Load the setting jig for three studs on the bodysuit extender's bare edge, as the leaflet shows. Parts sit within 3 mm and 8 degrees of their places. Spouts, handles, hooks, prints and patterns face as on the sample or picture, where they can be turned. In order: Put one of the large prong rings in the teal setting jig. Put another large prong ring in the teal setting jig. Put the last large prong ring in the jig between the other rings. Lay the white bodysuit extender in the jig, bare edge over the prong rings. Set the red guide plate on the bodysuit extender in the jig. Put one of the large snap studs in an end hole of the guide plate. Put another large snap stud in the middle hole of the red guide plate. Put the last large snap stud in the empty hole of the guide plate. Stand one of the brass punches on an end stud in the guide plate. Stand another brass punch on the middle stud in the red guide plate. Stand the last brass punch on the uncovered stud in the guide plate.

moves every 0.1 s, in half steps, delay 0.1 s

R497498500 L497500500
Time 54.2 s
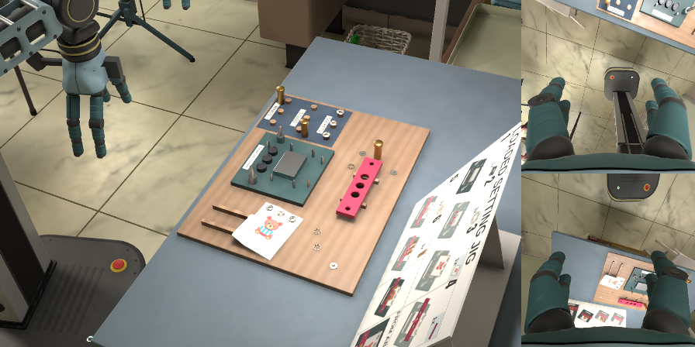C544 R424672462500600500516500599112t519434631i519566631m481566631r481434631e369626410 L451665555500600500484500401112t519566631i519434631m481434631r481566631e413622621

hold
hold
R499500501
L499498501
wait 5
B503500502
B510501509
B520502518
B529504526
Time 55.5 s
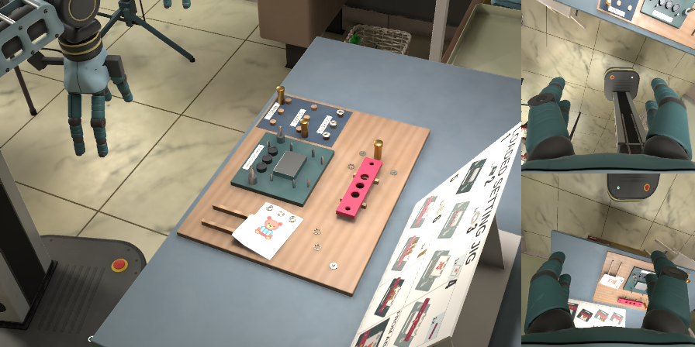C544 R426671462500600500515500599112t519434631i519566631m481566631r481434631e372626411 L451664556500600500485500401112t519566631i519434631m481434631r481566631e414622621

B538505533
B545506539
B549506543
B551507546
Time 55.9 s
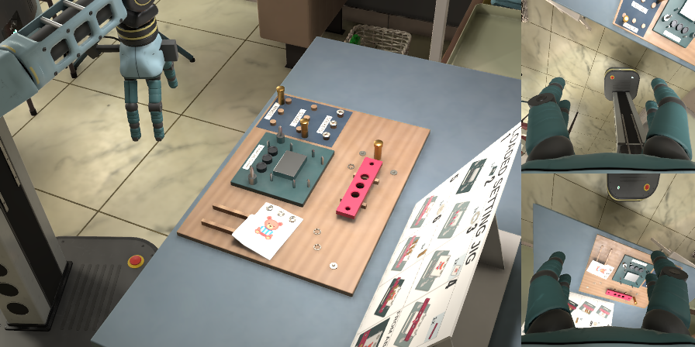C544 R448672471500600500506500600112t519434631i519566631m481566631r481434631e398626415 L465665567500600500494500400112t519566631i519434631m481434631r481566631e421622628

B552507546
B550507545
B547506542
B542505537
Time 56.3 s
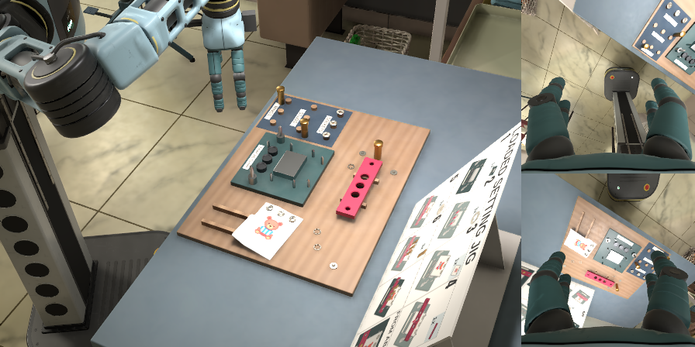C544 R478672488500600500492500600112t519434631i519566631m481566631r481434631e436626425 L481665585500600500508500400112t519566631i519434631m481434631r481566631e428622640

B535504530
B526503523
B516502515
hold
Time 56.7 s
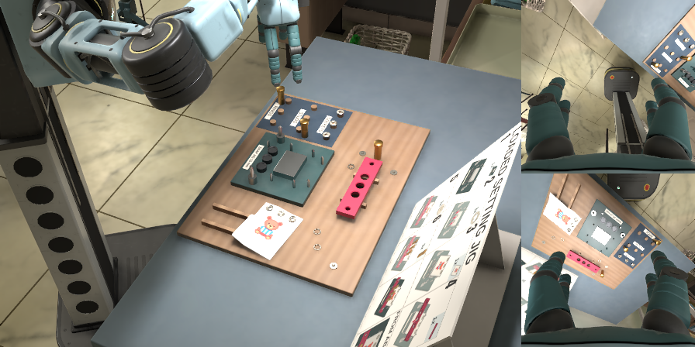C544 R497672502499600500483500599112t519434631i519566631m481566631r481434631e461626435 L491665599500600500518500402112t519566631i519434631m481434631r481566631e433622648

hold
hold
hold
hold
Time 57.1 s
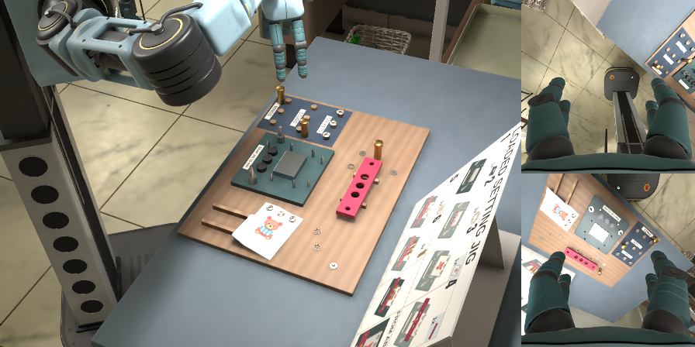C544 R497671503500600500482500598112t519434631i519566631m481566631r481434631e463626436 L490665600500600500519500402112t519566631i519434631m481434631r481566631e433622649

hold
hold
hold
hold
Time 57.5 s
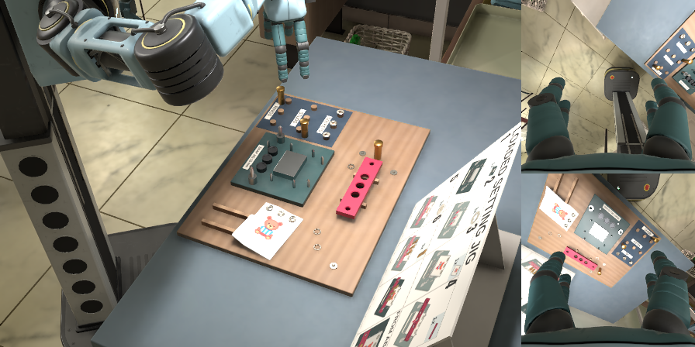C544 R499672503500600500482500598112t519434631i519566631m481566631r481434631e463626436 L491665600500600500519500402112t519566631i519434631m481434631r481566631e433622649

hold
hold
hold
R498502496t500512500i500488500m500488500r500512500
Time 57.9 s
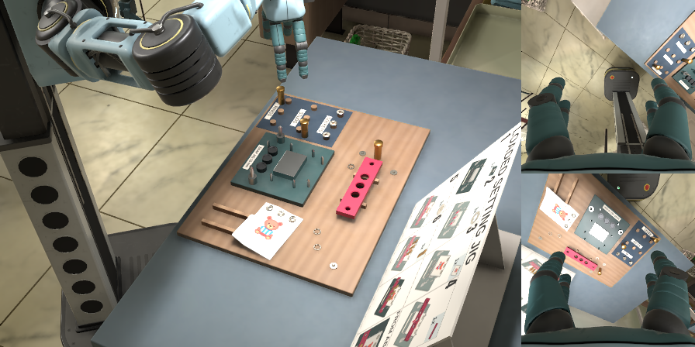C544 R498671503500600500482500598112t519434631i519566631m481566631r481434631e463626436 L491665600500600500519500402112t519566631i519434631m481434631r481566631e433622649

R500508492
R500518482t500511500i500489500m500489500r500511500
R504528474t500510499i500490499m500490499r500510499
R506538463t500511498i500490499m500490499r500510499
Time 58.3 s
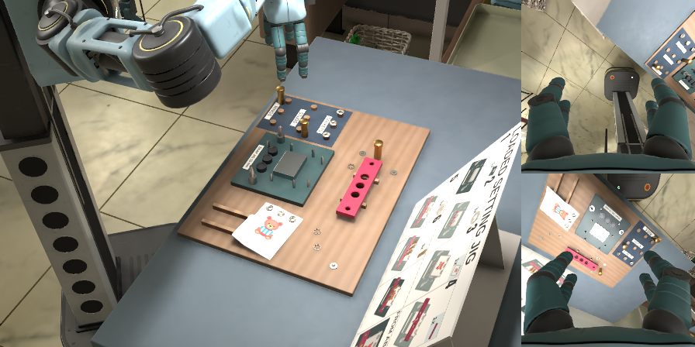C544 R499673502500600500482500598093t519446631i519555632m481555632r481445632e463627435 L491665600500600500519500402112t519566631i519434631m481434631r481566631e433622649

R510546456500498500500t500511494i500489496m500489496r500511496
R510552450t500514486i500488489m500488489r500512489
R511554448t500516483i500483483m500483483r500517483
R510554447t500513486i500485484m500485484r500515484
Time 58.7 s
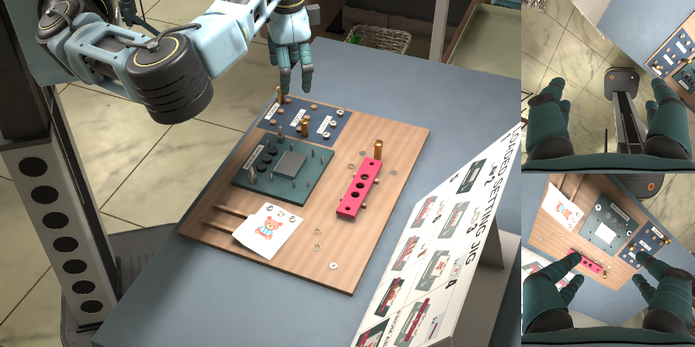C544 R500680496500600500481500598067t519460626i519543628m481543628r481457628e460631431 L491665600500600500519500402112t519566631i519434631m481434631r481566631e433622649

R510554447t500509490i500488487m500488487r500512487
R511556448499498499500t500508495i500492492m500492492r500508492
R511556448t500509497i500492495m500492495r500508495
R511554448t500510499i500491498m500491498r500509498
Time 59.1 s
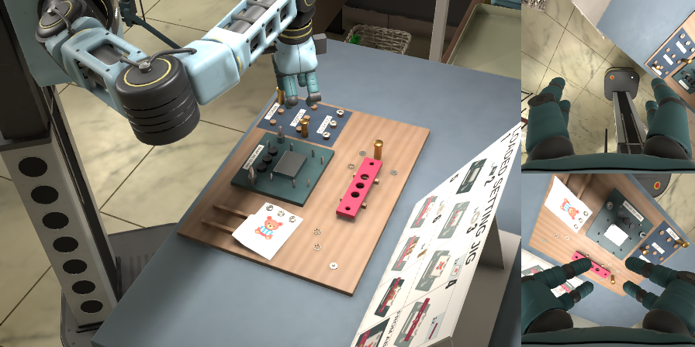C544 R502688488499600500481500598036t519475610i519527612m481527612r481473612e456636427 L491665600500600500519500402112t519566631i519434631m481434631r481566631e433622649

R511554448t500506500i500491499m500491499r500509499
R510554447t500505499i500494499m500494499r500506499
R511554448500498500500t500503500i500495500m500495500r500505500
R511554448t500503499i500497498m500497498r500503498
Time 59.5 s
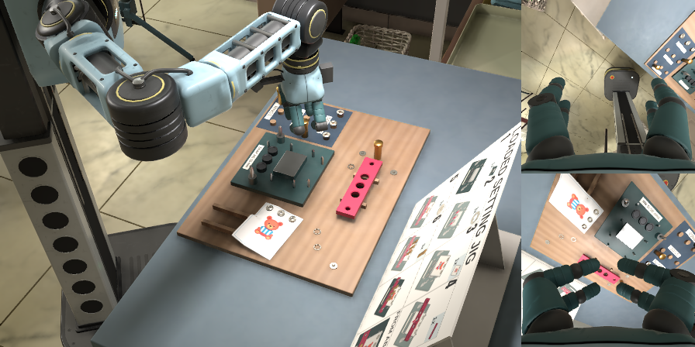C544 R504697479500600500480500598017t519484609i519517609m481517609r481483609e452639424 L491665600500600500519500402112t519566631i519434631m481434631r481566631e433622649

R511554448t500500501i500499500m500499500r500501500
R511554448t500500501i500499500m500499500r500501500
R510556447t500500501
R510556447500498497500
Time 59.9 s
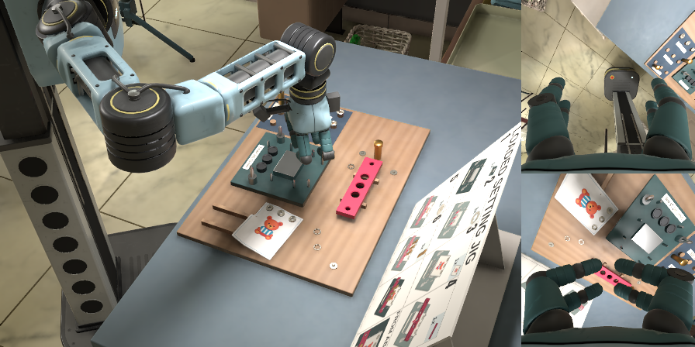C544 R507706471499600500479500598013t519486609i519515609m481515609r481485609e449642422 L491665600500600500519500402112t519566631i519434631m481434631r481566631e433622649

R511554448t500500499
R511554448
R511554448
R510554450
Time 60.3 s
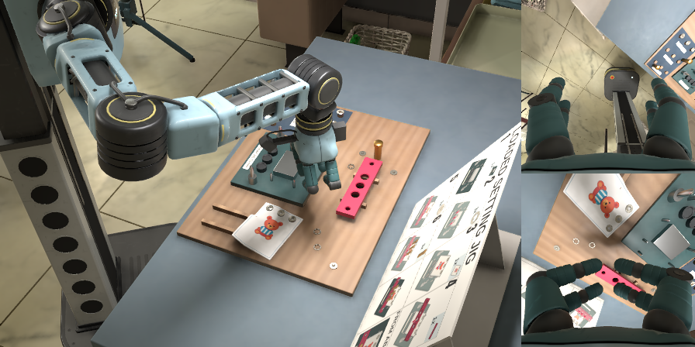C544 R509715463500600500478500598013t519486609i519515609m481515609r481485609e447644420 L491665600500600500519500402112t519566631i519434631m481434631r481566631e433622649

R511554448499498499500
R511554448
R510552450
R509548454
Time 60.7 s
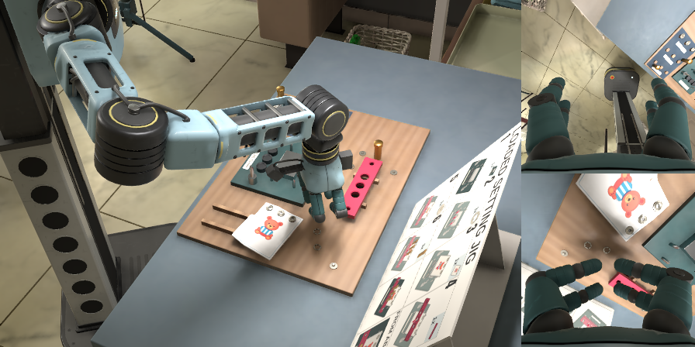C544 R511724455500600500477500597013t519486609i519515609m481515609r481485609e446646420 L491665600500600500519500402112t519566631i519434631m481434631r481566631e433622649

R508542461e510500504
R505532470
R505520480
R502510489
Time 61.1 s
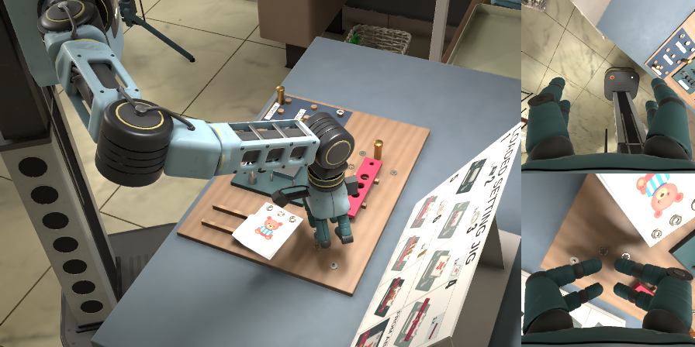C544 R512731448500600500477500597013t519486609i519515609m481515609r481485609e447647421 L491665600500600500519500402112t519566631i519434631m481434631r481566631e433622649

hold
R499500499
hold
hold
hold
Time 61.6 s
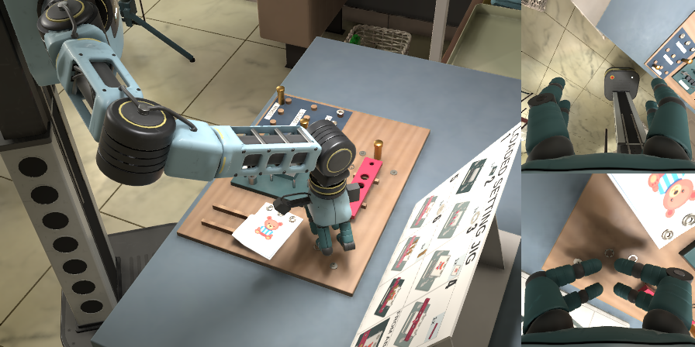C544 R513733446500600500477500597013t519486609i519515609m481515609r481485609e447647421 L491665600500600500519500402112t519566631i519434631m481434631r481566631e433622649

R497498500500498500500
hold
hold
R499498501500500500500
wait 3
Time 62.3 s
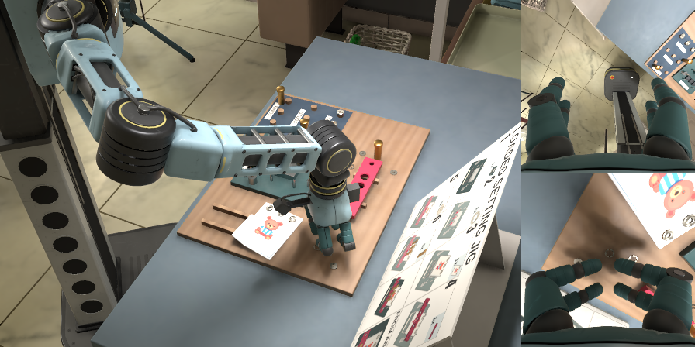C544 R513733446500600500477500597013t519486609i519515609m481515609r481485609e447647421 L491665600500600500519500402112t519566631i519434631m481434631r481566631e433622649

R496498502
hold
R496496502
hold
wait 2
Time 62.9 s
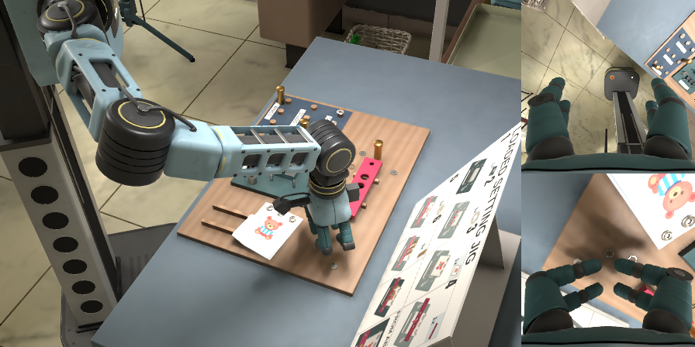C544 R513733446500600500477500597013t519486609i519515609m481515609r481485609e447647421 L491665600500600500519500402112t519566631i519434631m481434631r481566631e433622649

R497502503
R497506503
R497516503500502500500
R497522503
R497528503
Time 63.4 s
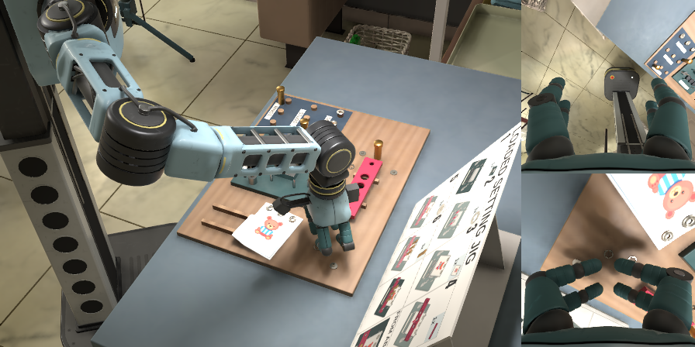C544 R513734446500600500477500597013t519486609i519515609m481515609r481485609e448647421 L491665600500600500519500402112t519566631i519434631m481434631r481566631e433622649

R497530503500502500500
R497524503
R497518503
R497510500
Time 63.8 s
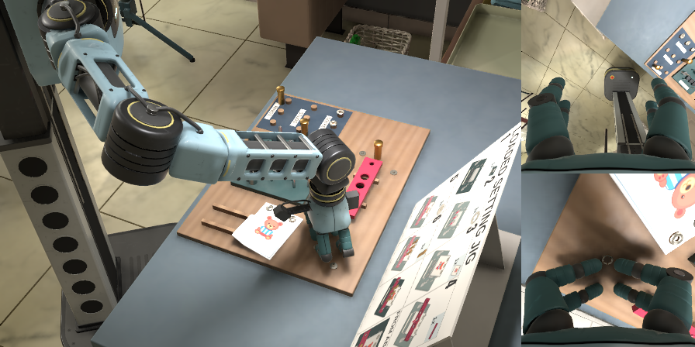C544 R513738447500600500478500598013t519486609i519515609m481515609r481485609e449648422 L491665600500600500519500402112t519566631i519434631m481434631r481566631e433622649

hold
hold
hold
Rt500500501
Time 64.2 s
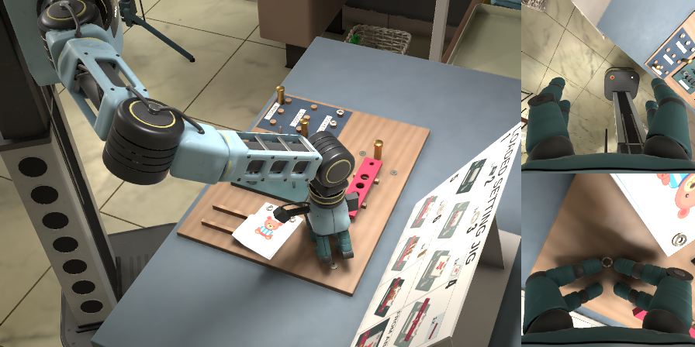C544 R513739447500600500478500598012t519486609i519514609m481514609r481485609e450648422 L491665600500600500519500402112t519566631i519434631m481434631r481566631e433622649

Rr500501501
hold
Rt500500501m500499501
Ri500499501
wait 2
Rt500505500i500495500m500495500r500505500
hold
Rt500505500i500495500m500495500r500505500
Rt500505500i500495500m500495500r500505500
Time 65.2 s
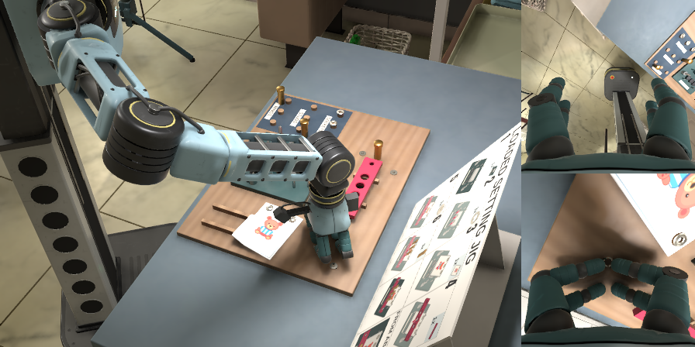C544 R513739447500600500478500598005t519490609i519511609m481510609r481490609e450648422 L491665600500600500519500402112t519566631i519434631m481434631r481566631e434622649

Rt500503500i500497500m500495500r500505500
Rt500501500i500499500m500499500r500501500
Rt500502498i500497497m500499498r500501498
Rt500503497i500495496m500498497r500502497
Ri500495497
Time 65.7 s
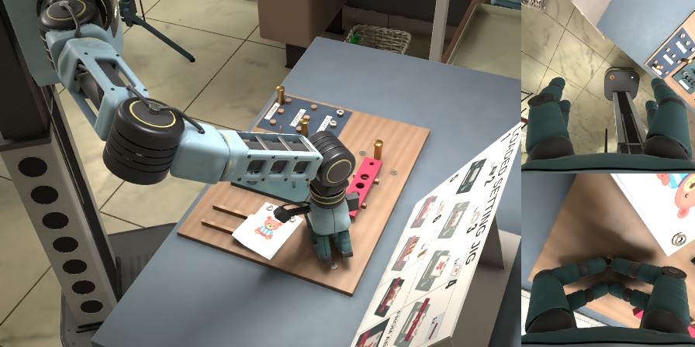C544 R513739447500600500478500598004t519490610i519511610m481507609r481493609e450648422 L491665600500600500519500402112t519566631i519434631m481434631r481566631e434622649

Rm500497498r500503498
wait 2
R497494500
R497482503
R491462513499494499500
R482442529499488499500
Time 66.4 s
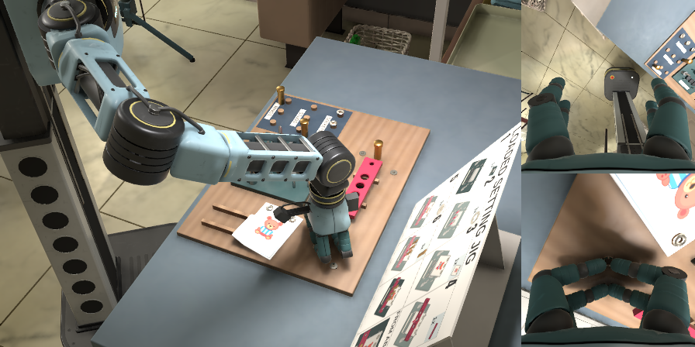C544 R513739447500600500478500598004t519490609i519511609m481506608r481494608e449648422 L491665600500600500519500402112t519566631i519434631m481434631r481566631e433622649

R468432557500476500500
R456434582500464500500
R446452602500454500500
R441470614500450500500
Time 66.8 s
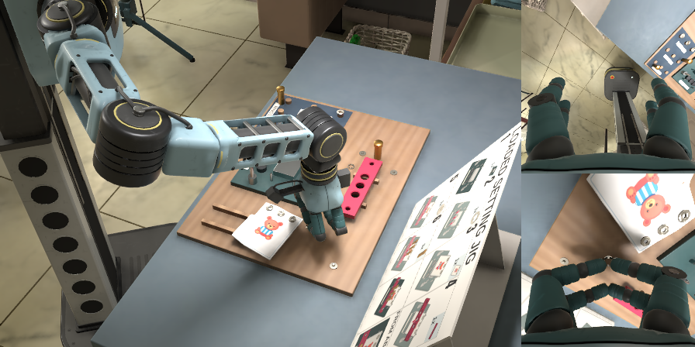C544 R509730454500600500468500595004t519490609i519511609m481506608r481494608e446646420 L491665600500600500519500402112t519566631i519434631m481434631r481566631e433622649

R437486618501448501500
R434494618501448501500e535492518 Le501502499
R433496620501446501500
R434498618501446501500
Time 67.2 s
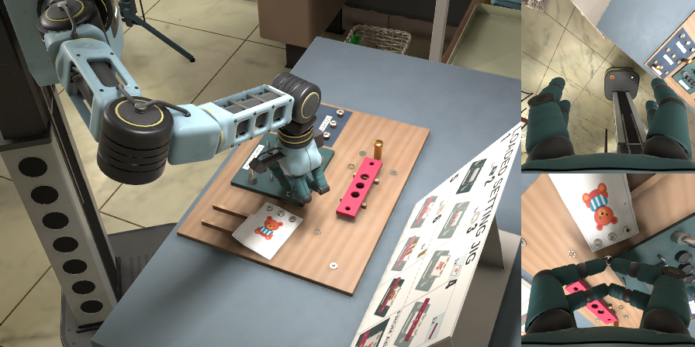C544 R501726469501600499446501584004t519490609i519511609m481506608r481494608e448646421 L491665600500600500519500402112t519566631i519434631m481434631r481566631e434622649

R436506617501448501500
R440514610501450501500
R448520591501460501500
R461522567501470501500
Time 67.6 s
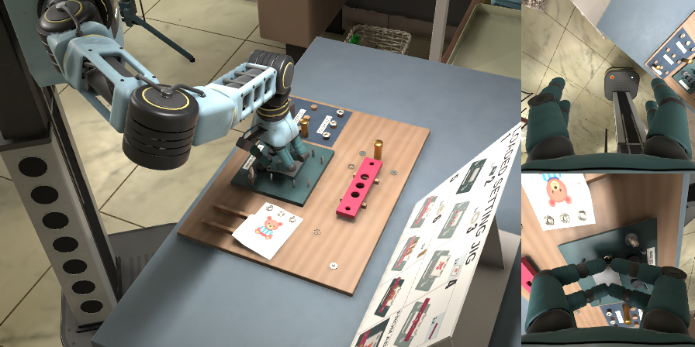C544 R490727490500600500422501563004t519490609i519511609m481506608r481494608e457645427 L491665600500600500519500402112t519566631i519434631m481434631r481566631e433622649

R475516540
R488510519
R493504507500496500500
hold
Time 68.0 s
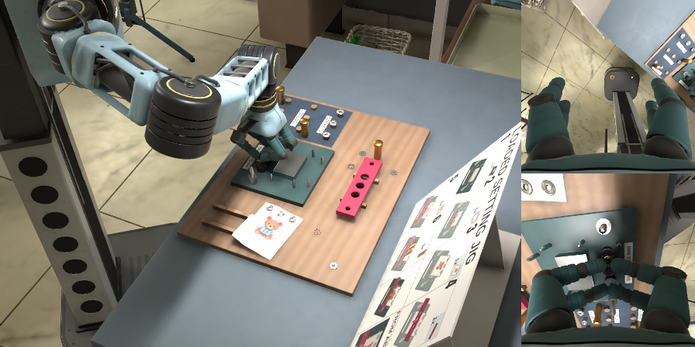C544 R486730499500600500415500553004t519490609i519511609m481506608r481494608e462646431 L491665600500600500519500402112t519566631i519434631m481434631r481566631e433622649

hold
Rt500503499i500494496
hold
hold
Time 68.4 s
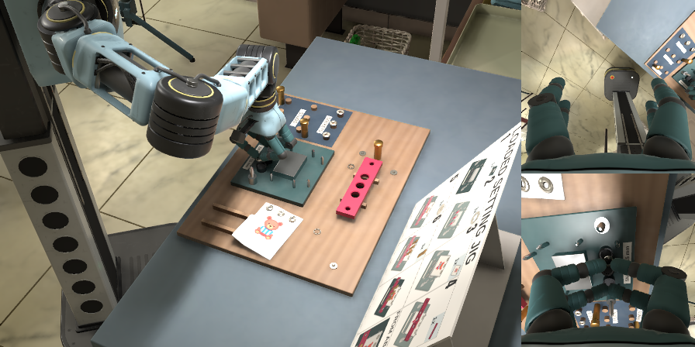C544 R486730499500600500414500552004t519490609i519511609m481506608r481494608e463646432 L491665600500600500519500402112t519566631i519434631m481434631r481566631e433622649

hold
hold
R500500497
hold
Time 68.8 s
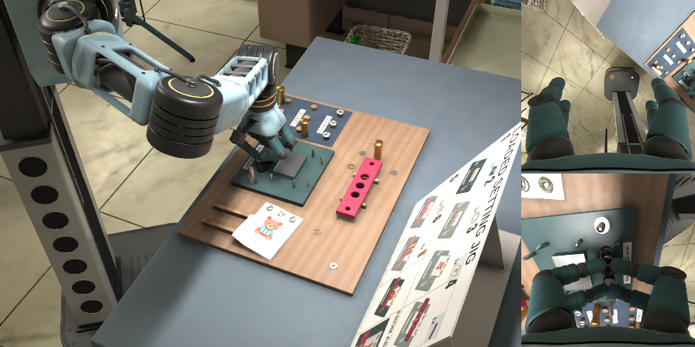C544 R486730499500600500414500552004t519490610i519510609m481506608r481494608e463646432 L491665600500600500519500402112t519566631i519434631m481434631r481566631e433622649

hold
hold
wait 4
R497502500
R499506499
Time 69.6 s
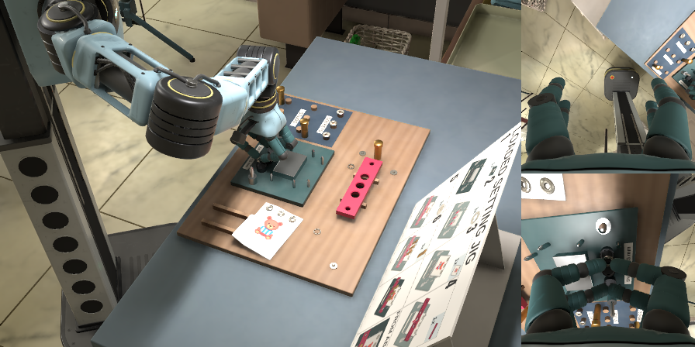C544 R486730499500600500414500552004t519490610i519510609m481506608r481494608e463646432 L491665600500600500519500402112t519566631i519434631m481434631r481566631e433622649

R499512499
R500516500501500499500
R500516500
R499512499t500502498i500496497m500498499r500502499
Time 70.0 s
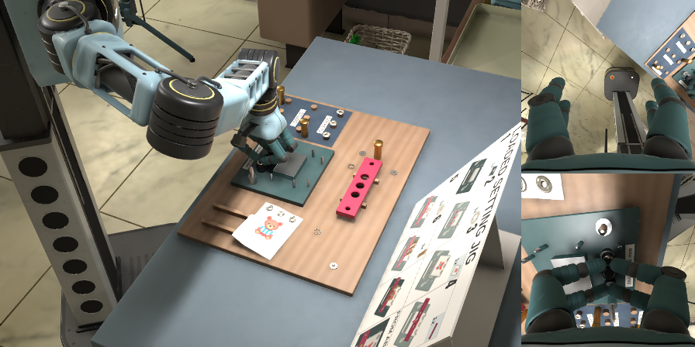C544 R486732498500600500414500552004t519490610i519510609m481506608r481494608e463647432 L491665600500600500519500402112t519566631i519434631m481434631r481566631e433622649

R499508499t500501500i500499499m500499500r500501500
Rt500499500i500501500m500501500r500499500
Rt500496500i500504500m500503500r500497500
Rt500495500i500505500m500505500r500495500
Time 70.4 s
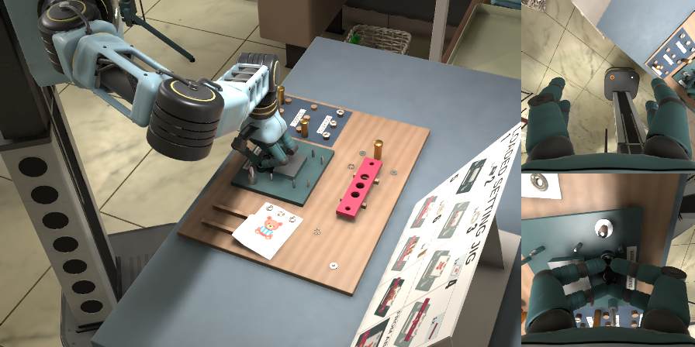C544 R486733498500600500414500552004t519490610i519510609m481507608r481493608e463648432 L491665600500600500519500402112t519566631i519434631m481434631r481566631e433622649

Ri500503500m500506500r500494500
Rt500499500
Rm500503501r500497501
hold
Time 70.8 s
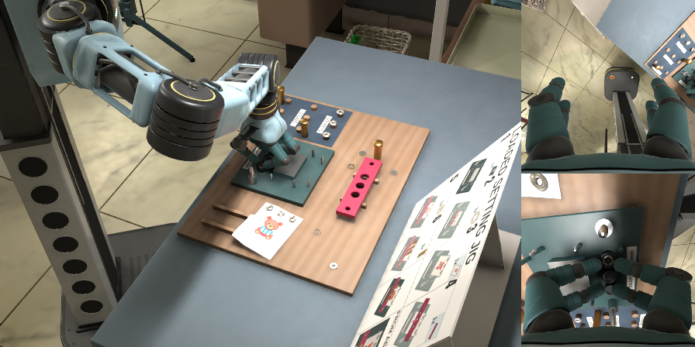C544 R486733498500600500414500552012t519486610i519514609m481513608r481487608e463648432 L491665600500600500519500402112t519566631i519434631m481434631r481566631e433622649

hold
R499492499m500501500
R501482493500498500500r500499500
R512464478503490500500
R522448458504480501500
R535442434506470500500
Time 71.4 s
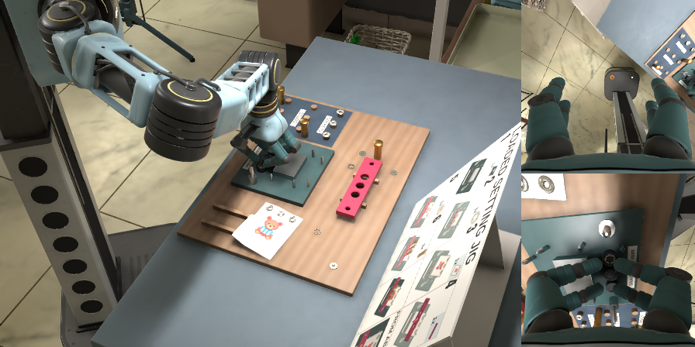C544 R487731497500600501414500551012t519486610i519514609m481514609r481486609e461647431 L491665600500600500519500402112t519566631i519434631m481434631r481566631e433622649

R545442417506462500500
R551458406507458498500
R554476401508456500500
R555500399508454497500
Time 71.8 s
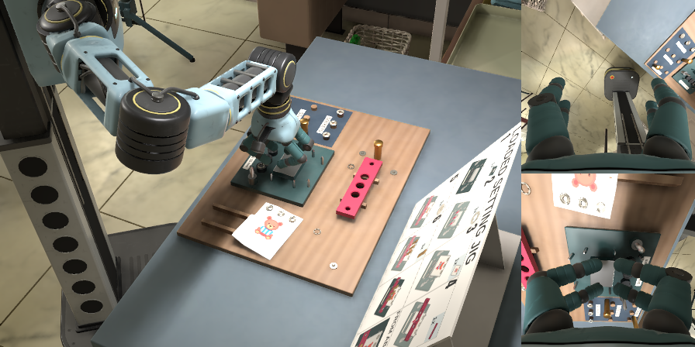C544 R493723486500600504406498534012t519486610i519514609m481514609r481486609e452645423 L491665600500600500519500402112t519566631i519434631m481434631r481566631e433622649

R555520399508454497500
R553540402507454495500
R550552408507458495500e500504497
R540548426505466494500e506502503
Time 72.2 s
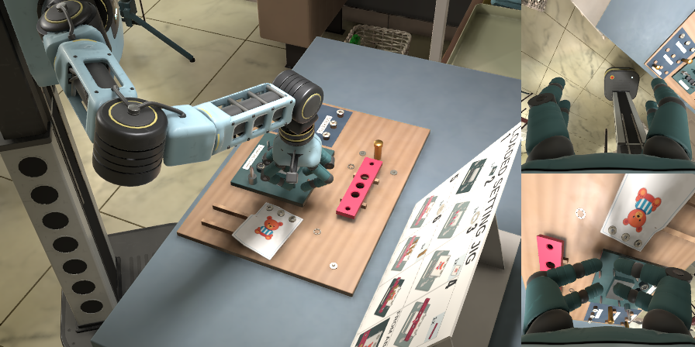C544 R502724470499600510401498510012t519486610i519514609m481514609r481486609e445646420 L491665600500600500519500402112t519566631i519434631m481434631r481566631e433622649

R528538445504474496500
R515522468
hold
hold
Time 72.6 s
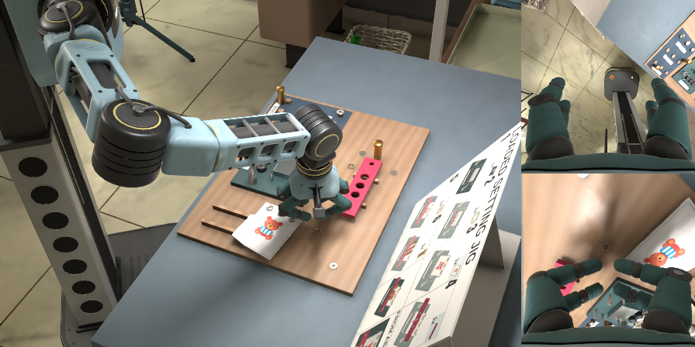C544 R508731460499599513400499494012t519486610i519514609m481514609r481486609e446646420 L491665600500600500519500402112t519566631i519434631m481434631r481566631e433622649

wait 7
R497498503
hold
hold
hold
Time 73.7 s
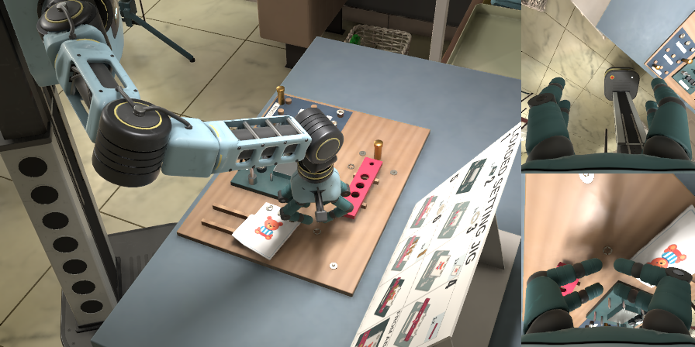C544 R508732460499599512400500493012t519486610i519514609m481514609r481486609e446647420 L491665600500600500519500402112t519566631i519434631m481434631r481566631e433622649

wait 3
R499502501
R499506501
R499514501500498500500
R497522500
R497526500
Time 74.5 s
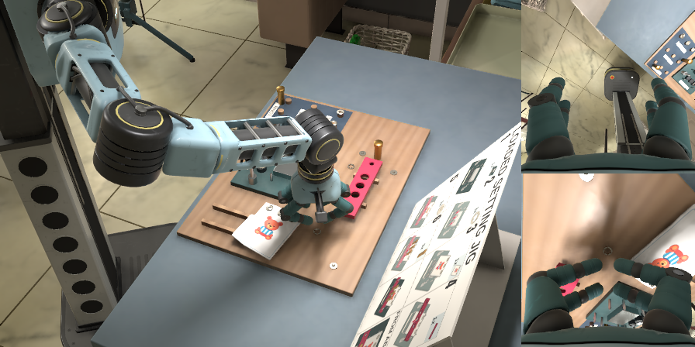C544 R508733460499599512400500493012t519486610i519514609m481514609r481486609e447647421 L491665600500600500519500402112t519566631i519434631m481434631r481566631e433622649

R497528500
R497524500
R499518501
hold
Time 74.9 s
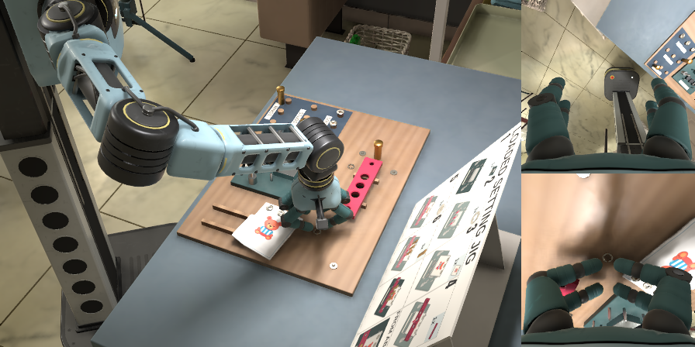C544 R508737460499599512400500492012t519486610i519514609m481514609r481486609e448647421 L491665600500600500519500402112t519566631i519434631m481434631r481566631e433622649

hold
R497500500
Rt500505500i500495500m500495500r500505500
hold
Rt500505500i500495500r500505500
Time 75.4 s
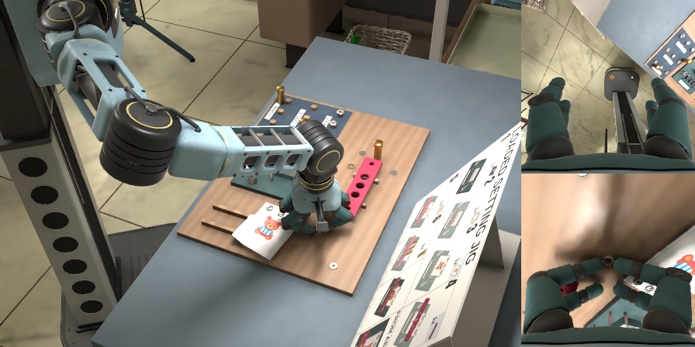C544 R508738460499599512400500492010t519487609i519514609m481514609r481486609e449648422 L491665600500600500519500402112t519566631i519434631m481434631r481566631e433622649

Rt500505500i500495500m500495500r500505500
Rt500501500i500499500m500495500r500505500
Rt500500499i500500499m500495500r500505500
Rt500502498i500497498m500500499r500501499
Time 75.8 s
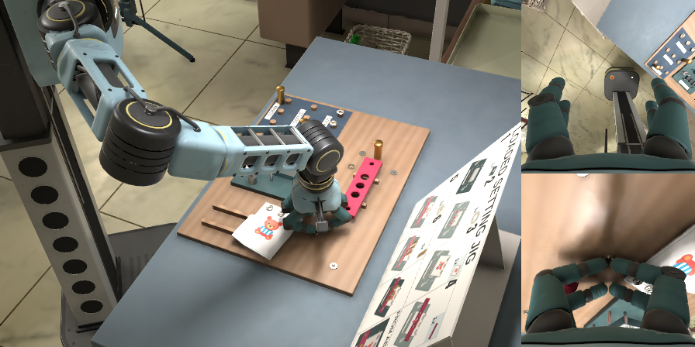C544 R508738460499599512400500492004t519491610i519511610m481508609r481492609e449648422 L491665600500600500519500402112t519566631i519434631m481434631r481566631e433622649

Rt500504497i500495496m500498497r500502497
Ri500495497
hold
hold
R497492500
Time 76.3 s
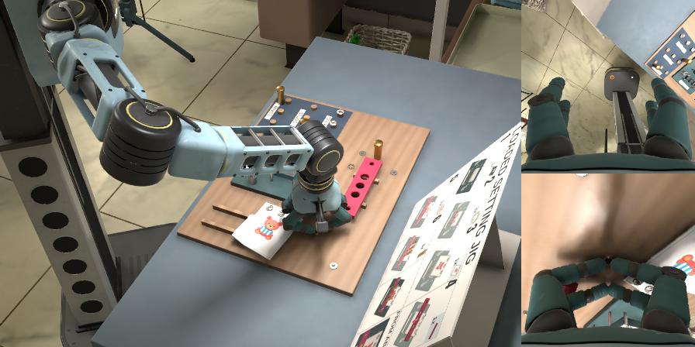C544 R508738460499599512400500492004t519490609i519511609m481507608r481494608e449648422 L491665600500600500519500402112t519566631i519434631m481434631r481566631e433622649

R497482503500498500500
R493462510499496499500
R488448522499492499500
R480442544499486499500
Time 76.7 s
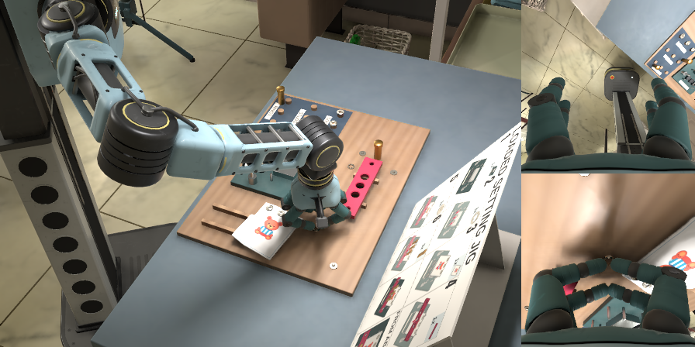C544 R508735460499599512400500491004t519491609i519511610m481507608r481494608e448647421 L491665600500600500519500402112t519566631i519434631m481434631r481566631e433622649

R470448567500478500500
R457464593500468500500
R448478612500462500500
R442490625500458500500e550490528
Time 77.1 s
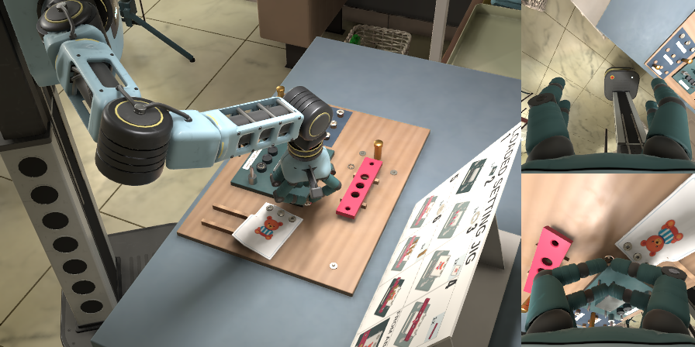C544 R503728471498599511402501478004t519491609i519511610m481507608r481494608e447646421 L491665600500600500519500402112t519566631i519434631m481434631r481566631e433622649

R439496631501456501500e562490536
R438498632501456501500e569492549
R438498630501456501500e573494557
R442500619501460501500e570496557
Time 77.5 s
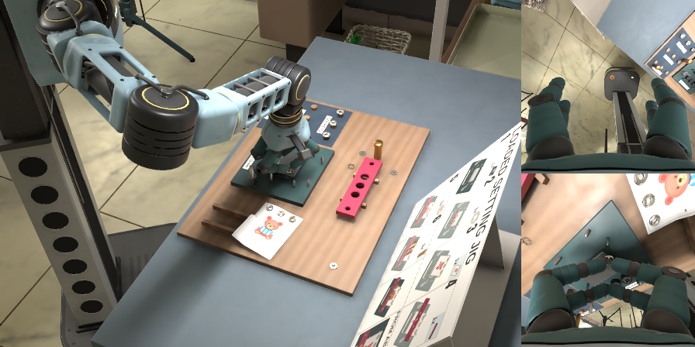C544 R494727491495599510410500456004t519491609i519511610m481507608r481494608e455645426 L491665600500600500519500402112t519566631i519434631m481434631r481566631e433622649

R449502605501464501500e566498561
R461508580501474501500
R472512555501482501500
R483510531503490500500
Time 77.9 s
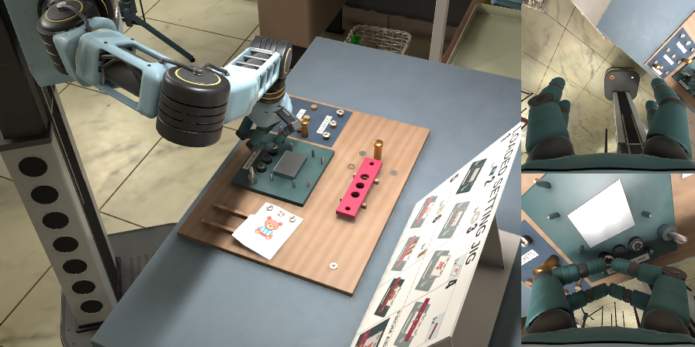C544 R487728507493599509420500440004t519491609i519511610m481507608r481494608e466644435 L491665600500600500519500402112t519566631i519434631m481434631r481566631e433622649

hold
R496502504
hold
R497500500
hold
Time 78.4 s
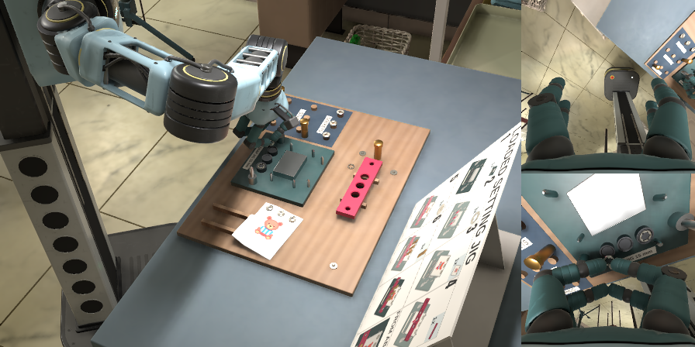C544 R486729510493599510422500438004t519491609i519511610m481507608r481494608e468645437 L491665600500600500519500402112t519566631i519434631m481434631r481566631e433622649

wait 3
R499500499
hold
hold
R499500499
hold
Rt500503499i500494496
hold
hold
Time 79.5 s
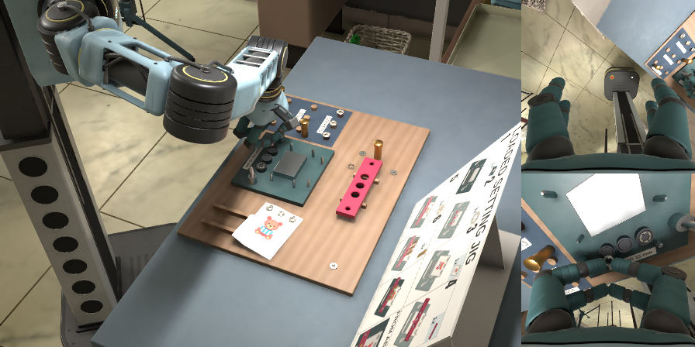C544 R486729510493599510422500438004t519491610i519511610m481507608r481494608e468645437 L491665600500600500519500402112t519566631i519434631m481434631r481566631e433622649

R500502500
R500506500
R501512499499498501500
R501518499
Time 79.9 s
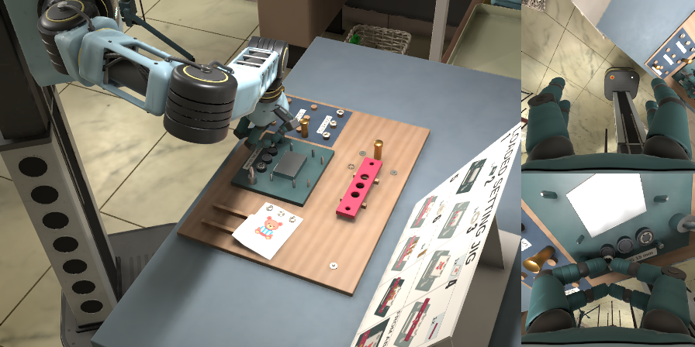C544 R486730510493599510422500438004t519490610i519510610m481507608r481494608e468645437 L491665600500600500519500402112t519566631i519434631m481434631r481566631e433622649

R501518499
R500514500500500500500t500503498i500496497m500499499
Rt500501499i500498499r500501500
Rt500499500i500501500m500501500r500499500
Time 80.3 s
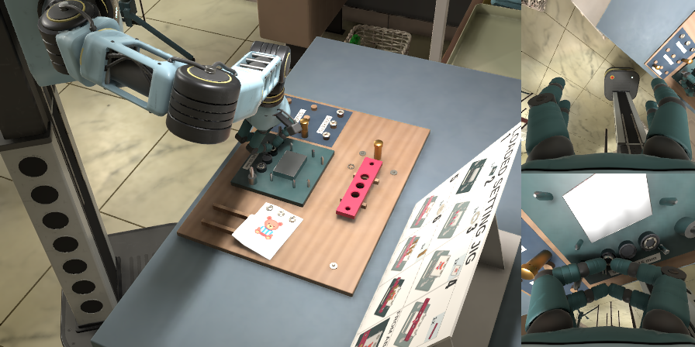C544 R486733510492599509422499437004t519490610i519510610m481507608r481494608e469646438 L491665600500600500519500402112t519566631i519434631m481434631r481566631e433622649

Rt500496500i500504500m500503500r500496500
Rt500494500i500506500m500505500r500495500
Rt500496500i500503500m500505501r500494501
Rm500504501
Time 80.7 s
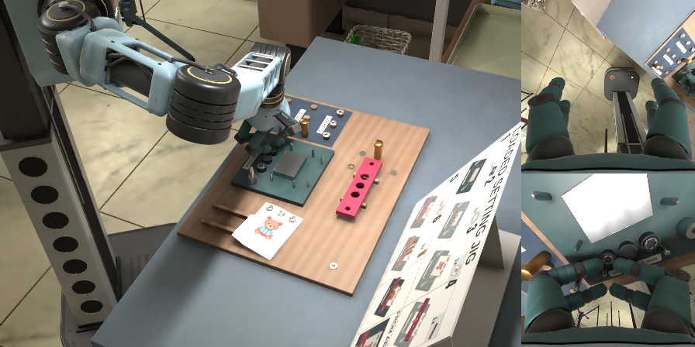C544 R486733510492599509422500437012t519486610i519514610m481510608r481490608e469647438 L491665600500600500519500402112t519566631i519434631m481434631r481566631e433622649

Rt500500499m500503501
hold
Rr500499500
hold
Ri500500499
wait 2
R499492501
R500484500
R507466498501496501500
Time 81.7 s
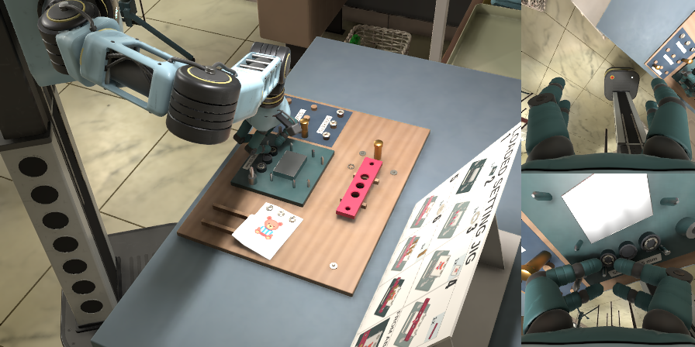C544 R486733510492599509422500437012t519486609i519514609m481513609r481486609e469647438 L491665600500600500519500402112t519566631i519434631m481434631r481566631e433622649

R518450492501490501500
R542442486503482505500
R565442478505472510500
R585456471506464514500
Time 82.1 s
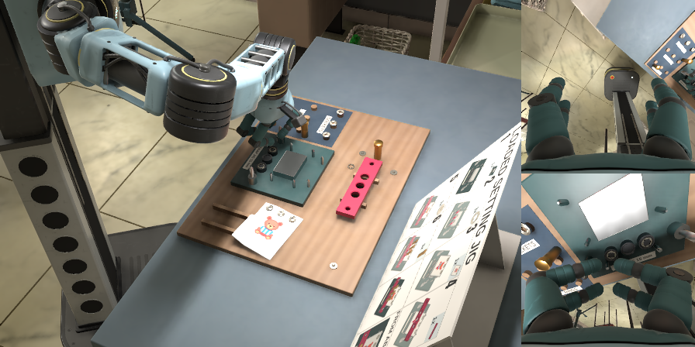C544 R489726509491599510425499434012t519486609i519514609m481513609r481486609e468644437 L491665600500600500519500402112t519566631i519434631m481434631r481566631e433622649

R596474468509458514500
R600498466509456514500
R603518466511456512500e538514550
R602536467511458512500
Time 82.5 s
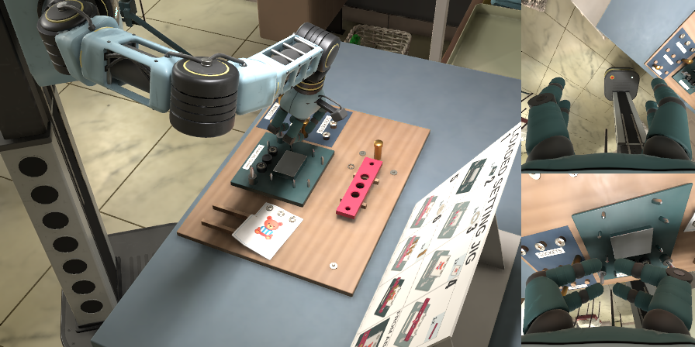C544 R503721504481598511440497420012t519486609i519514609m481513609r481486609e470644440 L491665600500600500519500402112t519566631i519434631m481434631r481566631e433622649

R595548469512460511500
R576546474510468507500
R554538481509476505500
R529524488
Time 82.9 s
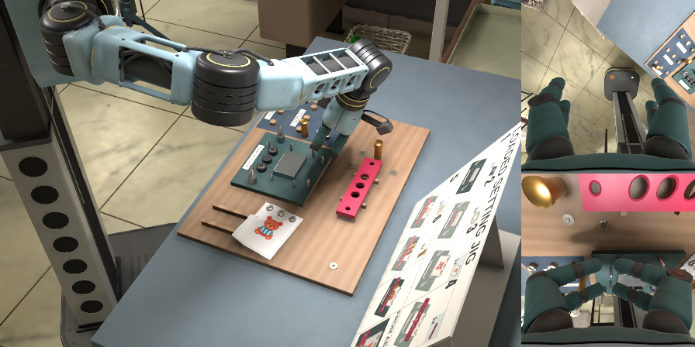C544 R518728499471595512459499409012t519486609i519514609m481513609r481486609e476649450 L491665600500600500519500402112t519566631i519434631m481434631r481566631e433622649

hold
hold
hold
hold
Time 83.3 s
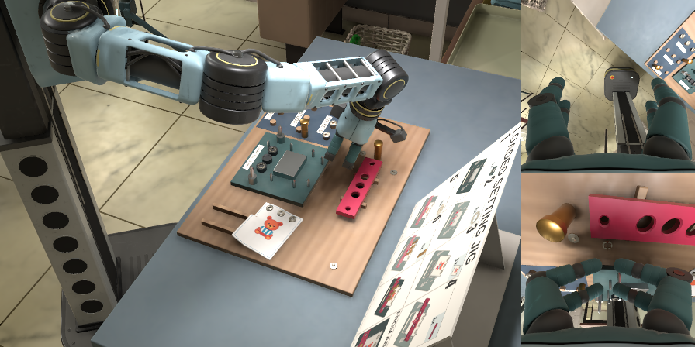C544 R522731498469594512465500407012t519486609i519514609m481513609r481486609e478651453 L491665600500600500519500402112t519566631i519434631m481434631r481566631e433622649

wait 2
R500502500
R500506500
R500514500499502499500
R500522500499504499500
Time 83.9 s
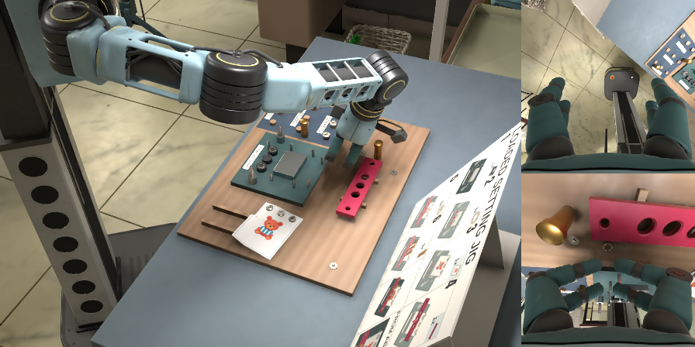C544 R522731498469594512465500407012t519486609i519514609m481513609r481486609e478652454 L491665600500600500519500402112t519566631i519434631m481434631r481566631e433622649

R499526501
R499528501
R499524501
R497518500
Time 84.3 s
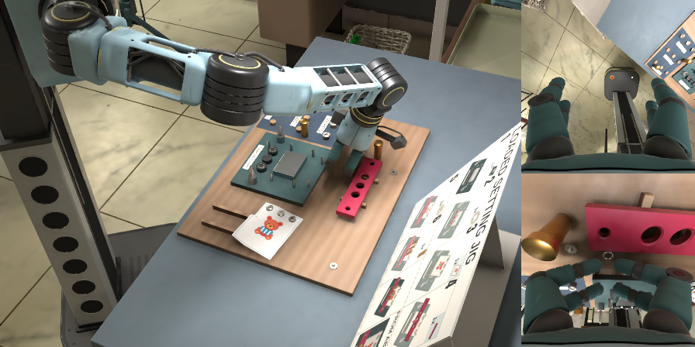C544 R523736498470595512463500407012t519486609i519514609m481513609r481486609e478653455 L491665600500600500519500402112t519566631i519434631m481434631r481566631e433622649

hold
hold
hold
Rt500505500i500495500m500495500r500505500
hold
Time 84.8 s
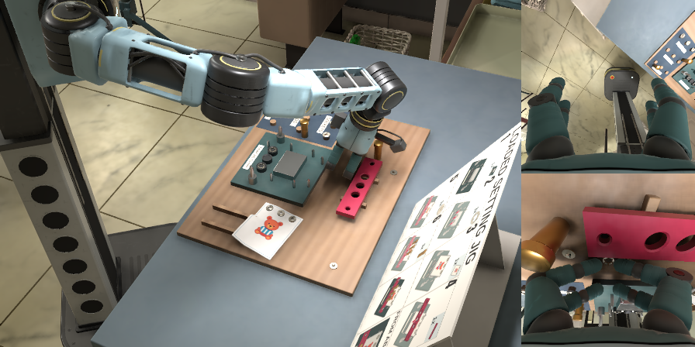C544 R523737498470595512463500407012t519486609i519514609m481513609r481486609e478654456 L491665600500600500519500402112t519566631i519434631m481434631r481566631e433622649

hold
R499500499t500505500i500495500m500495500r500505500
Rt500500501i500500501m500495500r500505500
Rr500505500
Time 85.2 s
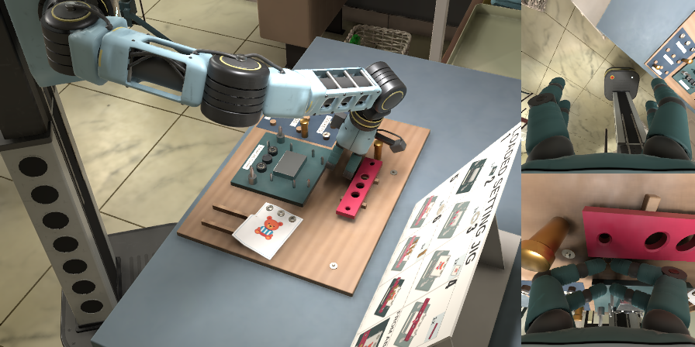C544 R523737498470595512463500407004t519490609i519510609m481509609r481491609e478654455 L491665600500600500519500402112t519566631i519434631m481434631r481566631e433622649

Rt500502498i500497498m500499499r500501499
Rt500503498i500495497m500498497r500502497
hold
Rt500504498m500497497r500503497
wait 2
R497494500
R496484499500502500500
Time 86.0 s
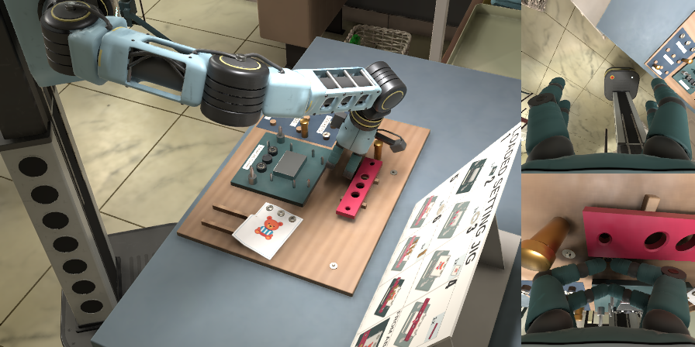C544 R523737498470595512463500407004t519490609i519510609m481506608r481494608e478654456 L491665600500600500519500402112t519566631i519434631m481434631r481566631e433622649

R490464502500506500500
R482446502500512500500t500503498m500498499r500502499
R465442506500522497500i500496498m500499500r500501500
R447448509500532497500i500496497
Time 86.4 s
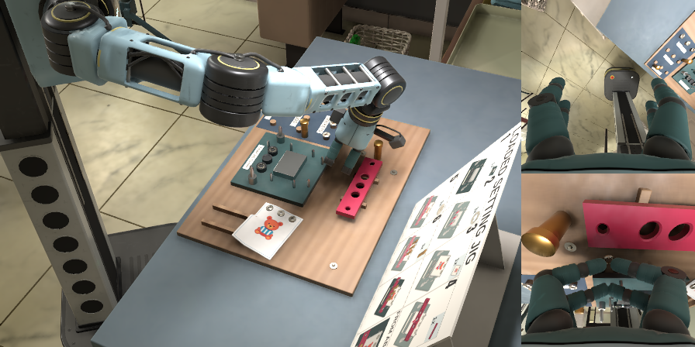C544 R522733498471595512460500408004t519491609i519511610m481506608r481494608e478652453 L491665600500600500519500402112t519566631i519434631m481434631r481566631e433622649

R434464511497540497500
R427478513499544499500i500495497m500498499r500502499
R423490514499546499500i500494496r500502498
R421496513500548500500m500497498e462488450
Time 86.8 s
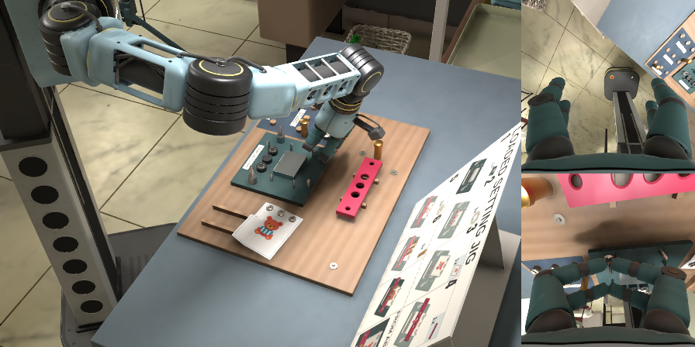C544 R513727500476596516444500417004t519491609i519511610m481507609r481493609e472648443 L491665600500600500519500402112t519566631i519434631m481434631r481566631e433622649

R420498514501548501500r500503498e460488451
R420498514501550501500m500498498r500502498
R420500514503550503500m500498498
R423498514504548501500r500503498
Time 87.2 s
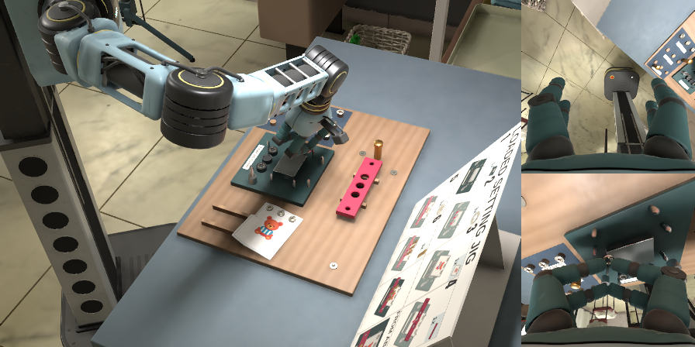C544 R501726502481596522424500435004t519491609i519511610m481506608r481493608e466646435 L491665600500600500519500402112t519566631i519434631m481434631r481566631e433622649

R426500514506546503500m500498499r500502499
R429502514504544504500t500502499i500495497m500499500r500501500
R440508510504536504500
R455512508503526503500r500501499
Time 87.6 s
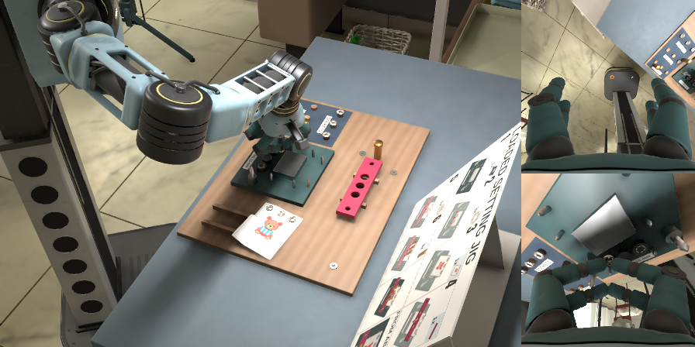C544 R491726504487595528411501454004t519491609i519511610m481506608r481493608e459646428 L491665600500600500519500402112t519566631i519434631m481434631r481566631e433622649

R473510506501516501500
R486506504501508501500
hold
hold
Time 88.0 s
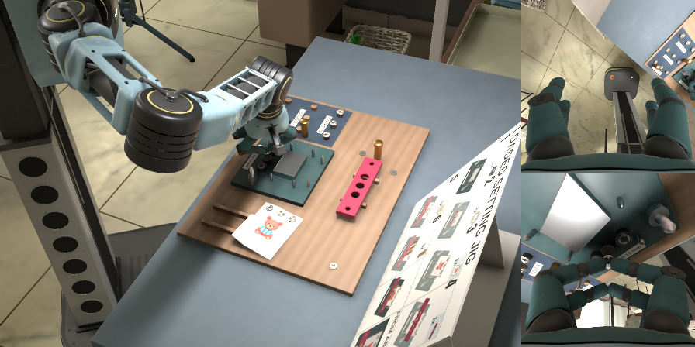C544 R485728505490595531405500468004t519490610i519510610m481506609r481493608e456647426 L491665600500600500519500402112t519566631i519434631m481434631r481566631e433622649

hold
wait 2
R499502499
R500506500
R500512500
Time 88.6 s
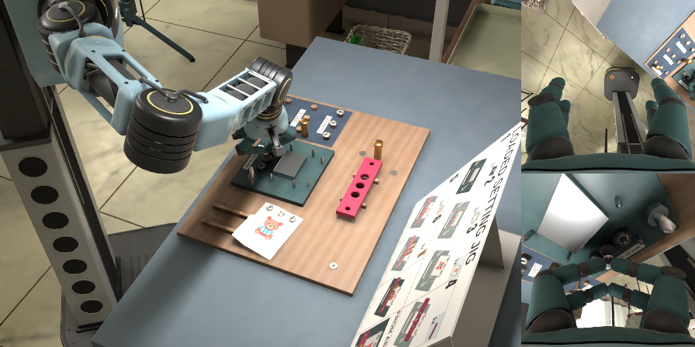C544 R485728505490594531405500468004t519490610i519510610m481506609r481493608e456647426 L491665600500600500519500402112t519566631i519434631m481434631r481566631e433622649

R499516501
R497516500
R497514500t500502499i500497497m500499499
Rt500501500i500499499r500501500
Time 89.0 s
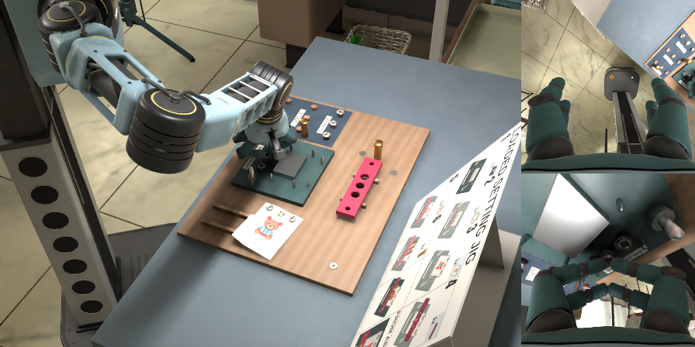C544 R485731505489594531405500468004t519490610i519510610m481506609r481493608e457648427 L491665600500600500519500402112t519566631i519434631m481434631r481566631e433622649

Rt500499500i500501500m500501500r500499500
Rt500496500i500504500m500504500r500496500
Rt500494500i500506500m500505500r500495500
Rt500496500i500504500m500506500r500494500
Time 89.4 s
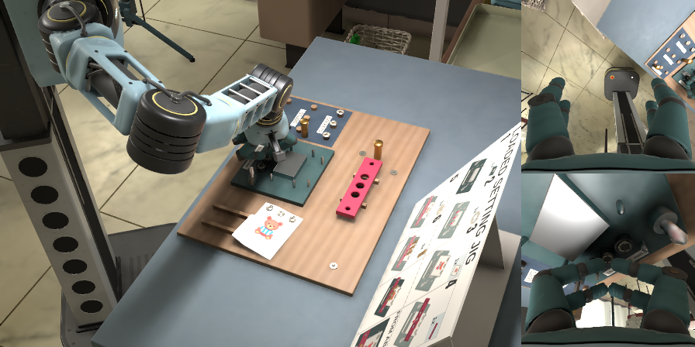C544 R485732505490594531405500468007t519488610i519512610m481508609r481491609e457648427 L491665600500600500519500402112t519566631i519434631m481434631r481566631e433622649

Rr500496500
Rt500500499
Ri500499499
Rm500501500
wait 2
R499492499499498499500
R500482494499496499500
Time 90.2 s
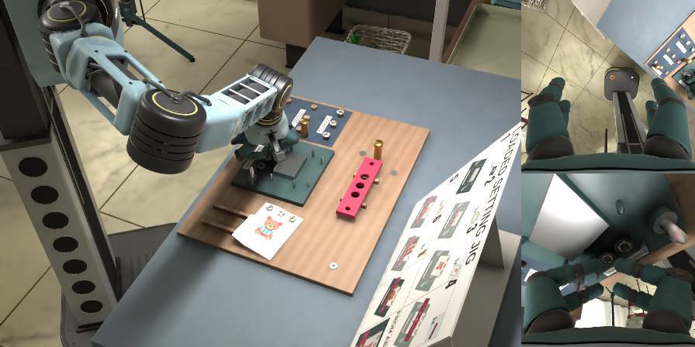C544 R485732505490594531405500468012t519486609i519514609m481514609r481486609e457648427 L491665600500600500519500402112t519566631i519434631m481434631r481566631e433622649

R500464479497488497500
R502452459496480496500
R504452439493470493500
R504458423491462492500
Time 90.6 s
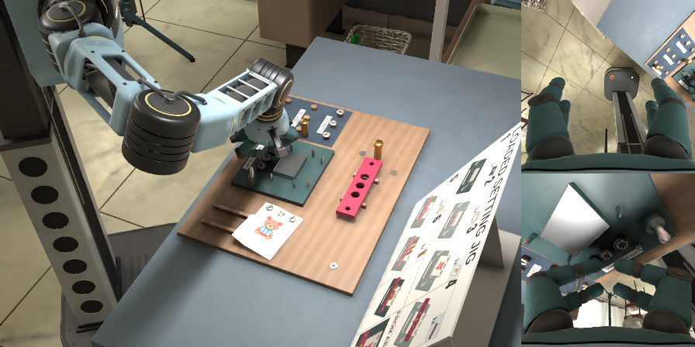C544 R485727502489595529407501463012t519486609i519514609m481514609r481486609e454647425 L491665600500600500519500402112t519566631i519434631m481434631r481566631e433622649

R505472413491456492500
R506486406490454493500
R506502406490452493500
R506514406490452493500
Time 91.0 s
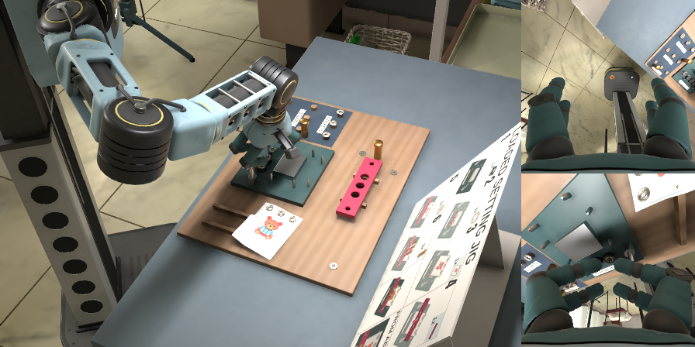C544 R486722490488597523417503444012t519486609i519514609m481514609r481486609e446646420 L491665600500600500519500402112t519566631i519434631m481434631r481566631e433622649

R505530408490452493500
R504542412490456496500
R503542430491464498500
R501536450493474499500
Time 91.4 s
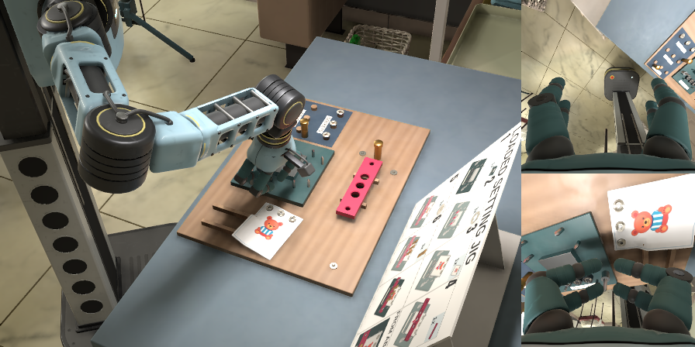C544 R487726475486598515434502425012t519486609i519514609m481514609r481486609e441647418 L491665600500600500519500402112t519566631i519434631m481434631r481566631e433622649

R501522472494484497500
hold
hold
hold
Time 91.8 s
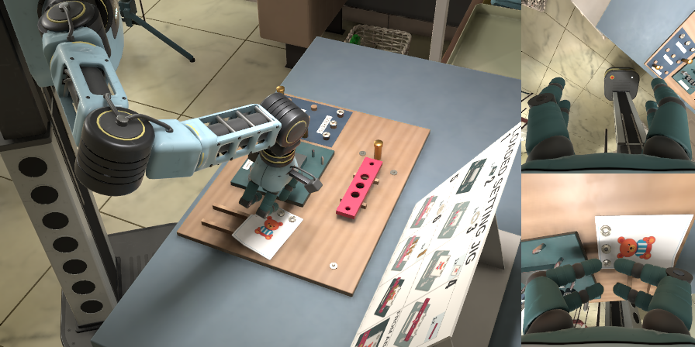C544 R488731468485598510443500418012t519486609i519514609m481514609r481486609e441648418 L491665600500600500519500402112t519566631i519434631m481434631r481566631e433622649

R497498500
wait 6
R497502503
R497506503
R499514504
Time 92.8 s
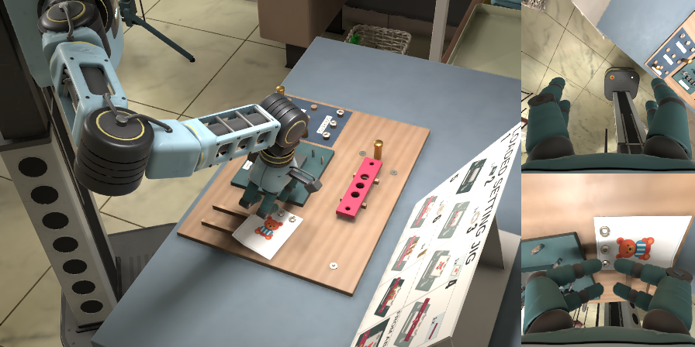C544 R487731468486599510444500417012t519486609i519514609m481514609r481486609e440648418 L491665600500600500519500402112t519566631i519434631m481434631r481566631e433622649

R500522503
R500526503501502501500
R499528501
R499524501
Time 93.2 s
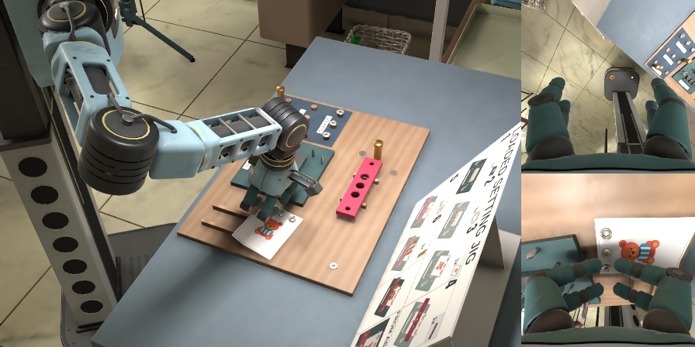C544 R488734468485598510444500417012t519486609i519514609m481514609r481486609e442648418 L491665600500600500519500402112t519566631i519434631m481434631r481566631e433622649

R497516500e513496504
hold
R497504500500500497500
hold
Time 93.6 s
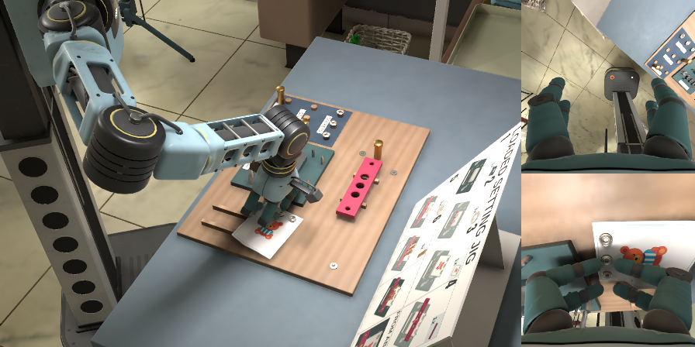C544 R488737468485598510443500418012t519486609i519514609m481514609r481486609e444648419 L491665600500600500519500402112t519566631i519434631m481434631r481566631e433622649

Rt500505500i500495500m500495500r500505500
hold
Rt500505500
Rt500498500i500495500m500495500r500505500
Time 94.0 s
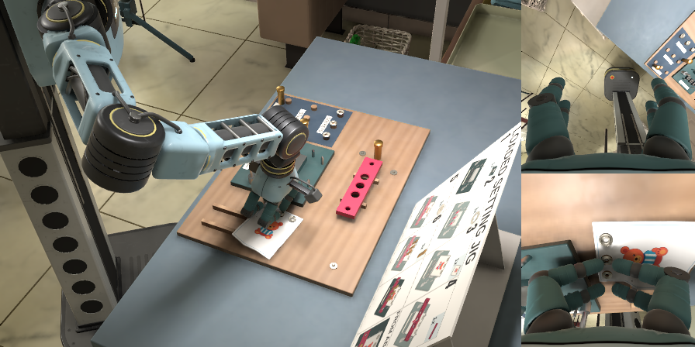C544 R488737469486598510443500418006t519489609i519511609m481511609r481489609e443648419 L491665600500600500519500402112t519566631i519434631m481434631r481566631e433622649

Ri500501500m500495500r500505500
Ri500501500m500495500
Rt500502499i500499499m500500499r500500499
Rt500505498i500496497m500498497r500502497
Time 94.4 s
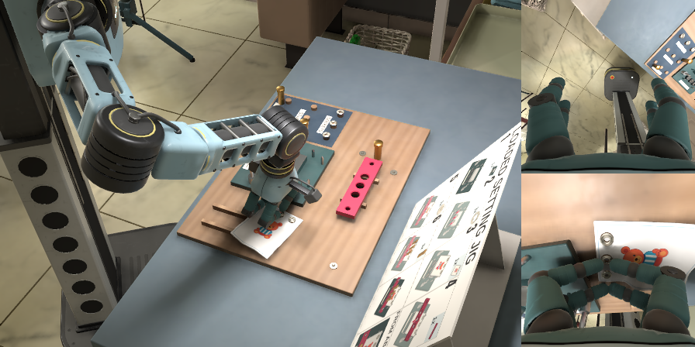C544 R487737468486598510443500418007t519487609i519510609m481507609r481493609e443648419 L491665600500600500519500402112t519566631i519434631m481434631r481566631e433622649

Rt500504499i500496498m500499497r500501497
Ri500497499m500499499r500501499
Ri500498499
Rt500502499
hold
Ri500497498m500499499
Rm500498499r500502499
R500498500t500503498i500496497m500498498r500502498
R500492500
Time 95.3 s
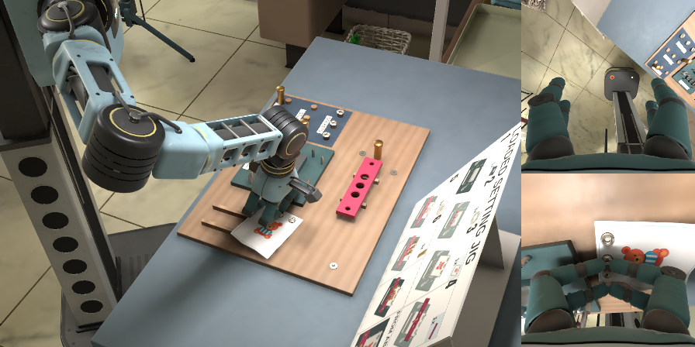C544 R488737469486598510443500418004t519489609i519510609m481507608r481493608e443648419 L491665600500600500519500402112t519566631i519434631m481434631r481566631e433622649

R497480500t500503499i500496498m500499499r500501499
R497458500t500502499i500497499
R497436500
R499412501
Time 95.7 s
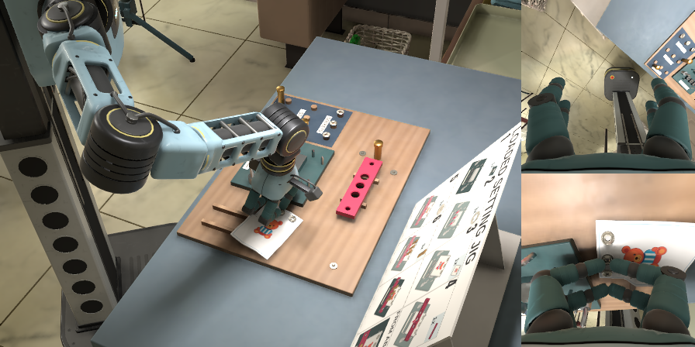C544 R488735468486598510443500418004t519489609i519510609m481507608r481493608e442648418 L491665600500600500519500402112t519566631i519434631m481434631r481566631e433622649

R499394501
R497382503
R496378504499502501500i500496498
R495384512499512501500i500496497m500498499r500502499
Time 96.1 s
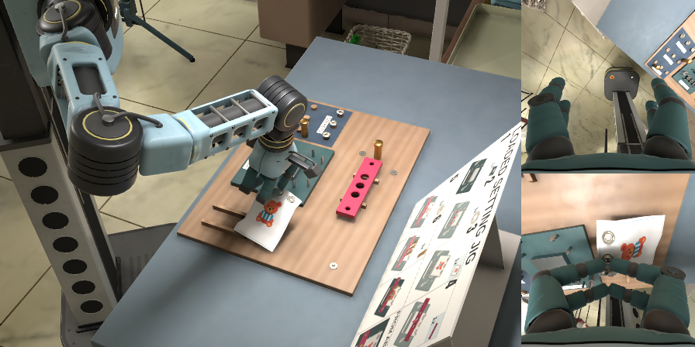C544 R488720469487599510443501418004t519489609i519510609m481507608r481493608e437646417 L491665600500600500519500402112t519566631i519434631m481434631r481566631e433622649

R495398520497522500500t500503499i500495497
R495420533497534500500t500503498
R494442540497542500500
R494464546497548500500i500495496
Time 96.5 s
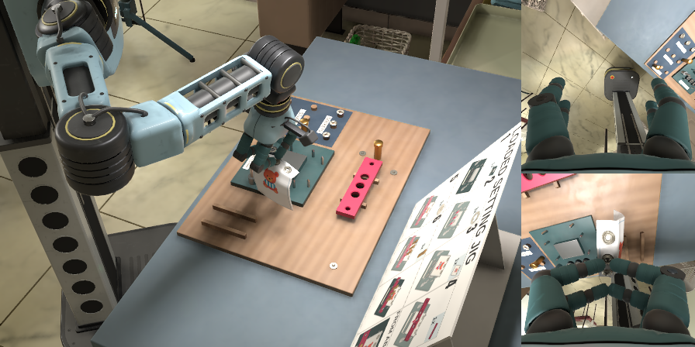C544 R488703471488599511435500424004t519489609i519510609m481507608r481494608e436645416 L491665600500600500519500402112t519566631i519434631m481434631r481566631e434622649

R494480548496550499500
R493492550499552499500
R494498548499552499500
R494498548499552499500
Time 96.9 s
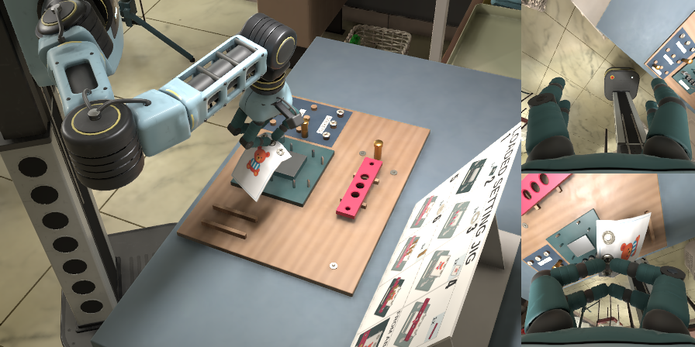C544 R487699478491599511417499444004t519490609i519510609m481507608r481494608e439644417 L491665600500600500519500402112t519566631i519434631m481434631r481566631e434622649

R494498548499552499500
R494498548500552497500
R493500550501552499500e525488511
R493500550501552499500e528486514
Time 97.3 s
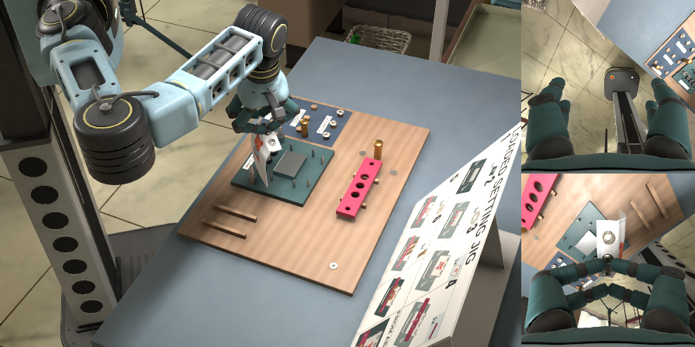C544 R487699486496599512405500469004t519489609i519510609m481507608r481494608e442643419 L491665600500600500519500402112t519566631i519434631m481434631r481566631e433622649

R493500550503552500500e531482517
R494500548503552500500e531486517
R494498548503552500500
R494498548504552498500
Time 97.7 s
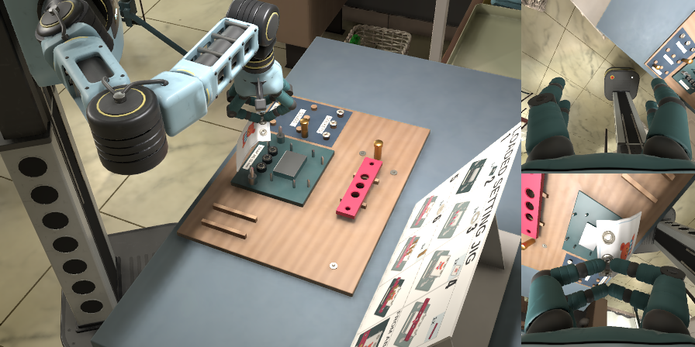C544 R486699494500599514400500497004t519489609i519510609m481507608r481494608e447641421 L491665600500600500519500402112t519566631i519434631m481434631r481566631e433622649

R493500547504554498500
R493506547506552500500
R493512544506548500500
R495518536506540500500
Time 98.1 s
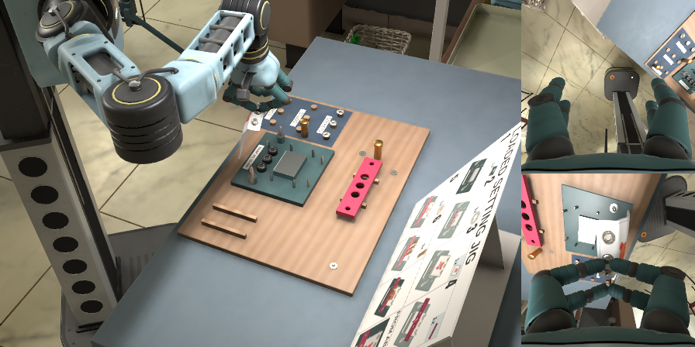C544 R486699500504599514403501522004t519489609i519510609m481507608r481494608e452639424 L491665600500600500519500402112t519566631i519434631m481434631r481566631e433622649

R494522527503530500500
R497518516t500502499
Ri500497497m500499500r500501500
hold
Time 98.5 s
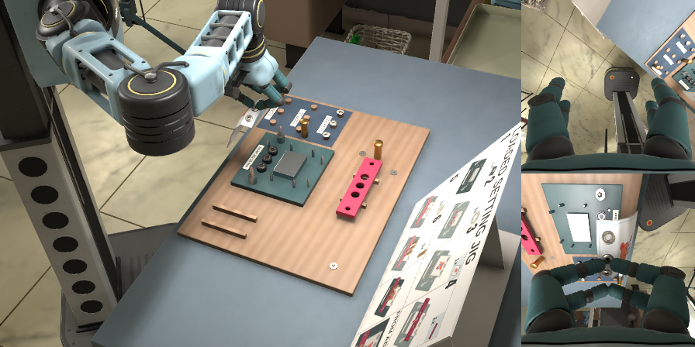C544 R485702506508599515410500543004t519489609i519510609m481507608r481494608e456639426 L491665600500600500519500402112t519566631i519434631m481434631r481566631e433622649

hold
hold
hold
hold
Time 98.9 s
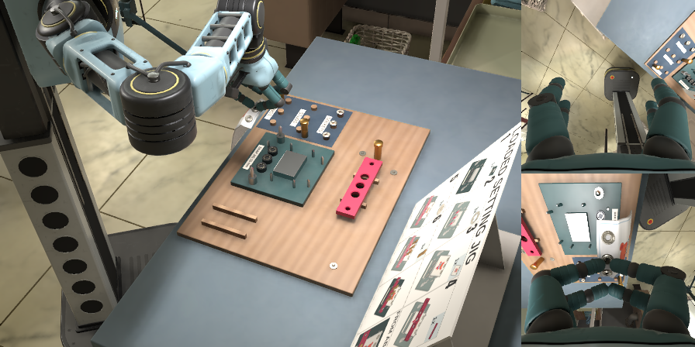C544 R485703507508599515410500544004t519489609i519510609m481507608r481493608e456639427 L491665600500600500519500402112t519566631i519434631m481434631r481566631e433622649

R497502500
R496508502500496500500
R496520502501494499500
R497530500501492499500
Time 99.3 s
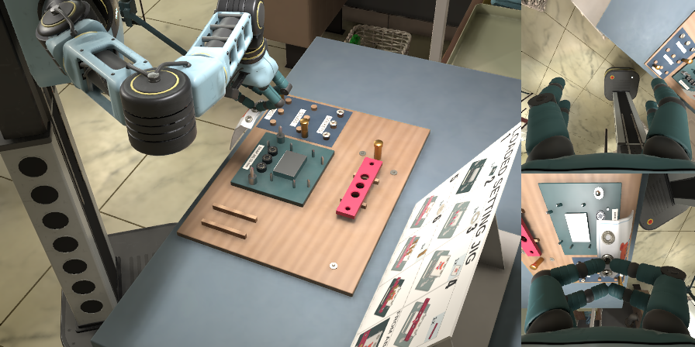C544 R485703507508599515410500544004t519489609i519510609m481507608r481493608e456639427 L491665600500600500519500402112t519566631i519434631m481434631r481566631e433622649

R503540497501492499500
R508546494
R521540489
R532532483
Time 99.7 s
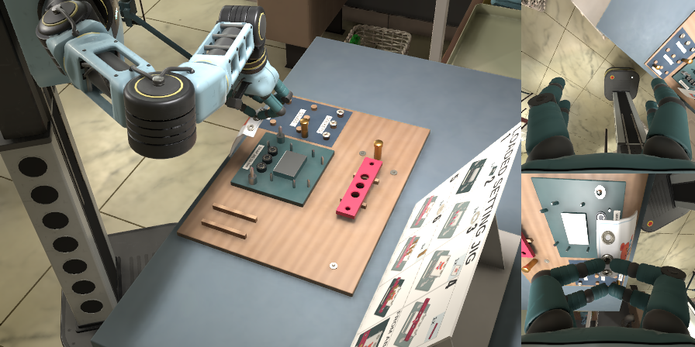C544 R486709506507598516408500540004t519489609i519510609m481507608r481493608e456641427 L491665600500600500519500402112t519566631i519434631m481434631r481566631e433622649

R544520478500500500500
R550512475
R550512475
R548516476
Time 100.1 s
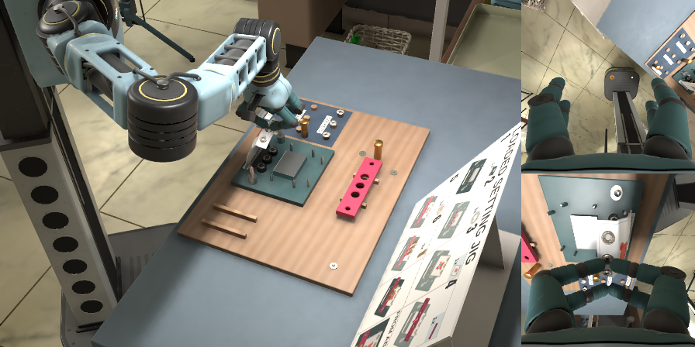C544 R492714503507598516408500540004t519489609i519510609m481507608r481493608e457642427 L491665600500600500519500402112t519566631i519434631m481434631r481566631e433622649

R545522476
R544528478
R544532478e512504508
R540534479e515502513
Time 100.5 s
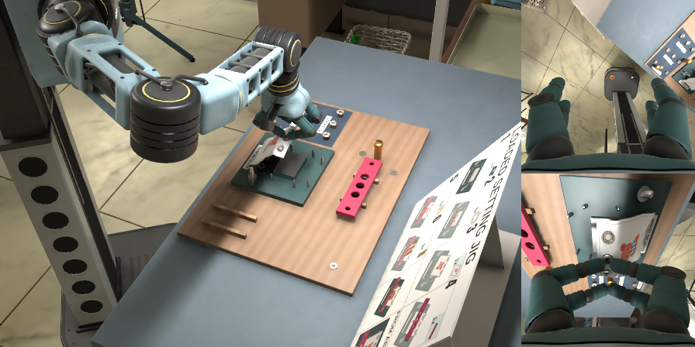C544 R499717500507598516408499540004t519489609i519510609m481507608r481493608e457643427 L491665600500600500519500402112t519566631i519434631m481434631r481566631e433622649

R534538482
R527544484
R521544489
R515540492i500497498
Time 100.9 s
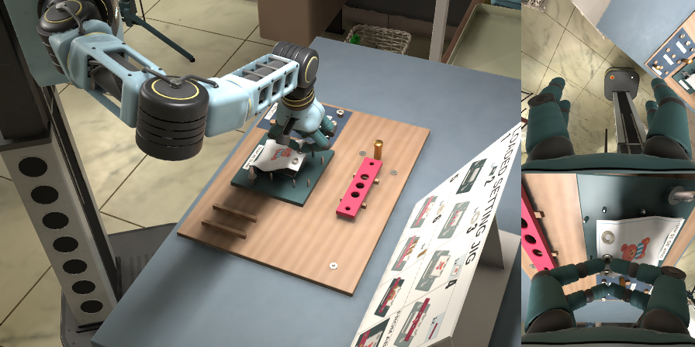C544 R506723497506598516408499540004t519489609i519510609m481507608r481493608e459644429 L491665600500600500519500402112t519566631i519434631m481434631r481566631e433622649

R508532494m500499499
R505522497
R501512499
hold
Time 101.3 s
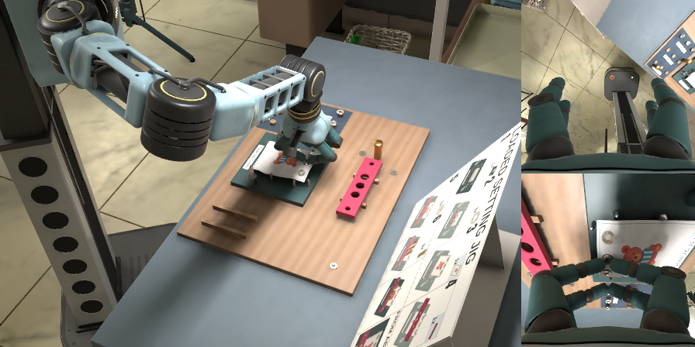C544 R508729495507598516408500540004t519489609i519510609m481507608r481493608e461646430 L491665600500600500519500402112t519566631i519434631m481434631r481566631e433622649

hold
hold
hold
hold
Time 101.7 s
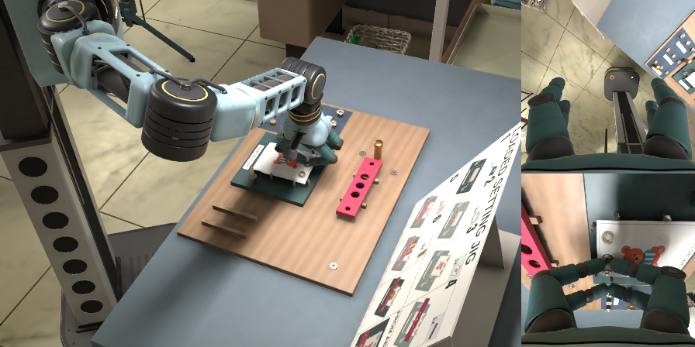C544 R508730495507598516408500540004t519489609i519510609m481507608r481493608e461646430 L491665600500600500519500402112t519566631i519434631m481434631r481566631e433622649

hold
R499498499500504500500
R500498500500508500500
hold
hold
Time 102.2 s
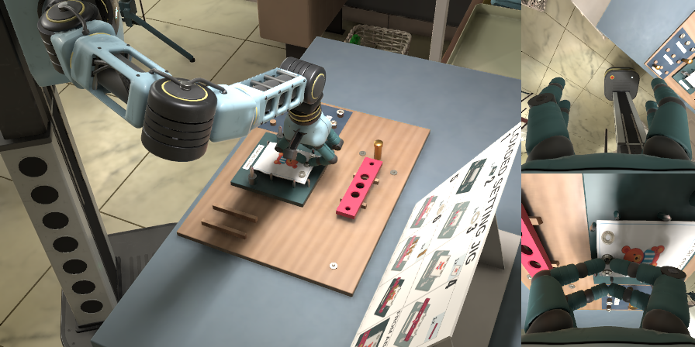C544 R508730495507598516409500541004t519489609i519510609m481507608r481493608e461646430 L491665600500600500519500402112t519566631i519434631m481434631r481566631e433622649

hold
R497500500
hold
hold
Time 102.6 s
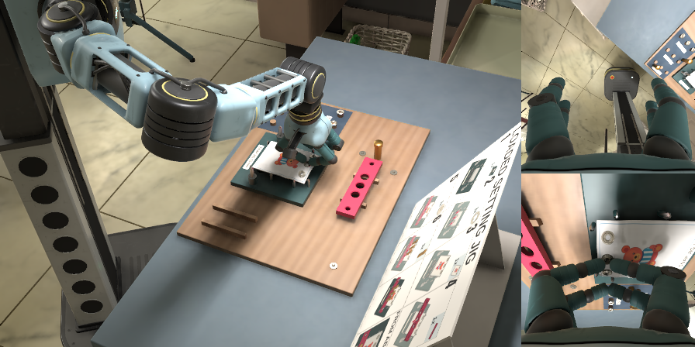C544 R508730495507598516410500543004t519489609i519510609m481507608r481493608e461646430 L491665600500600500519500402112t519566631i519434631m481434631r481566631e433622649

hold
Ri500498500
Rt500501500i500499500m500499500r500501500
Rt500499500i500501500m500501500r500499500
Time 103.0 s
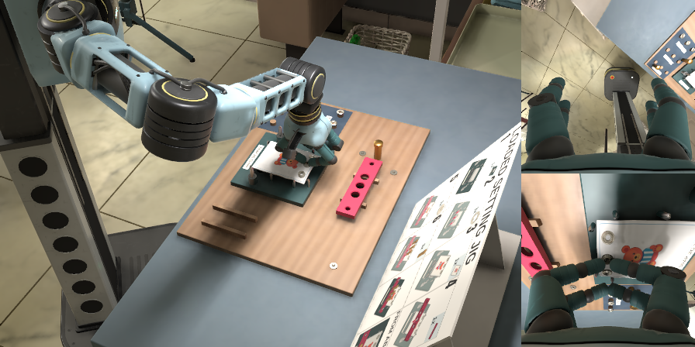C544 R508730495507598516410500543004t519489609i519510609m481507608r481493608e461646430 L491665600500600500519500402112t519566631i519434631m481434631r481566631e433622649

Rt500496500i500503499m500504500r500496500
Rt500495500i500504499m500504500r500496500
Rt500497500m500506500r500494500
Ri500502500
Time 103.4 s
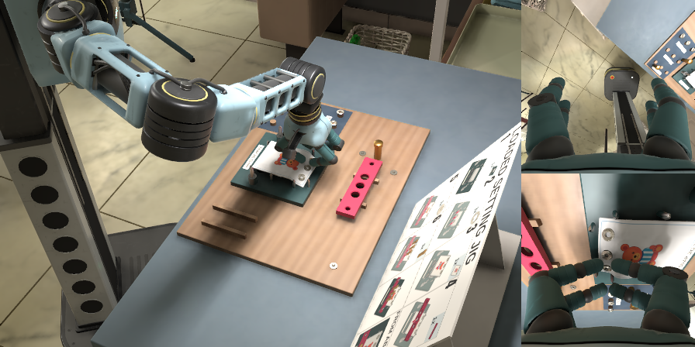C544 R508730495507598516410500543009t519487609i519512609m481510608r481491608e461646430 L491665600500600500519500402112t519566631i519434631m481434631r481566631e433622649

hold
hold
hold
R497492500
R497484500
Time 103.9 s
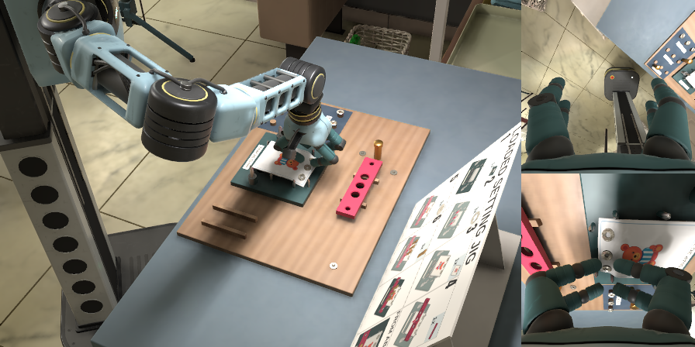C544 R508730495507598516410500543012t519485609i519514609m481514609r481486609e461646430 L491665600500600500519500402112t519566631i519434631m481434631r481566631e433622649

R497466500
R497452500
R499442499
R500438500
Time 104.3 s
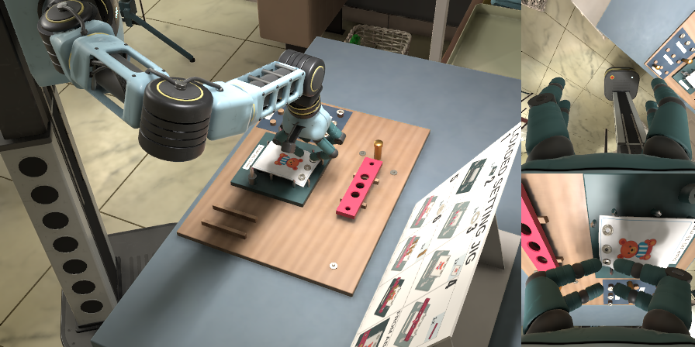C544 R508725495508598516410500543012t519485609i519514609m481514609r481486609e460645429 L491665600500600500519500402112t519566631i519434631m481434631r481566631e433622649

R499448501
R499462501
R497478500
hold
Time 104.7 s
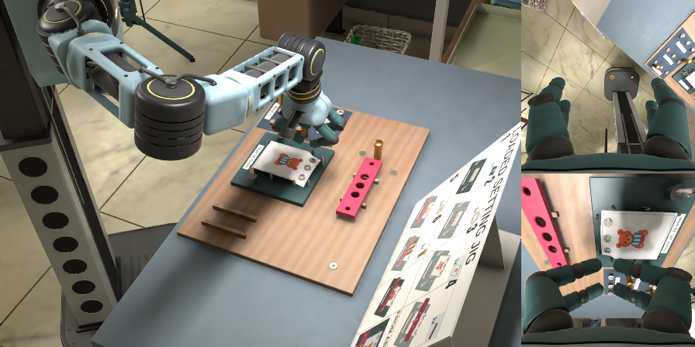C544 R508717495508598516410500543012t519485609i519514609m481514609r481486609e458643428 L491665600500600500519500402112t519566631i519434631m481434631r481566631e433622649

hold
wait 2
Rt500499502i500502503m500502503r500498503
Rt500488513i500513514m500512514r500487514
Rt500471522i500532523m500532523r500468523
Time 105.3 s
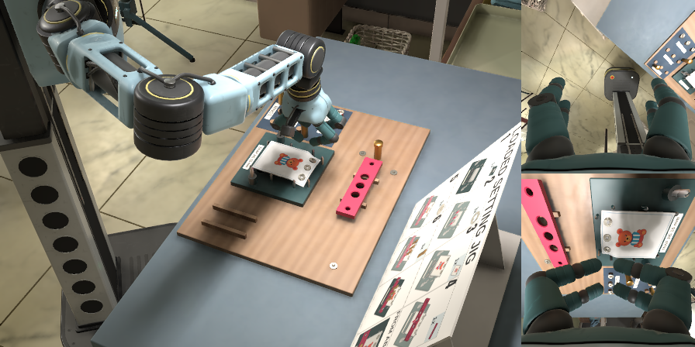C544 R508716495507598516410500543012t519485610i519514609m481514609r481486609e458643428 L491665600500600500519500402112t519566631i519434631m481434631r481566631e433622649

Rt500458519i500545520m500545520r500455520
Rt500463510i500540511m500540511r500460511
Ri500524502m500524502r500476502
Rt500488499i500513499m500513499r500487499
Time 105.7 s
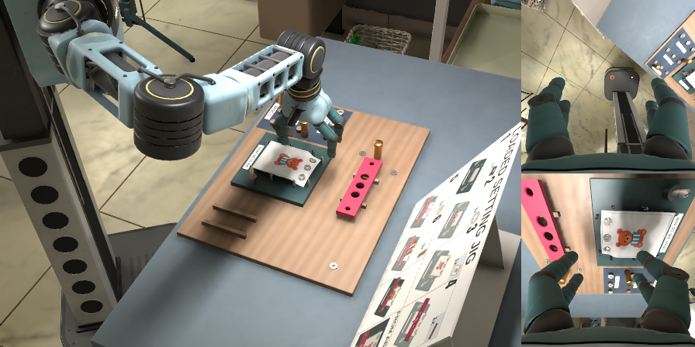C544 R508716495507598516410500543091t519446632i519553633m481553633r481447632e458643428 L491665600500600500519500402112t519566631i519434631m481434631r481566631e433622649

Ri500506499m500506499r500494499
hold
R500494500t500511499i500489499m500489499r500511499
R500488500t500512500r500512500
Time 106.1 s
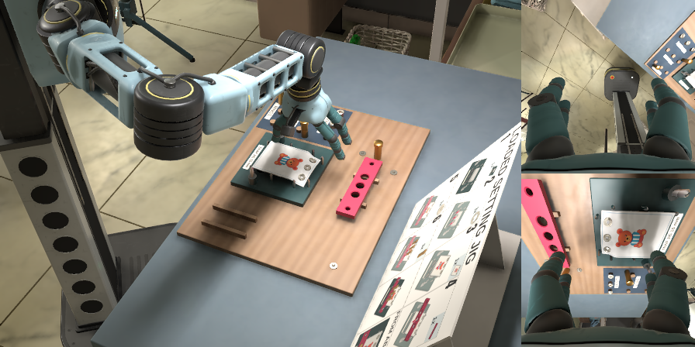C544 R508716495507598516410500543112t519434631i519566631m481566631r481434631e458643428 L491665600500600500519500402112t519566631i519434631m481434631r481566631e433622649

R501482499t500511499
R505482494t500511499i500490499m500490499r500510499
R511484491497500500500t500511500i500488500m500488500r500511500
R519490485496500502500t500512500i500487500m500488500r500511500
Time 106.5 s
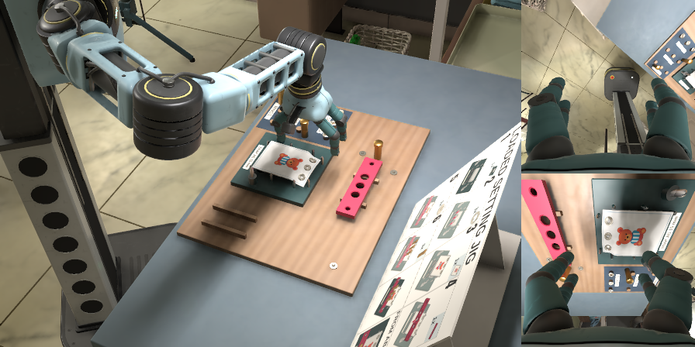C544 R509714495507598516410500543089t519448631i519553631m481553631r481447631e458643428 L491665600500600500519500402112t519566631i519434631m481434631r481566631e433622649

R524496482495500503500t500513500i500487500m500487500r500512500
R528498477493500505500t500512500i500488500m500488500r500511500
R530498476492502503500t500505500i500489500m500489500r500511500e516490515
R531498474492502503500t500505500i500495500m500495500r500505500
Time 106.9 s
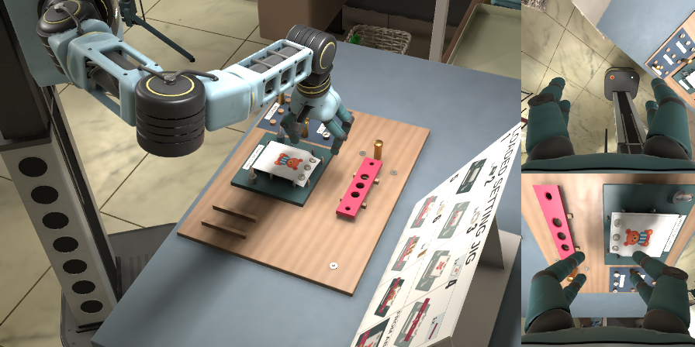C544 R512713492506599514410499543059t519463631i519539631m481539631r481460631e459642429 L491665600500600500519500402112t519566631i519434631m481434631r481566631e433622649

R531498474493502502500i500496500m500495500r500505500
R533498476493500502500i500497500
R531500477493500502500t500505499i500491499m500491499r500509499
R531500477492500503500t500502500i500497500m500497500r500503500
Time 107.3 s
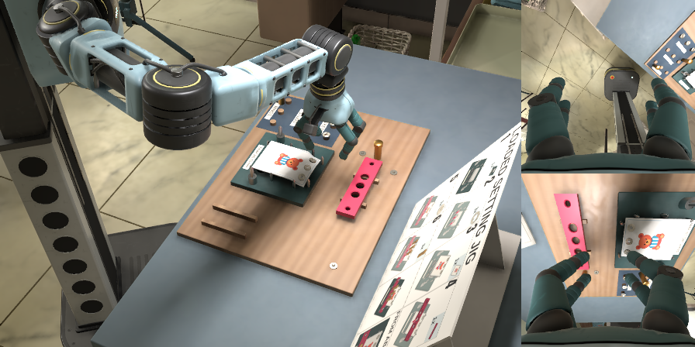C544 R518713488504599510410500544049t519468631i519533631m481532631r481466631e461641431 L491665600500600500519500402112t519566631i519434631m481434631r481566631e433622649

R531498474492500503500t500500501i500501500m500501500r500501500
R531498474492500503500t500498500m500503500
R531504474493502502500t500499500
R531514477493502502500i500501500m500501500
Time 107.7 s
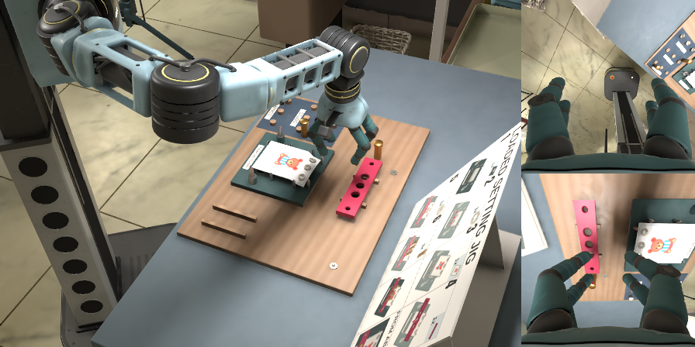C544 R523713484502600506410499544045t519469631i519530631m481530631r481470631e464641433 L491665600500600500519500402112t519566631i519434631m481434631r481566631e433622649

R528528477493502502500
R527544479493500502500
R520548483
R516542488
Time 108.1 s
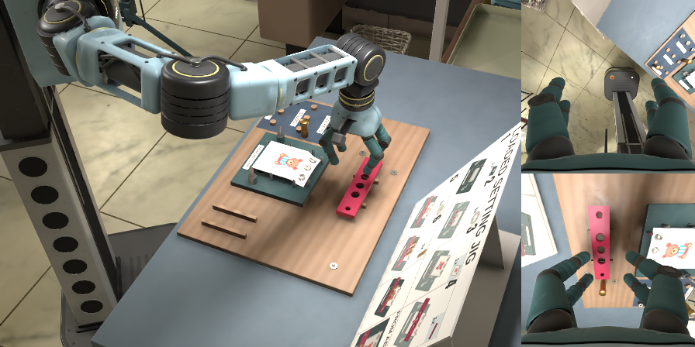C544 R528717480500600502410499544046t519469631i519531631m481531631r481469631e467642436 L491665600500600500519500402112t519566631i519434631m481434631r481566631e433622649

R508528491497500500500
R503514497
hold
hold
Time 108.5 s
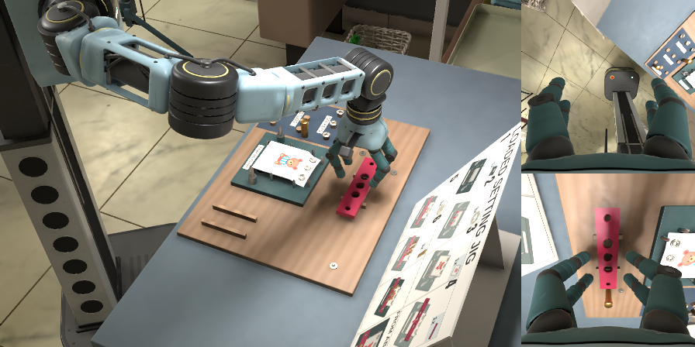C544 R530723478500600500410499544046t519469631i519531631m481531631r481469631e469644438 L491665600500600500519500402112t519566631i519434631m481434631r481566631e433622649

hold
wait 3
R497502500
R497508500
R497520500
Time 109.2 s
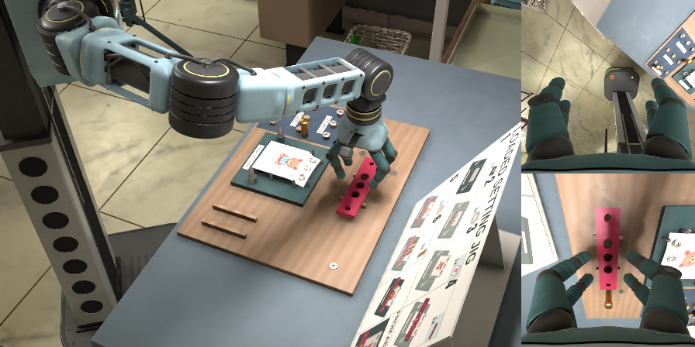C544 R530723478500600500410500544046t519469631i519531631m481531631r481469631e469644439 L491665600500600500519500402112t519566631i519434631m481434631r481566631e433622649

R497528500
R499536499
R499536499500500497500t500505500i500495500m500495500r500505500
R497530500
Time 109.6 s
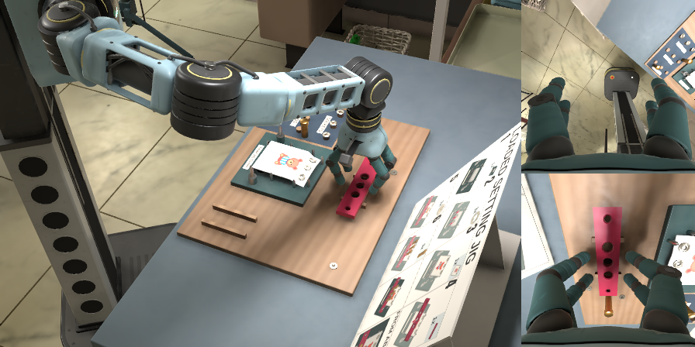C544 R530728478500600500410500544046t519469631i519531631m481531631r481469631e470646439 L491665600500600500519500402112t519566631i519434631m481434631r481566631e433622649

R496522502t500505500r500505500
Rt500505500i500495500m500495500r500506500
R499504501500500500500t500505500i500495500m500495500
Rt500501500i500499500m500499500r500502500
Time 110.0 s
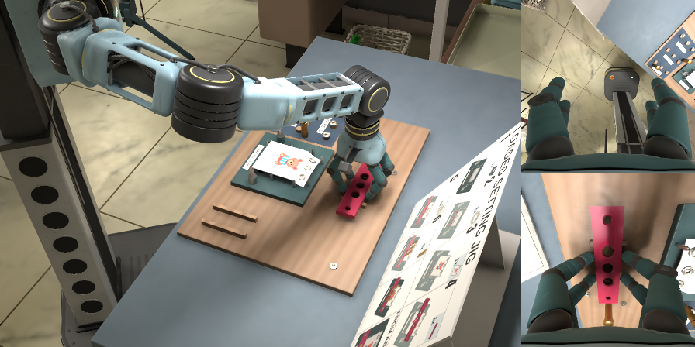C544 R530731478501600500410501544034t519475631i519526631m481526631r481475631e470647440 L491665600500600500519500402112t519566631i519434631m481434631r481566631e433622649

Rt500506498i500489497m500489497r500512496
Rt500513496i500479493m500479493r500522492
Rt500516495i500475491m500475491r500525490
Rt500514495i500477491m500477491r500523491
Rt500513496i500479492m500479492r500522492
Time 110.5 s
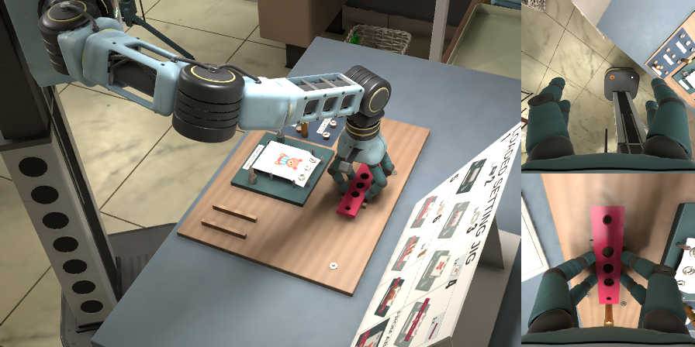C544 R530731478500600500410500544030t519477630i519523631m481524631r481478631e470647440 L491665600500600500519500402112t519566631i519434631m481434631r481566631e433622649

Rt500512496i500480493m500480493r500520493
R497498500t500511496i500481493m500481493
Rt500511497m500481494
Ri500481494r500519494
Ri500480493m500480493r500520493
R497492500t500512496
R497482500
R492464503
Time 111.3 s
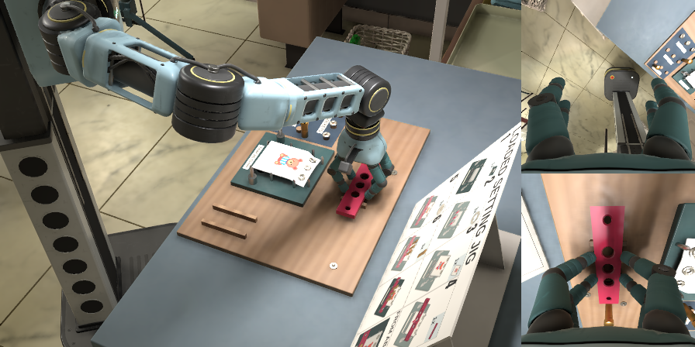C544 R530731478500600500410500544030t519477630i519523631m481524631r481477631e470647440 L491665600500600500519500402112t519566631i519434631m481434631r481566631e433622649

R482450508e491476489 Le501498499
R463438518
R443434527
R419444540
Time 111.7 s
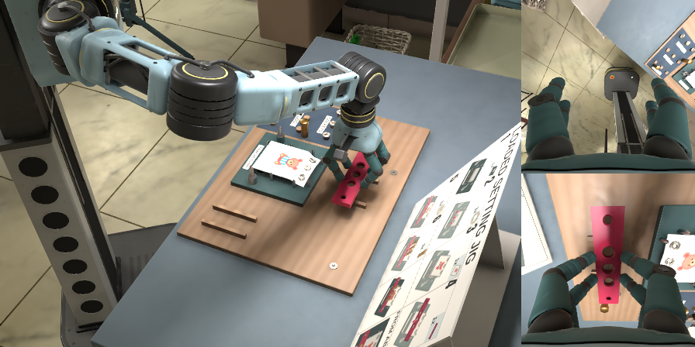C544 R528725479501600500410501544030t519477630i519523631m481524631r481477631e468644438 L491665600500600500519500402112t519566631i519434631m481434631r481566631e433622649

R401460548
R387476554
R379488558
R377494559
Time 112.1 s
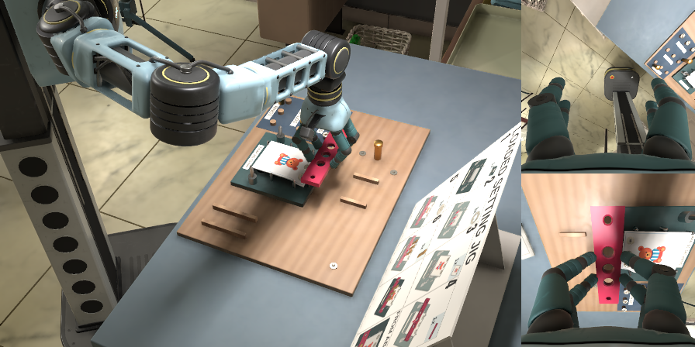C544 R512718487501600500410501544030t519477630i519523631m481524631r481477631e463641433 L491665600500600500519500402112t519566631i519434631m481434631r481566631e433622649

R377498559e491496492
R388498553
R403498545
R427500534
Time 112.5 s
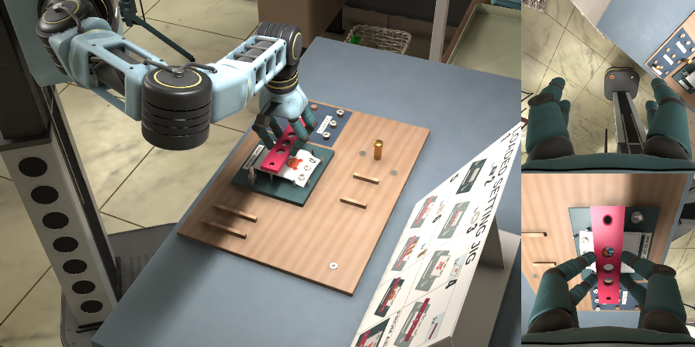C544 R495717496501600500410501544030t519477630i519523631m481524631r481477631e461641430 L491665600500600500519500402112t519566631i519434631m481434631r481566631e433621649

R449500524
R470500513
hold
R492498503
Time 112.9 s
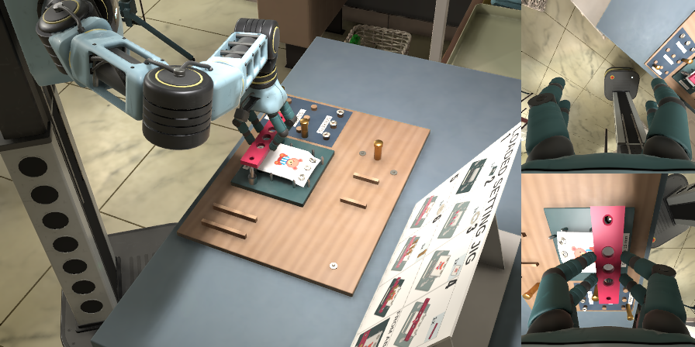C544 R487717500501600500410501544030t519477630i519523631m481524631r481477631e461641431 L491665600500600500519500402112t519566631i519434631m481434631r481566631e433621649

hold
hold
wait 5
R499502499
R499506499
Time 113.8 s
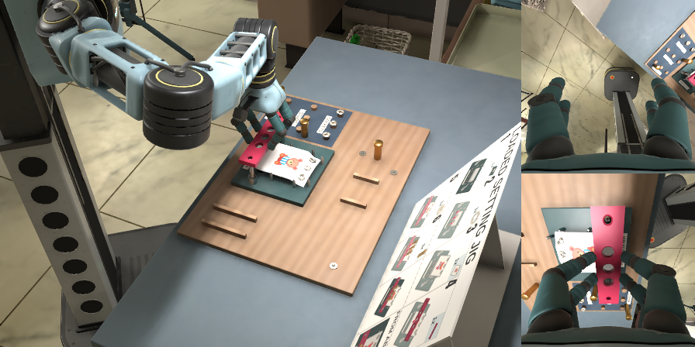C544 R486717500500600500410500544030t519477630i519523631m481524631r481477631e461641431 L491665600500600500519500402112t519566631i519434631m481434631r481566631e433621649

R499514499
R500522500
R500528500
R499530499
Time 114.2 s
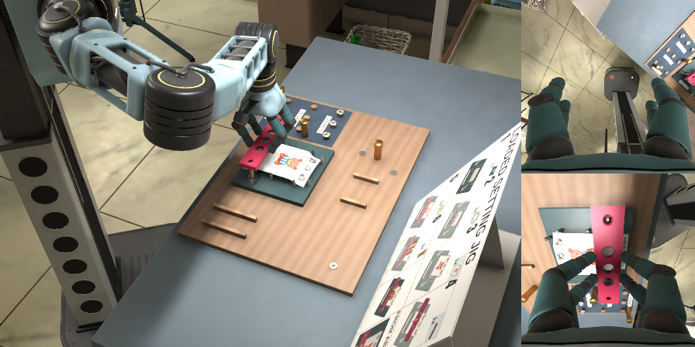C544 R486720500500600500410500544030t519477630i519523631m481524631r481477631e462642431 L491665600500600500519500402112t519566631i519434631m481434631r481566631e433621649

R497530500
R497528500
R497524500
R497516500t500508498i500485495m500485495r500515495
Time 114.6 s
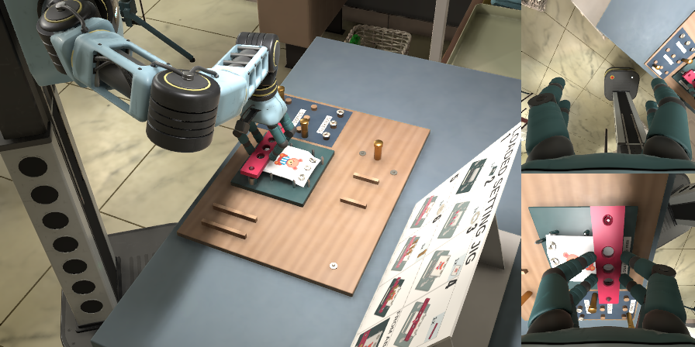C544 R486725500500600500410500544030t519477630i519523631m481524631r481477631e463644432 L491665600500600500519500402112t519566631i519434631m481434631r481566631e433621649

Rt500503500i500495499m500495499r500505499
R497504500t500499500i500501500m500501500r500499500
Rt500497500i500503500m500503500r500497500
Rt500496500i500504500m500504500r500496500
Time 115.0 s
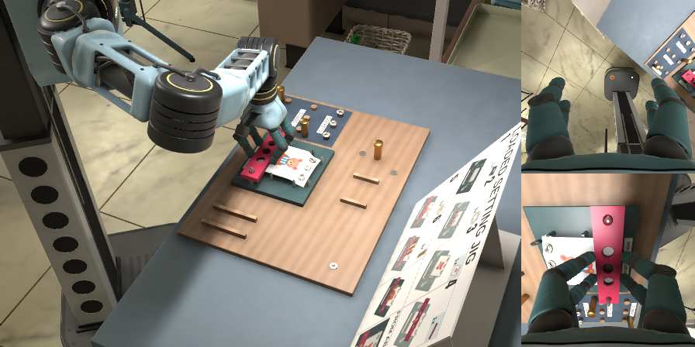C544 R486726500500600500410500544033t519476631i519525631m481525631r481476631e463644432 L491665600500600500519500402112t519566631i519434631m481434631r481566631e433621649

hold
Ri500503500r500496500
Rt500498500m500502500
hold
Rt500498500i500501500
hold
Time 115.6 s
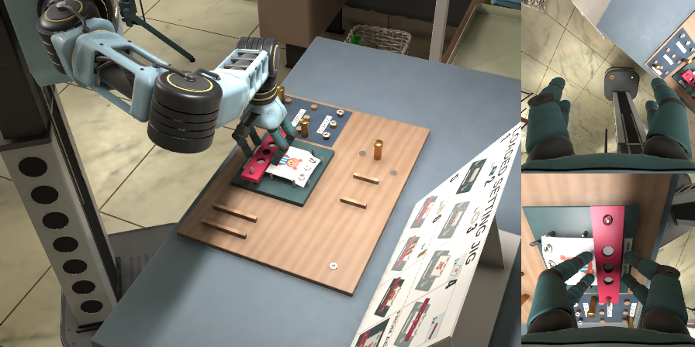C544 R486726500500600500410500544042t519471631i519529631m481529631r481471631e463644432 L491665600500600500519500402112t519566631i519434631m481434631r481566631e433621649

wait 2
R500490500
R500478500
R497460500
R497446500
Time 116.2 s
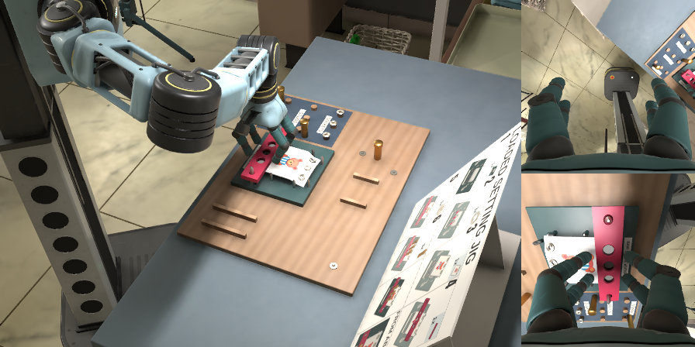C544 R487725500500600500410500544043t519470631i519529631m481529631r481471631e463644432 L491665600500600500519500402112t519566631i519434631m481434631r481566631e433621649

R497446500e491480492
R497456500e494480495
hold
R499486501
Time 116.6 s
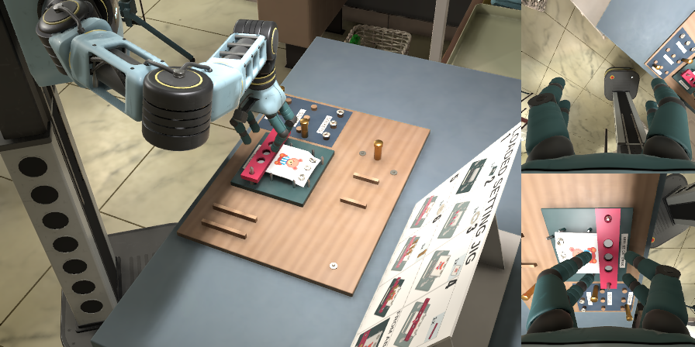C544 R486717500501600500410501544043t519470631i519529631m481529631r481471631e461641431 L491665600500600500519500402112t519566631i519434631m481434631r481566631e433622649

hold
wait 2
Ri500501500m500501500r500499500
Rt500494502i500506502m500506502r500494502
Rt500483503i500517503m500518503r500483503
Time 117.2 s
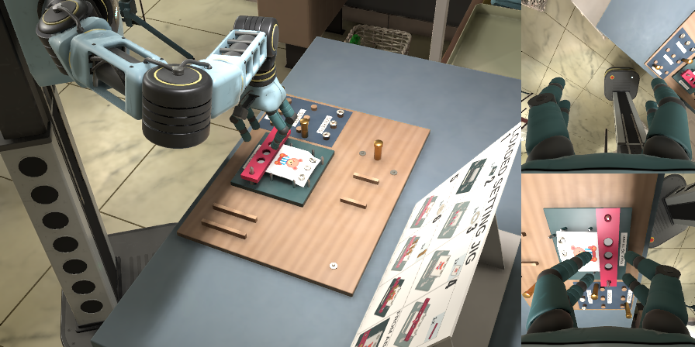C544 R486716500500600500410500544043t519470631i519529631m481529631r481471631e461641431 L491665600500600500519500402112t519566631i519434631m481434631r481566631e433622649

Rt500473502i500529502m500529502r500473502
Rt500473499i500528499m500530499r500472499
Rt500481498i500523497m500523497r500477497
Rt500488498r500486497
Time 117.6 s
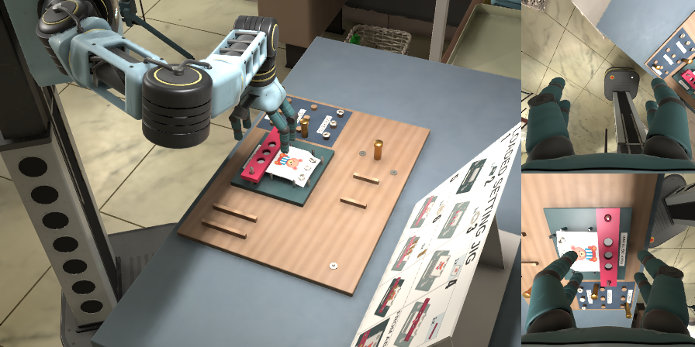C544 R486716500500600500410500544091t519446633i519553634m481553634r481448634e461641431 L491665600500600500519500402112t519566631i519434631m481434631r481566631e433622649

hold
hold
R500500494t500505500i500494500m500494500r500505500
R504502490t500512500i500488500m500488500r500512500
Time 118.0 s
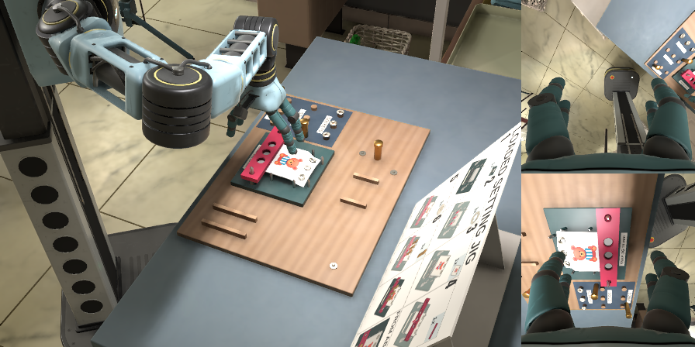C544 R486716500500600500410500544112t519434631i519565631m481566631r481435631e461641431 L491665600500600500519500402112t519566631i519434631m481434631r481566631e433622649

R507504480i500488500m500488500
R513508471t500510500i500489500m500489500r500511500
R516510461t500510500i500489500m500489500r500511500
R521512452t500510498i500489496m500489497r500511497
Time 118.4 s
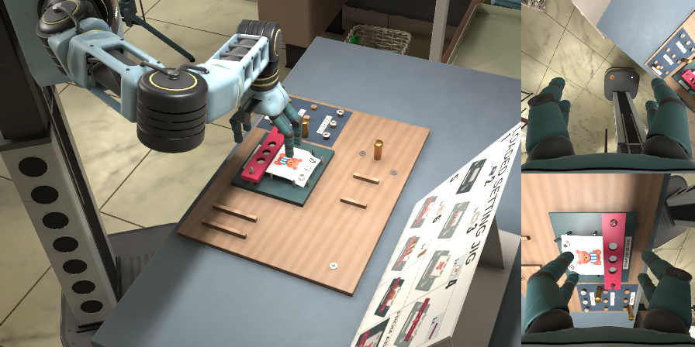C544 R488717497500600500410500544088t519447632i519552631m481552631r481448631e460641429 L491665600500600500519500402112t519566631i519434631m481434631r481566631e433622649

R524512449t500510494i500489491m500489492r500511493
R525514445t500512487i500486485m500487486r500513486
R525514445t500516483i500485484m500484483r500515483
R525514445t500513485i500487486m500487486r500513485
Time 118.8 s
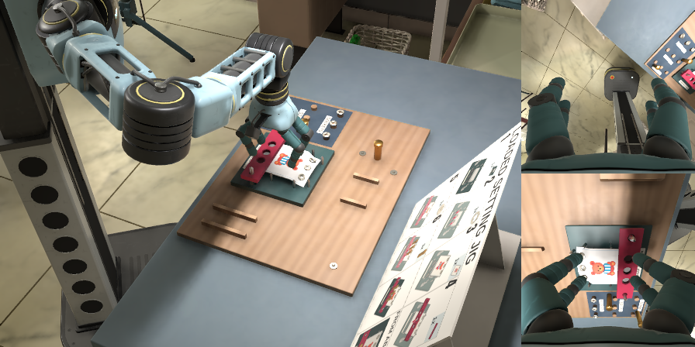C544 R492719489500600500410500544059t519462623i519537622m481538623r481462623e455643426 L491665600500600500519500402112t519566631i519434631m481434631r481566631e433622649

R525514445t500510489i500490490m500490489r500510489
R525514445t500508494i500492494m500492493r500509493
R525514445t500509497i500491497m500492496r500509496
R525514445t500511499i500490499m500490499r500510499
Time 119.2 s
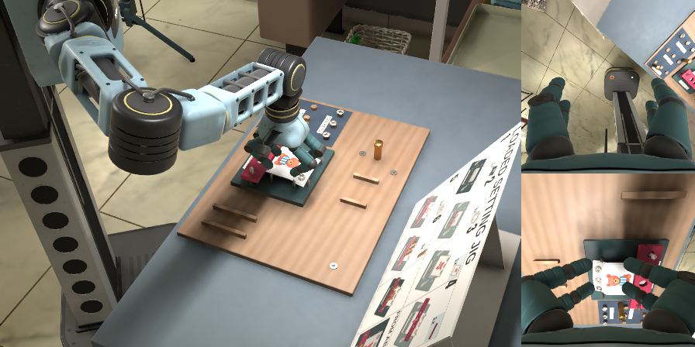C544 R496722480500600500410500544032t519476610i519524610m481525610r481475610e451644423 L491665600500600500519500402112t519566631i519434631m481434631r481566631e433622649

R525514445t500505500i500494500m500495500r500505500
R525512445t500505500i500495500m500495500r500505500
R525512445t500501499i500499499m500499499r500501499
R525512445t500503498i500496497m500496497r500504497
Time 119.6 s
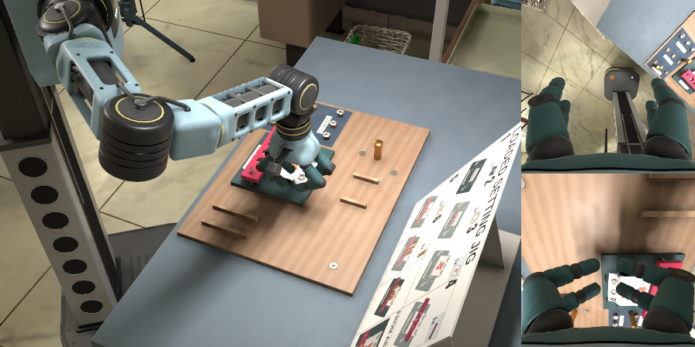C544 R501724471500600500410500544016t519484609i519517609m481518609r481483609e448645421 L491665600500600500519500402112t519566631i519434631m481434631r481566631e433622649

R527514443t500501500i500498500m500497500r500503500
R527514443t500502499i500496498m500497498r500504498
R525514445t500504498i500494497m500494497r500506497
R525512445t500499501i500501501m500501501r500499501
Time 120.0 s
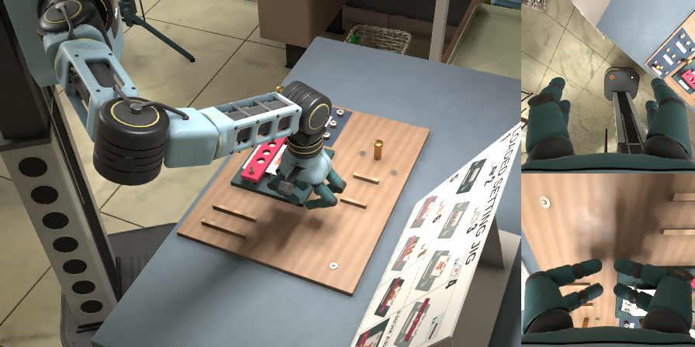C544 R505726462500600500410500544011t519486608i519513608m481514608r481486608e446646420 L491665600500600500519500402112t519566631i519434631m481434631r481566631e433622649

R525512445t500499502i500502502m500500502r500499502
R525512445t500498502m500502503
R525514445i500501501
R525514445e510496504
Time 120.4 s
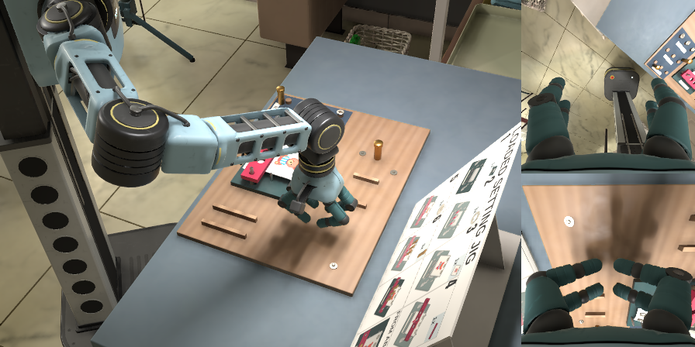C544 R510729453500600500410500544012t519486609i519514609m481514609r481486609e446646420 L491665600500600500519500402112t519566631i519434631m481434631r481566631e433622649

R525512445
R525512448
R523512451
R519510458
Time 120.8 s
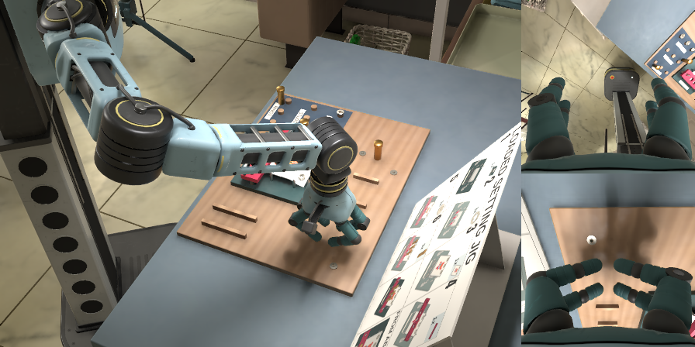C544 R514731445500600500410500544012t519486609i519514609m481514609r481486609e447646421 L491665600500600500519500402112t519566631i519434631m481434631r481566631e433621649

R515506468
R509504478
R505502488
hold
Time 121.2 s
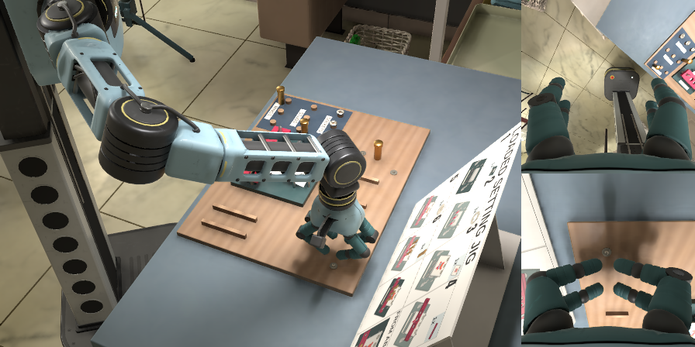C544 R516732439500600500410500544012t519486609i519514609m481514609r481486609e448646421 L491665600500600500519500402112t519566631i519434631m481434631r481566631e433621649

hold
hold
R497498500
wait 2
R499500501
R499506501
R497514503
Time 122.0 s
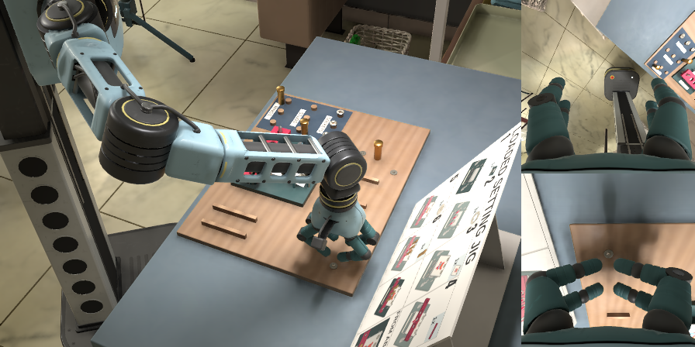C544 R517733439500600500410500544012t519486609i519514609m481514609r481486609e448646421 L491665600500600500519500402112t519566631i519434631m481434631r481566631e433621649

R497522503
R496526502
R496528502
R496524502500502500500
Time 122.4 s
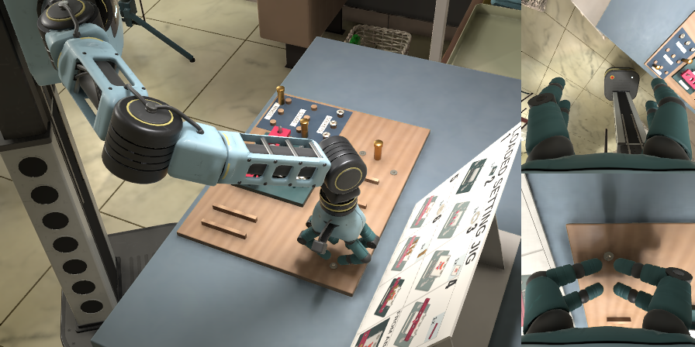C544 R517736439500600500410500544012t519486609i519514609m481514609r481486609e449647422 L491665600500600500519500402112t519566631i519434631m481434631r481566631e433621649

R499516501
R499508501
hold
hold
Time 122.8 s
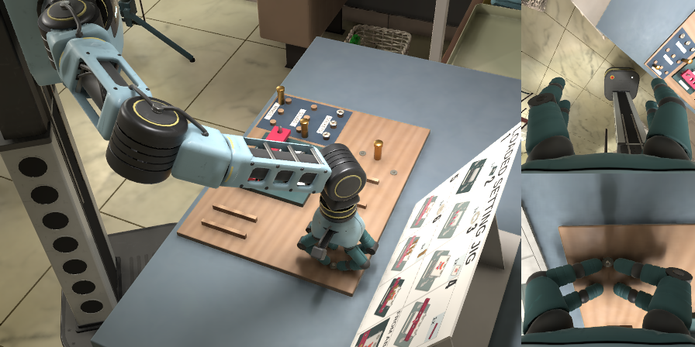C544 R517739439500600500411500545012t519486609i519514609m481514609r481486609e451648423 L491665600500600500519500402112t519566631i519434631m481434631r481566631e433621649

Rt500505500i500495500m500495500r500505500
hold
Rt500505500i500495500m500495500r500505500
Rt500505500i500495500m500495500r500505500
Rt500501500i500499500m500495500r500505500
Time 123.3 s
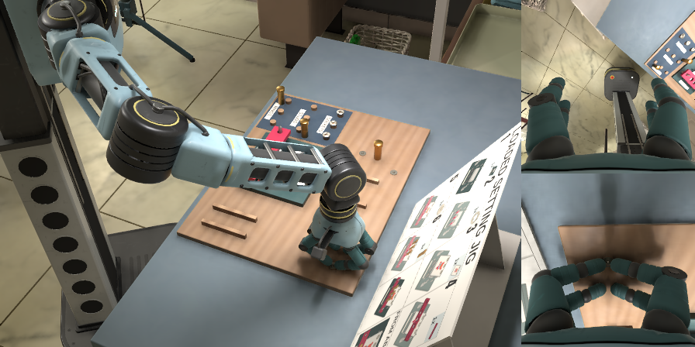C544 R517739439500600500411500545004t519490609i519510609m481510609r481490609e451648423 L491665600500600500519500402112t519566631i519434631m481434631r481566631e433621649

Rt500500499i500500499m500495500r500505500
Rt500502497i500497497m500499498r500501498
Rt500503498i500495497m500498497r500502497
R497500500
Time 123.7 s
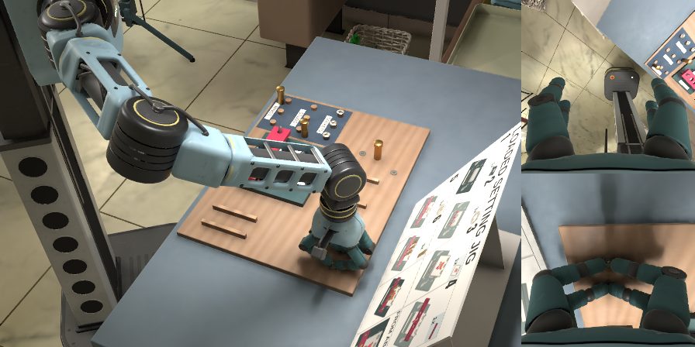C544 R517739439500600500411500545004t519490609i519511609m481507610r481494610e451648423 L491665600500600500519500402112t519566631i519434631m481434631r481566631e433621649

hold
Rt500504498
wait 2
R497492500
R496482502
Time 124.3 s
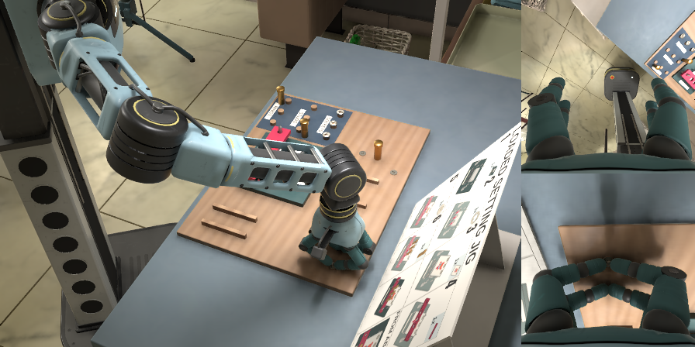C544 R517739439500600500411500545004t519490609i519510609m481507608r481494608e451648423 L491665600500600500519500402112t519566631i519434631m481434631r481566631e433621649

R493462510500498500500
R487444523500496500500
R473436545500494500500
R461440567500492500500
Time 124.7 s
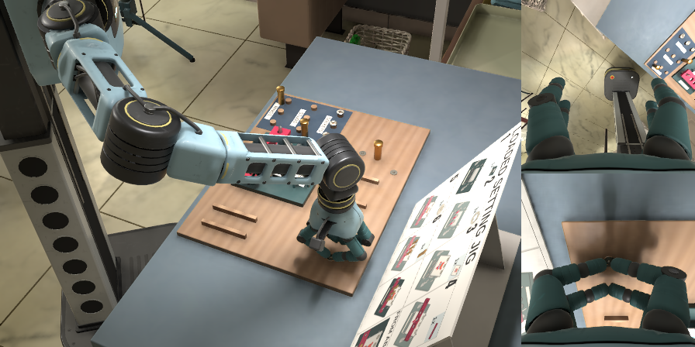C544 R516733441500600500410500544004t519491609i519511610m481507608r481494608e449647422 L491665600500600500519500402112t519566631i519434631m481434631r481566631e433621649

R449454594500488500500
R438472611500486500500
R433484623500484500500
R428494629501484501500e519494509 Le500500497
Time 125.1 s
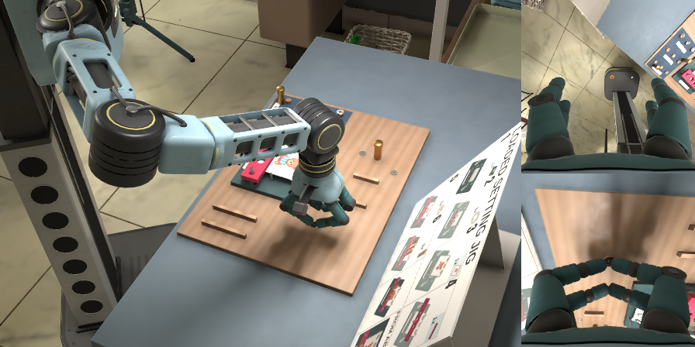C544 R508727455501600499408501538004t519491609i519511610m481507608r481494608e445646420 L491665600500600500519500402112t519566631i519434631m481434631r481566631e433621649

R427498633501484501500t500503498i500494495
R427498633501484501500
R425498632501482501500
R427500630501482501500
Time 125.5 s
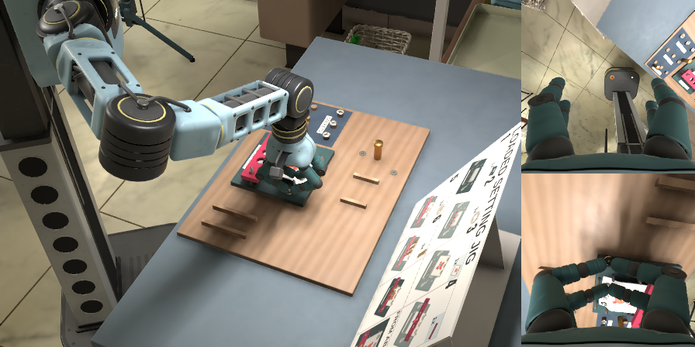C544 R497726475501600499405501530004t519491609i519511610m481507608r481494608e448645421 L491665600500600500519500402112t519566631i519434631m481434631r481566631e433621649

R432500619501484501500
R439500604501488501500e562492548
R452500581501490501500 Le504508501
R466500556
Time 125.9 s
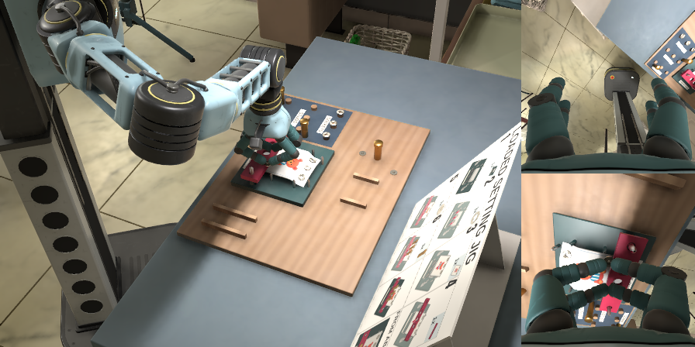C544 R488726493501600499402501522004t519491609i519511610m481507608r481494608e457644427 L491665600500600500519500402112t519566631i519434631m481434631r481566631e433621649

R479500532
R488500516501498501500
hold
hold
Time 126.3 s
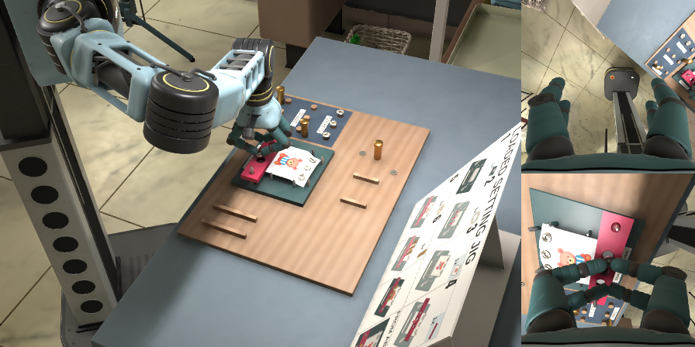C544 R484726499500600500402500520004t519491609i519511610m481507608r481494608e462644431 L491665600500600500519500402112t519566631i519434631m481434631r481566631e433622649

hold
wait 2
R500502500
R501504499
R501510499
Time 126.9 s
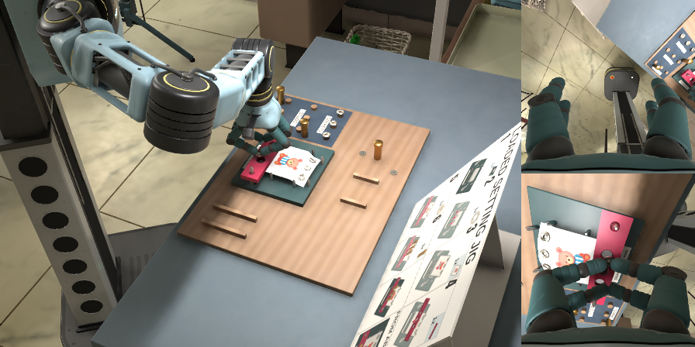C544 R484726499500600500402500520004t519491609i519511610m481507608r481494608e462644431 L491665600500600500519500402112t519566631i519434631m481434631r481566631e433622649

R500516497
R500516497
R500512500t500502499i500495496
Rt500501500i500498499m500499500r500501500
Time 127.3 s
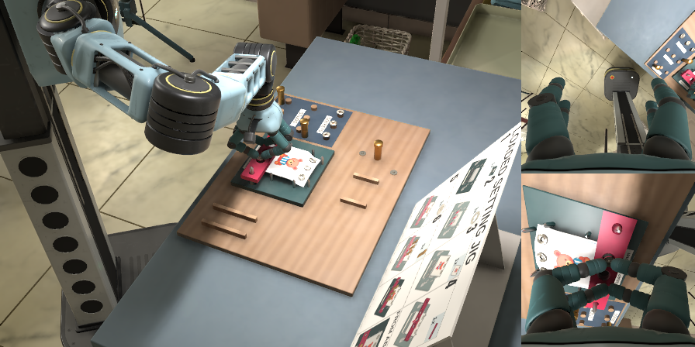C544 R485729499500600500402500520004t519491609i519511610m481507608r481494608e462644432 L491665600500600500519500402112t519566631i519434631m481434631r481566631e434622649

Rt500499500i500501500m500501500r500499500
Rt500497499i500504500m500504500r500496500
R497500500t500495500i500506501m500505500r500495500
Rt500496500i500503500m500506500r500494500
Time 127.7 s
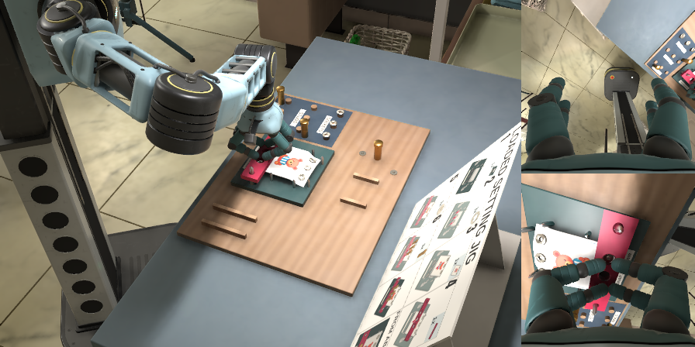C544 R485729499500600500402500520007t519489609i519512610m481509608r481492608e463645432 L491665600500600500519500402112t519566631i519434631m481434631r481566631e434622649

hold
Rr500497501
Rm500501501
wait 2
R500492500r500499500
R506484500500498500500
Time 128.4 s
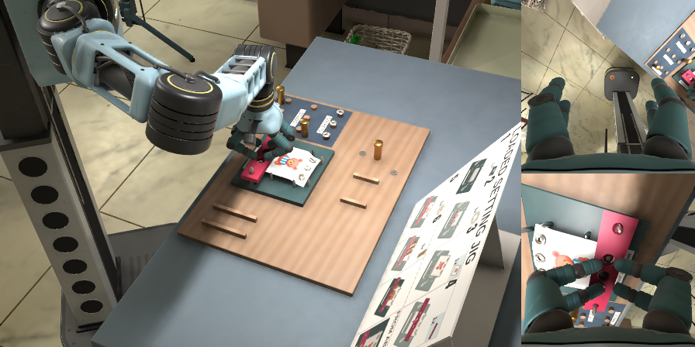C544 R485729499500600500402500520013t519486609i519515610m481514609r481487609e463645432 L491665600500600500519500402112t519566631i519434631m481434631r481566631e434622649

R523480504500492500500
R543482509500486500500
R573488517500476500500
R598494523500468500500
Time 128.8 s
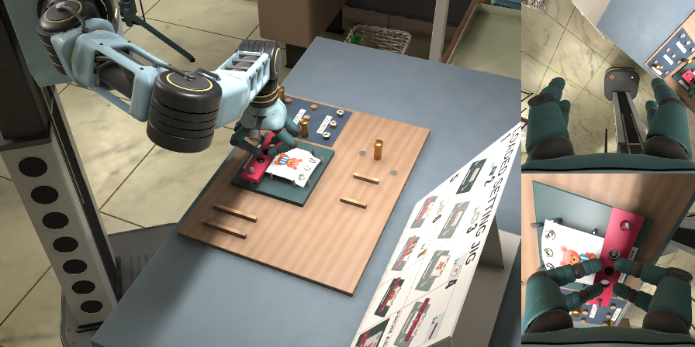C544 R488727499500600500401500516013t519486609i519515610m481514609r481486609e463644433 L491665600500600500519500402112t519566631i519434631m481434631r481566631e434622649

R619496529501462499500
R631498531501460499500e553500569
R635500532501458499500e554502578
R635502532500456497500e553508585
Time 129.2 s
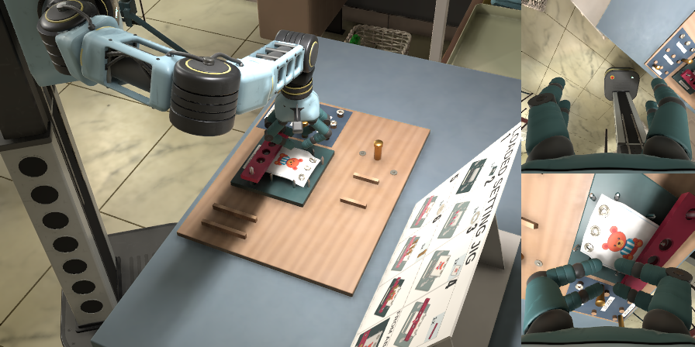C544 R505727503499600500400499498013t519486609i519515610m481514609r481486609e471644441 L491665600500600500519500402112t519566631i519434631m481434631r481566631e434622649

R626514530500460497500e546516587
R609526525501464496500
R582530520501474496500
R557528514501482496500
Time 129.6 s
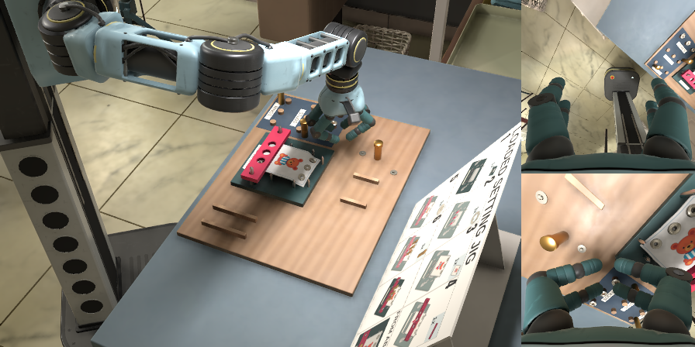C544 R525729508499600500403499476013t519486609i519515610m481514609r481486609e478646454 L491665600500600500519500402112t519566631i519434631m481434631r481566631e433622649

R532518507500490497500
R514510502500494497500
hold
hold
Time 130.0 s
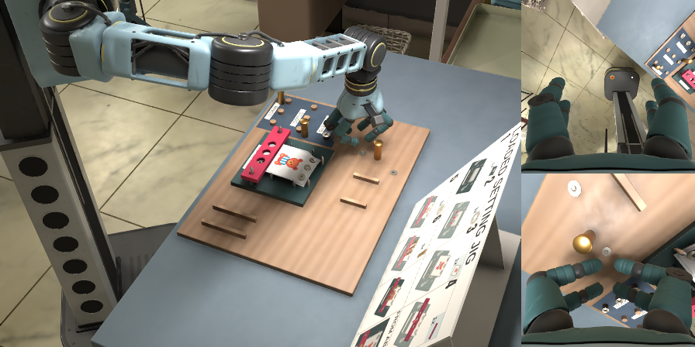C544 R532732509499600500405499468013t519486609i519515610m481514609r481486609e481649460 L491665600500600500519500402112t519566631i519434631m481434631r481566631e433622649

hold
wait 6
R499502499
R497508497
R497516497
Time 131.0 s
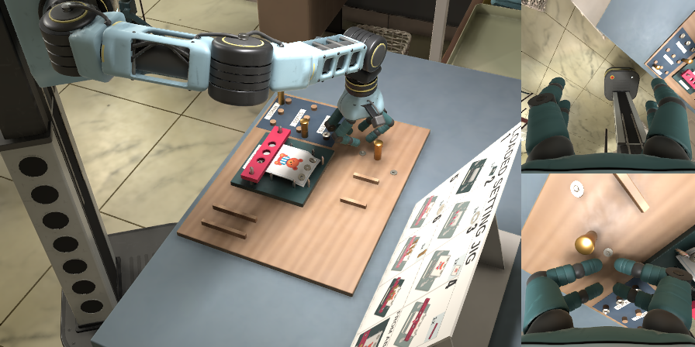C544 R533732509500600500405500468013t519486609i519515610m481514609r481486609e481649460 L491665600500600500519500402112t519566631i519434631m481434631r481566631e433622649

R497522497
R499528499
R499530499
R499524499
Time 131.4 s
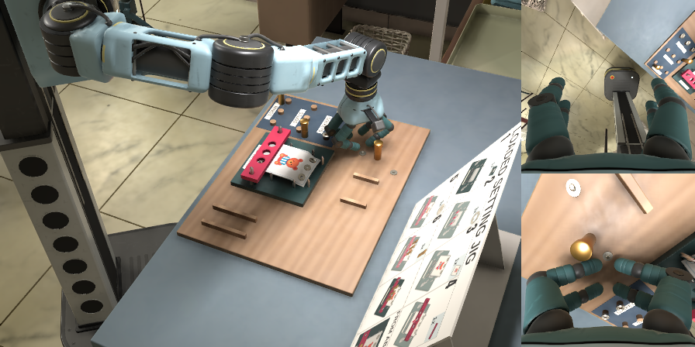C544 R533736509500600500405500468013t519486609i519515610m481514609r481486609e481651461 L491665600500600500519500402112t519566631i519434631m481434631r481566631e433622649

R497518500
hold
hold
hold
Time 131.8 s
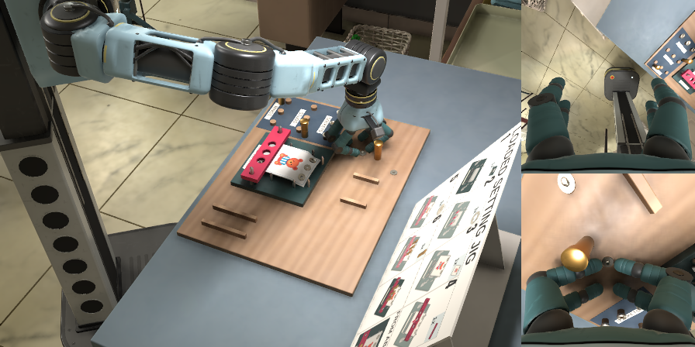C544 R533739509500600500405500468012t519486609i519514609m481514609r481486609e481652462 L491665600500600500519500402112t519566631i519434631m481434631r481566631e433622649

Rt500505500i500495500m500495500r500505500
hold
Rt500505500i500495500m500495500r500505500
Rt500505500i500495500m500495500r500505500
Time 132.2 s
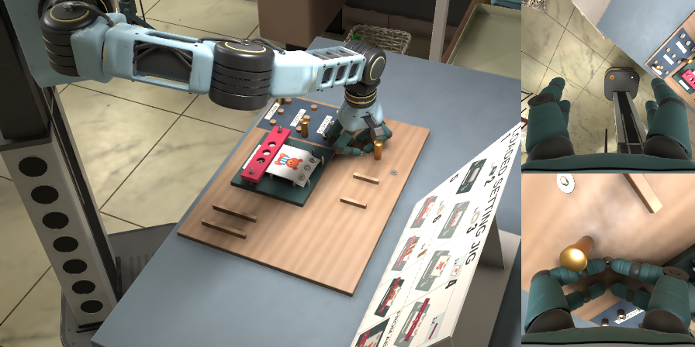C544 R533739509500600500405500468005t519490609i519511609m481510609r481489609e481652462 L491665600500600500519500402112t519566631i519434631m481434631r481566631e433622649

Rt500505500i500497500m500495500r500505500
Rt500500499i500500499r500505500
Rt500502497i500497497m500499498r500501498
Rt500503497i500495496m500498497r500502497
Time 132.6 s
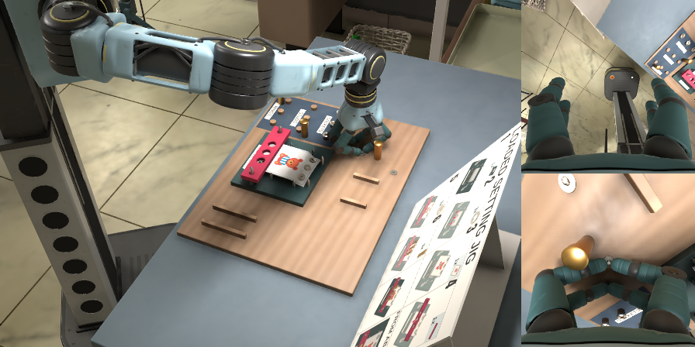C544 R533739509500600500405500468004t519491610i519511610m481506610r481493610e481652462 L491665600500600500519500402112t519566631i519434631m481434631r481566631e433622649

Rt500503498
Rm500497498
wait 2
R499492499
R497480497
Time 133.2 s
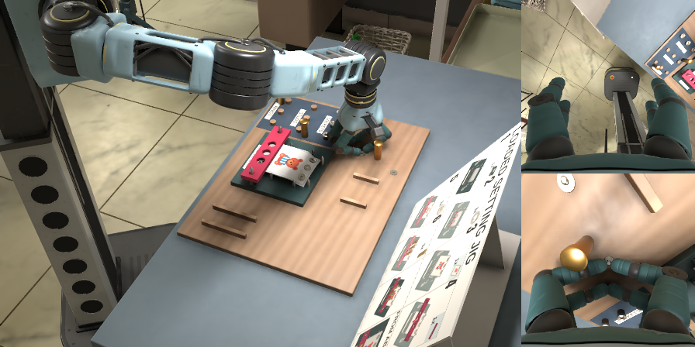C544 R533739509500600500405500468004t519491609i519511609m481506608r481493608e481652462 L491665600500600500519500402112t519566631i519434631m481434631r481566631e433622649

R487458496500502500500
R471440496500506500500
R443430495500512500500
R416432492500518500500
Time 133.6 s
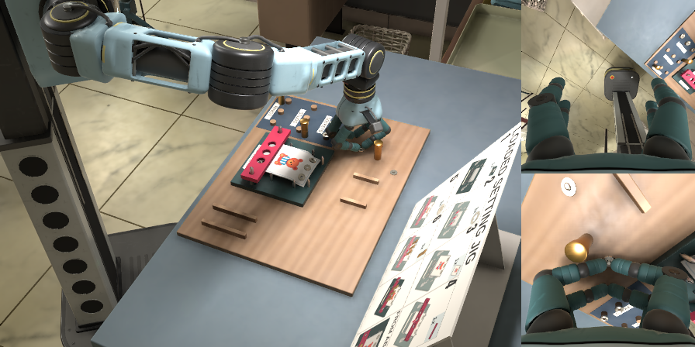C544 R531734509500600500405500469004t519491609i519511609m481506608r481493608e480650459 L491665600500600500519500402112t519566631i519434631m481434631r481566631e433622649

R389446489499524501500
R367462486500528503500
R355480485500530503500e458476430
R350490484500532503500
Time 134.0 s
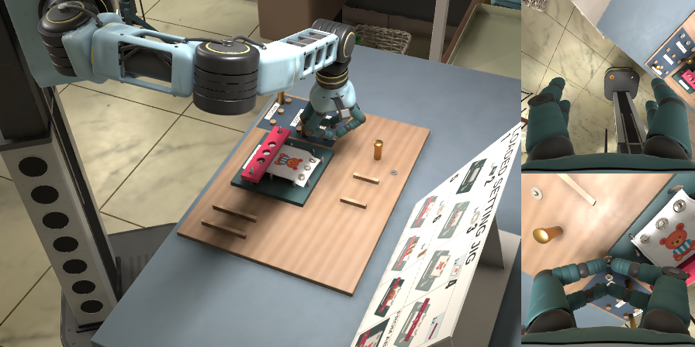C544 R517725508501600500402501480004t519491609i519511609m481506608r481493608e475644448 L491665600500600500519500402112t519566631i519434631m481434631r481566631e433622649

R359498487500530503500
R373502489500526503500
R402508493500520503500
R430514494500514503500
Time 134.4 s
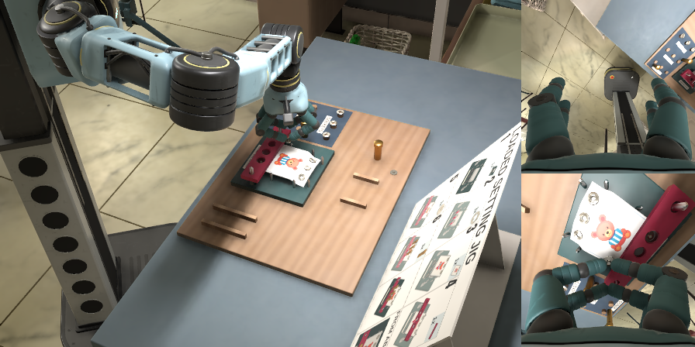C544 R495724505501600500400501496004t519491609i519511609m481506608r481493608e469642439 L491665600500600500519500402112t519566631i519434631m481434631r481566631e433622649

R459512495
hold
R490502499
hold
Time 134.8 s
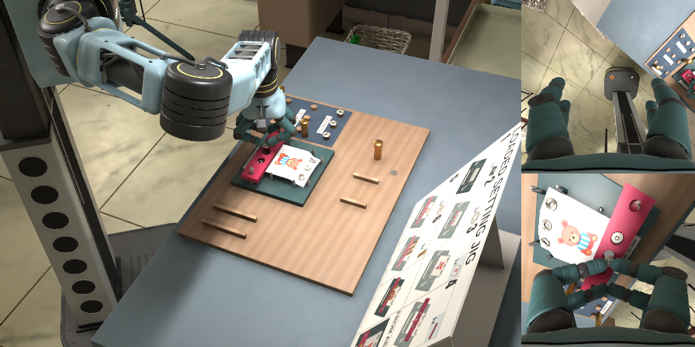C544 R487726505500600500400500502004t519491609i519511609m481506608r481493608e467643436 L491665600500600500519500402112t519566631i519434631m481434631r481566631e434622649

hold
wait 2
R500502500
R500506500
R500512500
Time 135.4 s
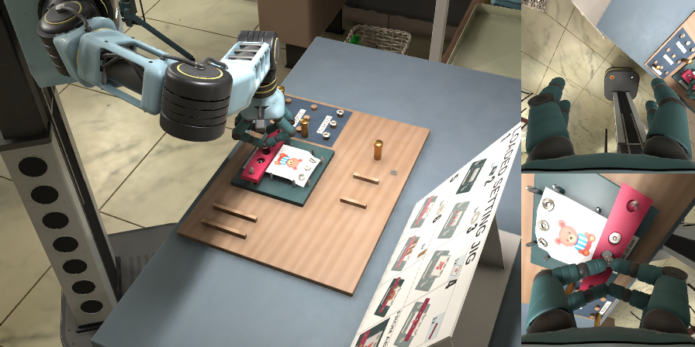C544 R486726505500600500400500502004t519491609i519511609m481506608r481493608e467643436 L491665600500600500519500402112t519566631i519434631m481434631r481566631e433622649

R500516500
R499516499
R499514499t500502499i500496498m500498499
R499508499499502499500t500501500i500499500m500499500r500501500
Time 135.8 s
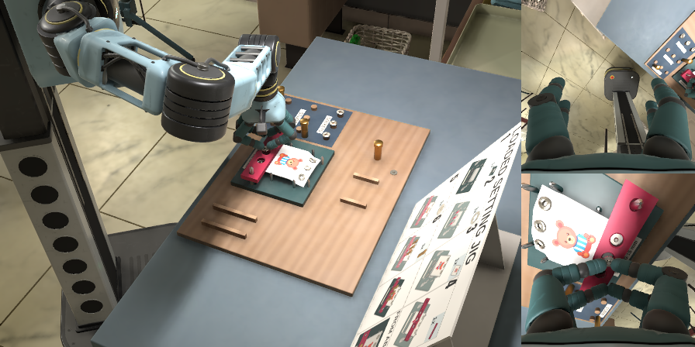C544 R486728505500600500400500502004t519491609i519511609m481506608r481493608e467644437 L491665600500600500519500402112t519566631i519434631m481434631r481566631e433622649

Rt500499500i500501500m500501500r500499500
Rt500497500i500504500m500503500r500497500
Rt500495500i500505500m500505500r500495500
Ri500502500m500506500r500495500
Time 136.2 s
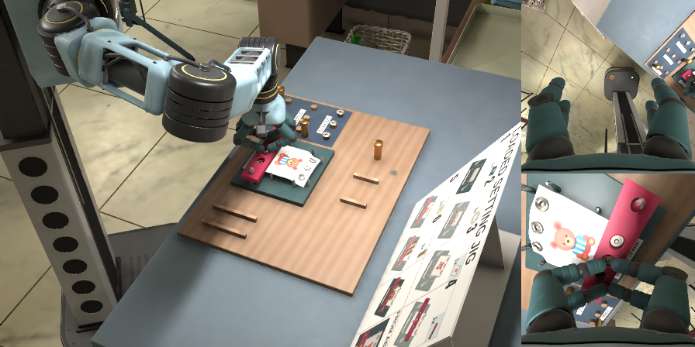C544 R487730505500600500400500503005t519490609i519512609m481507609r481492608e468645437 L491665600500600500519500402112t519566631i519434631m481434631r481566631e433622649

Ri500501500r500495501
Rm500504501
hold
hold
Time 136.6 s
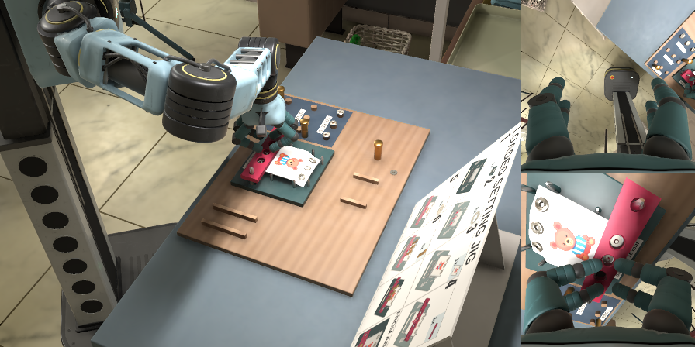C544 R487730505500600500400500503012t519486609i519514609m481513609r481486609e468645437 L491665600500600500519500402112t519566631i519434631m481434631r481566631e434622649

R500490500m500501500
R507484498
R524480492
R546484485
R576488474e501492501
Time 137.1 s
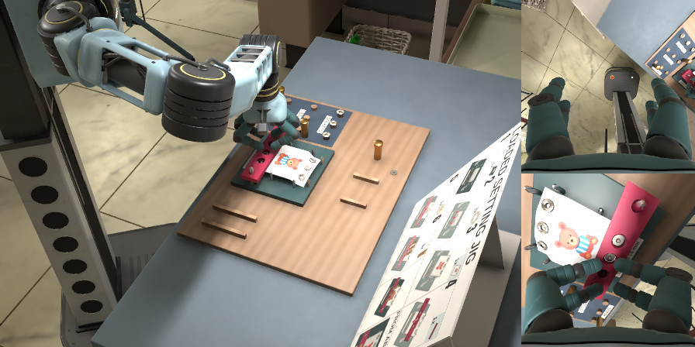C544 R488728504500600499400500503012t519486609i519514609m481514609r481486609e467644437 L491665600500600500519500402112t519566631i519434631m481434631r481566631e434622649

R603494469e511492512
R623496462e517494520
R634498459501500499500
R639498455
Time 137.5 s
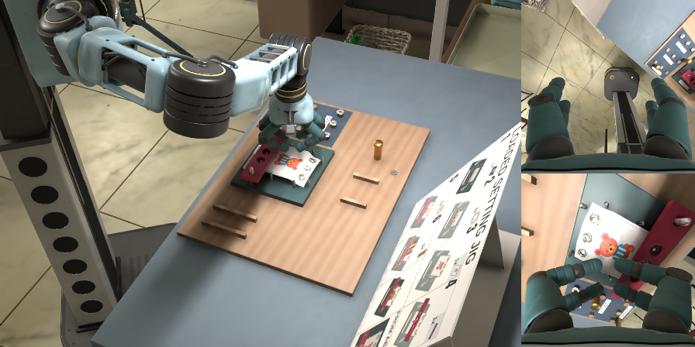C544 R502727500499600500400500503012t519486609i519514609m481514609r481486609e468643438 L491665600500600500519500402112t519566631i519434631m481434631r481566631e434622649

R640498454
R643498454
R640502454
R631514459
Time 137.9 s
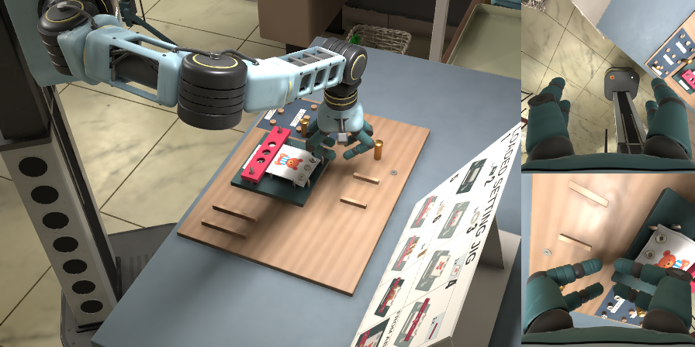C544 R524727493499600500400499503012t519486609i519514609m481514609r481486609e472644443 L491665600500600500519500402112t519566631i519434631m481434631r481566631e433622649

R613526464
R583532473
R557530481
R532520488
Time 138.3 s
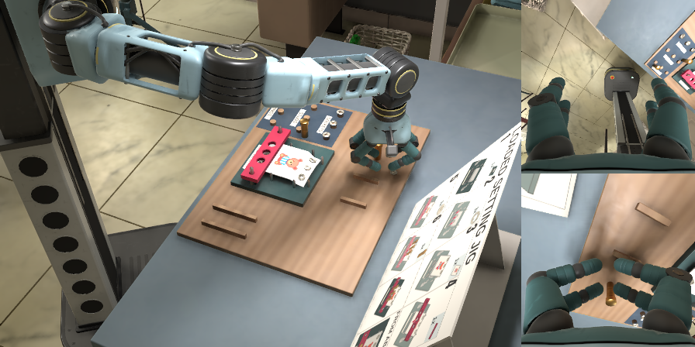C544 R544730487499600501400499503012t519486609i519514609m481514609r481486609e478649455 L491665600500600500519500402112t519566631i519434631m481434631r481566631e433622649

hold
hold
hold
hold
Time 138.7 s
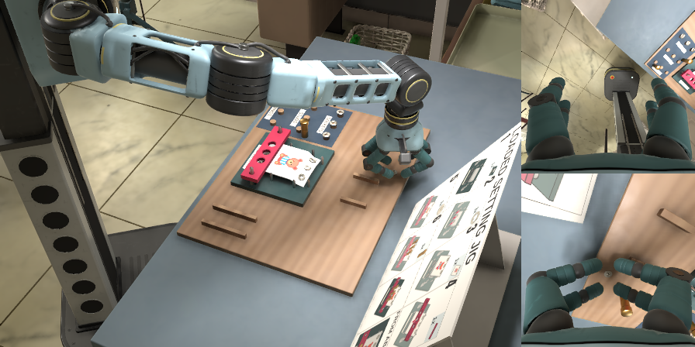C544 R548732485500600500400500503012t519486609i519514609m481514609r481486609e480652459 L491665600500600500519500402112t519566631i519434631m481434631r481566631e433622649

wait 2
R497502500
R497506500
R497516500500498500500
R497522500
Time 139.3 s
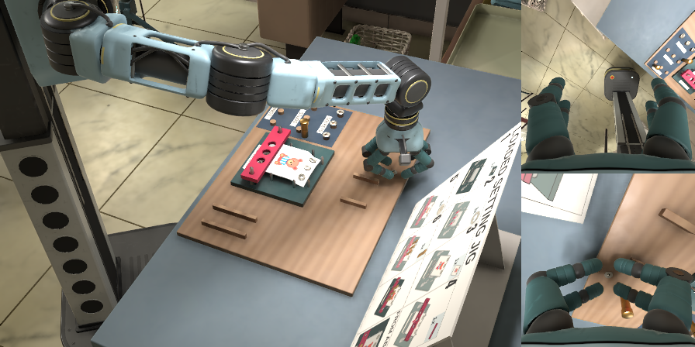C544 R548733485500600500400500503012t519486609i519514609m481514609r481486609e480652459 L491665600500600500519500402112t519566631i519434631m481434631r481566631e433622649

R497528500
R497528500
R497524500
R496518502
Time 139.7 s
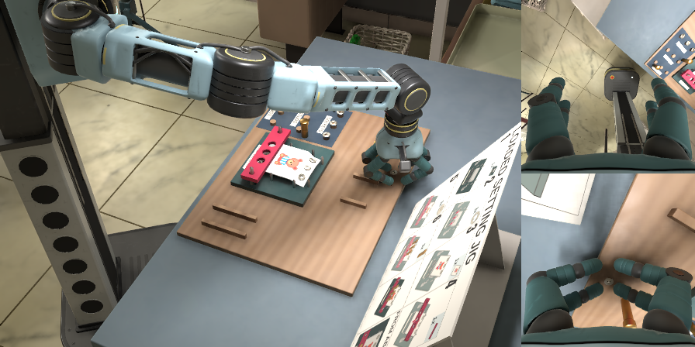C544 R548738485500600500400500502012t519486609i519514609m481514609r481486609e480655461 L491665600500600500519500402112t519566631i519434631m481434631r481566631e433622649

hold
hold
hold
Rt500505500i500495500m500495500r500505500
hold
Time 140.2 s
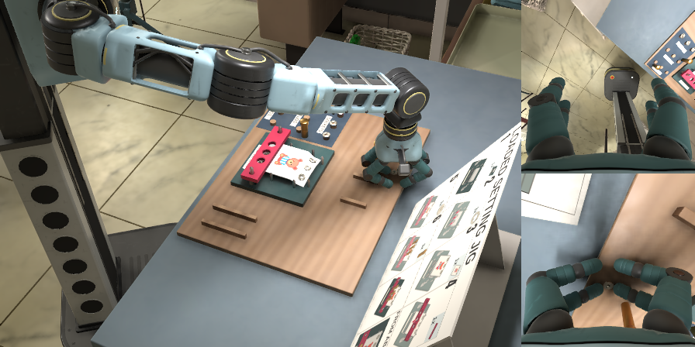C544 R548739485500600500400500502012t519486609i519514609m481514609r481486609e480656461 L491665600500600500519500402112t519566631i519434631m481434631r481566631e433622649

Rt500505500i500495500m500495500r500505500
Rt500505500i500495500m500495500r500505500
Rt500505500i500495500m500497500r500503500
Ri500495500m500500499r500500499
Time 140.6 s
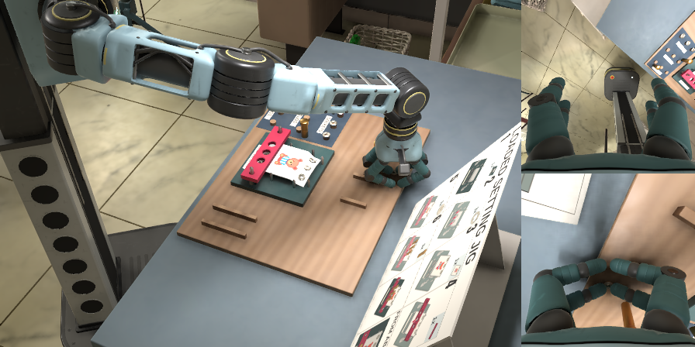C544 R548739485500600500400500502001t519492609i519509609m481510609r481490609e480656461 L491665600500600500519500402112t519566631i519434631m481434631r481566631e433622649

Rt500500499i500499499m500498498r500503498
Rt500501498i500497497m500495497r500505497
Rm500495497r500505497
hold
Ri500498498
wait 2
R499494499
R496484499
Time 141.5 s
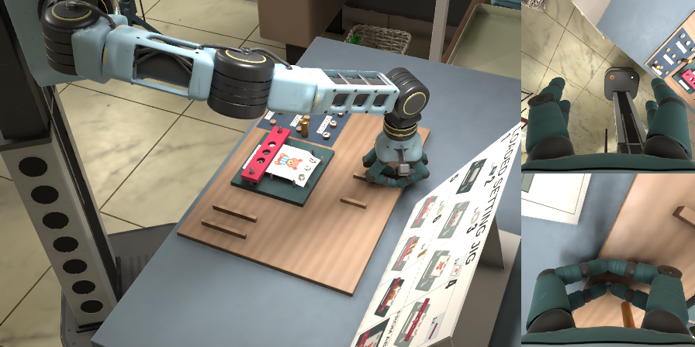C544 R548739485500600500400500502000t519494608i519507608m481510609r481490609e480656461 L491665600500600500519500402112t519566631i519434631m481434631r481566631e433622649

R489466501t500500499i500500499m500497498r500503498
R478448504
R458440511500502500500
R436438515e480448442
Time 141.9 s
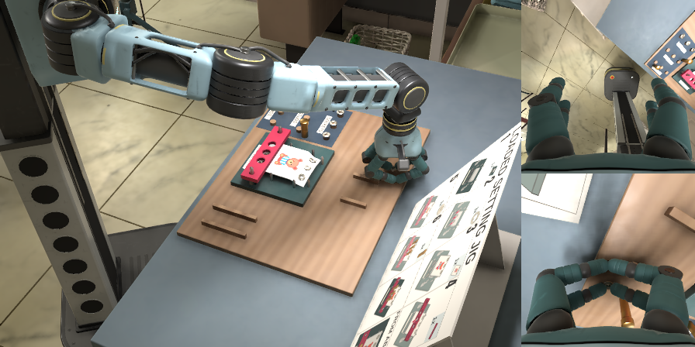C544 R547735486500600500400500502000t519493608i519507608m481510609r481490609e480653459 L491665600500600500519500402112t519566631i519434631m481434631r481566631e433622649

R411452522500504500500i500499500
R388466529501506501500t500501500i500498500m500496498r500504498
R373482531500506503500i500497499m500495497r500505497
R365490534500506503500i500499499m500497498r500503498
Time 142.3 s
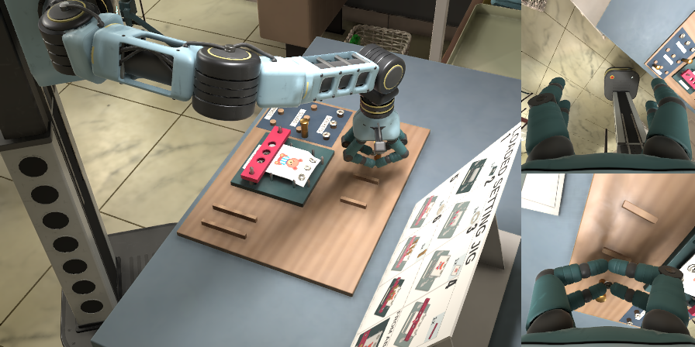C544 R536727489501600500400501504000t519493608i519507608m481510609r481490609e475645448 L491665600500600500519500402112t519566631i519434631m481434631r481566631e433622649

R362496535500506503500
R362498535500506503500
R362500535500506503500
R366498536i500499500
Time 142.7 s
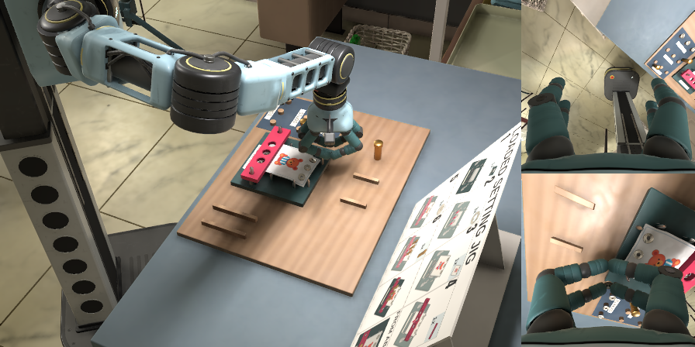C544 R515726494501600500400501507000t519493608i519507608m481510609r481490609e469643439 L491665600500600500519500402112t519566631i519434631m481434631r481566631e433622649

R377500532501504501500e482496481
R394500529501504501500
R419500522
R444500514500502503500i500499499
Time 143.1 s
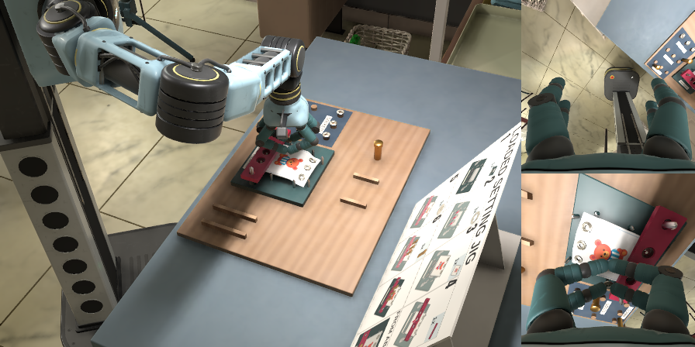C544 R496726499501600500400501510000t519494608i519507608m481510609r481490609e465643434 L491665600500600500519500402112t519566631i519434631m481434631r481566631e434622649

R466500508500502503500
hold
hold
hold
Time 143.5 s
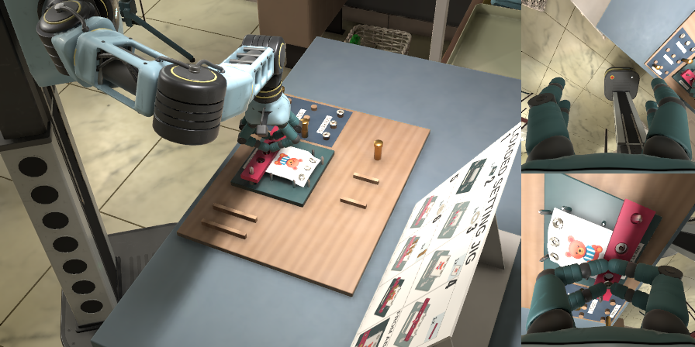C544 R489726501500600500401500511000t519493608i519507608m481510609r481490609e465643434 L491665600500600500519500402112t519566631i519434631m481434631r481566631e434622649

hold
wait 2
R497502500
R499504499
R499510499
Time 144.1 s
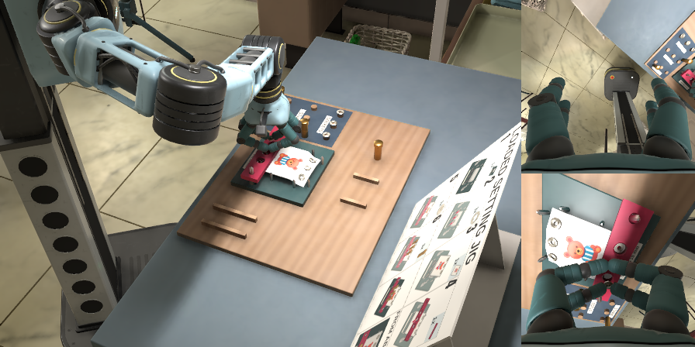C544 R488726501500600500401500511000t519493608i519507608m481510609r481490609e465643434 L491665600500600500519500402112t519566631i519434631m481434631r481566631e434622649

R500516500
R500516500
R497512500
Rt500498500i500501500m500499499r500501499
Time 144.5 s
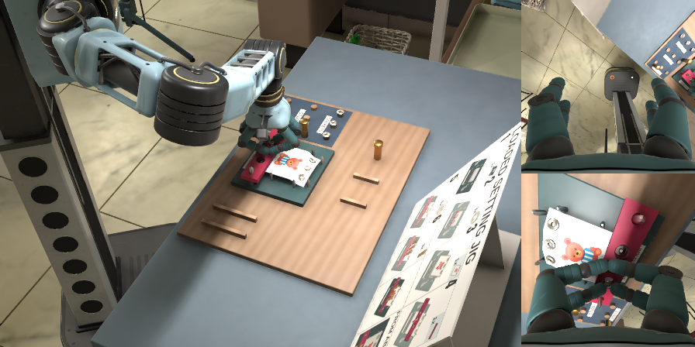C544 R489729501500600500401500511000t519493608i519507608m481510609r481490609e465644434 L491665600500600500519500402112t519566631i519434631m481434631r481566631e434622649

Rt500495500i500504500m500502499r500498499
Rt500493501i500507501m500504500r500496500
Rt500494501r500496500
hold
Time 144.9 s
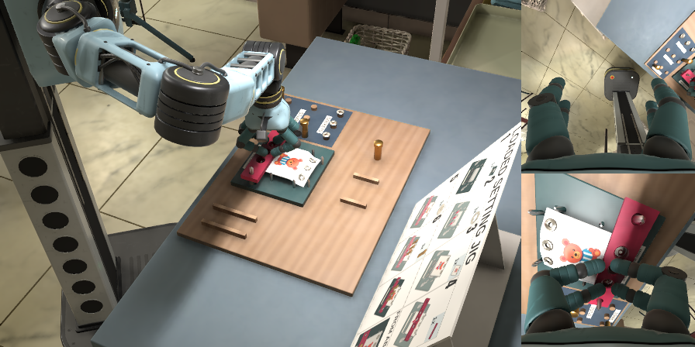C544 R488729501500600500401500511007t519488609i519511609m481512609r481488609e465644434 L491665600500600500519500402112t519566631i519434631m481434631r481566631e434622649

R500500500
hold
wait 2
R499490501
R502480507
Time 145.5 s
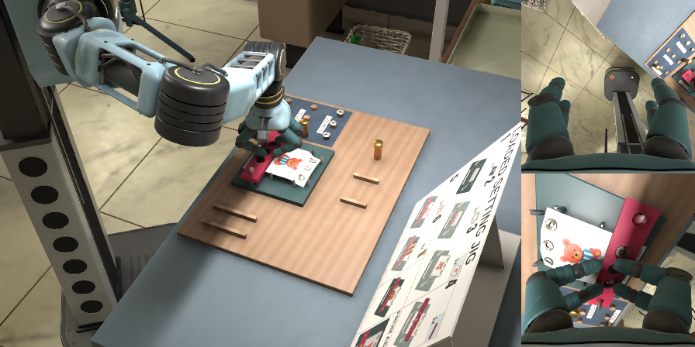C544 R489729501500600500401500511012t519486609i519514609m481514609r481486609e465644435 L491665600500600500519500402112t519566631i519434631m481434631r481566631e434622649

R514466523
R529458542t500494500i500506500m500506500r500494500
R551462569m500507500r500493500
R566474591
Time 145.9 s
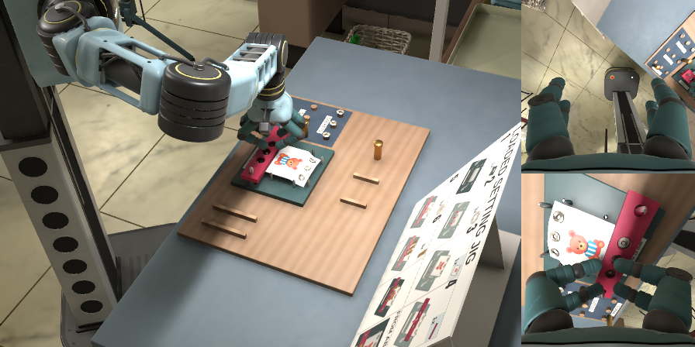C544 R491725504500600500401500511014t519485609i519515609m481515609r481485609e467643436 L491665600500600500519500402112t519566631i519434631m481434631r481566631e434622649

R571492601
R566506597t500499500
R551516578e541508583
R536520556
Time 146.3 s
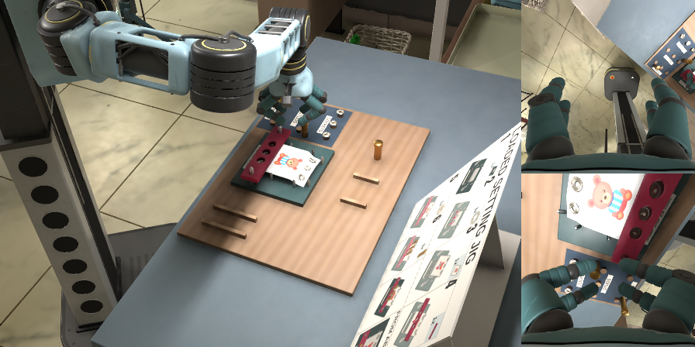C544 R501723518499600499401499511024t519480609i519520609m481521609r481479609e477642450 L491665600500600500519500402112t519566631i519434631m481434631r481566631e434622649

R520518531
hold
hold
hold
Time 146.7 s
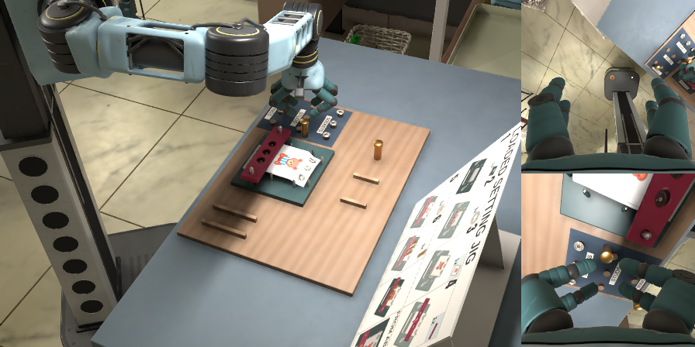C544 R506726525499600500401500511024t519479609i519520609m481521609r481479609e480643458 L491665600500600500519500402112t519566631i519434631m481434631r481566631e433622649

hold
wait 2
R499502499
R499506499
R499514499
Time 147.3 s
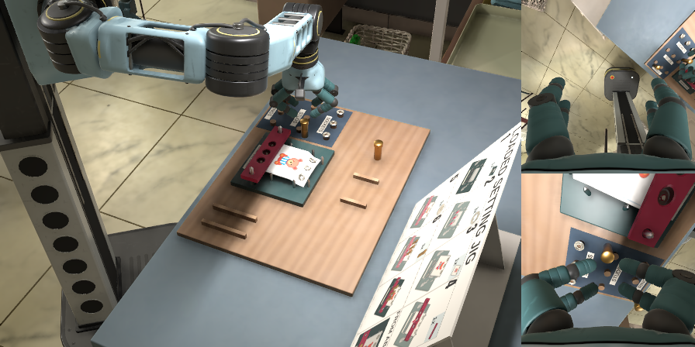C544 R506726525500600500401500511024t519479609i519520609m481521609r481479609e480643458 L491665600500600500519500402112t519566631i519434631m481434631r481566631e433622649

R500522500
R500528500
R499528499t500505500i500495500m500495500r500505500
R499524499
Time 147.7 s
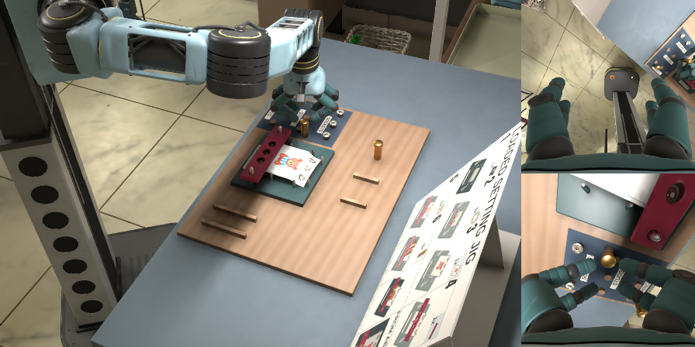C544 R507730525500600500401500511024t519480609i519520609m481521609r481479609e480645459 L491665600500600500519500402112t519566631i519434631m481434631r481566631e433622649

R499518499t500505500i500495500m500495500r500505500
Rt500501499i500499499m500499499r500501499
Rt500502499i500496498m500496498r500503498
Rt500503497i500494496m500494496r500505496
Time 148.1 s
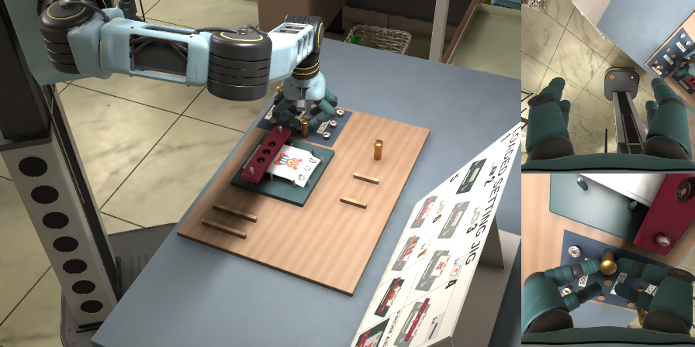C544 R507733525500600500401500511016t519484609i519516609m481516609r481484609e481647460 L491665600500600500519500402112t519566631i519434631m481434631r481566631e433622649

Rt500504497i500493496r500506496
Rt500504498m500495498
Rr500503499
Rt500504499i500494497
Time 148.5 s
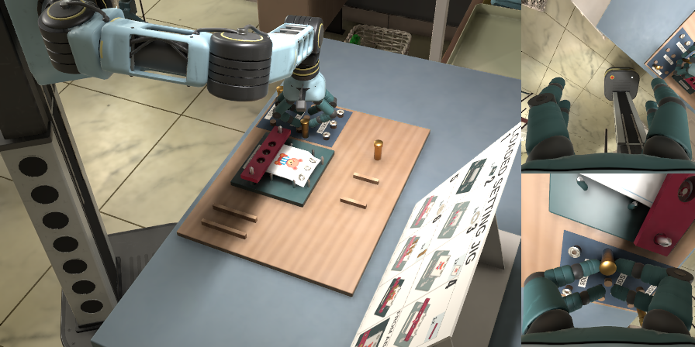C544 R507733525500600500401500511013t519485608i519514608m481510606r481489605e481647460 L491665600500600500519500402112t519566631i519434631m481434631r481566631e433622649

hold
Ri500495497r500500501
Rm500501500r500499501
Rt500502499i500496498m500502501
Rr500498501
R497498500i500497498m500502501
R497490500m500502501r500498501
R497480497r500499501
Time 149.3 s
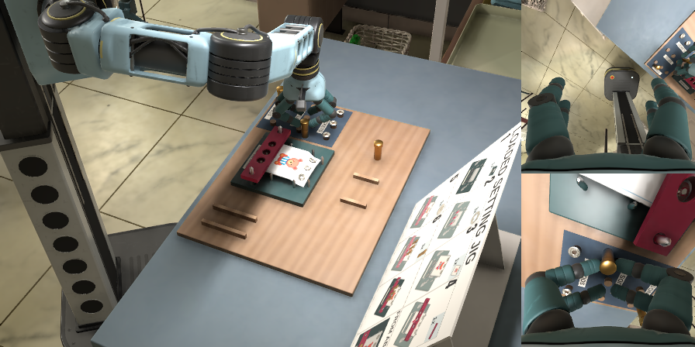C544 R507733525500600500401500511013t519485609i519515609m481511606r481489606e481647460 L491665600500600500519500402112t519566631i519434631m481434631r481566631e433622649

R492460491500502500500i500496498
R483442480500508500500m500499500r500501500
R467430459500516500500i500495498
R448428438500524500500
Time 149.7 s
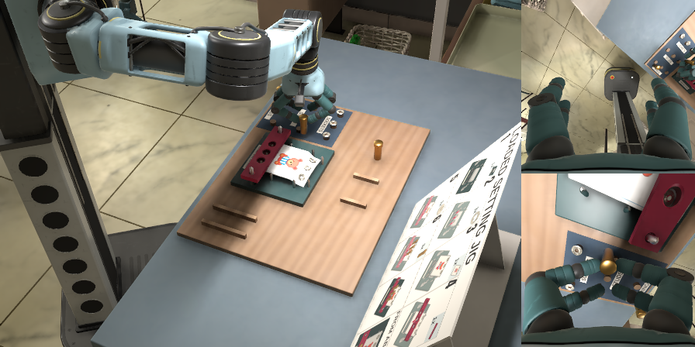C544 R506728524500600500401500512013t519485609i519515609m481512607r481488607e480644457 L491665600500600500519500402112t519566631i519434631m481434631r481566631e433622649

R430442416500532500500
R419462401500536500500
R418486400499538501500
R424504408499534501500i500497498m500501500r500499500
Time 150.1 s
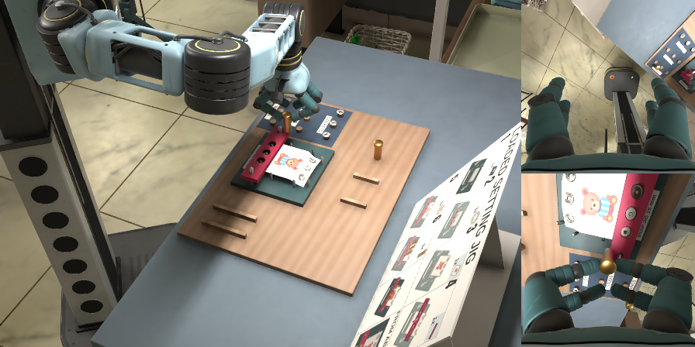C544 R497718513501600501404501527013t519485609i519515609m481511607r481489607e472640443 L491665600500600500519500402112t519566631i519434631m481434631r481566631e433622649

R439516430499528501500
R458522451499520501500t500502499
R474518472
hold
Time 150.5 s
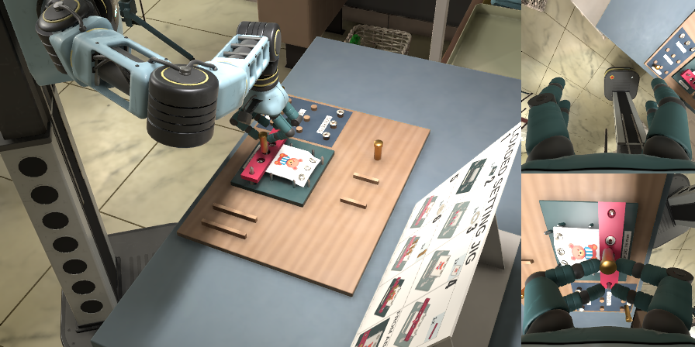C544 R487720500501600500409501542013t519485609i519515609m481512607r481488607e462642431 L491665600500600500519500402112t519566631i519434631m481434631r481566631e433622649

Ri500496498
R496500499
Ri500496497
hold
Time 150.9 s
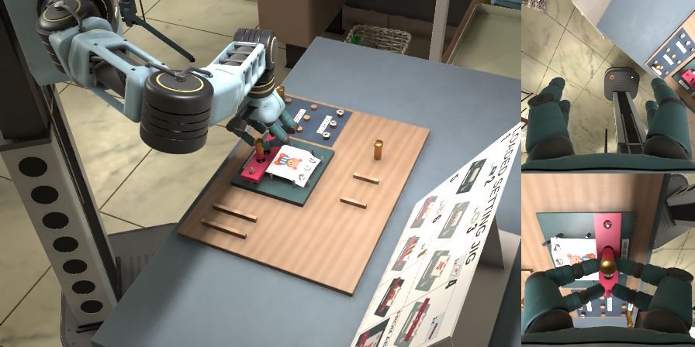C544 R486721498500600500410500544013t519485609i519515609m481512607r481488607e461642430 L491665600500600500519500402112t519566631i519434631m481434631r481566631e434622649

hold
R499502501501500501500
R499508501i500496498
R499514501e506496505
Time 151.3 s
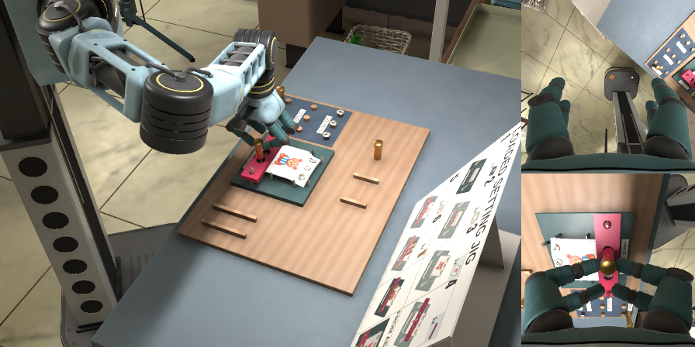C544 R486722498500600500410500544013t519485609i519515609m481512607r481488607e461643430 L491665600500600500519500402112t519566631i519434631m481434631r481566631e434622649

R497518500501500501500r500501500
R497518500
R497514500i500497498
R497510500t500501500i500499500r500499500
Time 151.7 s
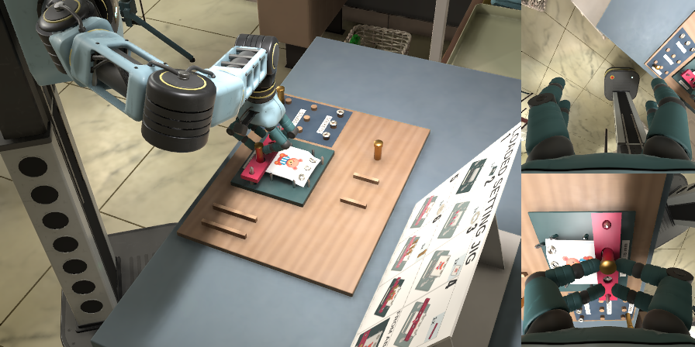C544 R485724499499600501410499544013t519485609i519515609m481512607r481488607e461642431 L491665600500600500519500402112t519566631i519434631m481434631r481566631e433622649

Rt500499500i500501500m500501500r500498500
Rt500496500i500503500m500503500r500496500
Rt500494499i500505499m500506500r500494500
Rt500495500
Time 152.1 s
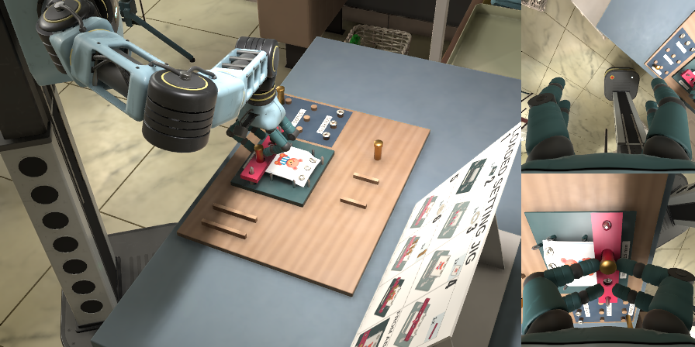C544 R485725499499600501410499544018t519483609i519517609m481513607r481486607e462643431 L491665600500600500519500402112t519566631i519434631m481434631r481566631e433622649

Rt500498500i500503500m500505501r500495501
hold
Rm500503501r500497501
Rm500502501r500498501
Rr500499501
Rm500501501
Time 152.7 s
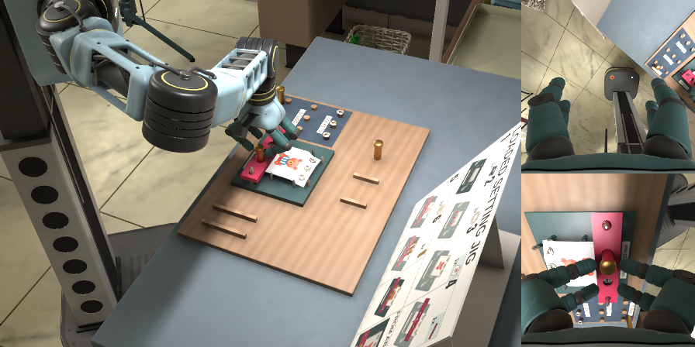C544 R485725499499600501410499544024t519480609i519520609m481520609r481480609e462643431 L491665600500600500519500402112t519566631i519434631m481434631r481566631e434622649

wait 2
R499492499
R500484500
R504468501
R514452502
R534444504
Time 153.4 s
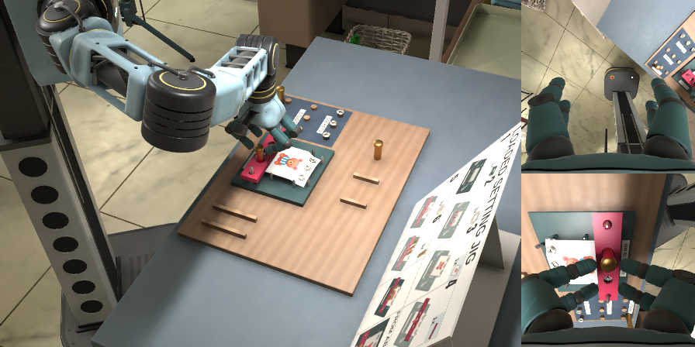C544 R486723499499600501410499544024t519480609i519520609m481520609r481480609e461642431 L491665600500600500519500402112t519566631i519434631m481434631r481566631e434622649

R556444507
R581454511
R603468511
R618482515499500499500
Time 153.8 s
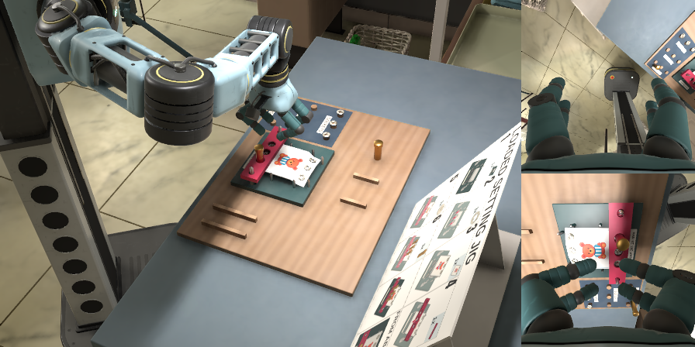C544 R493715499499600501410499545024t519480609i519520609m481520609r481480609e463640432 L491665600500600500519500402112t519566631i519434631m481434631r481566631e434622649

R626492516e552490562
R628500515
R631510515
R631526515
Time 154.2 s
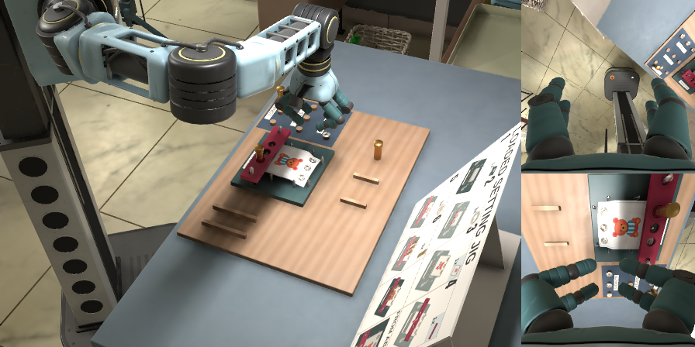C544 R513713502498600500410498544024t519480609i519520609m481520609r481480609e470638441 L491665600500600500519500402112t519566631i519434631m481434631r481566631e434622649

R627544514
R614556513
R597560512
R571552507500500494500
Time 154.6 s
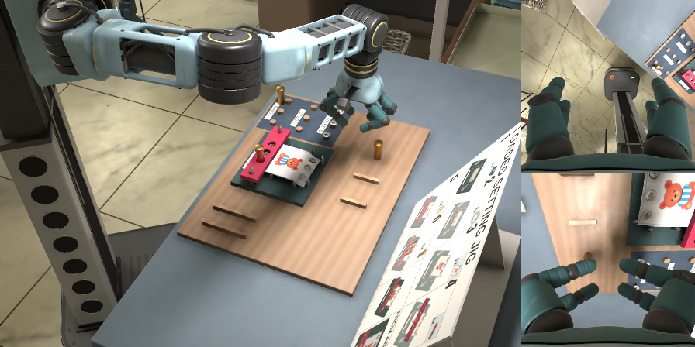C544 R533719504498600500410498544024t519480609i519520609m481520609r481480609e479643455 L491665600500600500519500402112t519566631i519434631m481434631r481566631e433622649

R547538504
R526522501
hold
hold
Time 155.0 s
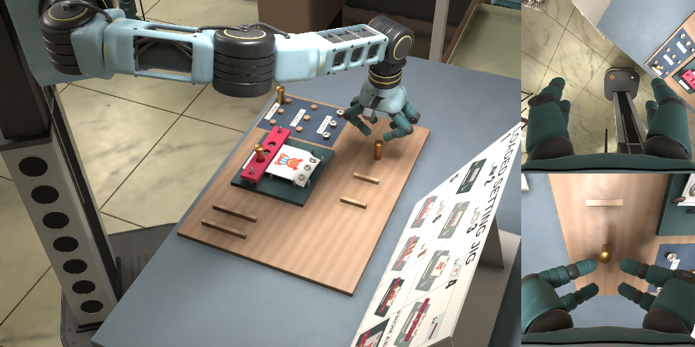C544 R543725505499600500410499544024t519480609i519520609m481520609r481480609e482648464 L491665600500600500519500402112t519566631i519434631m481434631r481566631e433622649

hold
hold
R497500500
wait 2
R497502500
R499506499
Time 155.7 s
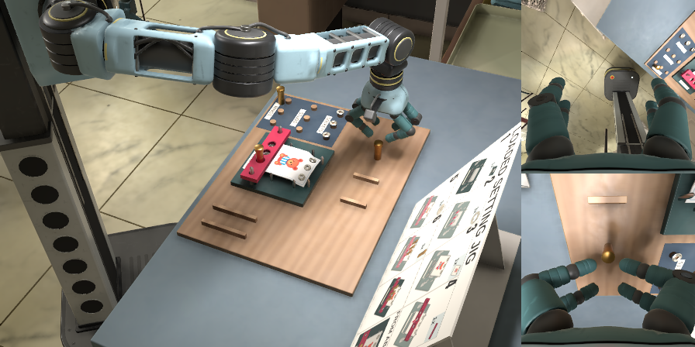C544 R543726505500600500410500544024t519480609i519520609m481520609r481480609e482648464 L491665600500600500519500402112t519566631i519434631m481434631r481566631e433622649

R499514499
R497522500
R497528500
R497530500t500505500i500495500m500495500r500505500
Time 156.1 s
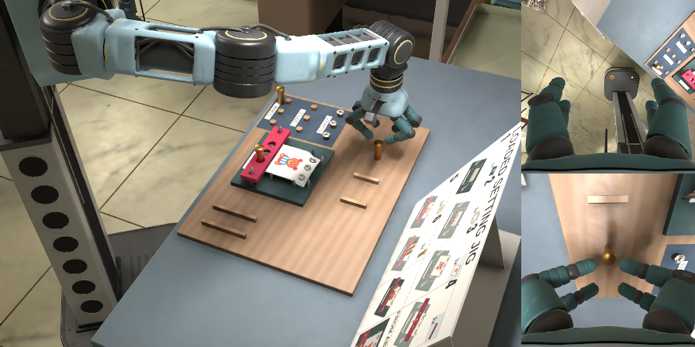C544 R544728505500600500410500545024t519480609i519520609m481520609r481480609e482649465 L491665600500600500519500402112t519566631i519434631m481434631r481566631e433622649

R497524500
R497518500t500505500i500495500
Rt500501500i500499500m500499500r500501500
Rt500502499i500497498m500497499r500502499
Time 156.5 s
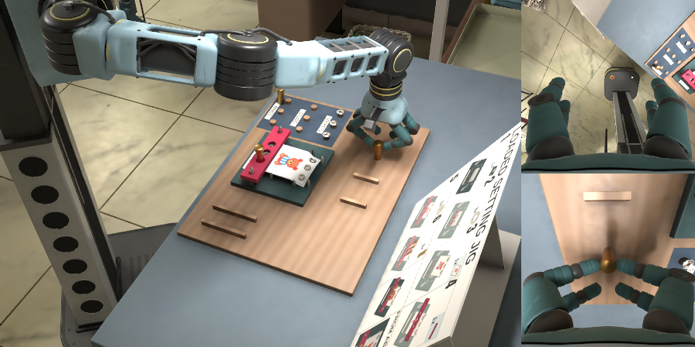C544 R544732505500600500410500544016t519484609i519516609m481516609r481484609e482651466 L491665600500600500519500402112t519566631i519434631m481434631r481566631e433622649

Rt500503497i500495496m500495497r500505497
Rt500504497i500494495m500494496
Ri500494497m500496497
Rt500504499m500497499r500503499
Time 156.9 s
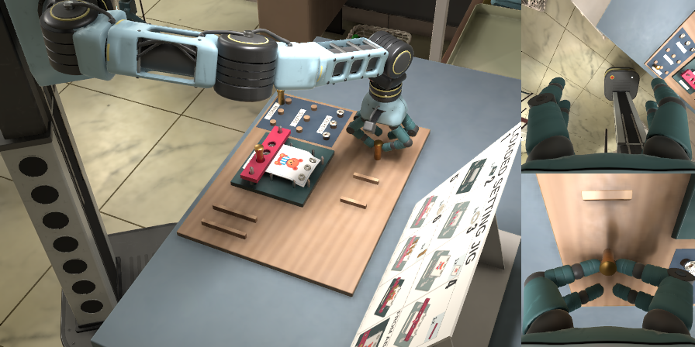C544 R544733505500600500410500544013t519485608i519515608m481512607r481487607e482652466 L491665600500600500519500402112t519566631i519434631m481434631r481566631e433622649

Ri500494498
hold
hold
Ri500495498m500501501r500500501
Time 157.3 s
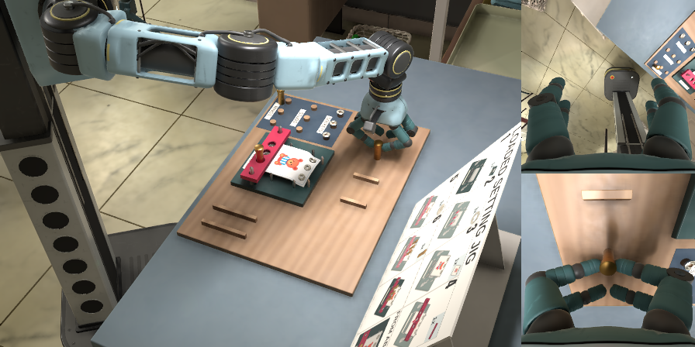C544 R544733505500600500410500544013t519486609i519515609m481510606r481490606e482652466 L491665600500600500519500402112t519566631i519434631m481434631r481566631e433622649

Rt500502499i500496498m500502501r500498501
Ri500497498
Rt500501499m500503501r500497501
R497490497m500502501r500498501
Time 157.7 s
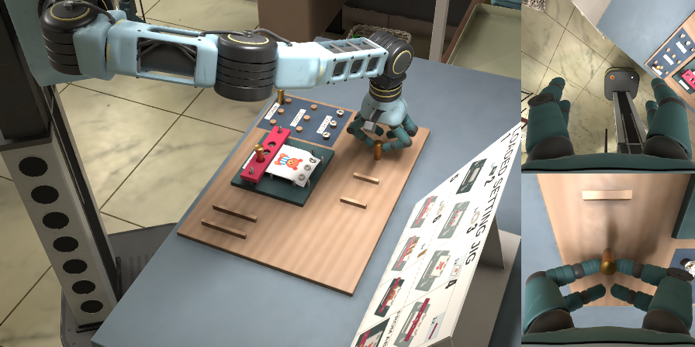C544 R544733505500600500410500544013t519486609i519515609m481511606r481489606e482652466 L491665600500600500519500402112t519566631i519434631m481434631r481566631e433622649

R496480499
R487460499t500503499i500496498m500499500r500501500
R474444499t500503498i500495497
R449436497m500498499r500502499
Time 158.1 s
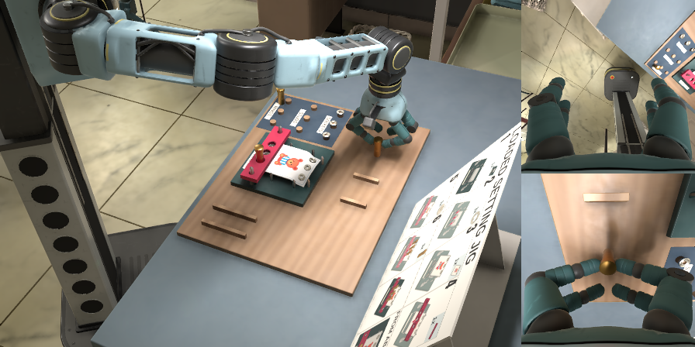C544 R543730505500600500410500544013t519485609i519515609m481512607r481488607e482650465 L491665600500600500519500402112t519566631i519434631m481434631r481566631e433622649

R423438496t500504498
R396452496t500503499i500495498m500499500r500501500e470458425
R372468496e463462421
R358482497i500496498m500501501r500500501
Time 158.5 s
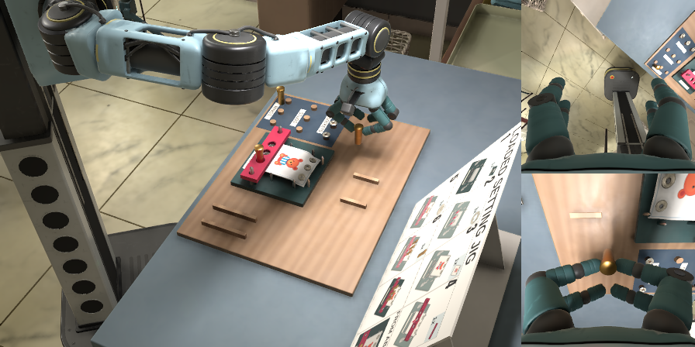C544 R531721505501600500410501545013t519486609i519515609m481511606r481489607e479644455 L491665600500600500519500402112t519566631i519434631m481434631r481566631e433622649

R353492497r500499501
R350496497t500502499i500497498m500502501r500498501
R353498497
R364500496i500498499m500502501r500498501
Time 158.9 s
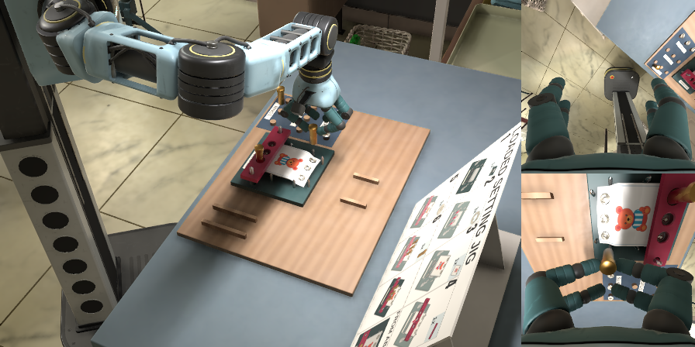C544 R509719504502600500410501545013t519485609i519515609m481512607r481488607e472640443 L491665600500600500519500402112t519566631i519434631m481434631r481566631e433622649

R379502497
R408508498e480500477
R435512498i500497498
R462510501m500499500
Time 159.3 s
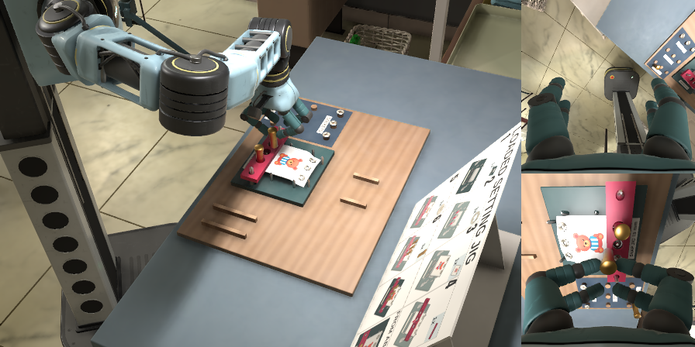C544 R491720504501600500410501545014t519486609i519515610m481513608r481487608e466640436 L491665600500600500519500402112t519566631i519434631m481434631r481566631e433622649

Ri500496498r500501500
R492502500
hold
Ri500497498
Rm500501500r500499500
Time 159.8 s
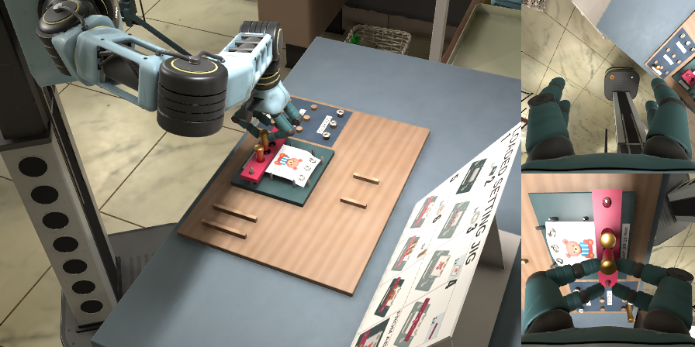C544 R488721504500600500410500544013t519485609i519515610m481512608r481488608e466640435 L491665600500600500519500402112t519566631i519434631m481434631r481566631e434622649

hold
Rt500501499
hold
Rt500502499
Ri500496498m500499500r500501500
Rt500503498m500499499r500502499
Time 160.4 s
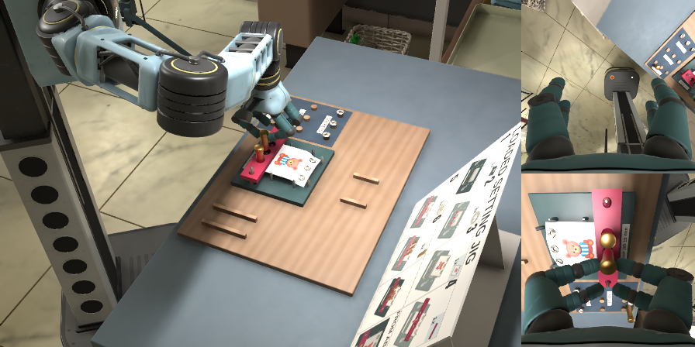C544 R488721504500600500410500545014t519485609i519515609m481513608r481487608e466640435 L491665600500600500519500402112t519566631i519434631m481434631r481566631e433622649

hold
Rr500501499
Rt500502499
hold
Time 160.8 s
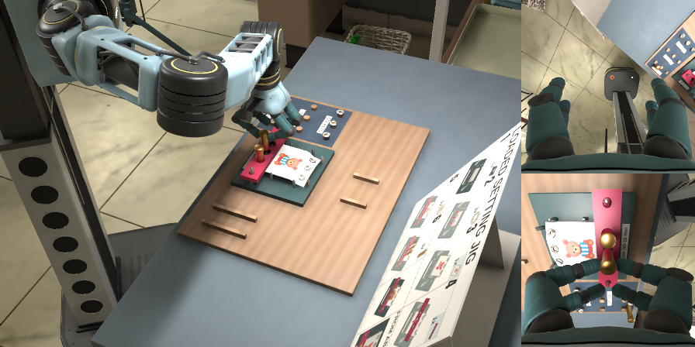C544 R488721504500600500410500544013t519486609i519515609m481512607r481488607e466640435 L491665600500600500519500402112t519566631i519434631m481434631r481566631e433622649

Rr500499500
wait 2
R499504501
R499508501499500499500
R499516501
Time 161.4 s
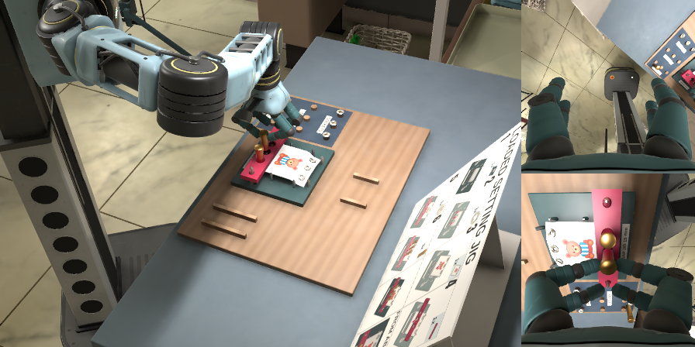C544 R488721504500600500410500544013t519485609i519515609m481512607r481488607e466640435 L491665600500600500519500402112t519566631i519434631m481434631r481566631e433622649

R499520501
R499520501
R500516500i500497498
Rt500501500i500499500
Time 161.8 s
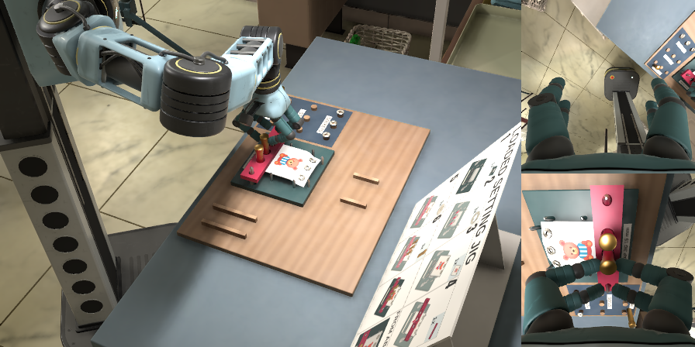C544 R488724504501600500410501544013t519485609i519515609m481512607r481488607e467641436 L491665600500600500519500402112t519566631i519434631m481434631r481566631e433622649

Rt500499500i500501500m500501500r500499500
Rt500497500i500503500m500503500r500497500
R497500500t500494499i500505499m500506500r500494500
Rt500494499i500506499m500507501r500494501
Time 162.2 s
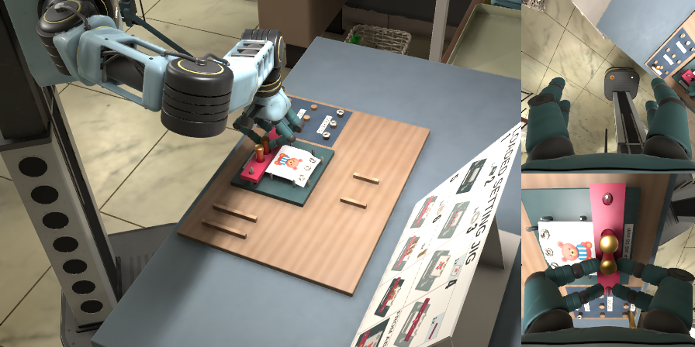C544 R488726504501600500410501544016t519484609i519517610m481513607r481487607e467642437 L491665600500600500519500402112t519566631i519434631m481434631r481566631e433622649

Rt500497500i500503499r500495501
Ri500501500m500504501
Rm500502501r500498501
hold
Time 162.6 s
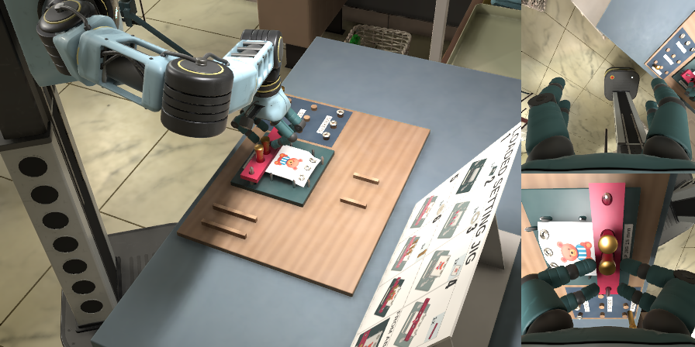C544 R488726504501600500410501544025t519479609i519521609m481520608r481480608e467642437 L491665600500600500519500402112t519566631i519434631m481434631r481566631e433622649

hold
R499492499
R499484501
R499474507
R501470517
R504476538
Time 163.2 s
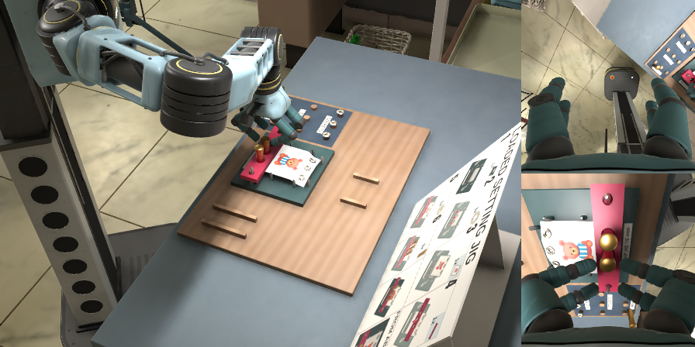C544 R489724505501600500410501544025t519479609i519521609m481520609r481480609e467641436 L491665600500600500519500402112t519566631i519434631m481434631r481566631e433622649

R508484560
R512492589
R516496608e561494600
R517498622
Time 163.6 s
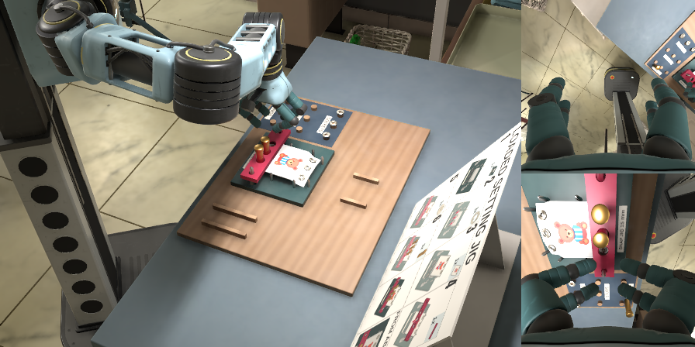C544 R490721512501600499410501545025t519479609i519521609m481520609r481480609e472640443 L491665600500600500519500402112t519566631i519434631m481434631r481566631e434622649

R517498631
R517500634
R517502631503500500500
R514514620
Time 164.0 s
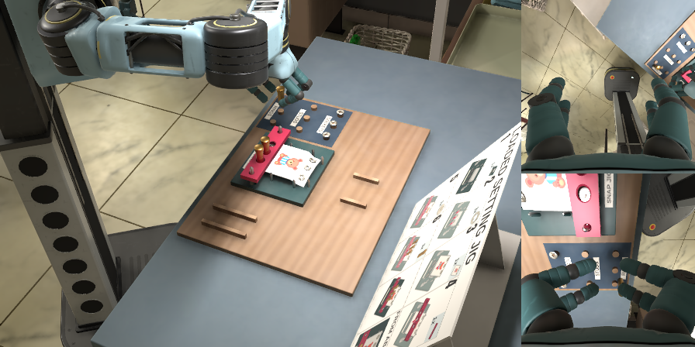C544 R493721532500600499410501544025t519479609i519521609m481520609r481480609e481640461 L491665600500600500519500402112t519566631i519434631m481434631r481566631e433622649

R513524603
R508528575
R506526551
R503516527
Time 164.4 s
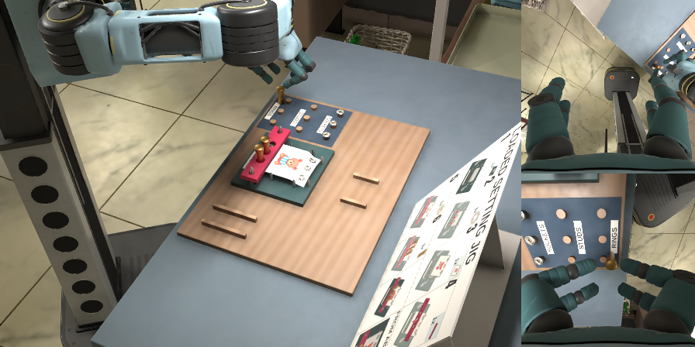C544 R495723548500600499410500545025t519479609i519521609m481520609r481480609e484644478 L491665600500600500519500402112t519566631i519434631m481434631r481566631e433622649

hold
hold
R499500501
hold
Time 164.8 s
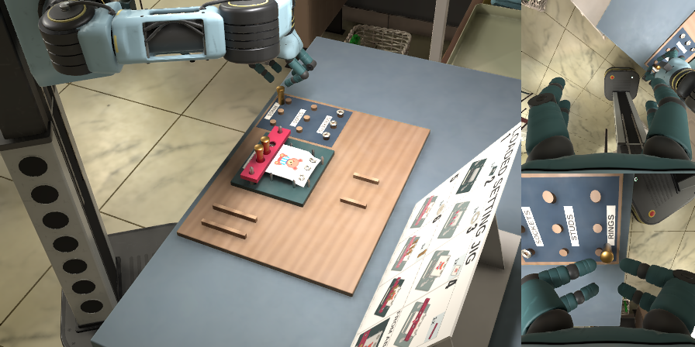C544 R496726553500600500410500544025t519479609i519521609m481520609r481480609e484646482 L491665600500600500519500402112t519566631i519434631m481434631r481566631e433622649

R499500499
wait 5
R500500497
hold
hold
hold
R499502499
R499506499
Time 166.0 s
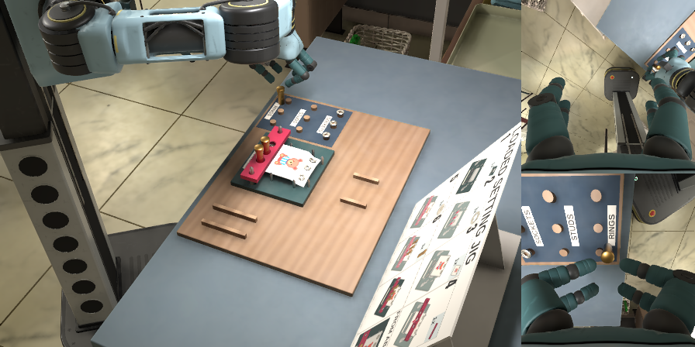C544 R496726553500600500410500544025t519479609i519521609m481520609r481480609e484646481 L491665600500600500519500402112t519566631i519434631m481434631r481566631e433622649

R499514499
R500522497
R500528497
R498530496t500505500i500495500m500496500r500505500
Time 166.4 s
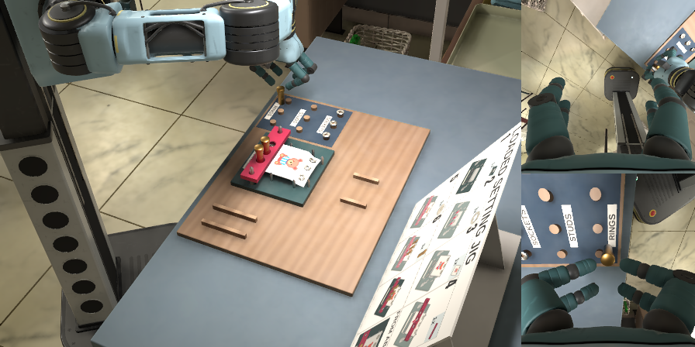C544 R497729553500600500410500545025t519479609i519521609m481520609r481480609e484647482 L491665600500600500519500402112t519566631i519434631m481434631r481566631e433622649

R497524497
R499516499t500505500i500495500m500495500
R499508499501500501500t500502500i500498500m500498500r500501500
Rt500502499i500497498m500498499r500502499
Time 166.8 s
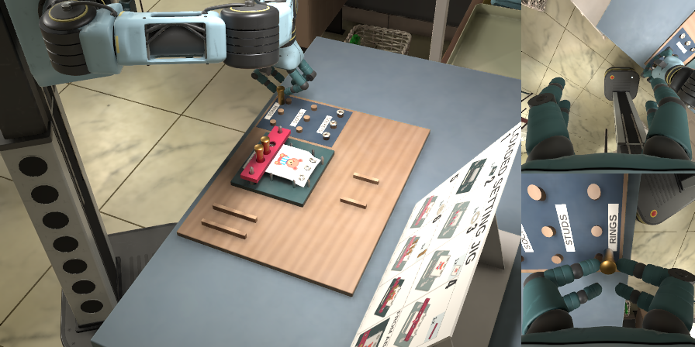C544 R497732553500600500410500544016t519484609i519516609m481516609r481484609e484649482 L491665600500600500519500402112t519566631i519434631m481434631r481566631e433622649

Rt500503498i500495497m500496498r500504498
Rt500504497i500494496m500495497r500506496
hold
Rt500504498i500494497m500496498r500504498
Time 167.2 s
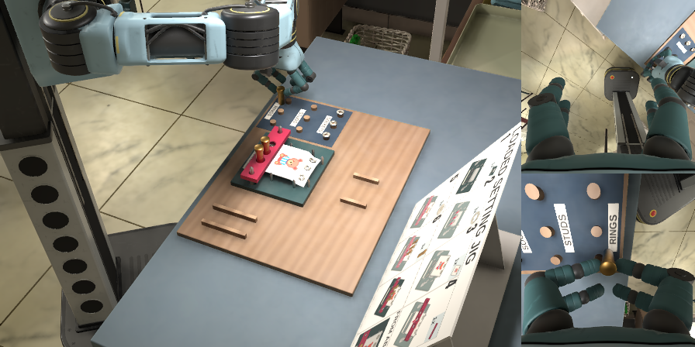C544 R497733553500600500410500544013t519485608i519515608m481513607r481488606e484650482 L491665600500600500519500402112t519566631i519434631m481434631r481566631e433622649

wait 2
Rm500500501r500500501
Rt500503499i500495498m500501501r500499501
Rm500502501
Rt500502499i500496498m500502501r500498501
R499498499t500502499i500497498m500502501
R499492499m500502501r500498501
R498482496
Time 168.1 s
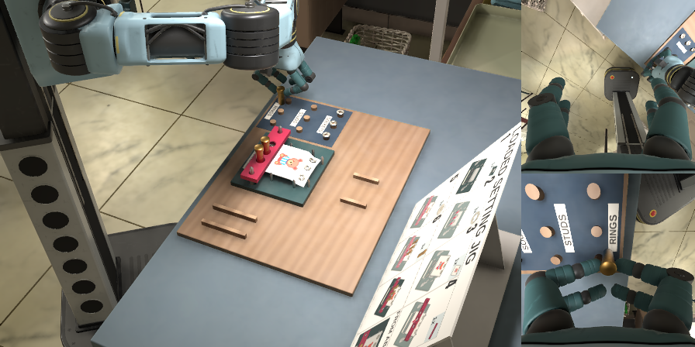C544 R497733553500600500410500544013t519486609i519515609m481512607r481490606e484649482 L491665600500600500519500402112t519566631i519434631m481434631r481566631e433622649

R497462489
R494444476i500496498e501464474
R492432452m500499500r500501500
R490430427
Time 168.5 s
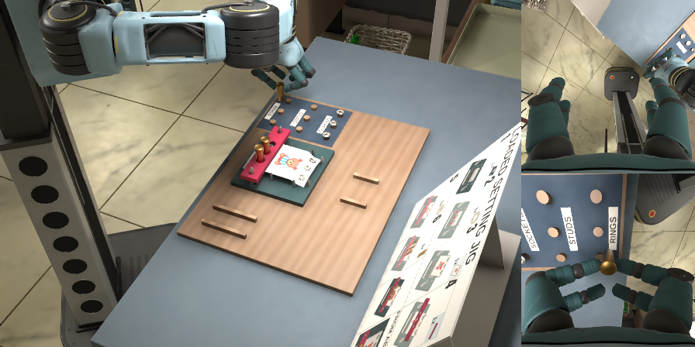C544 R496728552500600501410500544013t519485609i519515609m481513607r481489607e484647480 L491665600500600500519500402112t519566631i519434631m481434631r481566631e433622649

R486442399
R483458378
R482476364
R481490359497500500500
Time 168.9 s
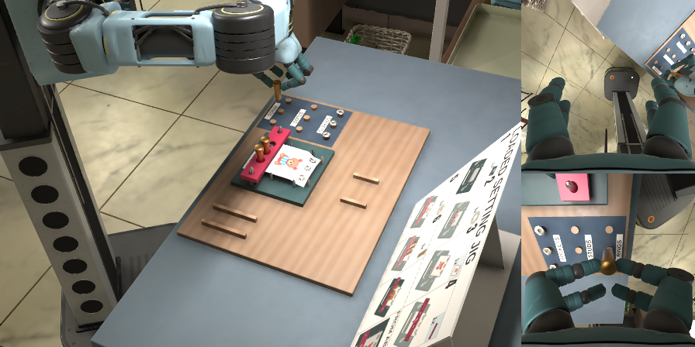C544 R495719538500600501410500544013t519485609i519515609m481512607r481489607e482640466 L491665600500600500519500402112t519566631i519434631m481434631r481566631e433622649

R480502369m500501500r500499500
R481512386
R487520413
R490522440
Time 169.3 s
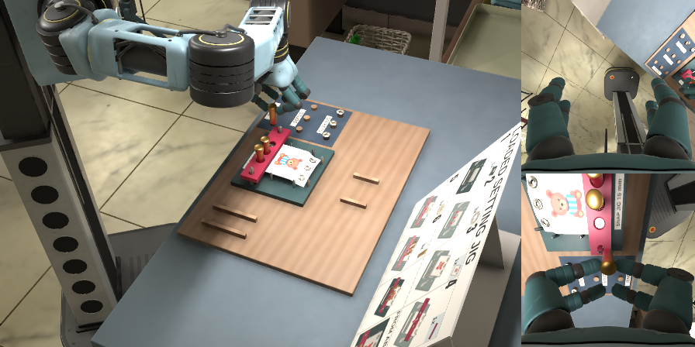C544 R492718518501600501410500544013t519485609i519515609m481512607r481489607e474640447 L491665600500600500519500402112t519566631i519434631m481434631r481566631e433622649

R494518465
Rm500499500
Rr500501500
R497500497
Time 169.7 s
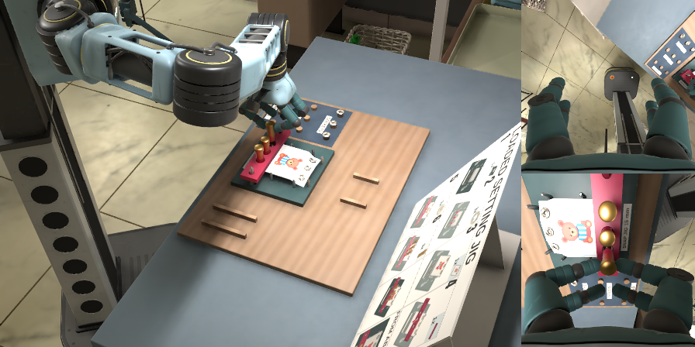C544 R491721510500600500410500544013t519485609i519515609m481513607r481489607e470641441 L491665600500600500519500402112t519566631i519434631m481434631r481566631e433622649

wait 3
Rm500501500r500499500
hold
R499498501
hold
hold
Rm500499500
Rr500501500
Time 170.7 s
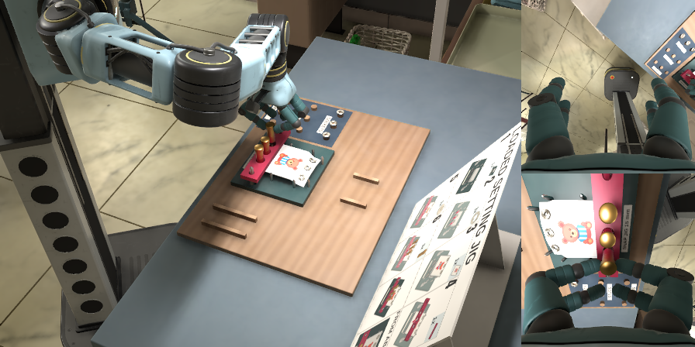C544 R491721510500600500410500544013t519485609i519515609m481512607r481489607e470641441 L491665600500600500519500402112t519566631i519434631m481434631r481566631e433622649

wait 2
R497502500501500501500
R497508500
R497514500m500501500r500499500e503498503
R497518500501500501500
R497518500
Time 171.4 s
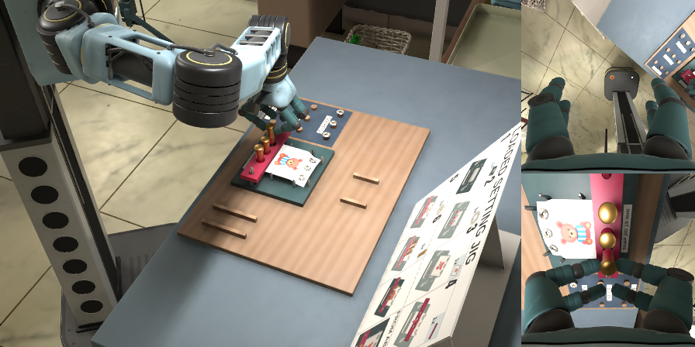C544 R491722510499600500410499544013t519485609i519515609m481512607r481489607e471641441 L491665600500600500519500402112t519566631i519434631m481434631r481566631e433622649

R497514500t500501499i500497498
R497510500t500501500i500499500
Rt500499500i500501500
Rt500497500i500503500m500503500r500497500
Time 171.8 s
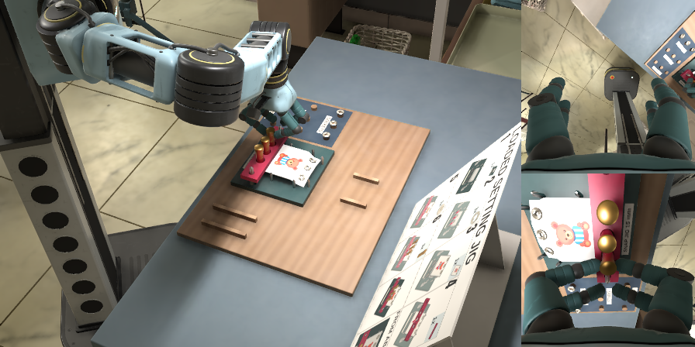C544 R491725510499600501410499544014t519485609i519515609m481513607r481489607e471642441 L491665600500600500519500402112t519566631i519434631m481434631r481566631e433622649

Rt500495499i500505499m500505500r500495500
Rt500494500i500506499m500506501r500493501
Rt500497500i500503500m500505502r500494502
Rm500504501r500495501
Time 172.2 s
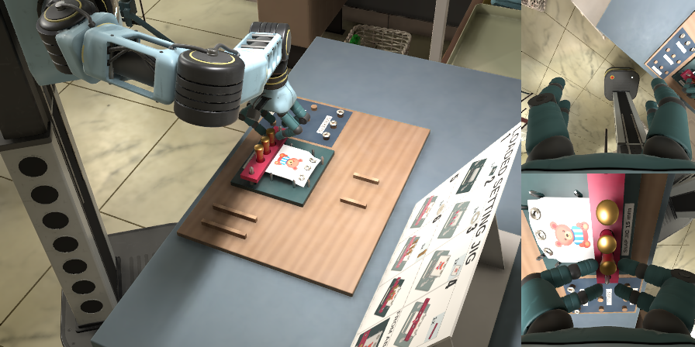C544 R491725510499600501410499544023t519481609i519520609m481516607r481485607e471642441 L491665600500600500519500402112t519566631i519434631m481434631r481566631e433622649

Rm500503501r500497501
Rr500498501
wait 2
R499494499
R499486499
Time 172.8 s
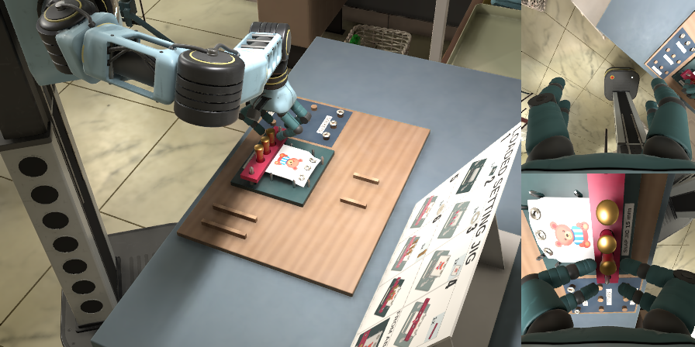C544 R491725510499600501410499544025t519479609i519521609m481521609r481480609e471642441 L491665600500600500519500402112t519566631i519434631m481434631r481566631e433622649

R497474500
R499462501t500495501i500505501m500505501r500495501
R497446500t500483511i500518512m500518512r500482512
R496430499t500477520i500520521m500521521r500479521
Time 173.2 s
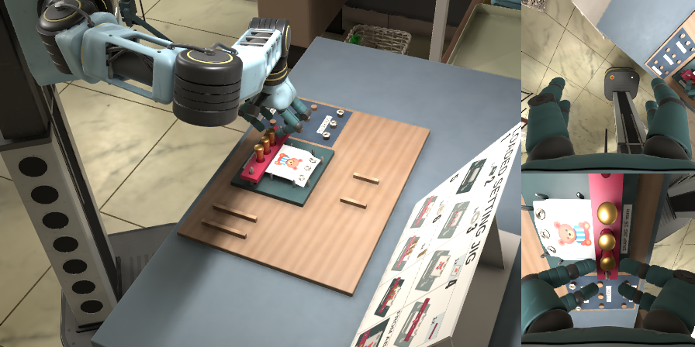C544 R491722510499600501410499544026t519479609i519521609m481521609r481479609e470641441 L491665600500600500519500402112t519566631i519434631m481434631r481566631e433622649

R487418496t500481519m500517519
R475410491
R455410484500500500500t500496504i500507505m500506505r500493505
R438414477
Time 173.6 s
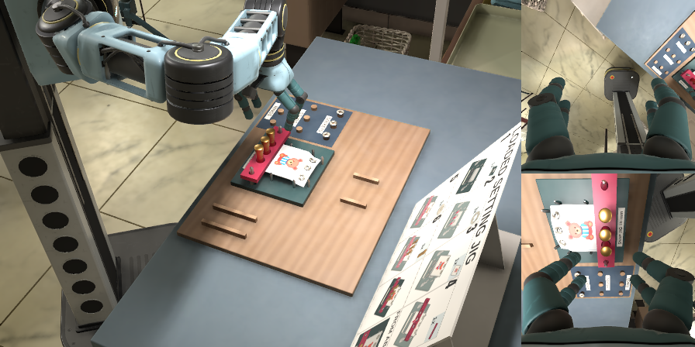C544 R490711510499600501410499544069t519456630i519541629m481541629r481459629e468637438 L491665600500600500519500402112t519566631i519434631m481434631r481566631e433622649

R429424474r500497501
R428438473
R441454479
R457470485
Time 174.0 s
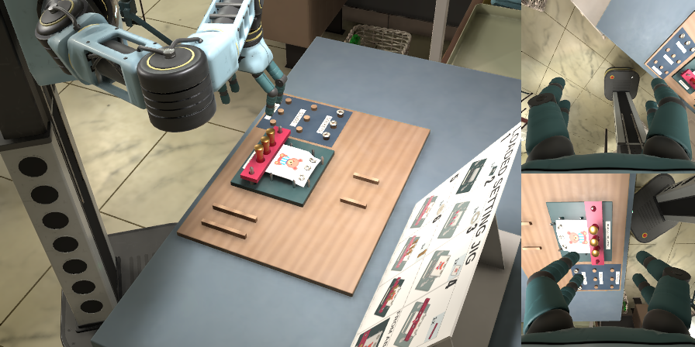C544 R480698506500600502410499545076t519454631i519546631m481545631r481454631e461634432 L491665600500600500519500402112t519566631i519434631m481434631r481566631e433622649

R475484491
hold
hold
hold
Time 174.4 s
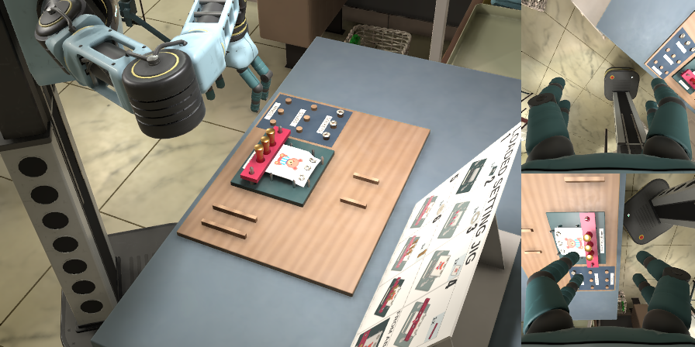C544 R475694504500600501410499544076t519454631i519546631m481545631r481454631e458634429 L491665600500600500519500402112t519566631i519434631m481434631r481566631e434622649

hold
hold
hold
hold
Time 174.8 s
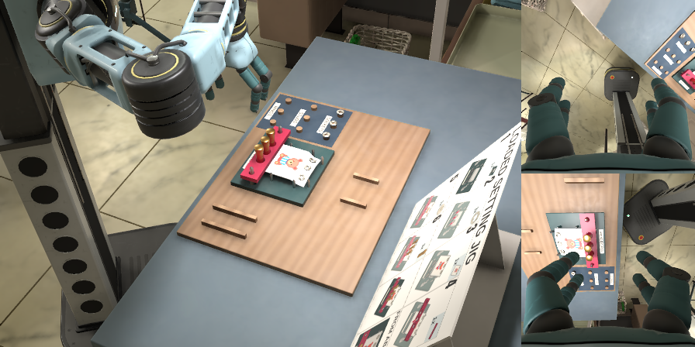C544 R475694504499600501410499544076t519454631i519546631m481545631r481454631e458634429 L491665600500600500519500402112t519566631i519434631m481434631r481566631e434622649

hold
R497498500
hold
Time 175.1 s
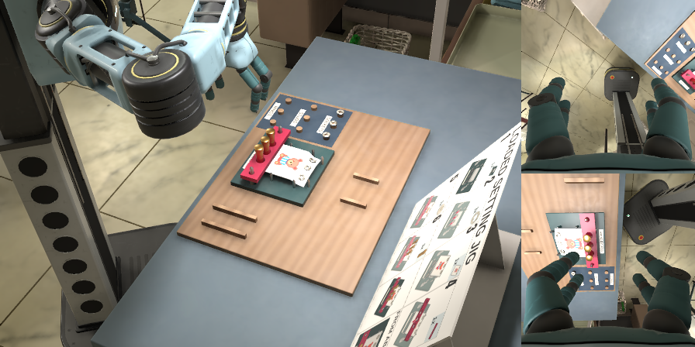C544 R475694504499600501410499544076t519454631i519546631m481545631r481454631e458634429 L491665600500600500519500402112t519566631i519434631m481434631r481566631e434622649

hold
hold
hold
hold
R497500500
done
